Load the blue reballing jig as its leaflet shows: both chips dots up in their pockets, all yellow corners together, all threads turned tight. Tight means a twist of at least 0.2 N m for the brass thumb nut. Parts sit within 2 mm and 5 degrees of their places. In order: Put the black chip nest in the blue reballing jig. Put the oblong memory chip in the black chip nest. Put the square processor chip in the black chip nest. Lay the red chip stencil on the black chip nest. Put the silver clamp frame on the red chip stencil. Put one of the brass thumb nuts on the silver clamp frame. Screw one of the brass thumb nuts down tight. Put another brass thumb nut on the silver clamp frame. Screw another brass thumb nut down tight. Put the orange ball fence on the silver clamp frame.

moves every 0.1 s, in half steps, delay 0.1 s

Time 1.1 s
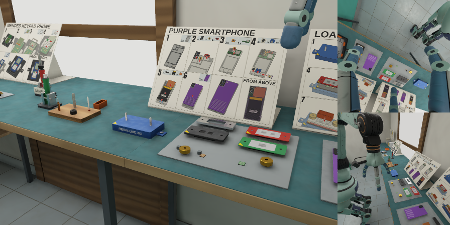C521 R549508334501600501412500548142t500418647i571541647m429541647e463433326

hold
B505500500
B518500500
B532500500
B537500500
B531500500
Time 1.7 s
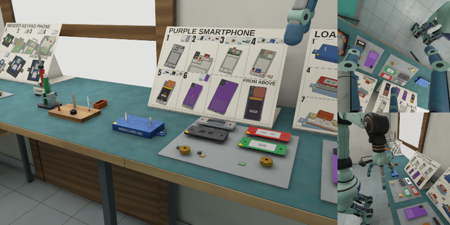C521 R553508342501600501412500548142t500418647i571541647m429541647e467433332

B515500500
hold
hold
hold
hold
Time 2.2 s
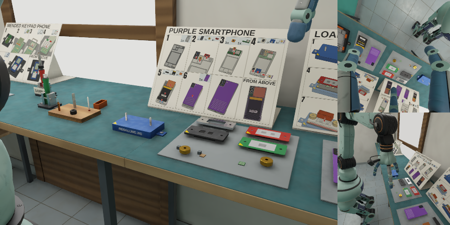C521 R556508346501600501412500548142t500418647i571541647m429541647e471433339

hold
hold
R492514519t500504500i496498500m504498500
R485532545t500512500i490494500m510494500
R475552574i490494500m510494500
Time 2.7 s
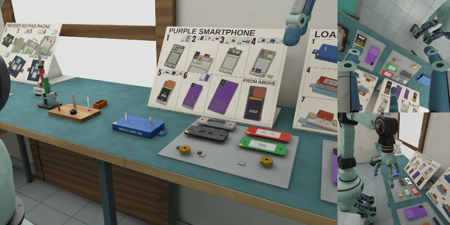C521 R555510350500600501412500548142t500420647i568540647m432540647e470433339

R467566593t500510499i491495499m509495499
R463574604t500507500i491495500m509495500
R463576607500500500500t500506500i490495500m510495500
R461578608t500505500i490494500m510494500
R462580610t500506500i490494500m510494500
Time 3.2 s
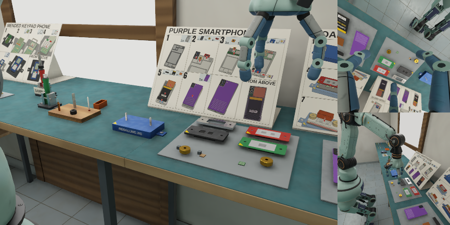C521 R546529376500600500412500548109t500435647i553531647m447531647e470435346

R462580610t500507500i490494500m510494500
R463578607t500508500i490494500m510494500
R463580604t500508500i496498500m504498500
R463586601t500509500i496498500m504498500
R471584582t500509500
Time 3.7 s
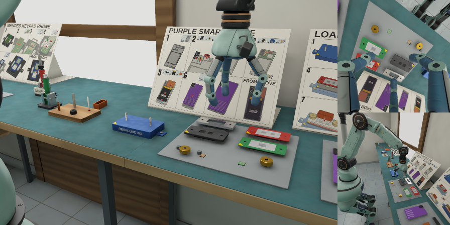C521 R535551405500600499412500548083t500446647i541524647m459524647e476442359

R481576559t500499500i496497500m504497500
R489564532t500509499i484491497m516491497
R498552510t500504499i496497499m504497499
R500530500t500514498i489494497m511494497
Rt500499500i508505501m492505501
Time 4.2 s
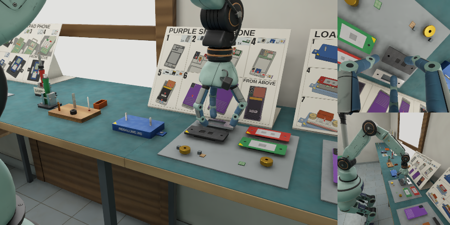C521 R532569416500600500412500548061t500456646i531518645m469518645e482451370

hold
hold
hold
hold
hold
R500508497i501500500m499500500
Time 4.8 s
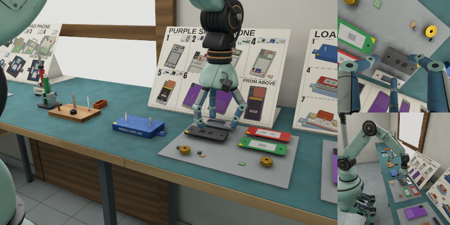C521 R532569416500600500412500548073t500455646i538522646m462522646e482452371

R499518496
R500528497
R500534500500502500500
R500530500
R500522500
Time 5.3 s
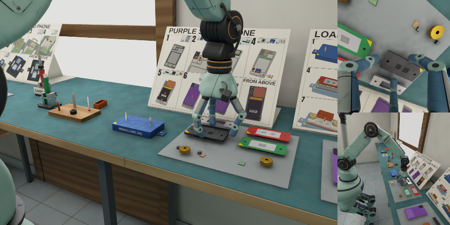C521 R531575415500600500413500549073t500455646i539522646m461522646e484454372

R499514498
R499508498
R500504500
hold
hold
Rt500506500i495497500m505497500
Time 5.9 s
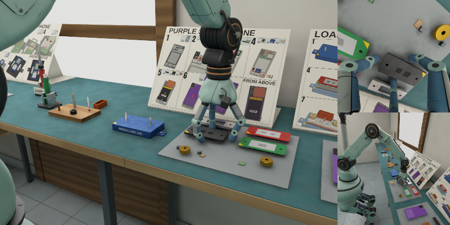C521 R531578415500600500413500549074t500455646i539522646m461522646e485456373

Rt500512500i490494500m510494500
Rt500508500i493496500m507496500
Rt500503500i495497499m505497499
Rt500503499i493497498m507497498
hold
Rt500505499i492497499m508497499
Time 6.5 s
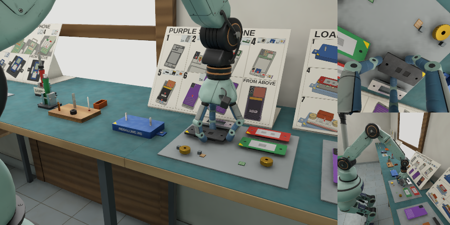C521 R531578415500600500413500549058t500463646i532518646m468518646e485456373

hold
hold
hold
R495472504
R483444511m508497498
R447440530500498500500
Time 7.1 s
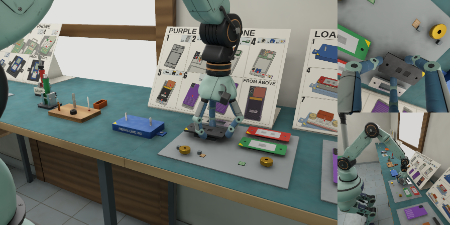C521 R531574416500600500413500549056t500465646i532518647m468518647e484455373

R411454549
R389472560498498501500
R385486564498496501500
R382492567
R389496560500498500500
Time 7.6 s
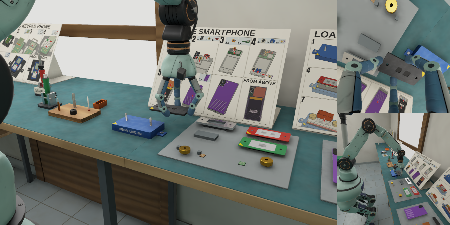C521 R505565430500600499412501547056t500465646i532518647m468518647e470447373

R418508545
R450518527
R477516513
R495506504501498502500
R500500500
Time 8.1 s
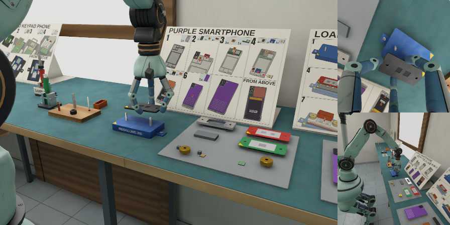C521 R489568439501600499411501546056t500465646i532518647m468518647e463448378

hold
hold
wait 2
R489502480501502502500
R479504461501504504500
R480504462501504504500
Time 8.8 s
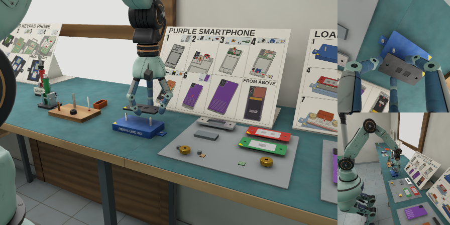C521 R487568436499600500411499547056t500465646i532518647m468518647e463448377

R486504476501504502500
R491506489
R497508497
R500510500
R501510502
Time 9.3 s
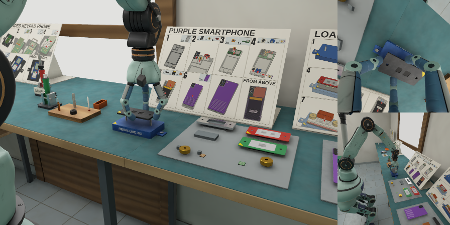C521 R484570431498600501413498548056t500465646i532518647m468518647e462445375

R500514500
R500518500
R500516500i491497497
R500512500
hold
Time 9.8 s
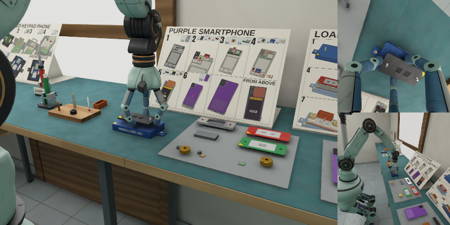C521 R484574431498600501413498548056t500465646i532518646m468518647e463447377

R500502500
R500502500
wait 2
Rt500503500i494498499m506498499
Rt500501500i498499500m502499500
Rt500499500i501501500m499501500
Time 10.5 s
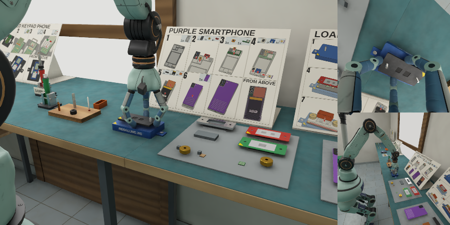C521 R484574431498600501413498548056t500465646i532518646m468518647e463448377

Rt500497500i503502500m497502500
Rt500495500i504502500m495503500
Rt500494500i505503500m495503500
Ri503502500m495504500
hold
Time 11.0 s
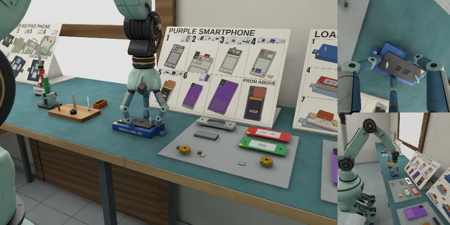C521 R484574431498600501413498548067t500459646i537520646m463520647e463448377

hold
Rm500501500
R500498500m501499500
R500492500
R500484500
R500468500499500498500
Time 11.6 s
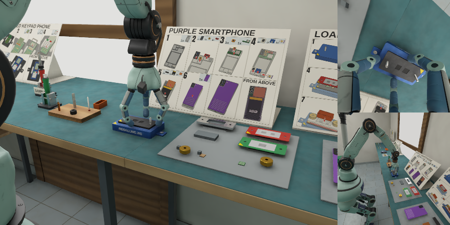C521 R484573431498600501413498548070t500457646i537521646m462522647e463447377

R500458500499500496500
R500464500
R500476500
hold
hold
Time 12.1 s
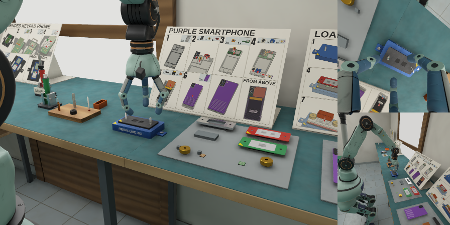C521 R484565431500600501413500548070t500457646i537521646m462522647e461443372

R500500500
hold
Rt500499500i500501500
Rt500494502i505503502m496503502
Rt500481504i516509503m485509503
Rt500469502i525514502m474515502
Rt500468498i527516499m472516498
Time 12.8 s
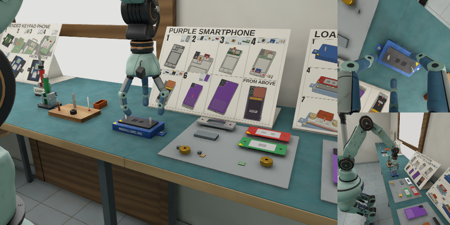C521 R484565431500600500413500548092t500445650i546526649m454527649e461443372

Rt500479497i520512497
Rt500490497m490506497
Rt500496499
hold
Rt500499500
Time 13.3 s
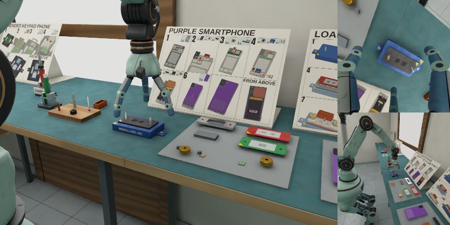C521 R484565431500600500413500548142t500418647i570541647m430541647e461443372

Rt500503500i498499500m502499500
R508494494500512500500t500513500i490494500m510494500
R520488484500530500500m510494500
R535492470500556500500t500511500i491495500m509495500
R550502457500580500500t500507499i491495499m509495499
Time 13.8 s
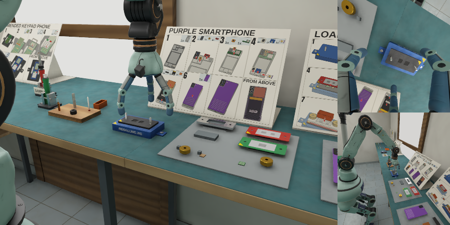C521 R487563429500600501421500562125t500429647i561535647m439535647e461442371

R558508451500592500500t500506500i491495500m509495500
R560510450500594500500t500505500i491495500m510494500
R560510450500594500500t500506500i490494500m510494500
R560510450500592500500t500507500i490494500m510494500
R560510450497594500500t500508500i490494500m510494500
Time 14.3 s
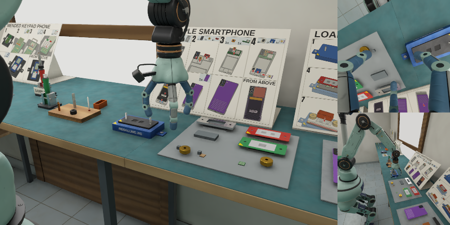C521 R503566416499600501496499600099t500439647i548528647m452528647e467442366

R560510450497596500500t500508500i490494498m510494497
R560510450499594498500t500508500i490494494m510494493
R560510450499594498500t500508500i490494490m510494490
R560510450499594498500t500508500i489494488m511494489
R560510450500594500500t500512494i490495491m510494492
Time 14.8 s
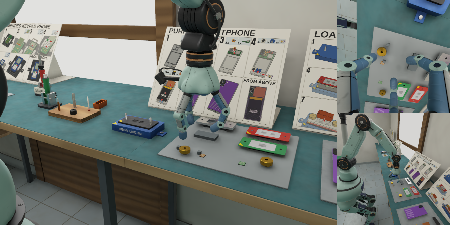C521 R520568402499600501576500565066t500451647i532518640m468518639e474443363

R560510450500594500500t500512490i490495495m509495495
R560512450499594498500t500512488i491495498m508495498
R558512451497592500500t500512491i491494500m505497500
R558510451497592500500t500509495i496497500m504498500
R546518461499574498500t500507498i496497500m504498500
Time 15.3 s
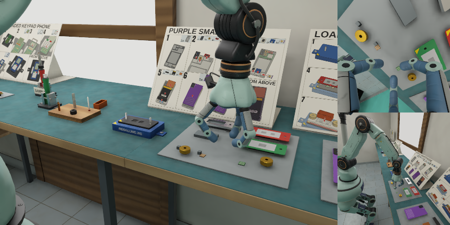C521 R536571388499600500598501482034t500470634i519511633m480511633e483446360

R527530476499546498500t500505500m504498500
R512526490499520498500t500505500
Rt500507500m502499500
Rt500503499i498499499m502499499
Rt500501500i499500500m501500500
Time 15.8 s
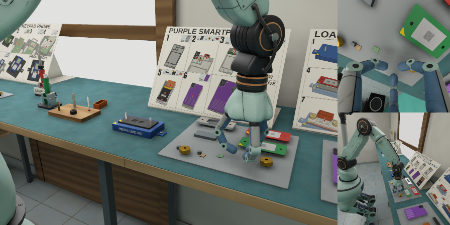C521 R542576384499600500588501453022t500479633i516509633m484509633e489450360

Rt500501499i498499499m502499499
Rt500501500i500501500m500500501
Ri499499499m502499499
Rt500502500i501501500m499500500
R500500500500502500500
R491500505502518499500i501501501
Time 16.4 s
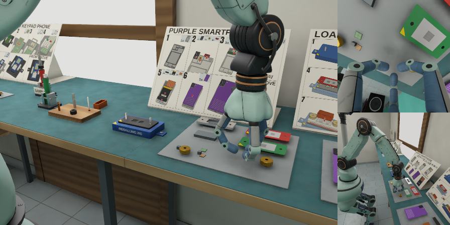C521 R542576384500600500588500453019t500481632i515508632m485508632e489449360

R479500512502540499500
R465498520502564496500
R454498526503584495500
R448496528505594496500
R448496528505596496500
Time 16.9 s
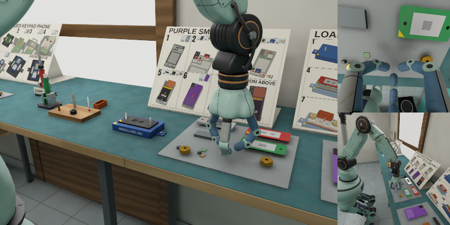C521 R533576388503600502551500414020t500482632i515509633m484509632e484447361

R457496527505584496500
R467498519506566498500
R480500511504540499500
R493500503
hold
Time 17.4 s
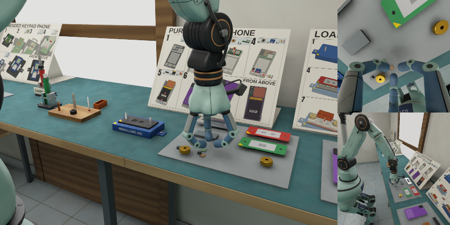C521 R524575393507600503494504400020t500482632i515509633m484509632e477444362

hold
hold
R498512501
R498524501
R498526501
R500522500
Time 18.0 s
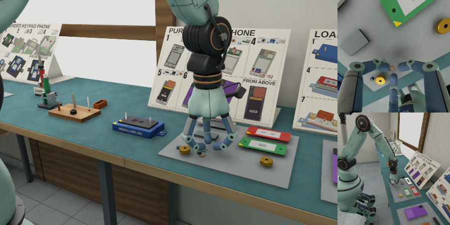C521 R524578394506600503494503400020t500482632i515509633m484509632e479445363

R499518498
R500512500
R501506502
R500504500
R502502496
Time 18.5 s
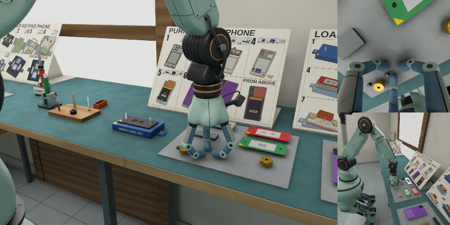C521 R524582394507600503495504400020t500482632i515509633m485509632e481447365

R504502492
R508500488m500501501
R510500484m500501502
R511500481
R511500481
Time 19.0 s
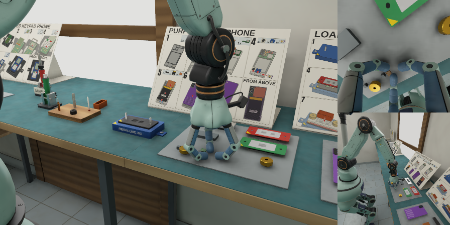C521 R526582391507600503495504400020t500482632i515509633m485508632e482447364

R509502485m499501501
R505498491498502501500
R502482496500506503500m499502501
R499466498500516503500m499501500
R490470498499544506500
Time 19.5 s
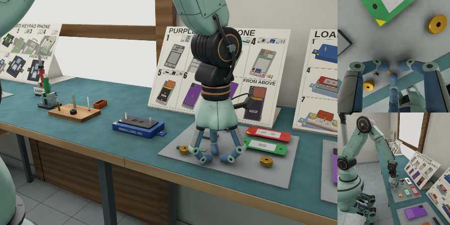C521 R527580388505600503492503400020t500482632i515509633m485509633e482446362

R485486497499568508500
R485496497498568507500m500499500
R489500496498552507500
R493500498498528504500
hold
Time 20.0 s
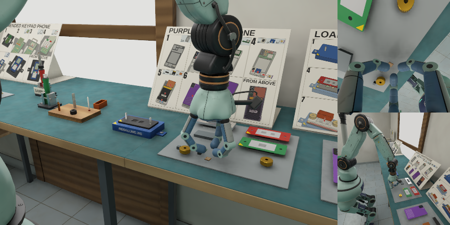C521 R524576387500600501446501416020t500482632i515509633m484509633e480444360

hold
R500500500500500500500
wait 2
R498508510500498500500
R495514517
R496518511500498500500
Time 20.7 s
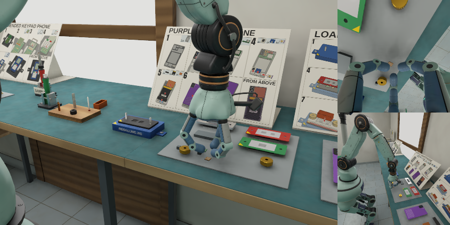C521 R524577387500600500443500418020t500482632i515509633m484509633e480445361

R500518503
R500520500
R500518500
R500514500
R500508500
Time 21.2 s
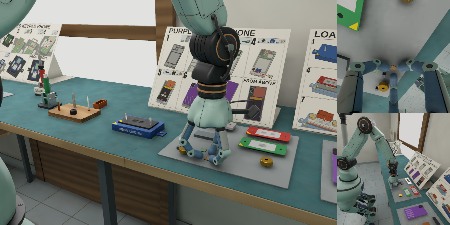C521 R523582389500600500443500418020t500482632i515509633m484509633e482447363

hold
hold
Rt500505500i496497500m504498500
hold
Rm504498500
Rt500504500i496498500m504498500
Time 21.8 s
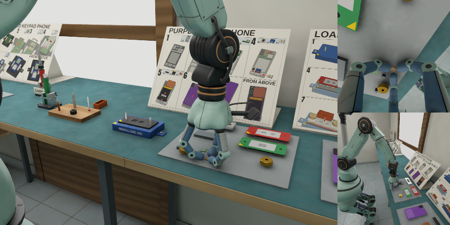C521 R523583389500600500443500418014t500486632i513507632m487507632e483448364

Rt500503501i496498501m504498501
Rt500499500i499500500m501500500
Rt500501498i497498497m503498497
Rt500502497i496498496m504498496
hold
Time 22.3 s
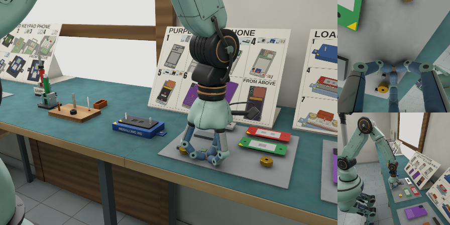C521 R523582389500600500443500418010t500487632i511506632m489506633e483448364

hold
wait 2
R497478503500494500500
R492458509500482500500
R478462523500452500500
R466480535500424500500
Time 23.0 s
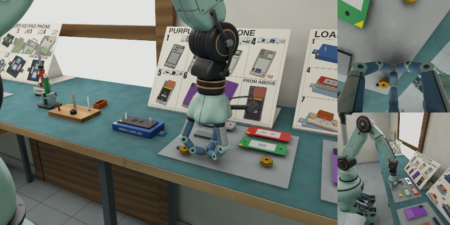C521 R522578390500600500448500414010t500487632i511506632m489506632e480445362

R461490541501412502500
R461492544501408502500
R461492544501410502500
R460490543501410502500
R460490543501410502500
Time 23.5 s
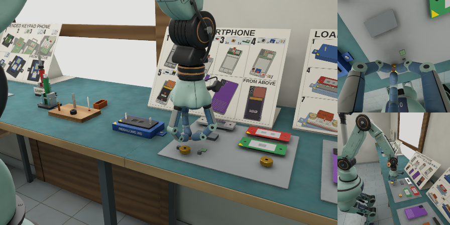C521 R512574401500600500525500403010t500487632i511506632m489506632e474443365

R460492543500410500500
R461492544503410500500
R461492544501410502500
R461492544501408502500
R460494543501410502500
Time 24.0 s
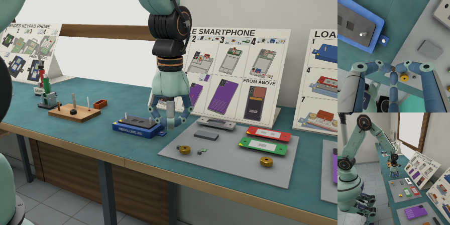C521 R501572413500600500590500456010t500487632i511506632m489506632e468443368

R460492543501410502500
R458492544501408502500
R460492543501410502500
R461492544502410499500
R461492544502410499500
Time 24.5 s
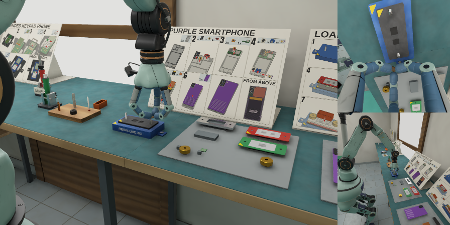C521 R490570424499600500591500540010t500487632i511506632m489506632e464444372

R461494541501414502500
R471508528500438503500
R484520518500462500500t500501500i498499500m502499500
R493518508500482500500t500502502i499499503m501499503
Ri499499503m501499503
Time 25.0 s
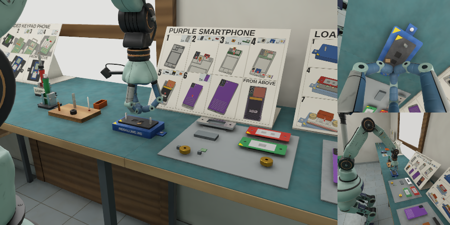C521 R481571433500600500548500588003t500489630i507504630m492504630e461446376

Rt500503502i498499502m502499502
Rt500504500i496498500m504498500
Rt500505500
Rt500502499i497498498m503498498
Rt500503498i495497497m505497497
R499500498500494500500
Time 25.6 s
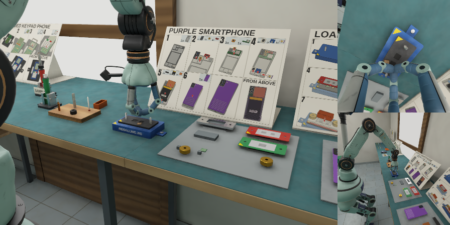C521 R481571433500600500546500589000t500492634i507504634m493504634e461447377

R498498491500476500500t500500498i499499497m501500497
R497498484500458500500t500494499i505503498m496503498
R497498480500452500500t500491499i508505499m492505499
R497498484500458500500t500492500i508505500m492505500
R498498491500474500500
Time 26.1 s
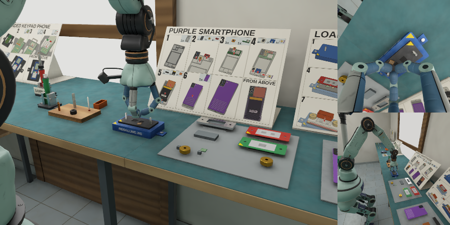C521 R481571430500600500518500598011t500486632i511507632m489506632e461445375

hold
hold
hold
hold
R499508498
R497516500
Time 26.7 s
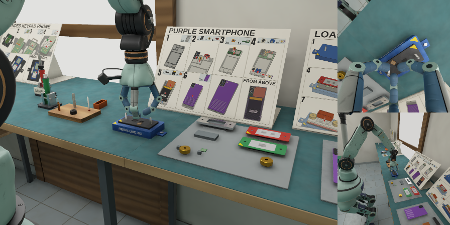C521 R480571429500600500510500599019t500483632i515509633m485509633e461445374

R497518500
R500518500
R500518500
R500518500
R500514500
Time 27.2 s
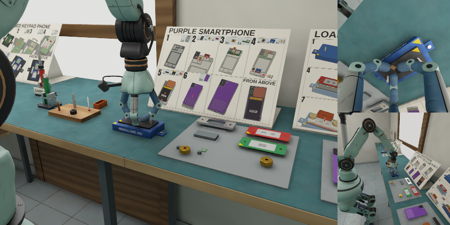C521 R480576429500600500510500599019t500483632i515509633m485509633e461447377

R500508500
hold
hold
Rt500505500i496498500m504498500
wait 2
Rt500504501i497498501m504498501
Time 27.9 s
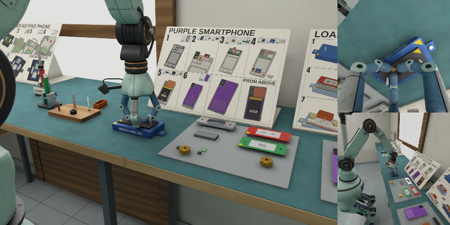C521 R480577429500600500510500599013t500486632i513508632m487507632e462447378

Ri497498501
Rt500500499i499499499m501499499
Rt500502497i496497496m504498496
hold
Ri496498497
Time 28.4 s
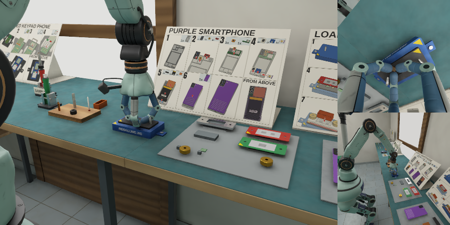C521 R480577429500600500510500599010t500488632i511507632m488507632e462447378

Rm504498498
hold
Rt500502499
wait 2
R500482500500502500500
R503462503500510500500
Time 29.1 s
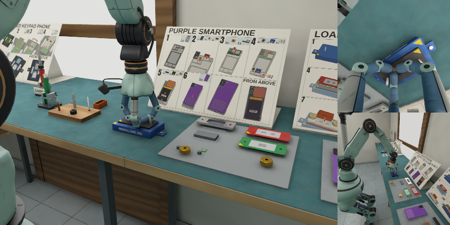C521 R480577429500600500510500599010t500488632i511507632m488507632e462447378

R506456513500534500500
R509468524500556500500
R506492523502548499500
R503512513502530499500
R501514504500514500500
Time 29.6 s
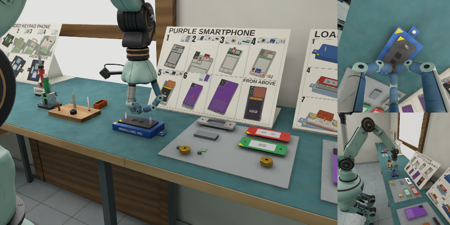C521 R481570434500600501543499590010t500488632i511507632m488506632e461445376

hold
hold
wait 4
R500506497500502500500
R499512493500506500500
R498516494
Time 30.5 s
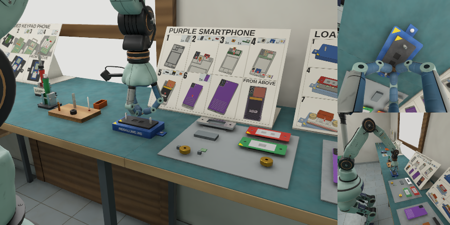C521 R482572434500600501547499588010t500488632i511507632m488506632e461447377

R499518498
R500518500
R500518500
R500512500
R500506500
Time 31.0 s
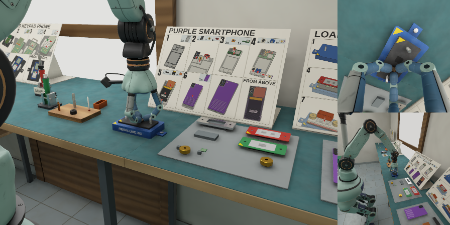C521 R481577433500600501549499587010t500488632i511507632m488506632e462449379

hold
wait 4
Rt500501499i498499499m502499499
Rt500499500i499500500m501500500
Rt500498500i502501500m498501500
Rt500496500i503502500m497502500
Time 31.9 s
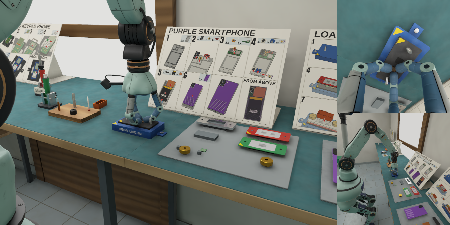C521 R481577433500600501549499587010t500487632i511507632m488506632e462449379

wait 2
Rm498501500
Ri501501500
hold
R501498502
R501492502
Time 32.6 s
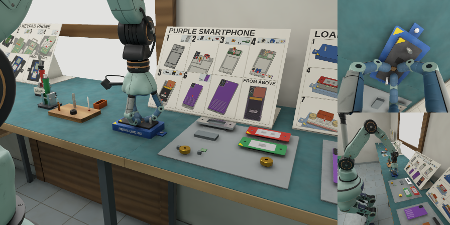C521 R481577433500600501549499587017t500484632i514509632m485508632e462449379

R500480500
R500472500t500499501i500500501m500500501
R500470500
R500478500
R500490500
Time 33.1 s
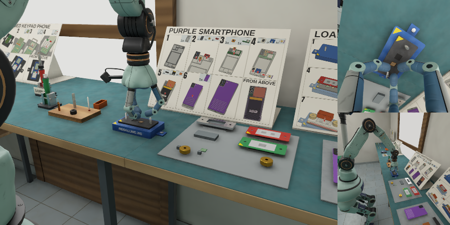C521 R481572433500600501549499587019t500483632i515509632m485509632e461446377

hold
hold
hold
hold
R501510502500502500500t500498500i502501500m499501500
R501520502500504500500
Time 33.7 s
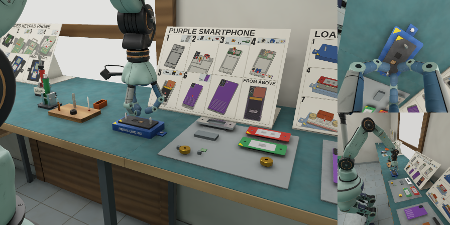C521 R482571433500600501549499587019t500483633i515509633m485509633e461446376

R501526502500502500500
R499526498500498500500
R499520498
R500512500
R500504500
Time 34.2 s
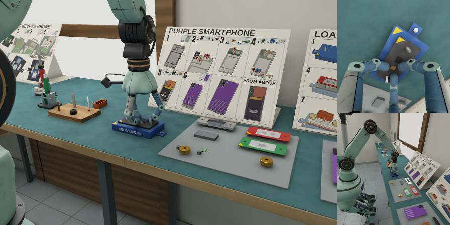C521 R482577433500600501549499587022t500481633i517510633m484510633e462449379

hold
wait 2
Rt500505500i496497500m504497500
hold
Rt500505500i496497500m504497500
Rt500500499i499500500m501500500
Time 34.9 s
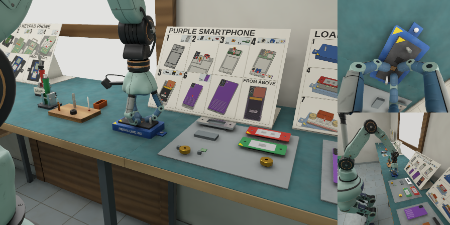C521 R482577433500600501549499587016t500484633i514508633m486508633e462449379

Rt500502499i496498498m504498498
Rt500503498i495497497m505498497
Rt500500501i499499499m501499499
Rt500501500i497498499m503498499
Rt500499501i500500501m499500501
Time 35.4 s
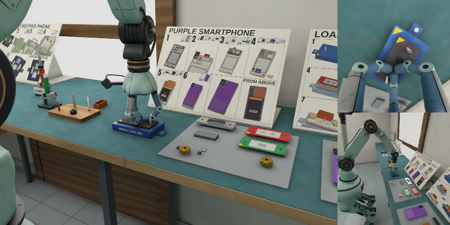C521 R482577433500600501549499587007t500487632i510505631m491505631e462449379

Rt500502499i497499499m503499499
Rt500499501i502501502m498501502
Rt500501501
Rt500500501i502501502
hold
hold
Rt500495500i505503500m495503500
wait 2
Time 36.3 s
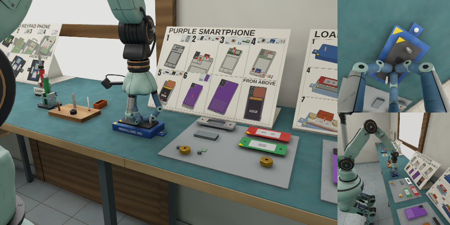C521 R482577433500600501549499587009t500487633i511506633m489506633e462449379

Rt500498500
hold
hold
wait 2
R500492500
R500480500
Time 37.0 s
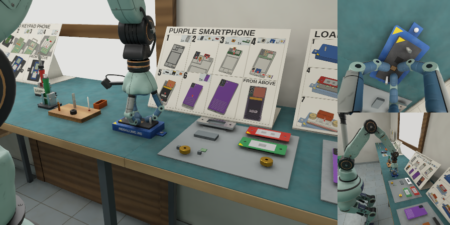C521 R482577433500600501549499587019t500483633i515509633m485509633e462449379

R500472500
R500472500
R500478500
hold
hold
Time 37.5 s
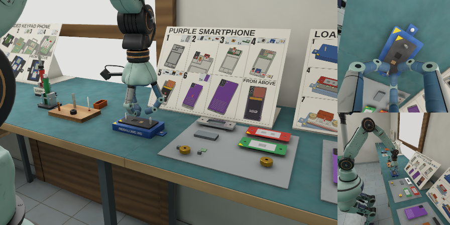C521 R482571433500600501549499587019t500483633i515509633m485509633e461446376

hold
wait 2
R512492490500514500500
R530484476500530500500
R552490456500554500500
R572502440500576500500
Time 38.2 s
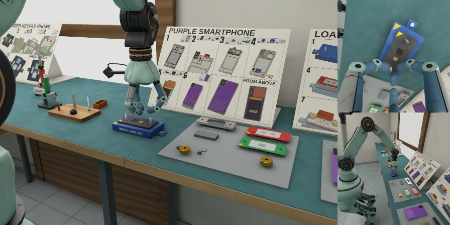C521 R485569431500600501558499581019t500483633i515509633m485509633e462444374

R583508431500588500500
R586508431500590500500
R585508430498590501500
R585508430497590500500
R583510431499588498500
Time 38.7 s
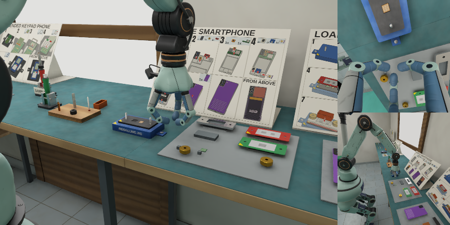C521 R506570413499600501599501515019t500483633i515509633m485509633e470443367

R576510439499580498500
R553520457499556498500
R528530477499530498500
R508522491499512498500
hold
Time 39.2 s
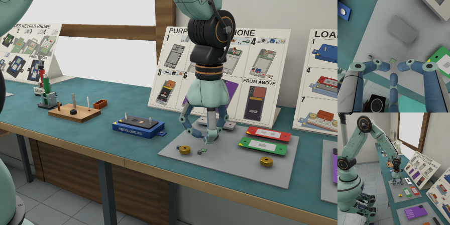C521 R523575399499600501589501455019t500483633i515509633m485509633e479446365

R500500500
hold
hold
hold
R494508502
R493514503
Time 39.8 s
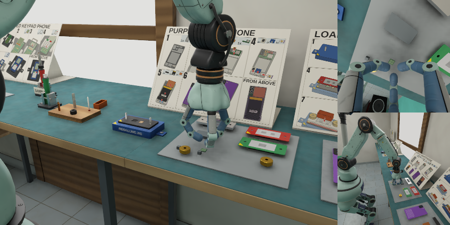C521 R523576399500600500589500454019t500483633i515509633m485509633e480447365

R495518504
R498518501
R500518500
R500518500
R500514500
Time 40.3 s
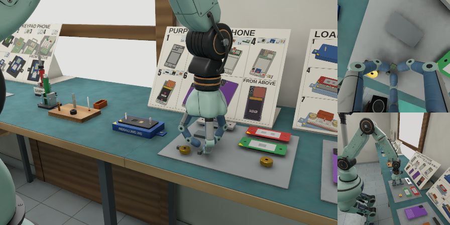C521 R522581399500600500589500454019t500483633i515509633m485509633e481449367

R500508500
hold
hold
Rt500505500i496498500m504498500
hold
Rt500505500m504498500
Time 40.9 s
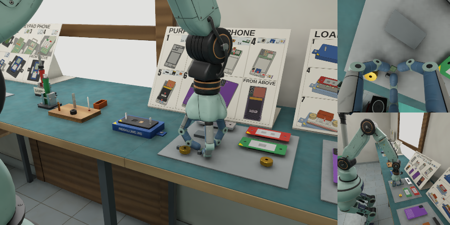C521 R522582399500600500589500454018t500483632i515508632m485508632e482450368

Rt500504500i496498500m504498500
Rt500500499i498499499m502499499
R500504500t500502498i496497497m504497497
hold
hold
hold
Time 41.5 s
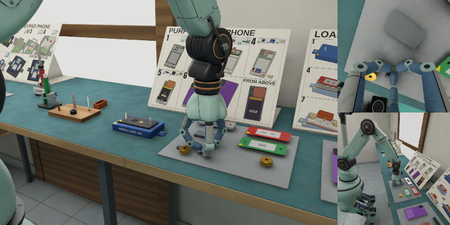C521 R522582399500600501589500454012t500486632i512507632m488507632e482450368

hold
R497480503500498500500
R491458508500492500500
R467454526500468500500
R442464546501442502500
R426476562501426502500
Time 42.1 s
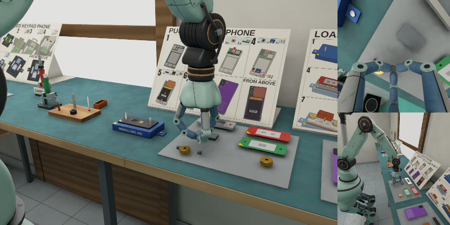C521 R517575403500600501595500470012t500486632i512507632m488507632e477446366

R419484568500418500500
R415488570500416500500
R417488569501416502500
R415488570501416502500
R417488569501418502500
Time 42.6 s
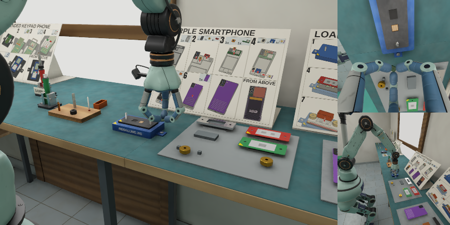C521 R495570422500600501589500546012t500486632i512507632m488507632e467444370

R422490565501422502500
R429494559503428500500
R450508540503450500500
R473520521500474500500
R492516509500490500500
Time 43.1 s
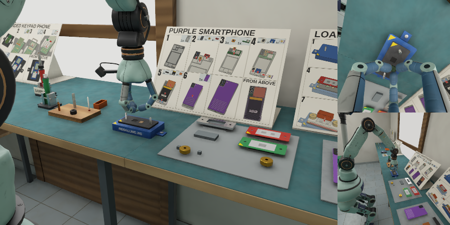C521 R477570436500600501547499588012t500486632i512507632m488507632e459446376

R498506501501498502500
hold
R500498500
hold
hold
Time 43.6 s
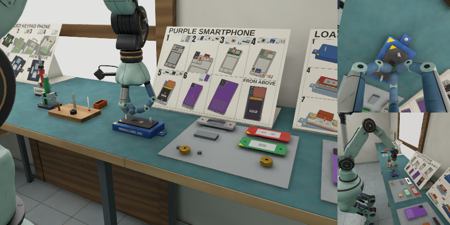C521 R477571437500600502545499589012t500486632i512507632m488507632e459447378

hold
R500506497500504500500
R501510494500510500500
R499516496
R499518498
R500520500
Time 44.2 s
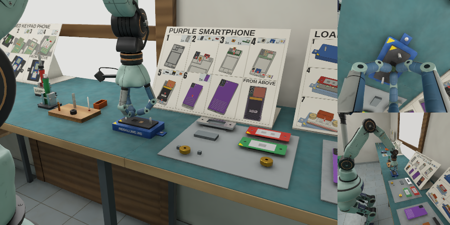C521 R477573436500600502549499587012t500486632i512507632m488507632e460447379

R500518500
R500512500
hold
hold
hold
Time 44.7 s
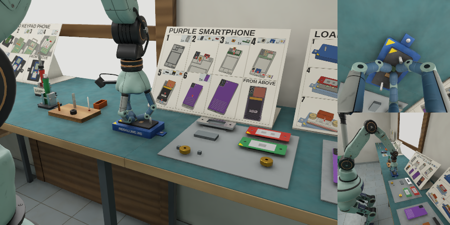C521 R476577436500600502549499587012t500486632i512507632m488507632e460449381

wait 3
R500498500
R502496499
R500498497500498500500
R500500497
hold
R500500500500502500500
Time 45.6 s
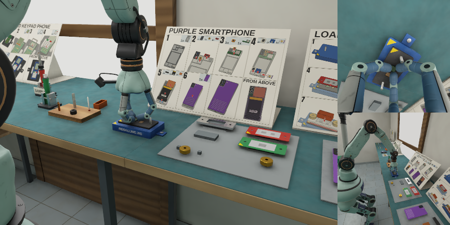C521 R477577436500600502548499588012t500486632i512507632m488507632e460449380

R500502500
R500504500
hold
hold
hold
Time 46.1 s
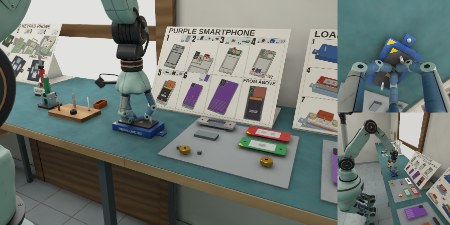C521 R477577436500600502549499587012t500486632i512507632m488507632e460449380

hold
hold
Rt500502499i498499499m502499499
Rt500499500i499500500m501500500
Rt500498500i502501500m498501500
Rt500496500i503502500m497502500
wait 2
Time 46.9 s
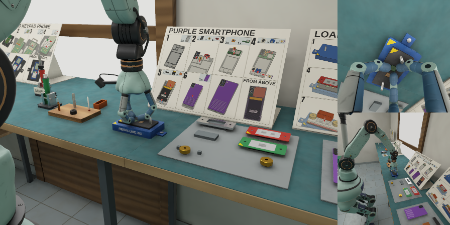C521 R477577436500600502549499587016t500484632i514508632m486508632e460449380

hold
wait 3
R500492500
R500480500
R500472500
R501470502
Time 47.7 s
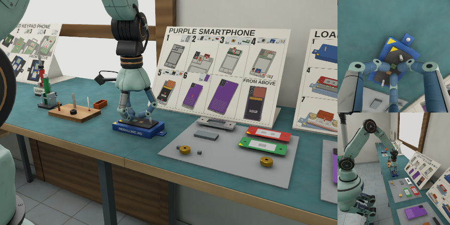C521 R477574436500600502549499587019t500483632i515509633m485508632e460448379

R501478502
R500490500
hold
hold
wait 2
R516490497500510500500t500488501i510506500m490506500
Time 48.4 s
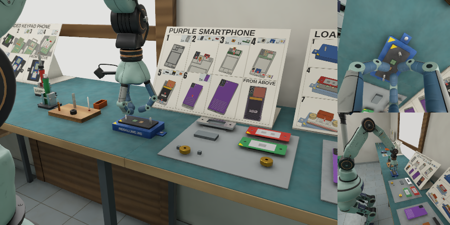C521 R477570436500600502549499587019t500483632i515509633m485508632e459446377

R539482494500522500500t500483505i518511508m482511508
R572488488500538500500t500482507
R600496484498552501500t500490505i511506506
R616502481498560501500
R622502479500564500500t500498501
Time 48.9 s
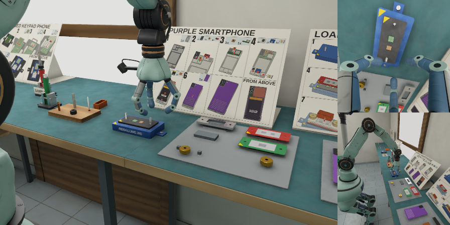C521 R494568433499600501574500567058t500463639i532519640m468519640e465446375

R622502479499566498500t500498501
R622502479499566498500t500499500
R622502479499564498500t500500499
R620502481499564498500t500499500
R620502481499564498500t500499501
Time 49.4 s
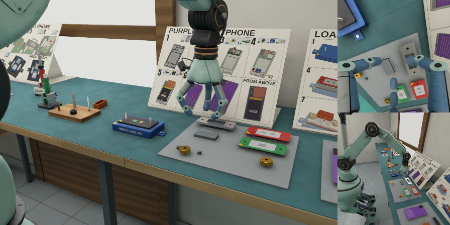C521 R528568427499600501599501511060t500462639i533519640m467519640e480454375

R619502479499564498500
R616502479499562498500
R606506482499556498500
R571518489500536497500
R536528494500518497500
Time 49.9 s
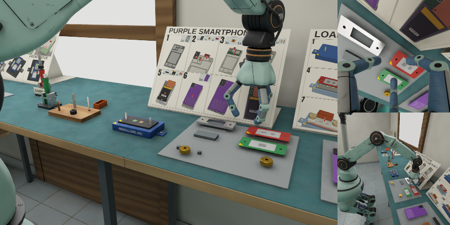C521 R558570422499600500590501456061t500461640i533519640m467519640e496467375

R512518498500508497500
R503506500
hold
R498500501500498500500
hold
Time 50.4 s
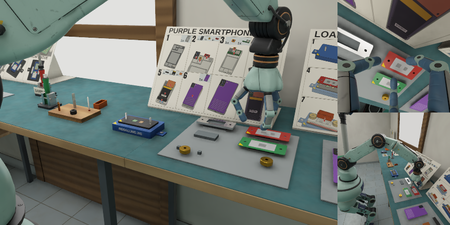C521 R561573422500600500587500451061t500461640i533519640m467519640e499471376

R500500500
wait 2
R497506497
R495512494502500499500
R498516494
R500516497
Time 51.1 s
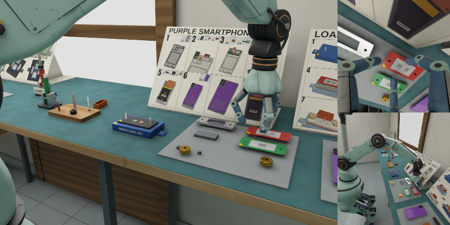C521 R561574421500600501588500452061t500461640i533519640m467519640e499471375

R500520500
R500520503
R498514501
R500508500
hold
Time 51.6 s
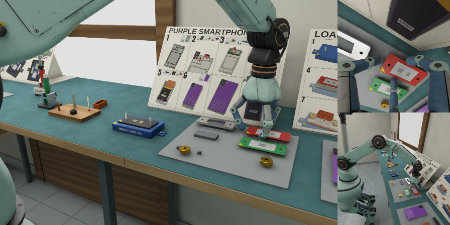C521 R561579421500600501588500452061t500461640i533519640m467519640e500473376

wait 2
Rt500504496i496498495m503498495
Rt500505497i497499499m502498499
Rt500505499i494497499m505497499
Ri496498501
Rt500502500i496498499m505498499
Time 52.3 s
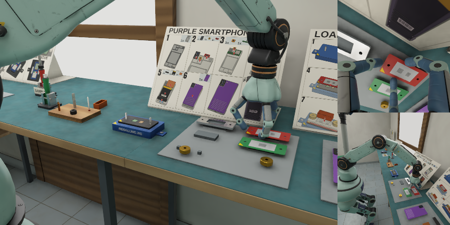C521 R561579421500600501588500452053t500466638i530517638m469517639e500473376

hold
Rt500501498i496498498m504498498
Rt500502498i495498497m505498497
Rm505498498
Rm505498498
Rt500501499m505498498
Ri494499497
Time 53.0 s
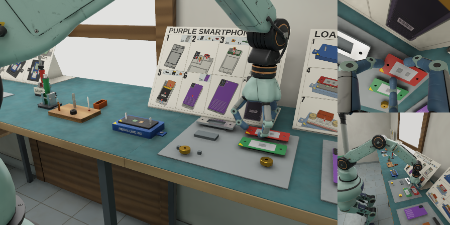C521 R561579421500600501588500452049t500469636i529515637m471515637e500473376

R500498500t500501499m506499497
R500494500i494498497
R500488500t500496500i501502499m500503498
R500482500i501503499
R500484500i501504499m499503499
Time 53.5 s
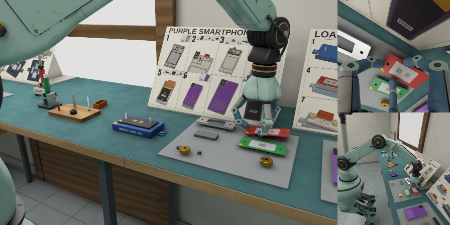C521 R561578421500600501588500452048t500470635i529515636m471515636e500472376

Rt500499500m499502499
R500498500
hold
hold
hold
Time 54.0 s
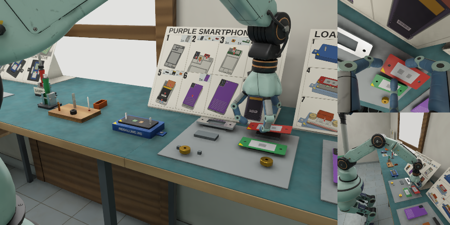C521 R561576421500600501588500452053t500466635i530518635m470518634e499471376

Ri500499499
R497496500i499499500m500499501
R481482502
R458468505500498500500
R421472510501498502500i500499500m501499500
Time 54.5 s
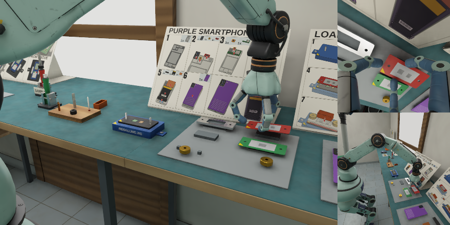C521 R559574421500600501588500452053t500466635i530518635m470518635e498469375

R389486512502498506500
R373490515
R373490515502500506500
R373490515502498506500
R372492513502498506500i499500500m501500500
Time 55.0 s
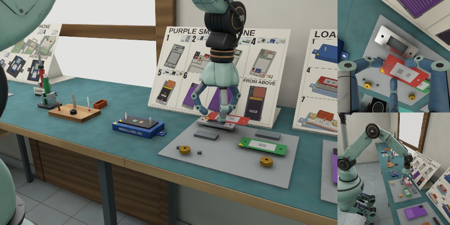C521 R530569425498600503588504453053t500466635i530517635m470517635e483455374

R370492514502500506500
R372490516503500507500
R370490514502498509500
R372492513501498507500
R376492515502498506500m501500499
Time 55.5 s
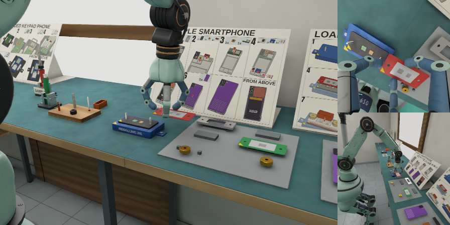C521 R495567428493600505589509454052t500466635i530517635m470517635e467445371

R386494514502498506500
R416508511
R454520506501500504500
R481516502
R496506501501500502500
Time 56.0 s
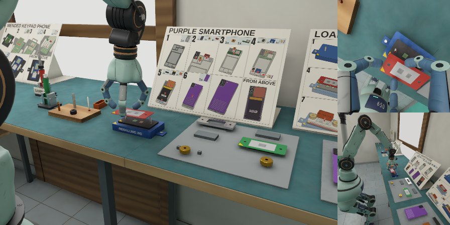C521 R469568431489599506589512456052t500466635i530517635m471517635e458442371

hold
hold
Ri499500500
Rm500500501
hold
hold
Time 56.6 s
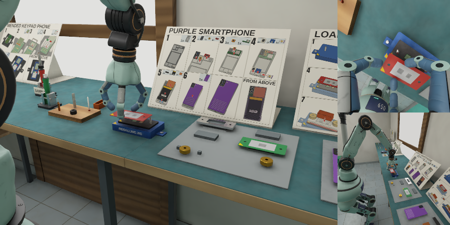C521 R469569431489599507589513456052t500466635i530517635m471517635e458442372

hold
R511500517500504500500
R521502532500506500500
R519506531500506500500m501499499
R513506520
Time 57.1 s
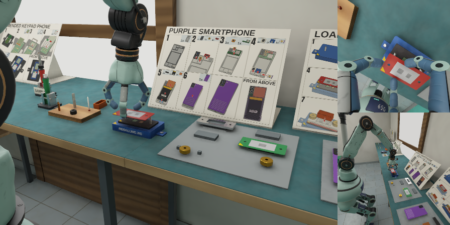C521 R471569435489599507588513454052t500466635i529517635m470517636e459444374

R508506509
R503506503
R500510500
R500512500
R500516500m500501500
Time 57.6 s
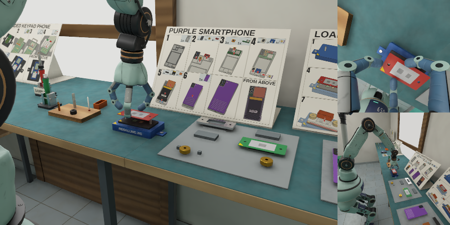C521 R473571437489599507587513452052t500466635i529517635m471516635e460446376

R500520500500502500500
R500518500
R500512500i499501500
R499508498
hold
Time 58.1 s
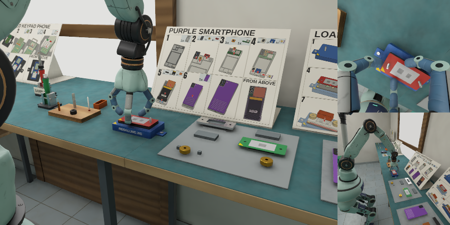C521 R473575437489599507587513452052t500466635i529517635m470517635e461448379

R500502500
Ri499500500
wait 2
R500500500t500496505i506504508m494504508
R500498500t500493508i507505510m493504510
R500496500t500494506i508505510m491505510
R499500498t500497503i510506507m490505508
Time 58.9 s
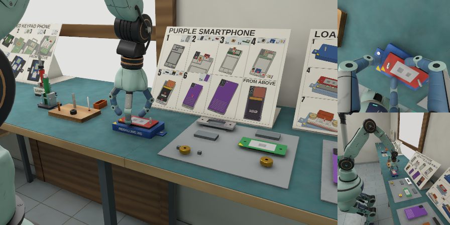C521 R473574437490599508586513451056t500461641i530518641m471518640e461448379

R500500500t500498502i510506505
R500494500t500499500i511506504m500500498
R498486501491500489500t500500499i505503500m503498496
R497478503487500477500t500501499i498498497
R498478504491500482500i495497497
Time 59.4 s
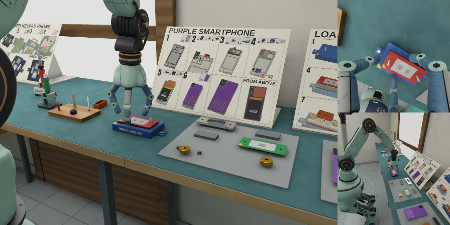C521 R473572437495600504587506451070t500459642i540523646m464521643e460447378

R501482502497500493500i496498497
R502490499
R500496500
hold
hold
hold
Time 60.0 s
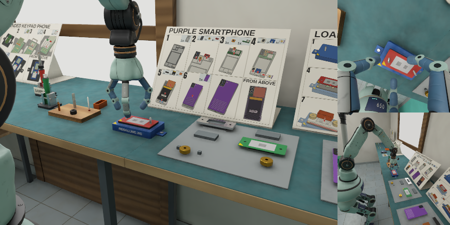C521 R473569437501600501587500451065t500459642i535521642m464520642e457445377

R518490501t500505496i496497494m505497494
R540484502t500506493
R574490502t500505494i496497494m505498494
R601502504m502499497
R615508503t500501501i499499500m501500500
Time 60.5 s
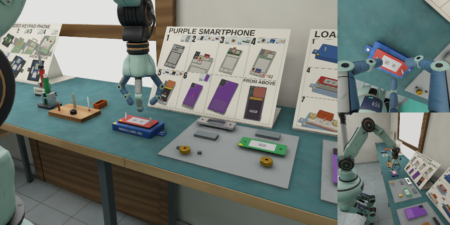C521 R484566438500600501587500451053t500465636i530517636m470517636e460446376

R618508503t500500503i496498499m504498499
R618508503t500499500i500500499m500500499
R615508503t500499500i499499499m501499499
R611508504t500503498i496498498m503498498
R601510504t500501498i501501500m499501500
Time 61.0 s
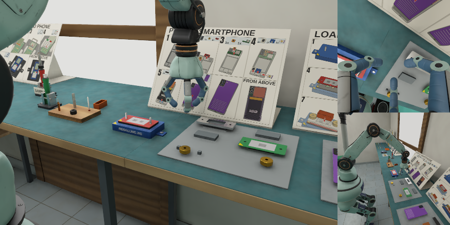C521 R516569439500600501587500451051t500465637i528516635m472516635e475455380

R568522502
R534530501
R511520501500498497500
hold
hold
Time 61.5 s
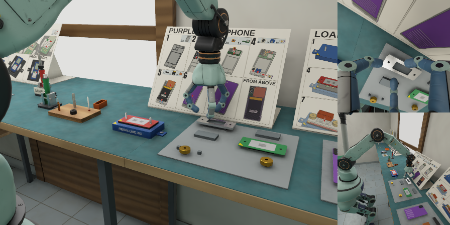C521 R529573440501600501588500452052t500466635i529517635m471517635e483463383

hold
hold
R499508498
R496516495
R497520497
R499518498
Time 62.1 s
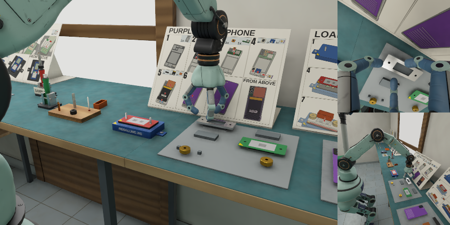C521 R529575439501600501588499452052t500466635i529517635m471517635e483463383

R500518500
R500518500
R500514500
R500508500
hold
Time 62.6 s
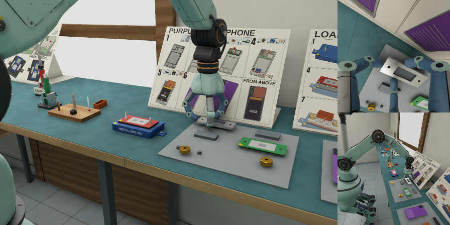C521 R529580439501600501588499452052t500466635i529517635m471517635e484465384

hold
Rt500505498i496497498m504497498
hold
Rt500504498
Rt500499500i501501500m499501500
Ri498500499m501500499
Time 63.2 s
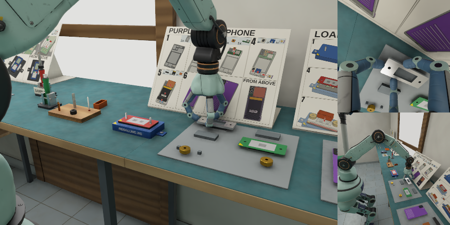C521 R529580439501600501588499452045t500470633i527515633m473515633e484466384

Rt500502500i495498498m505498498
Rm505497498
Rt500504497i494497497m506497497
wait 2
R496476501498490501500t500502499
R487456500498476501500
R476462499500446500500t500501500i494498497m506498497
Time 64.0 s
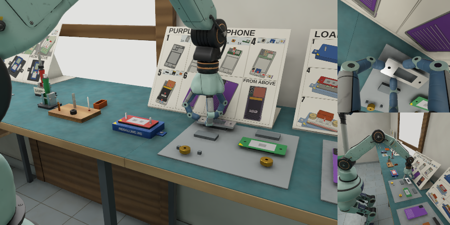C521 R528578439501600501589500455043t500472631i526514632m474514633e484465384

R465480498500418500500
R459490500500406500500
R459494500498404501500
R459492500498402501500i493499497m506499497
R460492498500402500500
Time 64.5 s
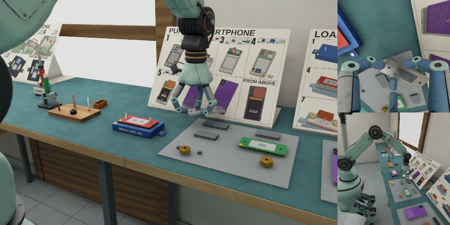C521 R519572439501600501597499525042t500471632i526514632m474514632e478458382

R458492498500402500500
R458492498498404501500m507499497
R460492498498402501500
R460492498500404500500
R458492498500402500500
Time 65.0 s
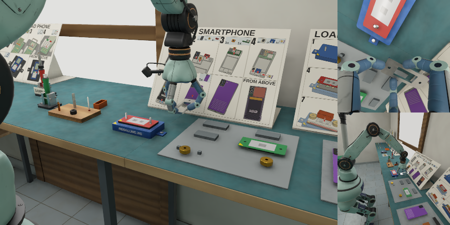C521 R508570438500600501538499592042t500472632i526514632m474514632e472453380

R459492500500404500500
R460492498498404501500t500500501
R458492498498402501500
R459492500500404500500
R460496498500408500500t500502499i494498498m506498498
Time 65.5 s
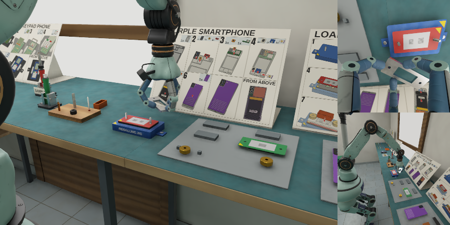C521 R496568438500600501449499586043t500471632i526514632m474514632e467449378

R470508498500428500500
R482520499500454500500
R490516500500478500500t500501499
hold
R500500500i494498497
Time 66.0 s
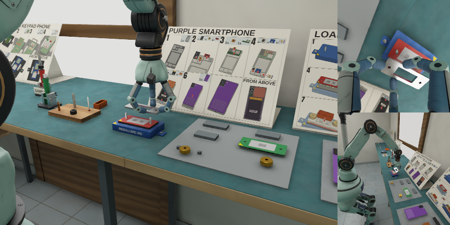C521 R489570437500600501411500546042t500472632i526514633m474514632e464449379

hold
hold
hold
hold
R491498482497502497500
R481496467496504495500
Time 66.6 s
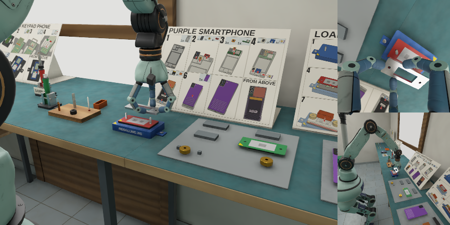C521 R489570437500600501411500546042t500472632i526514632m474514632e464449379

R479496468496504495500
R485500478495504497500
R494506489
R499508496
R500510500
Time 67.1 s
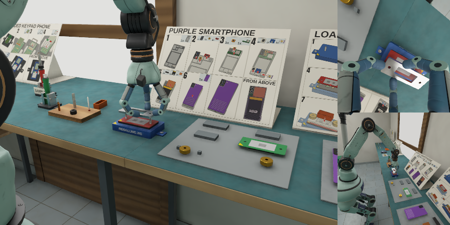C521 R486571431504600497413504549042t500472632i526514632m474514632e462446376

R500512500
R500514500
R500520500
R500520500
R500512500
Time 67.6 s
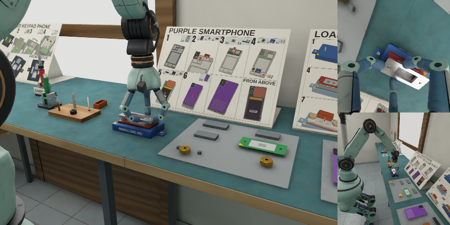C521 R486575431503600497413504548042t500471632i526513632m474513632e463448378

R500506500
R500504500m506499497
hold
hold
hold
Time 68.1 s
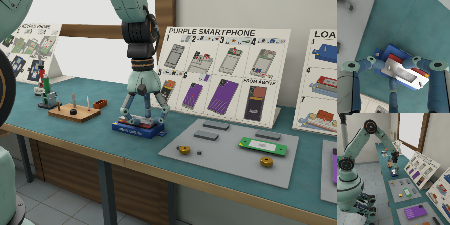C521 R486576431504600497413504548042t500471632i526513632m474514632e463449379

Rt500501500i497499499m503499499
Rt500500499i499500500m501500500
R500498500t500498500i502501500m498501500
Rt500497501i503502502m497502502
Rt500497501
Rt500497502i501502501m499502501
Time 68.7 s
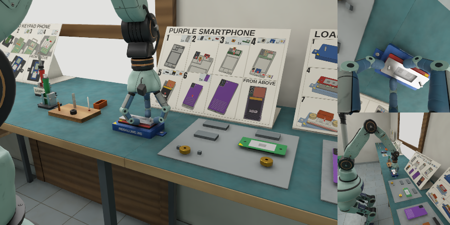C521 R486576431504600497413504548047t500469632i528514633m472515633e463449379

hold
R500498500t500499501m500501500
R500494500
R500490500
R500486500503500500500
R500480500507500505500
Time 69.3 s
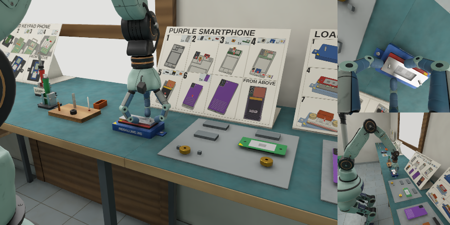C521 R486574431504600498413504548049t500467634i528516634m472516634e463448378

R500478500507500505500
R501478502
R500486500501500502500
R500494500
hold
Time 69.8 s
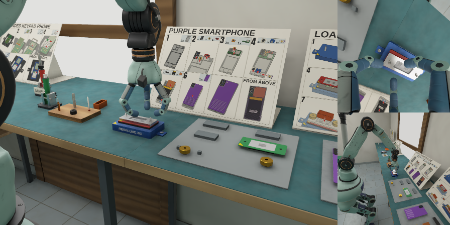C521 R486570431501600501413500549049t500467634i528516634m472516634e462445374

hold
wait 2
R510492487500504500500t500505499i496498499m504498499
R523486468500512500500
R541492442498522501500
R556502422498528501500i496498500m504498500
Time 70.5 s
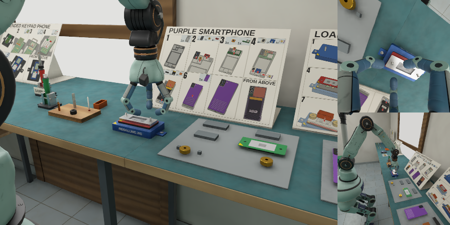C521 R488568428501600501415500552044t500471633i526515633m474515633e462443372

R564510410500532500500t500503500m503498500
R567510408500534500500t500505499i498499499m503499499
R564510410498532501500t500501500i499500500m501500500
R557514418498530501500t500502499i497498498m503498498
R539522446499520498500t500498500i500500501m500499500
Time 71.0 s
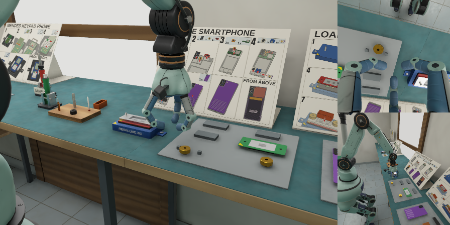C521 R505570404499600501433499575035t500475632i522513632m478513633e468440363

R518528475499510498500t500501500i497498499m503498499
R507520492t500500501i501500501m499501501
R500508497
hold
hold
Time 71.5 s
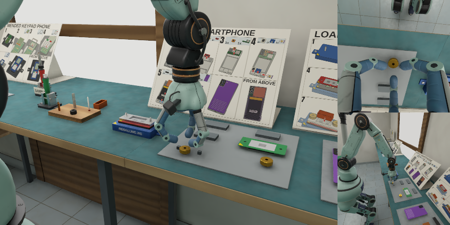C521 R510575397500600501441499581033t500475633i521512632m479512632e473442363

hold
R500508500
R500516500
R500520500
R500520500
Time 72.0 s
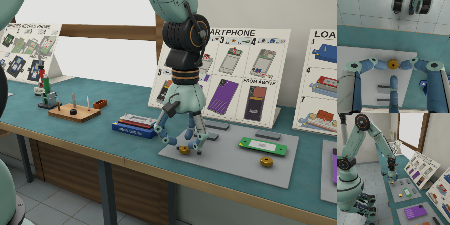C521 R510577397500600501441499581034t500475633i522512633m478513633e473443364

R500520500
R500518500
R500514500
R500508500
hold
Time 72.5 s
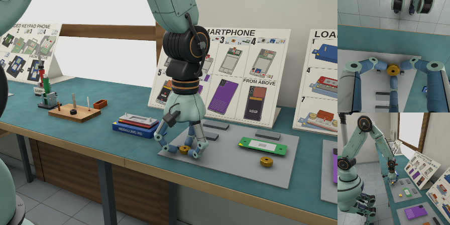C521 R510581397500600501441499581034t500475633i522512633m478513633e476445366

hold
hold
Rt500511500i490495500m510494500
Rt500502499i497499499m503498499
Rt500504500i496498500m503498500
Rt500499499i498499499m502499499
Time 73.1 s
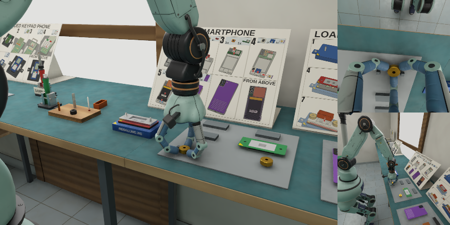C521 R510582397500600501441499581024t500481633i517510633m483510633e476446366

Rt500503498i494497497m506497497
Rt500505497i491495495m509495495
Rt500506496i491495494m509495494
Rt500506497
Rm508496495
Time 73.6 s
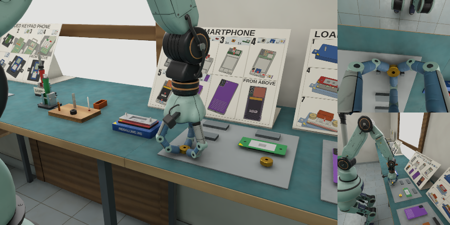C521 R510582397500600501441499581021t500481632i516509632m484509632e476446366

hold
hold
R497476503500496500500
R493454508500490500500
R476452527500464500500
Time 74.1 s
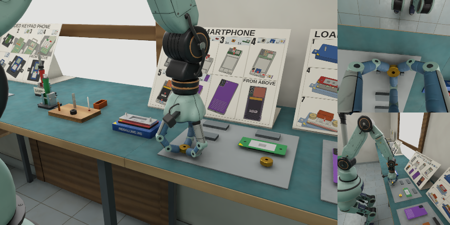C521 R510580397500600501440499580021t500481632i516509632m484509632e475444365

R456462548500438500500
R445474559500422500500
R442484562500418500500
R440488566500416500500
R439490564500414500500
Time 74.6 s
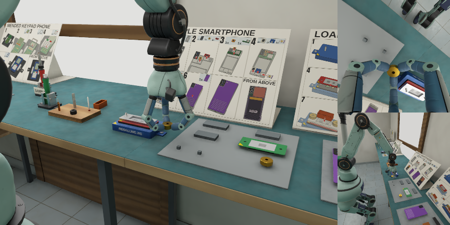C521 R498571409500600501406500535021t500481632i516509632m484509632e466441365

R440490566500414500500
R439490564501414502500
R439490564501414502500
R439490564501416502500
R443492563500418500500
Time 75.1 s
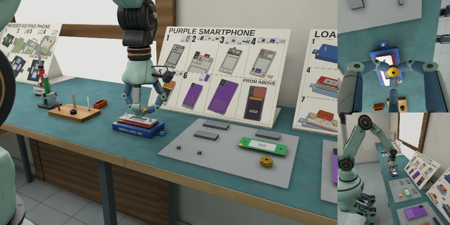C521 R482568427500600500410501456021t500481632i516509632m484509632e460442371

R448496557500424500500
R461506541501446502500
R479518522501470502500
R492516509501486502500
hold
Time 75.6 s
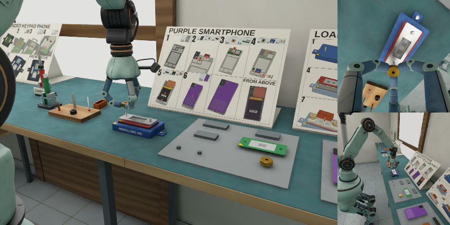C521 R470569440500600500449500414021t500481632i516509632m484509632e456446378

hold
hold
Ri493495496
hold
hold
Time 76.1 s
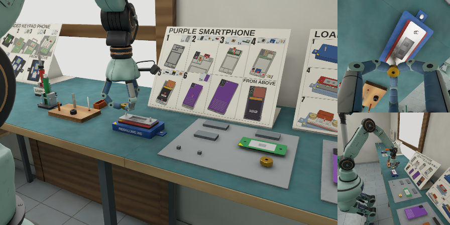C521 R469569440500600501451501413021t500481632i516508632m484509632e456447379

R500504497500490500500
R501508494500480500500
R501510494
R500508497500496500500
R500510500
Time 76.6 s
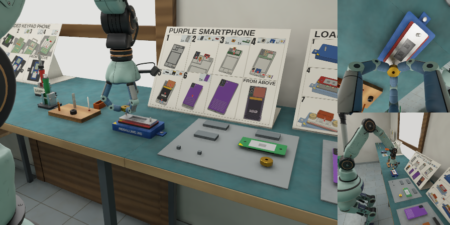C521 R470571439500600501459501409021t500481632i516508632m484509632e457447379

R500512500
R500512500
R500512500
hold
R500502500500506500500
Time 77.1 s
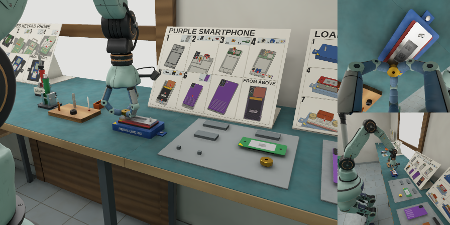C521 R470574439500600501459501409021t500481632i516508632m484509632e457448381

R500500500500524500500
R500500500500546500500
R500500500500578500500i492496495m507495496
R500500500500602500500
R500500500500612500500
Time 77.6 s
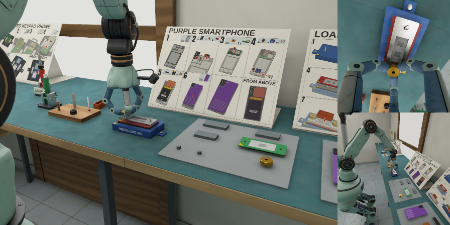C521 R470574439500600501423500436021t500481632i516508632m484509632e457448381

R500500500500614500500
R500500500500614500500
R500500500500614500500
R500500500500616500500
R500500500500614500500
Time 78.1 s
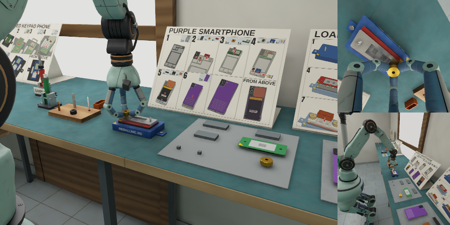C521 R470574439500600501407500538021t500481632i516508632m484509632e457448381

R500500500500616500500
R500500500500616500500
R500500500500614500500
R500500500501616502500
R500500500501616502500
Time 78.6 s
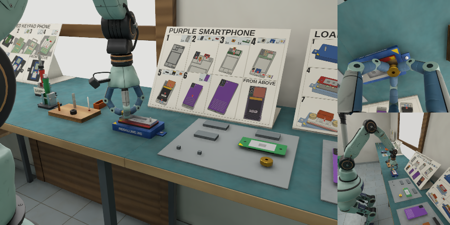C521 R470574439500600500490500600021t500481632i516508632m484509632e457449381

R500500500500616500500
R500500500500616500500
R500500500500614500500
R500500500500614500500
R500500500500616500500
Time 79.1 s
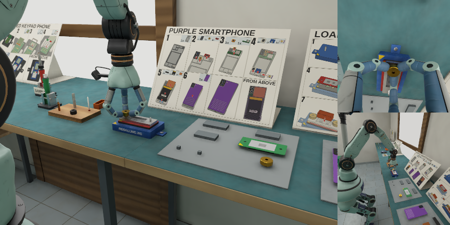C521 R470574439500600500583500555021t500481632i516508632m484509632e457449381

R500500500500616500500
R499500498502616499500
R499500498502616499500
R500500500500614500500
R500500500500614500500m507494495
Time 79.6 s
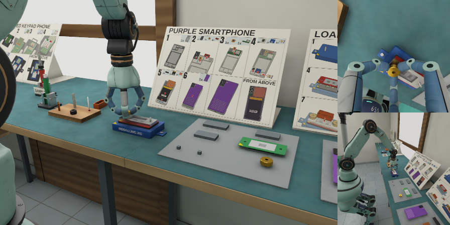C521 R470574439500600501587500451021t500481632i516508632m484509632e457448381

R500500500500616500500
R500500500500616500500
R500500500500606500500
R500500500500566500500
hold
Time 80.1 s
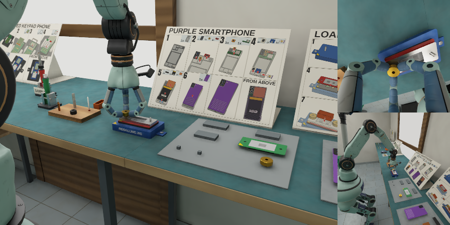C521 R470575439500600501505501400021t500481632i516508632m484508632e457449381

hold
R500500500500500500500
hold
Rt500504498i494497497m505496497
Rt500501499i498499499m502499499
R499500498500494500500t500499500i501500500m499500500
R499500498500476500500t500497500i503502500m497501500
R500500500500454500500t500496500i503502500m497502500
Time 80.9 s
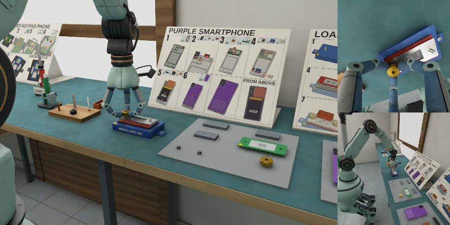C521 R470574439500600501504501400023t500480632i517509632m483509632e457448381

R500500500500424500500
R500500500500398500500t500499500i502501500m498502500
R501500502500388500500
R501500502500386500500i501501500m499501500
R503500500500384500500t500499500
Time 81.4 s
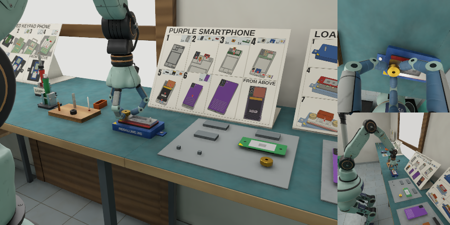C521 R470574439500600501577500436030t500477632i520511632m480511632e457449381

R500500500500384500500
R500500500500386500500
R500500500500384500500
R501498502500386500500
R500498503500386500500
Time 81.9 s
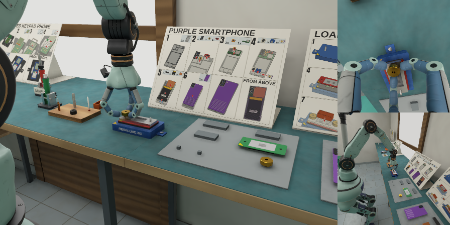C521 R470574439500600501592500539031t500476632i520511632m480511632e457449381

R498500501500384500500
R498502501500384500500
R498500501500384500500
R500500500500386500500
R499500498500386500500
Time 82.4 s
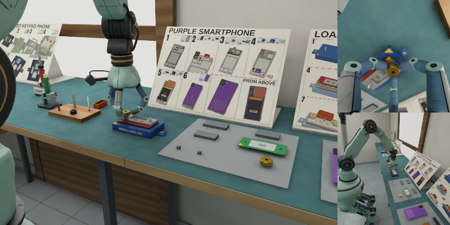C521 R470574440500600501508499600031t500476632i520511632m480511632e457449381

R499500498499386498500
R498498501499384498500
R498498501500384500500
R499500498500386500500
R500500497500384500500
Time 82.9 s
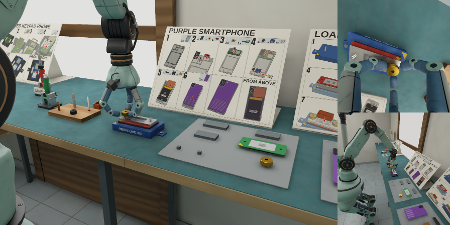C521 R469574439500600501416499554031t500476632i520511632m480511632e457448381

R499500498500384500500
R500500500500384500500
R500500500500386500500
R502500499500384500500
R502500499500384500500
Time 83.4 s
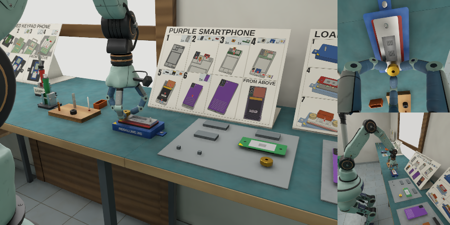C521 R469574439500600501413500450031t500476632i520511632m480511632e457448381

R502500499500392500500
R500500500502434499500
R500500500502476499500
hold
hold
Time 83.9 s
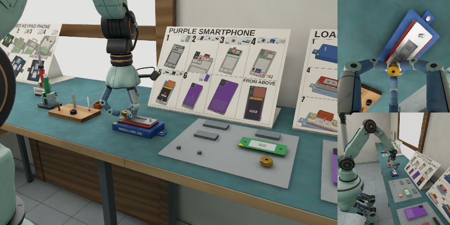C521 R470574439500600501460501409031t500476632i520511632m480511632e457448381

R500500500500504500500t500505500i496498500m504498500
R500500500500508500500
R500500500500524500500i496498500
R500500500500546500500t500499500i496498500m504498500
R499500498500576500500i500501500m504498500
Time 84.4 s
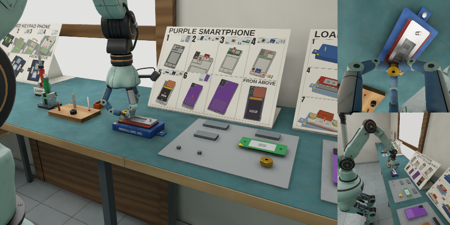C521 R470574439500600501447501415024t500480632i517510633m483510632e457448381

R497500500500602500500t500501500i498499499m502499499
R500500503500612500500t500505497i494497496m505496496
R501500502498614501500t500509495i490494493m508494493
R500500500500614500500m508493493
R500500500500616500500
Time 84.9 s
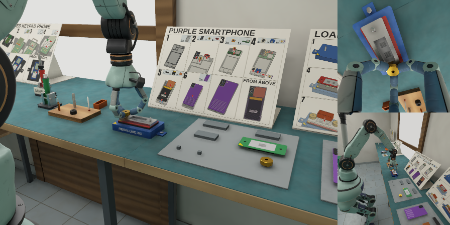C521 R469574439500600500400500496021t500480631i515509632m485509632e457448381

R501498502500614500500t500507497
R501498502500616500500
R500500500501616502500
R500500500501614502500
R502498499500616500500
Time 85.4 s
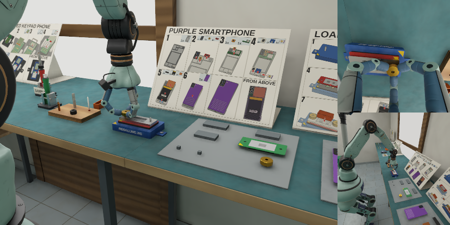C521 R469574440500600501449499586020t500480632i515509631m485509631e457449381

R502498499500616500500
R502498499500616500500
R502498499500616500500
R502500499500614500500
R500500497502616499500
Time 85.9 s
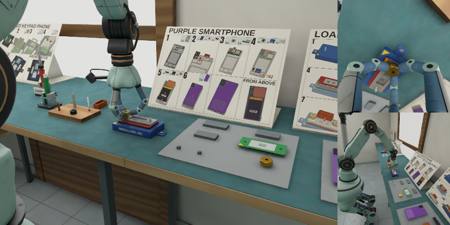C521 R470574440500600500553500585020t500480632i515509631m485509631e457449381

R500498497502616499500
R499498498500614500500i492494495
R499498498500616500500
R499498498500616500500
R499500498500616500500
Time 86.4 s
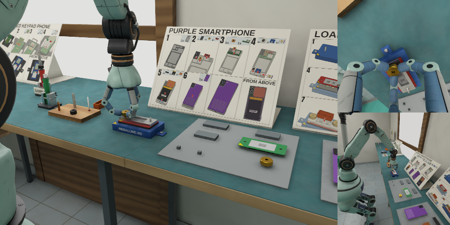C521 R470574439500600500600500492020t500481632i515509632m485509632e457449381

R499500498502614499500
R499498498502614499500
R497498500500614500500
R497498500500618500500
R497498500500608500500
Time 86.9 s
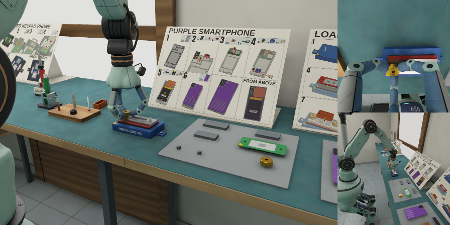C521 R470574439500600501539501408020t500481632i515509632m485509631e457448381

R500498500500566500500
R500498500500524500500
Rt500507496i492494495m507493495
hold
hold
hold
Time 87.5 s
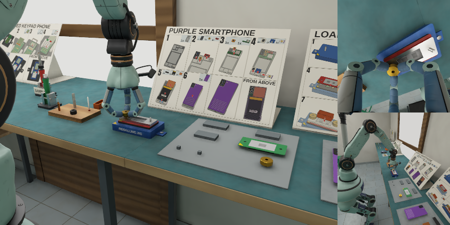C521 R470574439500600501499501400020t500480632i515509632m485509632e457448381

R500500500500498500500t500504498i496497497m504496497
R500500500500494500500t500500499i499500500m501500500
R500500500500476500500t500498500i502501500m498501500
R500500500500454500500t500496500i504502500m496502500
R500500500500422500500
R500500500500396500500
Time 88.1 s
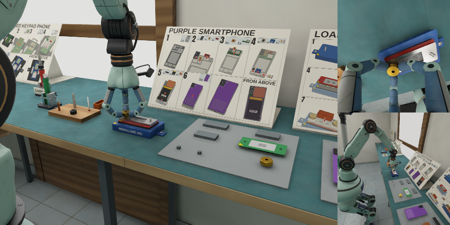C521 R470574439500600501518501402025t500478632i517510632m483510632e457448381

R501500502500386500500i502501500m498501500
R501500502500386500500
R501500502500386500500
R500500500500384500500t500500501
R500500500500384500500i501500501m499501501
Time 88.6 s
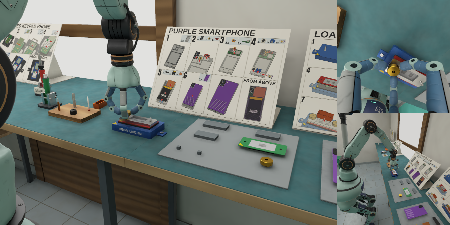C521 R470574439500600501594500465031t500476632i520512632m480511632e457448381

R501500502500384500500
R500500503500386500500
R498500501500386500500
R498500501500384500500
R500500500499384498500
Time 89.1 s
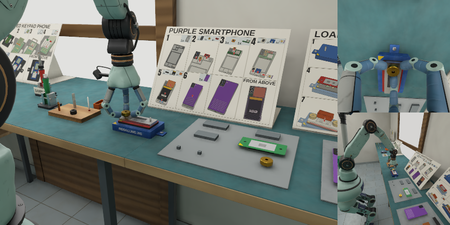C521 R470574439500600501575500567032t500476633i521512633m479512633e457449381

R500500500499386498500
R497500500500386500500
R497500500500384500500
R500500500500384500500
R500500500500384500500
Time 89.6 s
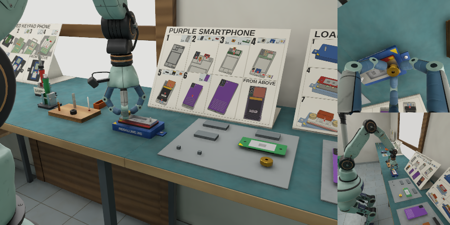C521 R469574439500600501475499597032t500476633i521512633m479512633e457449381

R499500498500384500500
R499500498500384500500
R499500498500384500500
R500500500499384498500
R500500500499386498500
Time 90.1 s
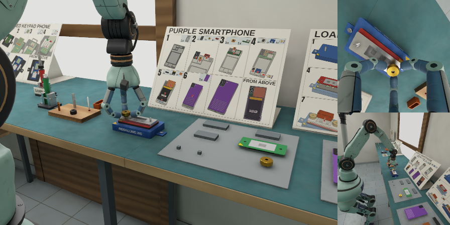C521 R469574439500600501403499522032t500476633i521512633m479512633e457448381

R500500500500384500500
R502500499500384500500
R502500499500386500500
R502500499500394500500
R500500500500432500500
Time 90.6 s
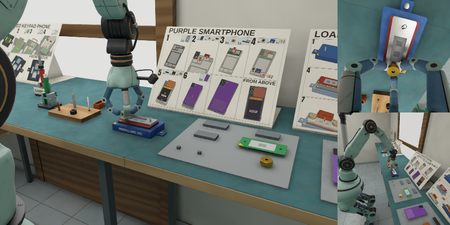C521 R469574439500600500434500424032t500476633i521512633m479512633e457448381

R500500500500476500500
hold
hold
R500500500500502500500t500506500i495498500m505497500
R500500500500506500500
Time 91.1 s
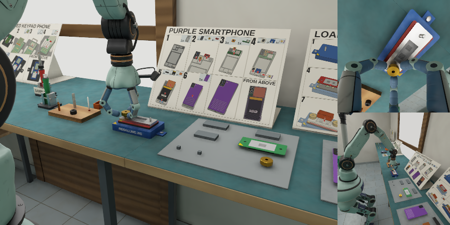C521 R470574439500600500460500408032t500476633i521512633m479512633e457448381

R500500500500524500500i495498500
R499500498500546500500t500499500i495497500m505497500
R499500498500578500500t500500499i498499499m502499499
R500500500500602500500t500504497i494497496m505497496
R498500501500612500500t500508495i491496493m509495493
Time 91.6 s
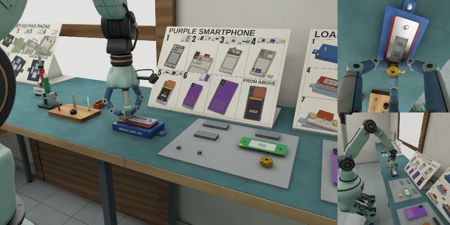C521 R469574439500600501423500436023t500479633i516509633m484509633e457448381

R498500501500614500500t500509494i489495492m510493492
R498500501500616500500t500508495i490495493
R500498500500616500500m509494494
R501498502500616500500i491495494
R501498502500614500500
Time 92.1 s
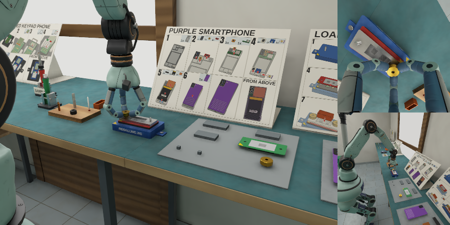C521 R469575439500600501408500538020t500480632i515508632m485509632e457449381

R500498500500614500500
R500498500500614500500
R500498500500614500500
R500498500500616500500
R502498499500616500500
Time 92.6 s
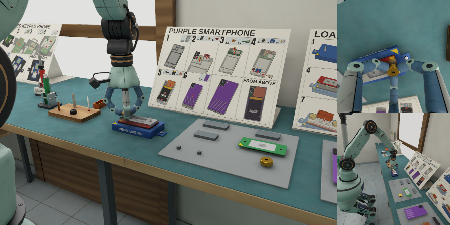C521 R470575440500600500490500600020t500480632i515508632m485509632e457449381

R502498499500614500500
R500498500502616499500t500507496m509493493
R502498499502616499500
R500498497500616500500
R499498498500616500500
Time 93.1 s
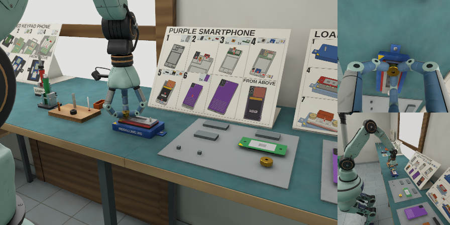C521 R470575439500600501584499555020t500480632i515508632m485509632e457449381

R499498498500614500500
R499498498501614502500
R499498498502616499500
R499498498502616499500
R499498498500616500500
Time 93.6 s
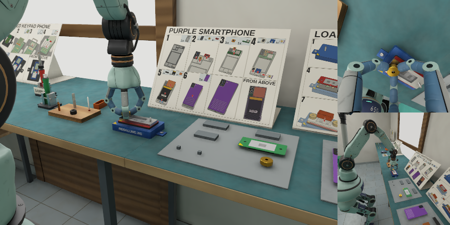C521 R470575439500600501588500452020t500481632i515508632m485509632e457449381

R499498498500616500500
R497498500500616500500
R497498500500608500500m508492494
R500498500500566500500
R500498500500524500500
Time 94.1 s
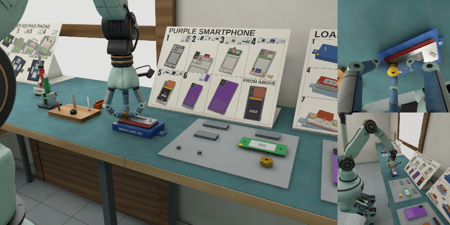C521 R470575439500600501505501400020t500480632i516508632m485508632e457449381

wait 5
R498496501
hold
hold
R500496500500498500500t500505497i493496496m507495495
R500496500500494500500t500502499i498498499m503498499
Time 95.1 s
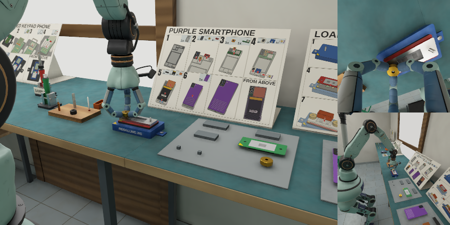C521 R470575439500600500500500400021t500480632i515509632m484508632e457449381

R500496500500476500500t500499500i501500500m499500500
R500498500500454500500t500497500i503501500m497502500
R500498500500426500500t500496499i504502499m497502499
R500500500500404500500
R500500500500394500500t500499500
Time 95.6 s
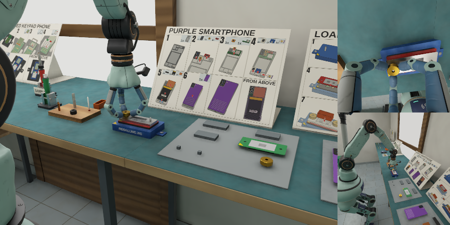C521 R470574439500600501543501410028t500477632i519510632m481510632e457448381

R500502500500392500500i501501500m498501500
R501500502500392500500i501501501m498502501
R501500502500392500500
R500500500500392500500
R500500500500392500500
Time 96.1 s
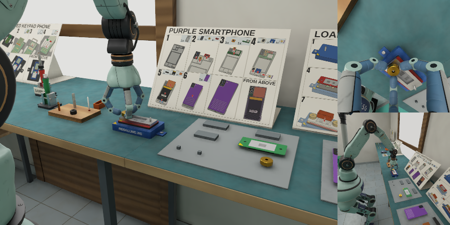C521 R470574439500600501599500489031t500476632i520512632m479512633e457449381

R501500502500392500500
R500500503500392500500
R498500501500394500500
R498500501500394500500
R500500500500392500500
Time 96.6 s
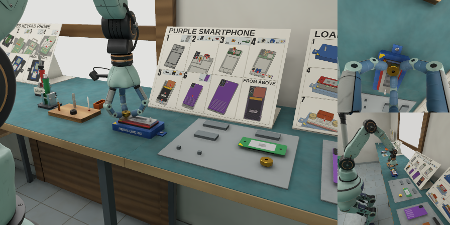C521 R470574439500600501562499579032t500476632i520512633m479512633e457449381

R500500500500392500500
R499500498500392500500
R497500500499392498500
R498500501499392498500
R500500500500392500500
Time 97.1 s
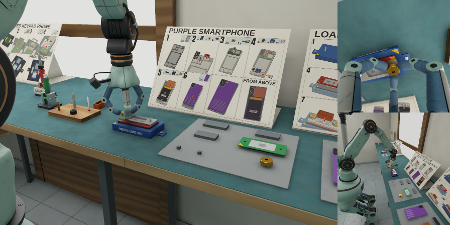C521 R469574439500600501465499594032t500476632i520512633m479512633e457448381

R499500498500392500500
R499500498500392500500
R500500500500392500500
R500500500500392500500
R499500498499394498500
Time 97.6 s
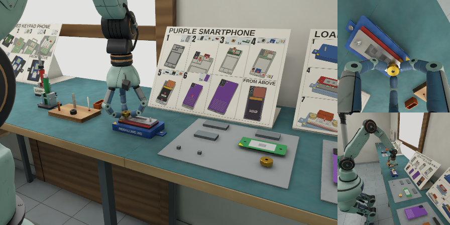C521 R469574439500600501402499519032t500476632i520512633m479512633e457448381

R500500497499392498500
R502500499500392500500
R500500500500398500500
R500500500500438500500
R500500500500480500500
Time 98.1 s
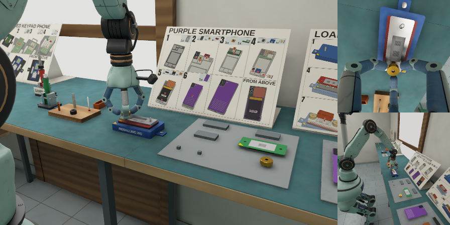C521 R469574439500600501428500431032t500476632i520512633m479512633e457448381

hold
R500500500500500500500
hold
Rt500505500i496498500m505498500
R500500500500502500500
R500500500500506500500t500505500i496498500m505497500
R500500500500524500500t500498500i496497500m505497500
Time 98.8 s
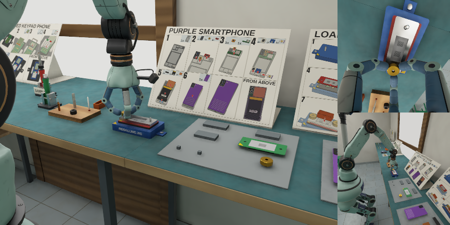C521 R469574439500600501430500429025t500479633i518510633m483510633e457448381

R499500498500546500500t500498500i500499500m502498500
R499500498500572500500t500505497i493496495m507496495
R501500502500594500500t500512493i487493490m513492489
R501500502500606500500t500516490i482491485m518489484
R500500500500606500500t500514491i483491487m517489486
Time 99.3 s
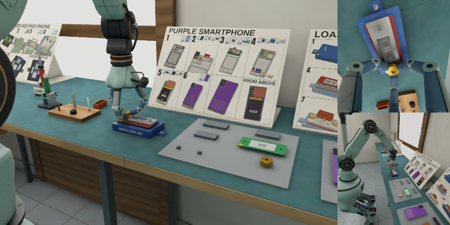C521 R469574439500600500401500483021t500480632i515509631m485510632e457449381

R500500500500604500500m517488486
R501498502500606500500i484490488
R501498502500606500500
R501500502500606500500
R501500502500606500500
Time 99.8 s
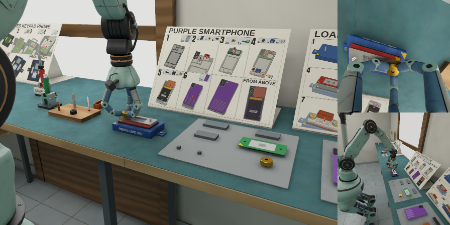C521 R469574439500600501432500574020t500480632i514509631m485509632e457449381

R500500500500606500500
R502500499500606500500
R502498499500606500500
R502498499500606500500
R502500499501606502500
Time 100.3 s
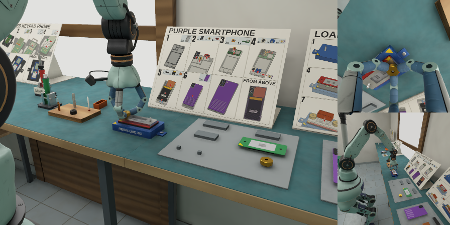C521 R470574440500600500526500597020t500480632i514509631m485509632e457449381

R500500497502606499500
R500500497500606500500
R500500497500604500500
R500500497500606500500
R499500498500604500500m516487485
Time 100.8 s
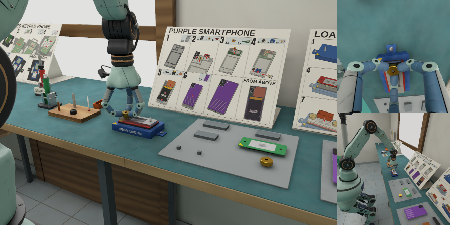C521 R470574439500600501595500531020t500480632i515509632m485510632e457449381

R499500498500606500500
R499500498500596500500
R497500500500580500500
R497500500500546500500i481494487m513482485
R499500498500516500500
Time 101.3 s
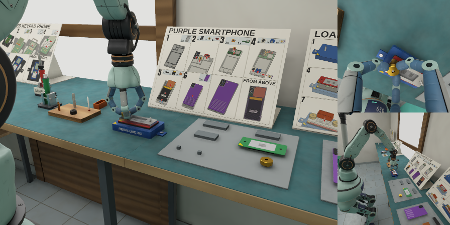C521 R470575439500600500587500450021t500481632i517504631m489514632e457449381

Ri480497488m511479485
hold
Rt500510493i486495491m511484488
Rt500504498i494499498m504495497
Rt500499500i501500500m499501500
Rt500497500i503502500m497502500
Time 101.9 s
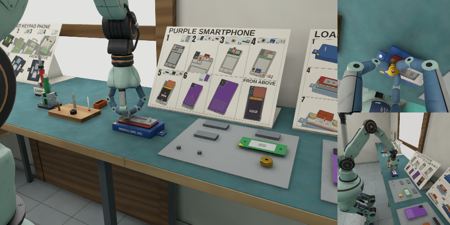C521 R470575439500600500585500447021t500480632i518504632m489514632e457449381

Rt500495500i504503500m495503500
R500500500t500493500i505507500m490502500
Rt500496501i503507501m491499501
Rm493497501
Ri500503500
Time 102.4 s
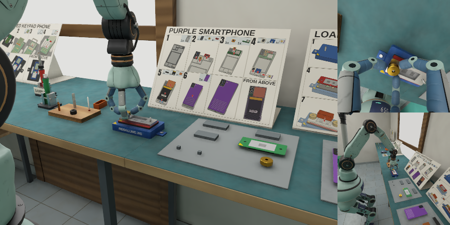C521 R470574439500600500585500447035t500473632i523510632m481516632e457449381

R500498500t500501500m499498500
R500496500i499501500
R500488500
R500480500
R500476500
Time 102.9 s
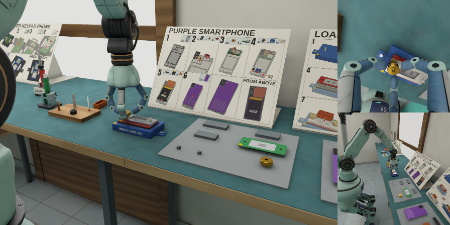C521 R470573439500600500585500447036t500474633i523513632m478513633e457448380

R500478500
R500486500
hold
hold
hold
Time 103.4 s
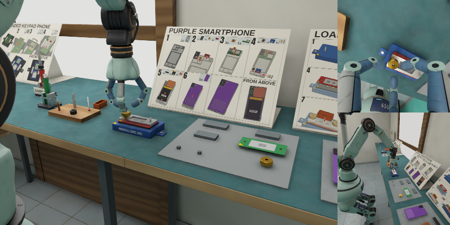C521 R470569439500600500585500447036t500474633i522513632m478513633e456446378

hold
hold
R500502500
hold
R500502500
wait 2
R515490490500490500500m501499500
R534484478500478500500t500501500
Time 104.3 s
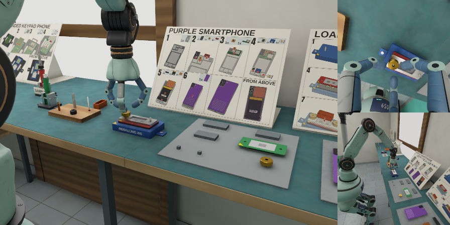C521 R470569439500600500585500447036t500474633i522513632m478513633e456446378

R561490458500462500500
R586500441500446500500
R600504433500436500500
R603504430500432500500
R605506429500430500500
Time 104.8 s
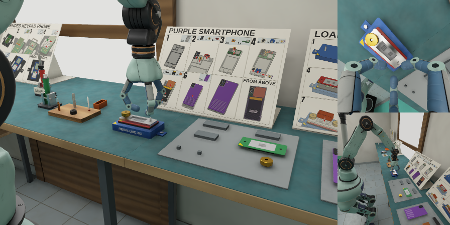C521 R488568427500600501599501485034t500475633i522513632m479512633e463443371

R605506429499432498500
R603506430499432498500
R605504429499432498500
R605504429499432498500
R605506429499432498500
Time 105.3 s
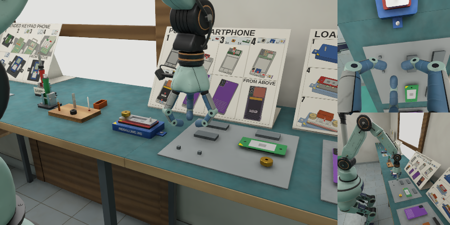C521 R517569408499600501588500547034t500475633i522513632m479512633e474444365

R603508430500432500500
R603506430500432500500
R600506433500436497500
R591508440500442497500
R560520460499460498500
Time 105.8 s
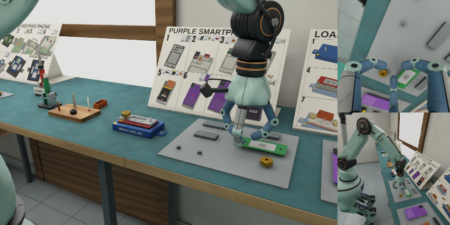C521 R545570388499600501543499590034t500475633i522513632m479512633e488449360

R534528478499476498500
R512520493
hold
hold
hold
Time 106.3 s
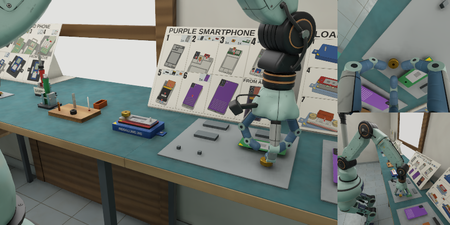C521 R554575382499600501524499597034t500475633i522513632m479512633e495454359

hold
R500508500
R501516502
R501518502
R500518500
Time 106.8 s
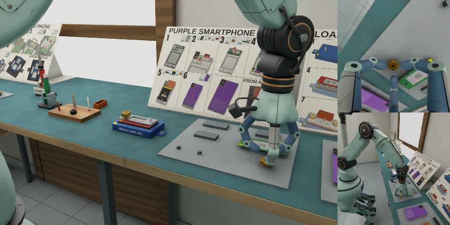C521 R554577383500600501524499597034t500475633i522513632m479512633e496455359

R500518500
R500518500
R500514500
R500508500
R500504500
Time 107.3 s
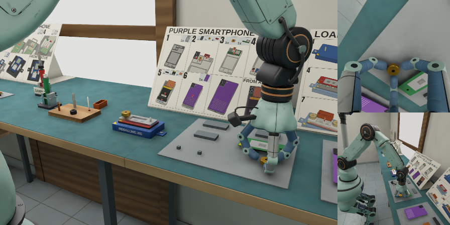C521 R554581383500600501524499597034t500475633i522513632m479512633e498457360

hold
hold
hold
Rt500511500i490494500m509495500
Rt500501499i498498499m503498499
Rt500503500i497498500m503498500
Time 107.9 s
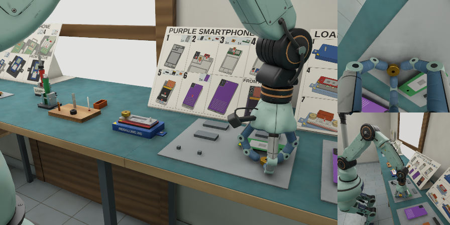C521 R554582383500600501524499597026t500480633i519511633m482511633e498457360

Rt500499499i499499499m501499499
Rt500503499i495497498m505497498
Rt500505497i491495495m508495495
Rt500506497i491495495m509495495
hold
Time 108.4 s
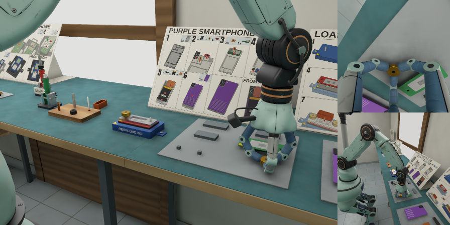C521 R554582383500600501524499597021t500480632i516509632m484508632e498457360

hold
hold
hold
hold
R495472504500494500500
R486448511500484500500
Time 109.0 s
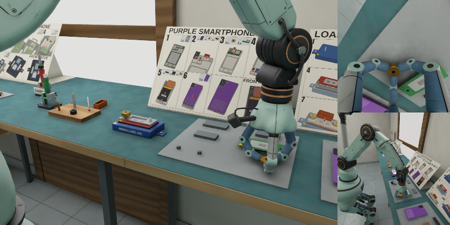C521 R554581383500600501523499597021t500481632i516509631m484508632e498457360

R458454528500454500500
R432472547500424500500
R420484557500410500500
R419488559500406500500
R419490559500406500500
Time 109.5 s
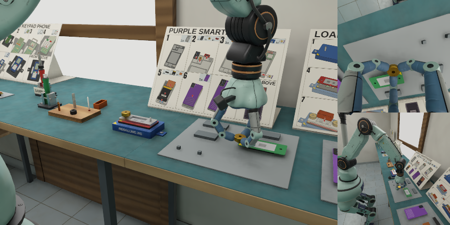C521 R539572393500600501465499594021t500481632i516509631m485508632e487449362

R418490558500406500500
R417490559500404500500
R417490559500404503500
R418490558500404503500
R418490558501404502500
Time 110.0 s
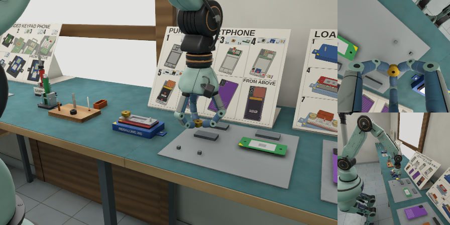C521 R516569409500600500405500530021t500481632i516509631m485508632e475445366

R417490559501404502500
R418490558500406500500
R421490558501408502500
R426494554501414502500
R444508539501434502500
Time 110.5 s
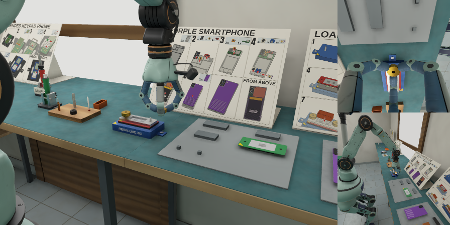C521 R494567425500600500417501444021t500481632i516509631m485508632e465443370

R469520522501462502500
R488516510501484502500
hold
hold
hold
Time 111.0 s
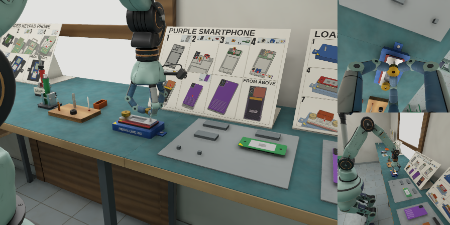C521 R488569429500600501434500425021t500481632i516509631m485508632e463445374

R500500500
hold
Rt500506496i493495496
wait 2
R500504497500490500500
R500508497500480500500
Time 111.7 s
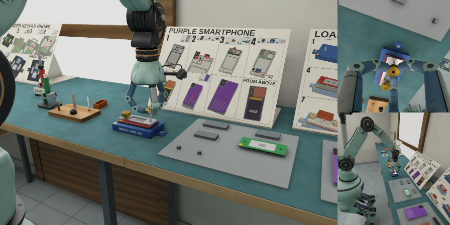C521 R488569429500600501434501425021t500481631i516509632m485509632e463445374

R500508497
R502508499500496500500
R500510500
R500512500
R500514500
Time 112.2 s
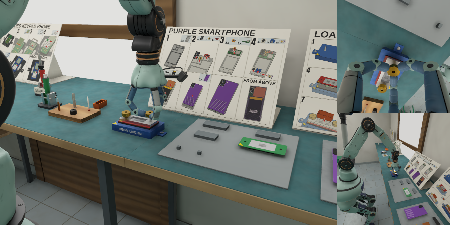C521 R488572429500600501441500419021t500481631i516509632m485509632e464446375

R499512498
R499506498
R500502500500506500500
R500500500500524500500
R500500500500546500500
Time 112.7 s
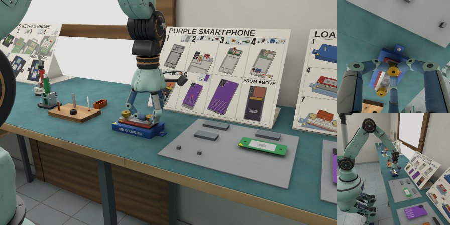C521 R488574429500600501439500420021t500481631i517508632m485508632e464447376

R498500501500578500500
R498500501500602500500
R500500500500612500500
R500500500500616500500
R500500500500616500500
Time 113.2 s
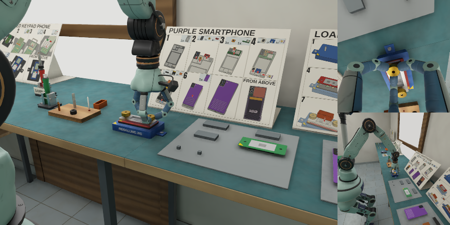C521 R488574429500600501401500484021t500481631i517508632m485509632e464447376

R500500500500616500500
R500500500500616500500
R500500500500616500500
R500500500500616500500
R499500498500616500500t500505497i492497495m506495496
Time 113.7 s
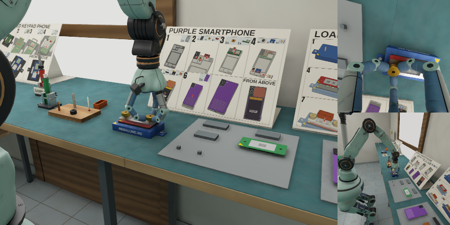C521 R488574429500600501440499580021t500481631i517508632m485509632e464447376

R499500498500616500500
R499500498500616500500
R500500500501614502500
R500500500501616502500
R500500497500616500500
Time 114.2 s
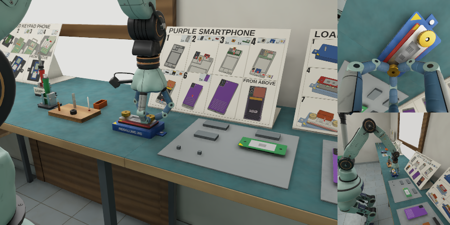C521 R488574429500600501543499590021t500481631i516509631m484508632e464447376

R499500498500616500500
R499500498500616500500
R499500498500616500500
R499500498500614500500
R499500498500614500500
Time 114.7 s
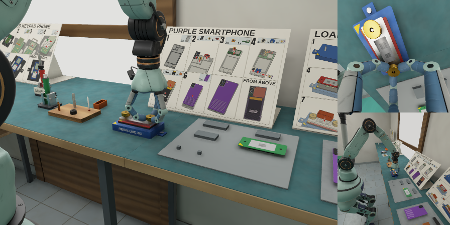C521 R488574429500600501600500504021t500481631i516509631m484508632e464447376

R499500498500614500500
R499500498500616500500
R497500500500618500500
R497500500500616500500
R497500500500616500500
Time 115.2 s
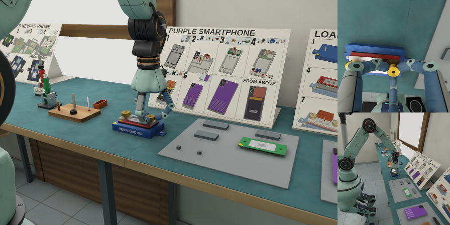C521 R488574429500600501550501413021t500481631i516509631m484508632e464447376

R497500500500606500500
R497500500500568500500
hold
hold
hold
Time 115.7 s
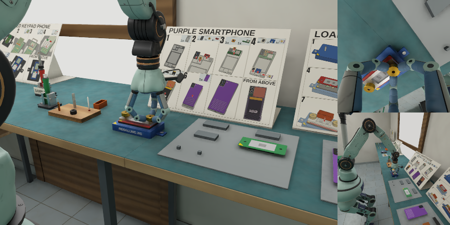C521 R488574429499600501479501402021t500481631i516509631m485508632e464447376

R500500500t500503499i496498498m504498498
R500500500499494498500t500501500i499500500m501500500
R499500498499474498500t500498500i502501500m498501500
R500500500500452500500t500496500i503502500m497502500
R502500499500422500500
R502500499500398500500
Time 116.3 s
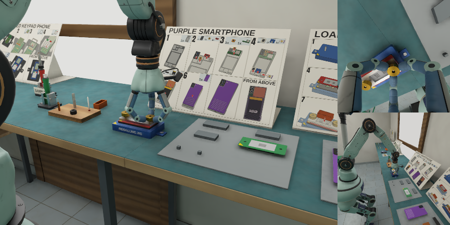C521 R488574429500600500497500400025t500478632i518510632m483509632e464447376

R500500500500390500500m497502500
R501500502500386500500
R501500502500386500500t500500501i501501501
R501500502501384502500m499501501
R501500502501386502500
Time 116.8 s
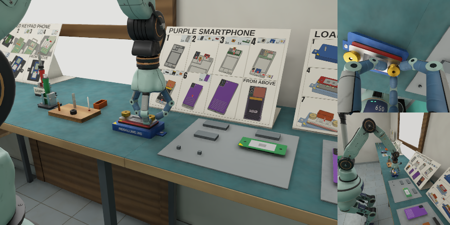C521 R488574429500600500584500446030t500476632i520511632m480511632e464447376

R501500502500386500500
R500500500500384500500
R498500501500384500500
R498500501500386500500
R498500501500386500500
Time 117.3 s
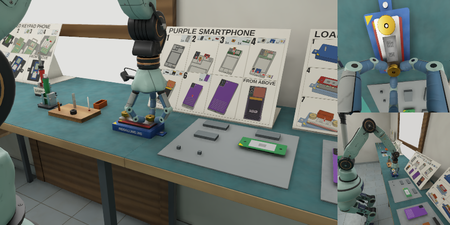C521 R488574429500600501587500549031t500476633i520512633m479512633e464447376

R500500500500386500500
R500500500500384500500
R500500500500386500500
R498500501500384500500
R498500501500384500500
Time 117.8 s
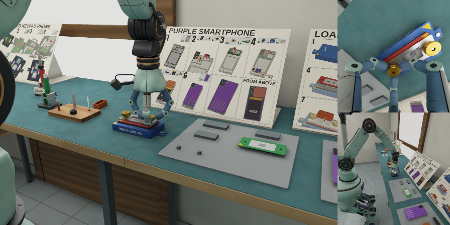C521 R488574429500600501497499600031t500476633i520512633m479512633e464447376

R499498498500386500500
R499498498500386500500
R500500500500386500500
R500500500502384499500
R499500498502384499500
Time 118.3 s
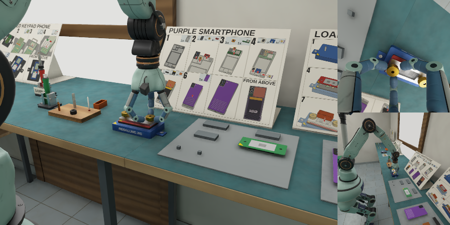C521 R488574429499600501410499544031t500476633i520512633m479512633e464447376

R499500498500384500500
R502500499499386498500
R502500499500384500500
R499500498500394500500
R500500500500434500500
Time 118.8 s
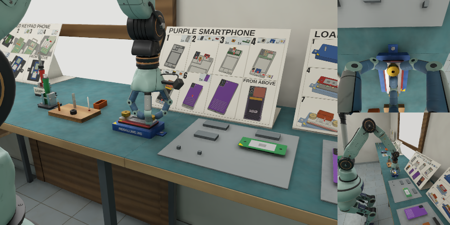C521 R488574429500600501419500441031t500476633i520512633m479512633e464447376

R500500500500478500500
R502500499500496500500
hold
R500500500
Rt500505500i496498500m505497500
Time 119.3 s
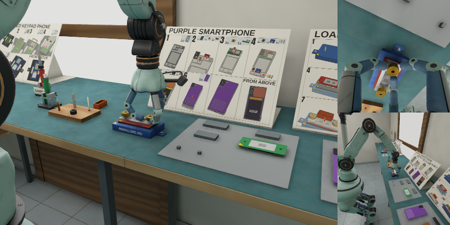C521 R488574429500600501440500420031t500476633i520512633m479512633e464447376

R500500500500502500500
R500500500500508500500t500505500i496498500
R500500500500524500500t500499500i496497500m505497500
R499500498500546500500i496497500m505498500
R499500498500576500500t500502498i496498498m504498498
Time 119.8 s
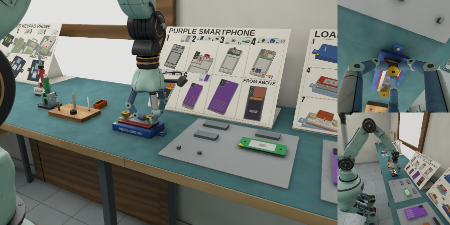C521 R488574429500600501430500428023t500479633i517509633m484509633e464447376

R498500501500602500500t500507496i493497495m507496494
R500502503500614500500t500510494i489496492m510493491
R501500502500616500500i490496493
R500498500500616500500t500508496
R500498500500616500500
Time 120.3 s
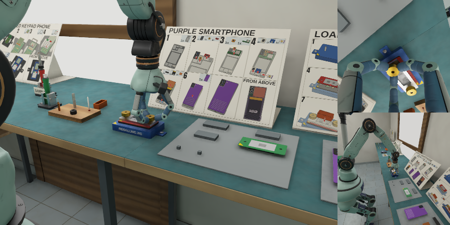C521 R488574429500600501402500518020t500480632i515508632m485509632e464447376

R500498500500614500500m509493493
R500498500500616500500
R500500500500616500500
R500500500500616500500
R502498499500614500500
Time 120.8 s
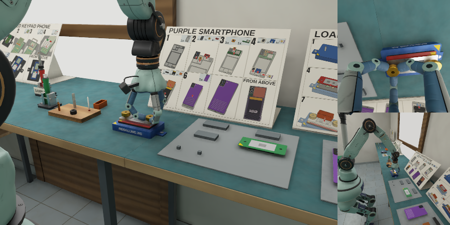C521 R488575429500600501470499595020t500480632i515508632m485509632e464447376

R502498499500614500500
R502498499500614500500
R500498497501616502500
R500498497503614500500
R500498497500616500500
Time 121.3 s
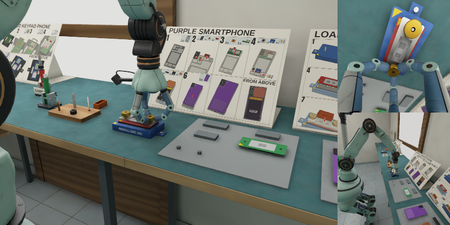C521 R488574429500600501570500572020t500481632i515509632m485509632e465447376

R499498498500618500500
R499498498500616500500
R499498498500614500500
R499500498500614500500
R499498498500616500500
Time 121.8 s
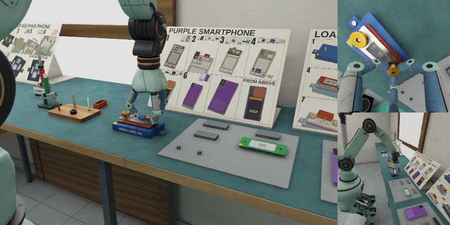C521 R488575429500600501596500471020t500481632i515509632m485509632e465447376

R497498497500614500500
R497498497500616500500
R497498500500616500500
R497498500499614498500
R497498500499606498500m509492493
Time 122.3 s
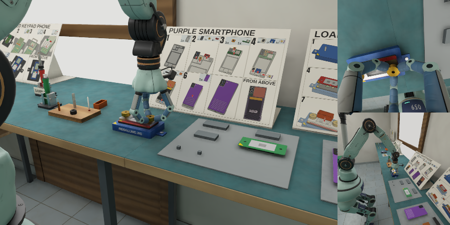C521 R488575429499600501518501402020t500481632i515508632m485509632e465447376

R497498500500568500500
hold
hold
hold
Rt500504498i495497497m504496497
R499498498500494500500t500499500i499500500m501500500
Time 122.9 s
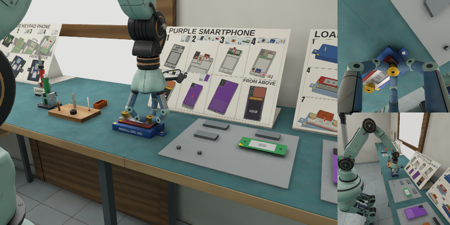C521 R488575429500600501478500402020t500480632i515508632m485508632e464447376

R500498500502474499500t500498500i502501500m498501500
R498500501502452499500t500496500i504502500m497502500
R500500500500424500500m497502499
R500500500500398500500
R501500502500386500500i502501500m497502500
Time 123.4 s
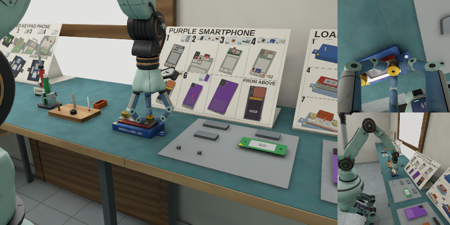C521 R488574429500600501523501403029t500476633i519510632m482510632e464447376

R501500502500384500500
R501500502500386500500i501501500
R500500500500386500500
R500500500500386500500t500501500
R501500502500384500500
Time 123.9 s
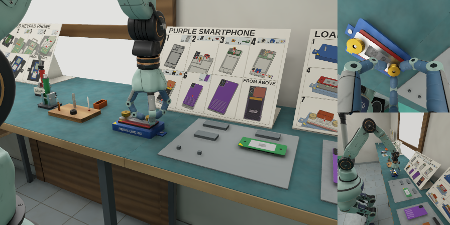C521 R488574429500600501597500475032t500475633i521511632m479512632e464447376

R501500502500384500500
R500500500500386500500
R498500501500384500500
R498500501500384500500
R498500501500384500500
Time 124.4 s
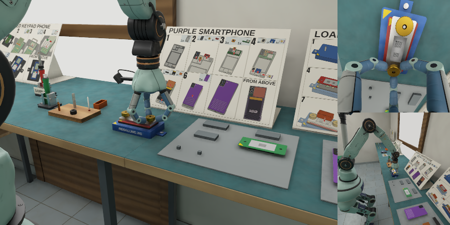C521 R488574429500600501567499574031t500476633i521511632m479512632e464447376

R500500500500386500500
R500500500500384500500
R500500500500386500500
R498500501500386500500
R497500500500384500500
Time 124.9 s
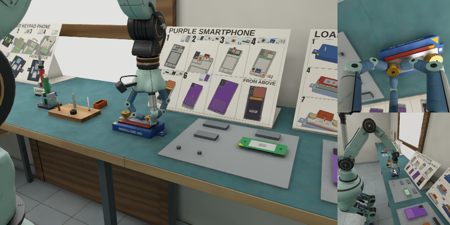C521 R488574429500600501466499594031t500476633i521511632m479512632e464447376

R499500498500384500500
R499500498500384500500
R500500500500386500500
R500500500500386500500
R500500497500384500500
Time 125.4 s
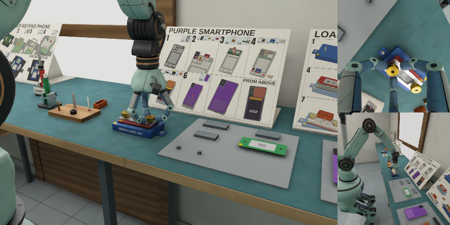C521 R488574429499600501401499514031t500476633i521511632m479512632e464447376

R500500497502384499500
R502500499502384499500
R500500500500392500500
R500500500500432500500
R500500500500476500500
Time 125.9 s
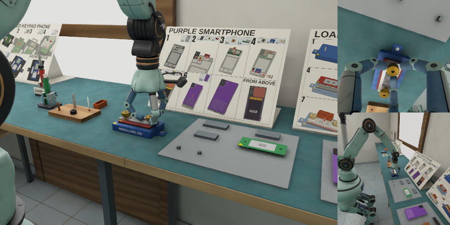C521 R488574429500600501437500422031t500476633i521511632m479512632e464447376

hold
hold
R500500500500502500500t500505500i496498500m505497500
R500500500500508500500m509495500
R500500500500524500500i496498500m504498500
R500500500500546500500t500498500i496498500m504498500
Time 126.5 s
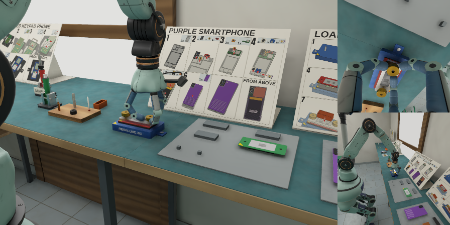C521 R488574429500600501438500421025t500479633i518510632m483510633e464447376

R500500500500578500500t500500499i499500500m501499499
R500500500500602500500t500503497i496498497m505497497
R498500501500612500500t500508496i492496495m508494494
R500500500500616500500t500509495i490494493m511492492
R500500500500616500500i491495494
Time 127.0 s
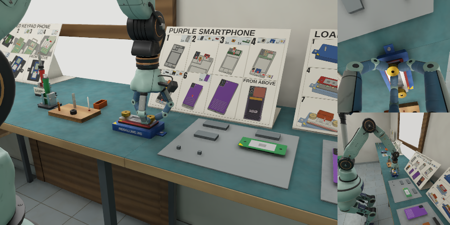C521 R488574429500600501401500485022t500479632i516509632m486510632e464447376

R500500500500616500500i492495495m509492493
R501500502500614500500m509491493
R502498499500616500500
R502498499500616500500
R502500499501616502500
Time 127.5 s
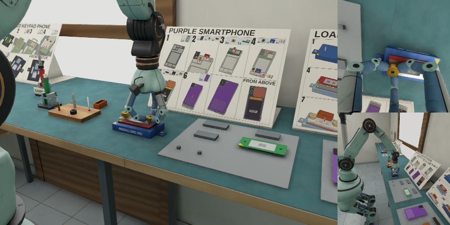C521 R488575429500600501441500580020t500480632i515509631m486510632e464447376

R502500499501616502500
R500498497500616500500m508490493
R500500497500616500500
R500500497500616500500
R500498497501616502500
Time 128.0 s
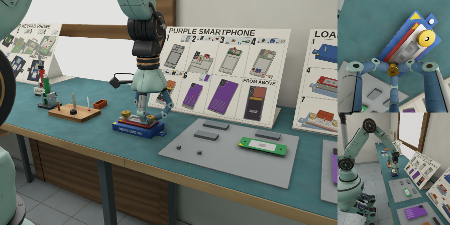C521 R488575430500600501544499590020t500480632i515509632m486510632e464447377

R497500497501616502500
R497500497500616500500
R497500497500616500500i493494495m508489493
R497498497500616500500
R496498498500616500500
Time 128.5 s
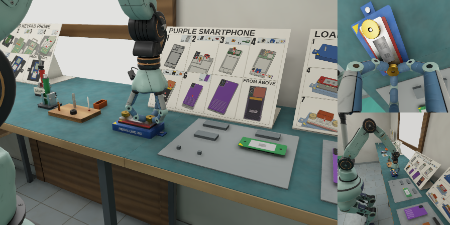C521 R489575429500600501600500503020t500480632i515509632m486509632e465447376

R497500500500616500500
R497500500500616500500
R497498500500616500500
R496498501500616500500
R497500503500616500500
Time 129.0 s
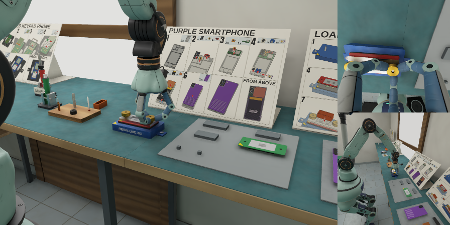C521 R488575429500600501549501413020t500479632i515509632m486508632e465447376

R498500501500608500500
R498498501499568498500
R498498501499524498500
hold
Ri494493495
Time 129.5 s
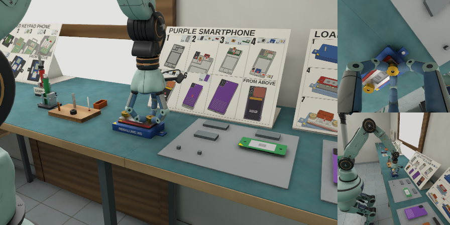C521 R488575428500600500478500403020t500479632i515509632m485507632e464447376

Rt500506497i495495496m506493495
R501500502500498500500t500502499i498498499m502498499
R501500502500494500500t500499500i501501500m499500500
R500500503500476500500t500497500i503502500m497501500
R498500501500454500500t500496500i504502500m497502500
R500500500500426500500
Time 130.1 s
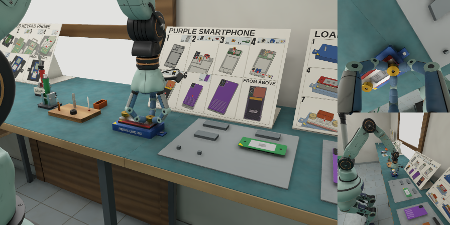C521 R488575429500600500490500400025t500477633i517511632m483509632e464447376

R502500499500404500500t500499500m498501500
R503500500500394500500i501500500m497502500
R501500502500390500500t500501500i501500500
R500500500500392500500i501500500
R500500500500390500500
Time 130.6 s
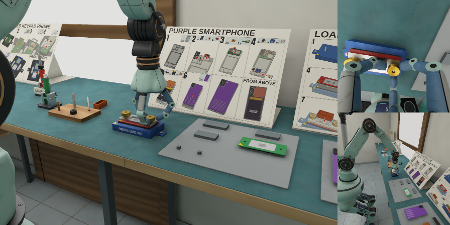C521 R488575429500600501574500433031t500475633i519512632m480511633e464447376

R501500502500392500500
R501500502500394500500
R500500500500394500500i501500500
R500500500500392500500
R498500501498390501500
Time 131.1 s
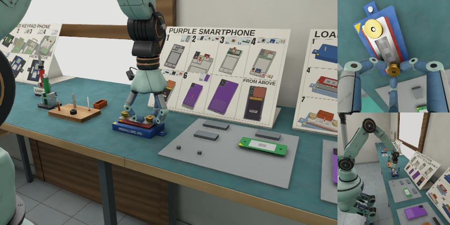C521 R488575429500600501596499528032t500476633i520512632m479512633e464447376

R498500501498392501500
R500500503500392500500
R500500500500392500500
R500500500500390500500
R500500500500392500500
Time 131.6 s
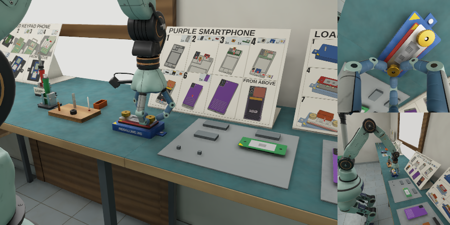C521 R488575429500600501526499596032t500476633i521512632m479512633e464447376

R498500501500392500500
R497500500500392500500
R499500498500390500500
R500500500500392500500
R500500500500394500500
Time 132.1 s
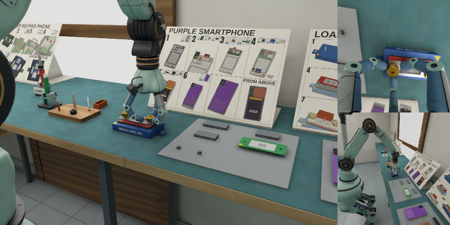C521 R488575429500600501431499572032t500476633i521512632m479512633e464447376

R499500498500392500500
R499500498500392500500
R500500500500392500500
R502500499502392499500
R502500499502398499500
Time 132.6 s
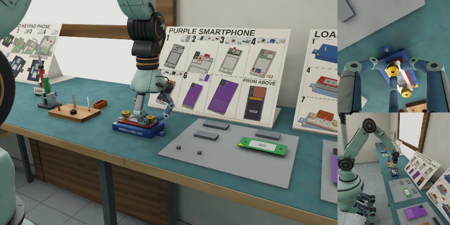C521 R488575429500600501402500479032t500476633i521512632m479512633e464447376

R499500498500438500500
R500500500500478500500
R500500500500496500500
hold
hold
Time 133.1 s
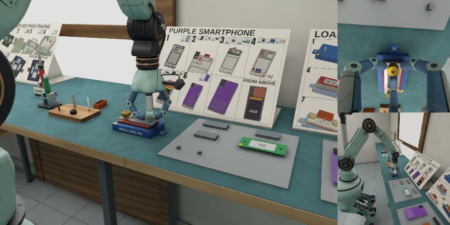C521 R488575429500600501417500444032t500476633i521512632m479512633e464447376

R500500500500502500500t500505500i495498500m504498500
R500500500500508500500i491495500
R500500500500524500500t500505500i496498500m504498500
R500500500500546500500t500499500i496498500m504498500
R498500501500574500500i501501500m504498500
R498500501500594500500t500500499i499500499m501500499
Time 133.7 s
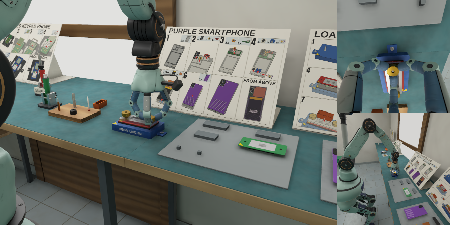C521 R488575429500600501408500460023t500479633i516509633m483510633e464447376

R501500502500604500500t500507496i492496495m507495495
R501500502500606500500t500513492i485491489m513491489
R500500500500606500500t500515491i481489486m517488486
R500500500500608500500
R500500500500606500500i483490487
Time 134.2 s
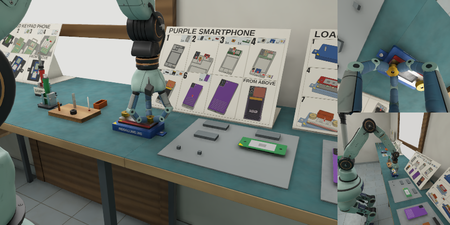C521 R488575429500600501414500551020t500480632i514508631m486509632e464447376

R502498499500604500500
R502498499501604502500
R502500499501606502500
R502498499500606500500
R502498499500606500500
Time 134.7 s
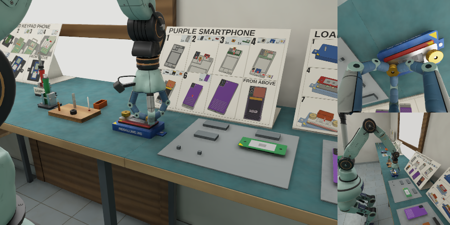C521 R488575430500600501497499600019t500481631i514508631m485509632e464447377

R500500497500606500500
R500498497500606500500
R500498497500606500500
R499498496501606502500
R499498496501606502500
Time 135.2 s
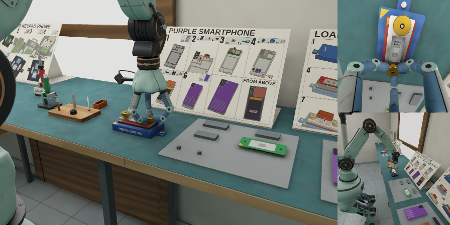C521 R488575429500600500582500557019t500481631i514508631m486509632e465448377

R497500497500606500500m515487486
R497500497500606500500
R497498497500604500500
R496498498500594500500t500513493i481492486m514486487
R497498500500580500500
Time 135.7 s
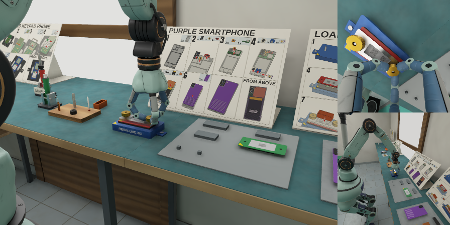C521 R489575429500600501593501463019t500481632i516506632m487511631e465447376

R499498498499548498500i479494485m512484487
R496498498499516498500
R496498498500504500500t500513492i480497487m510481487
hold
Rm510480487
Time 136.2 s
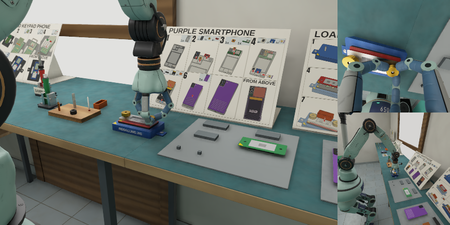C521 R489575429500600501572501431019t500481632i515505631m489513631e465447376

R496498498500504500500
R496498498500524500500m509479487
R495498497499546498500
R496498498499556498500
R494498499500550500500i481495487m508478487
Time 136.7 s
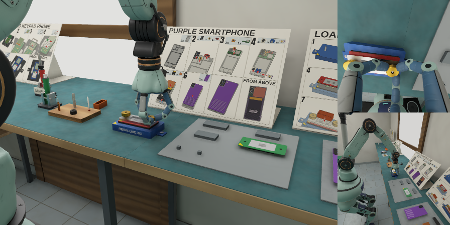C521 R489575429500600501559501419019t500480632i514506631m489513631e465447376

R494498499500532500500
hold
Ri481497487m507477486
hold
Rt500510494i485497491m507482490
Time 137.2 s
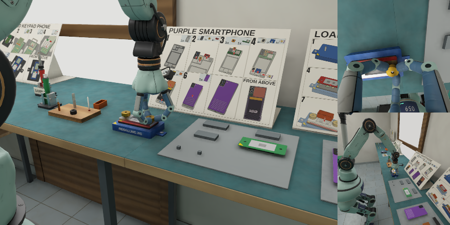C521 R489575429500600501538501408019t500480632i514506631m490513631e465447376

Rt500504498i495499497m503495497
Rt500499500i501500500m499501500
Rt500497500i502501500m497501500
Rt500495500i503502500m495501500
Rt500494500i505505500m491501501
Rt500498500i505506500m490499501
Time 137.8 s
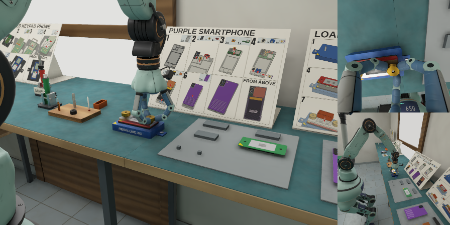C521 R488575429500600501538501407026t500477632i518508632m487515631e464447376

Rm493498501
Ri501502500
hold
R500496500i499499500
R500488500
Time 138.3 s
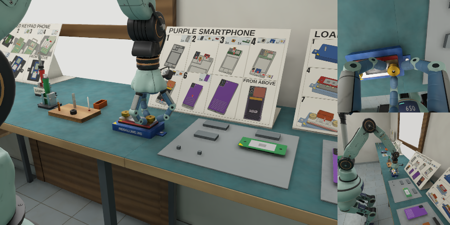C521 R488575429500600501538501407035t500475632i522513632m479513632e464447376

R500480500
R500476500
R500478500
R500486500
hold
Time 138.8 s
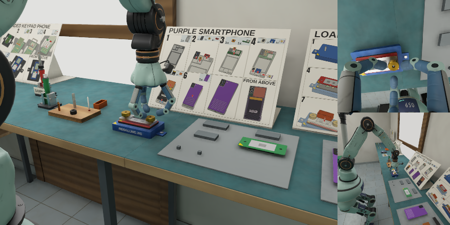C521 R488570429500600501538501407034t500475632i522512632m478513632e463445374

hold
hold
R496492508500482500500t500501500i499499500m501499500
R491482518500460500500t500504499i496497498m504497498
R484486525500436500500t500501500i499499500m502499500
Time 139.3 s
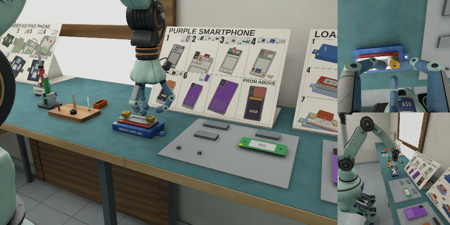C521 R487568430500600501546501411033t500475632i521512632m479513632e463444373

R479496532500416500500t500503499i496498498m504497498
R478500536500410500500t500499500i501501501m498501501
R478500536500410500500t500499501m498501501
R476500537500408500500
R479500538500408500500
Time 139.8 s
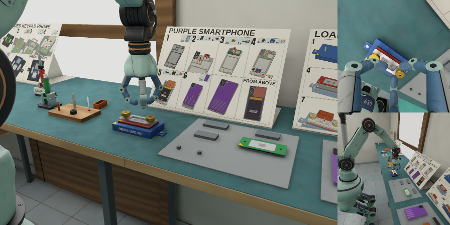C521 R482567439500600500596500471030t500477632i520511632m480512632e461446377

R479500538500408500500
R478500536500408500500
R476500537501408502500
R478500536501408502500
R478500536500408500500
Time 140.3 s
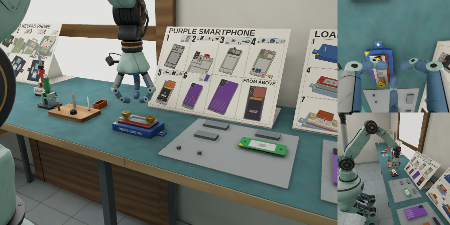C521 R475567449500600501584500555031t500476633i520511632m479512632e459450382

R476500537500408500500
R476500537500408500500
R478500536500408500500
R479500538500408500500
R478500536500408500500
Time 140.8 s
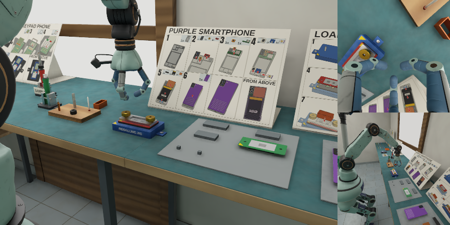C521 R469566459500600500512500599031t500476633i520511632m479512632e456454388

R478500536500408500500
R476500534500408500500
R475502536500408500500
R473502534500408500500
R472502533500408500500
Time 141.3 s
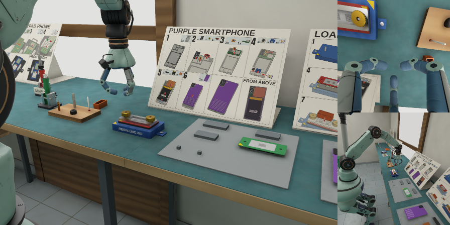C521 R462567469500600500432500573031t500476633i520511632m479512632e454460394

R471502531500408500500
R471504531500408500500
R468504528500408500500
R466504528500408500500
R466504528501408502500
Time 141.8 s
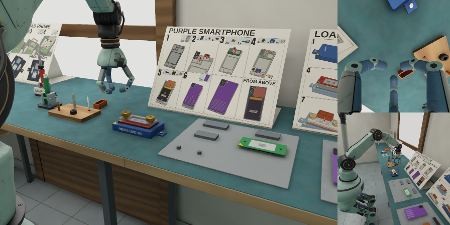C521 R454567477500600500400500494031t500476633i520511632m479512632e450466399

R464506526501410502500
R464504526500408500500
R464506526500408500500
R466508525500412500500
R475520517500436500500
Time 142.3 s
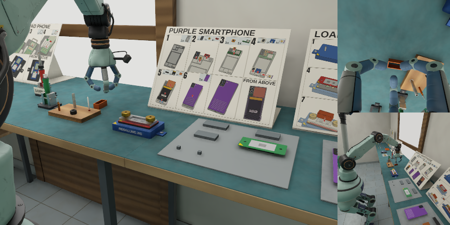C521 R444569484500600500440500420031t500476633i520511632m479512632e445472403

R485528510502462499500
R494522505501484502500
R498508501501496502500
hold
hold
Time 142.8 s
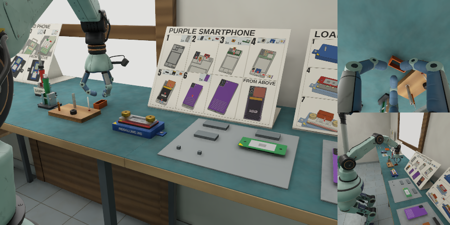C521 R442573486500600501462501408031t500476633i520511632m479512632e443477406

hold
R500504497
R499510496
R500516497
R500518500
R500518500
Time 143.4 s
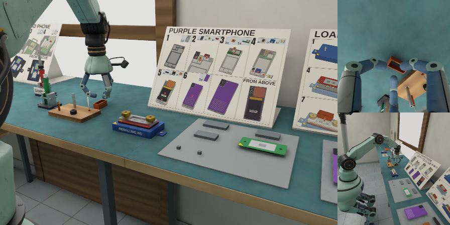C521 R441575486500600501462501408031t500476633i520511632m479512632e443477406

R500518500
R500512500
R500508500
hold
hold
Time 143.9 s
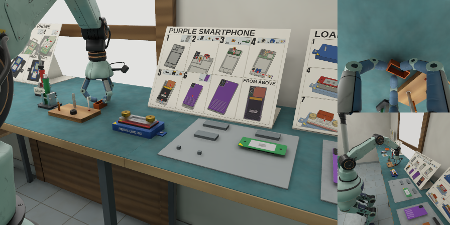C521 R441579486500600501462501408031t500476633i520511632m479512632e443479407

hold
Rt500511500i491495501m509495501
Rt500503499i498499499m502499499
Rt500504500i497498500m503498500
Rt500500499i497499498m503499498
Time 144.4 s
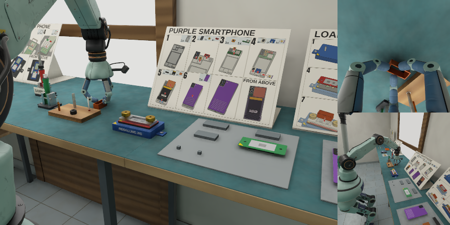C521 R441579486500600501461501408024t500481633i518510633m482510633e443479407

Rt500502498i495497497m506497497
Rt500502498i494497497
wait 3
Ri494498497
Rm506498497
hold
hold
R504474499499502498500
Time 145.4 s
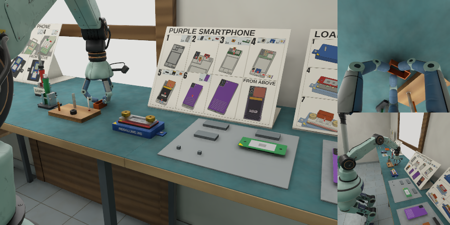C521 R441579486500600501461501408023t500482632i518509633m482509633e443479407

R513446497499508498500
R539428482500528500500t500501500
R566428460500550500500
R576446434500570500500
R575472412500584500500i493499497
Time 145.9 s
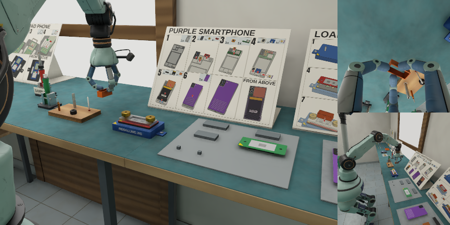C521 R450566481500600501443501418023t500482632i518509633m482509633e447469401

R571490397500590500500
R567498392498590501500
R565502392498590501500m507499496
R565504392499590498500
R560504396497586500500
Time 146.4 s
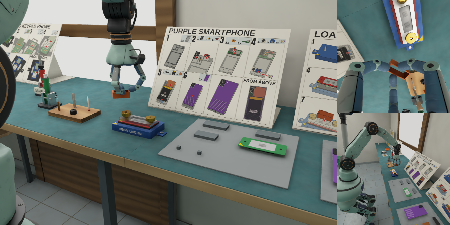C521 R469562454500600501401500486023t500482632i518509633m482509633e456450384

R556506407498578501500i493499496
R538516436499554498500
R521526465499530498500
R507520487497512500500
hold
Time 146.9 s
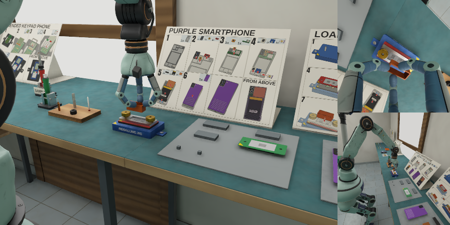C521 R481566434500600501410500545023t500482632i518509633m482509633e460444374

hold
hold
hold
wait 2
R502506496501504489500
R501510494502508480500
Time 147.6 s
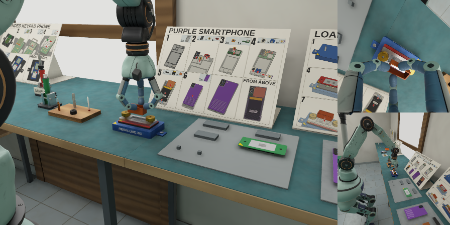C521 R481567433500600500411500546023t500482632i518509633m482509633e460444374

R499514496505506483500
R499514498504502489500
R499512498503500495500
R497510500t500500501
R497506500
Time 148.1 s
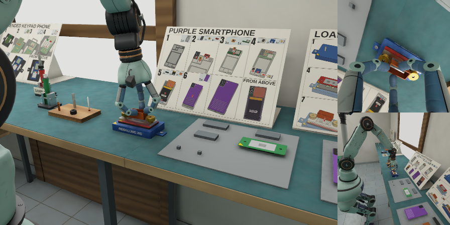C521 R482570432512599503413509549023t500482632i518509633m482509633e458444374

R497504500
R500504500495500507500t500502498i494498497m506498497
R501504502492500512500
R503504503492500512500
R501504502496500508500
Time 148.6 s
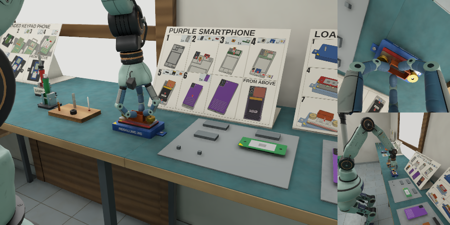C521 R481571432508600500413507549023t500482632i518509633m482509633e459445376

R501502502498500504500
hold
hold
Ri496499498m505498498
Rt500501500i498499499m502499499
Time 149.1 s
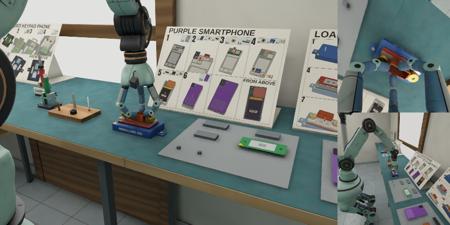C521 R481572433504600498413505549023t500482632i518509633m482509633e460447377

Rt500499500i501501500m499501500
Rt500496500i503502500m497502500
Rt500494500i505503500m495503500
Rt500492500i506504500m494504500
hold
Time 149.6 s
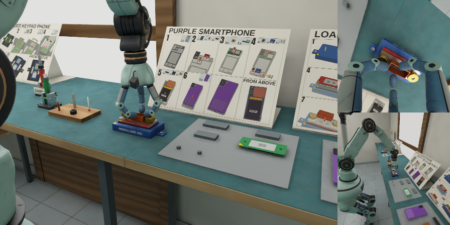C521 R481572433505600498413505549029t500479632i520510633m480510633e460447377

hold
Rt500498501
Ri500501500m500501500
Ri500501500
hold
R502498499
R502490499
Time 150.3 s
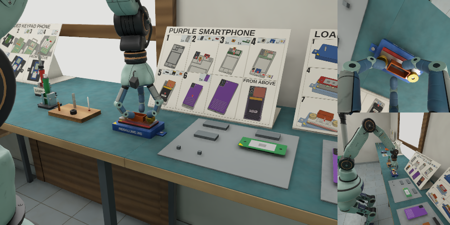C521 R481572433505600498413505549040t500472633i524514633m476514633e460447377

R500478500
R500470500504500505500
R500468500505500509500
R502478499503500507500
hold
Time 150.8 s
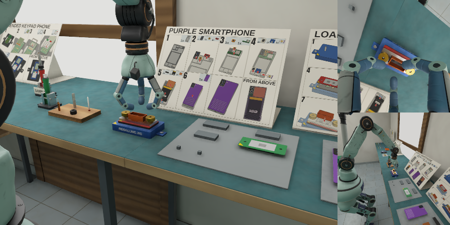C521 R481565433501600500413500549040t500472633i524514633m476514633e460444374

hold
hold
hold
R499476498t500494503i510506508m490506508
R497446497t500486511i519511513m482511513
R493418482t500470513i525515512m475515512
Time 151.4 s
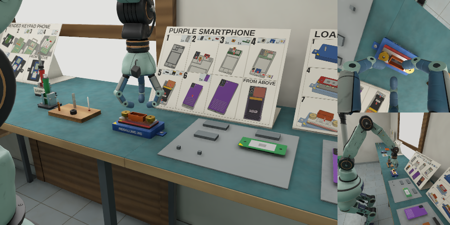C521 R482563433500600501413500549043t500471634i526515634m474515634e459442372

R488398466t500472509i522512506m478512506
R480400447i514508502m486508502
R474410436t500492500
R478432443t500496500
R485456458
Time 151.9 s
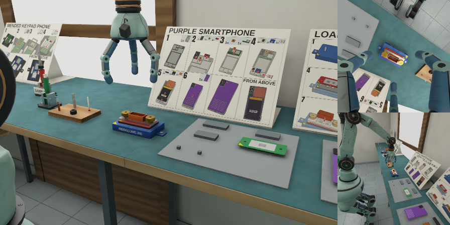C521 R477539422500600502413499549107t500439646i554531647m447531647e452431351

R491478479t500499500
hold
hold
hold
hold
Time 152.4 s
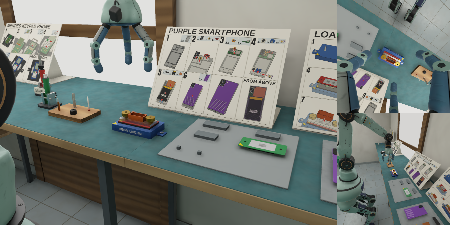C521 R475532416500600501413500549109t500437646i554531647m446531647e449429344

hold
hold
hold
hold
hold
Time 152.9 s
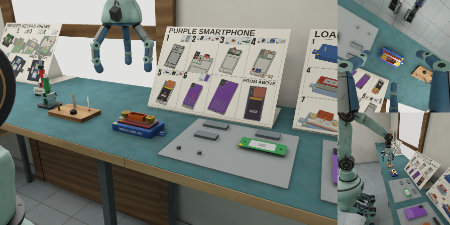C521 R475533416500600501413500549109t500437646i554531647m446531647e449429344

hold
hold
hold
hold
hold
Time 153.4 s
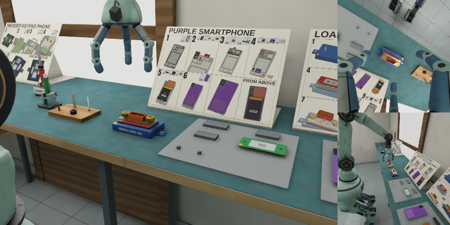C521 R475533416500600501413500549109t500437646i554531647m446531647e449429344

done
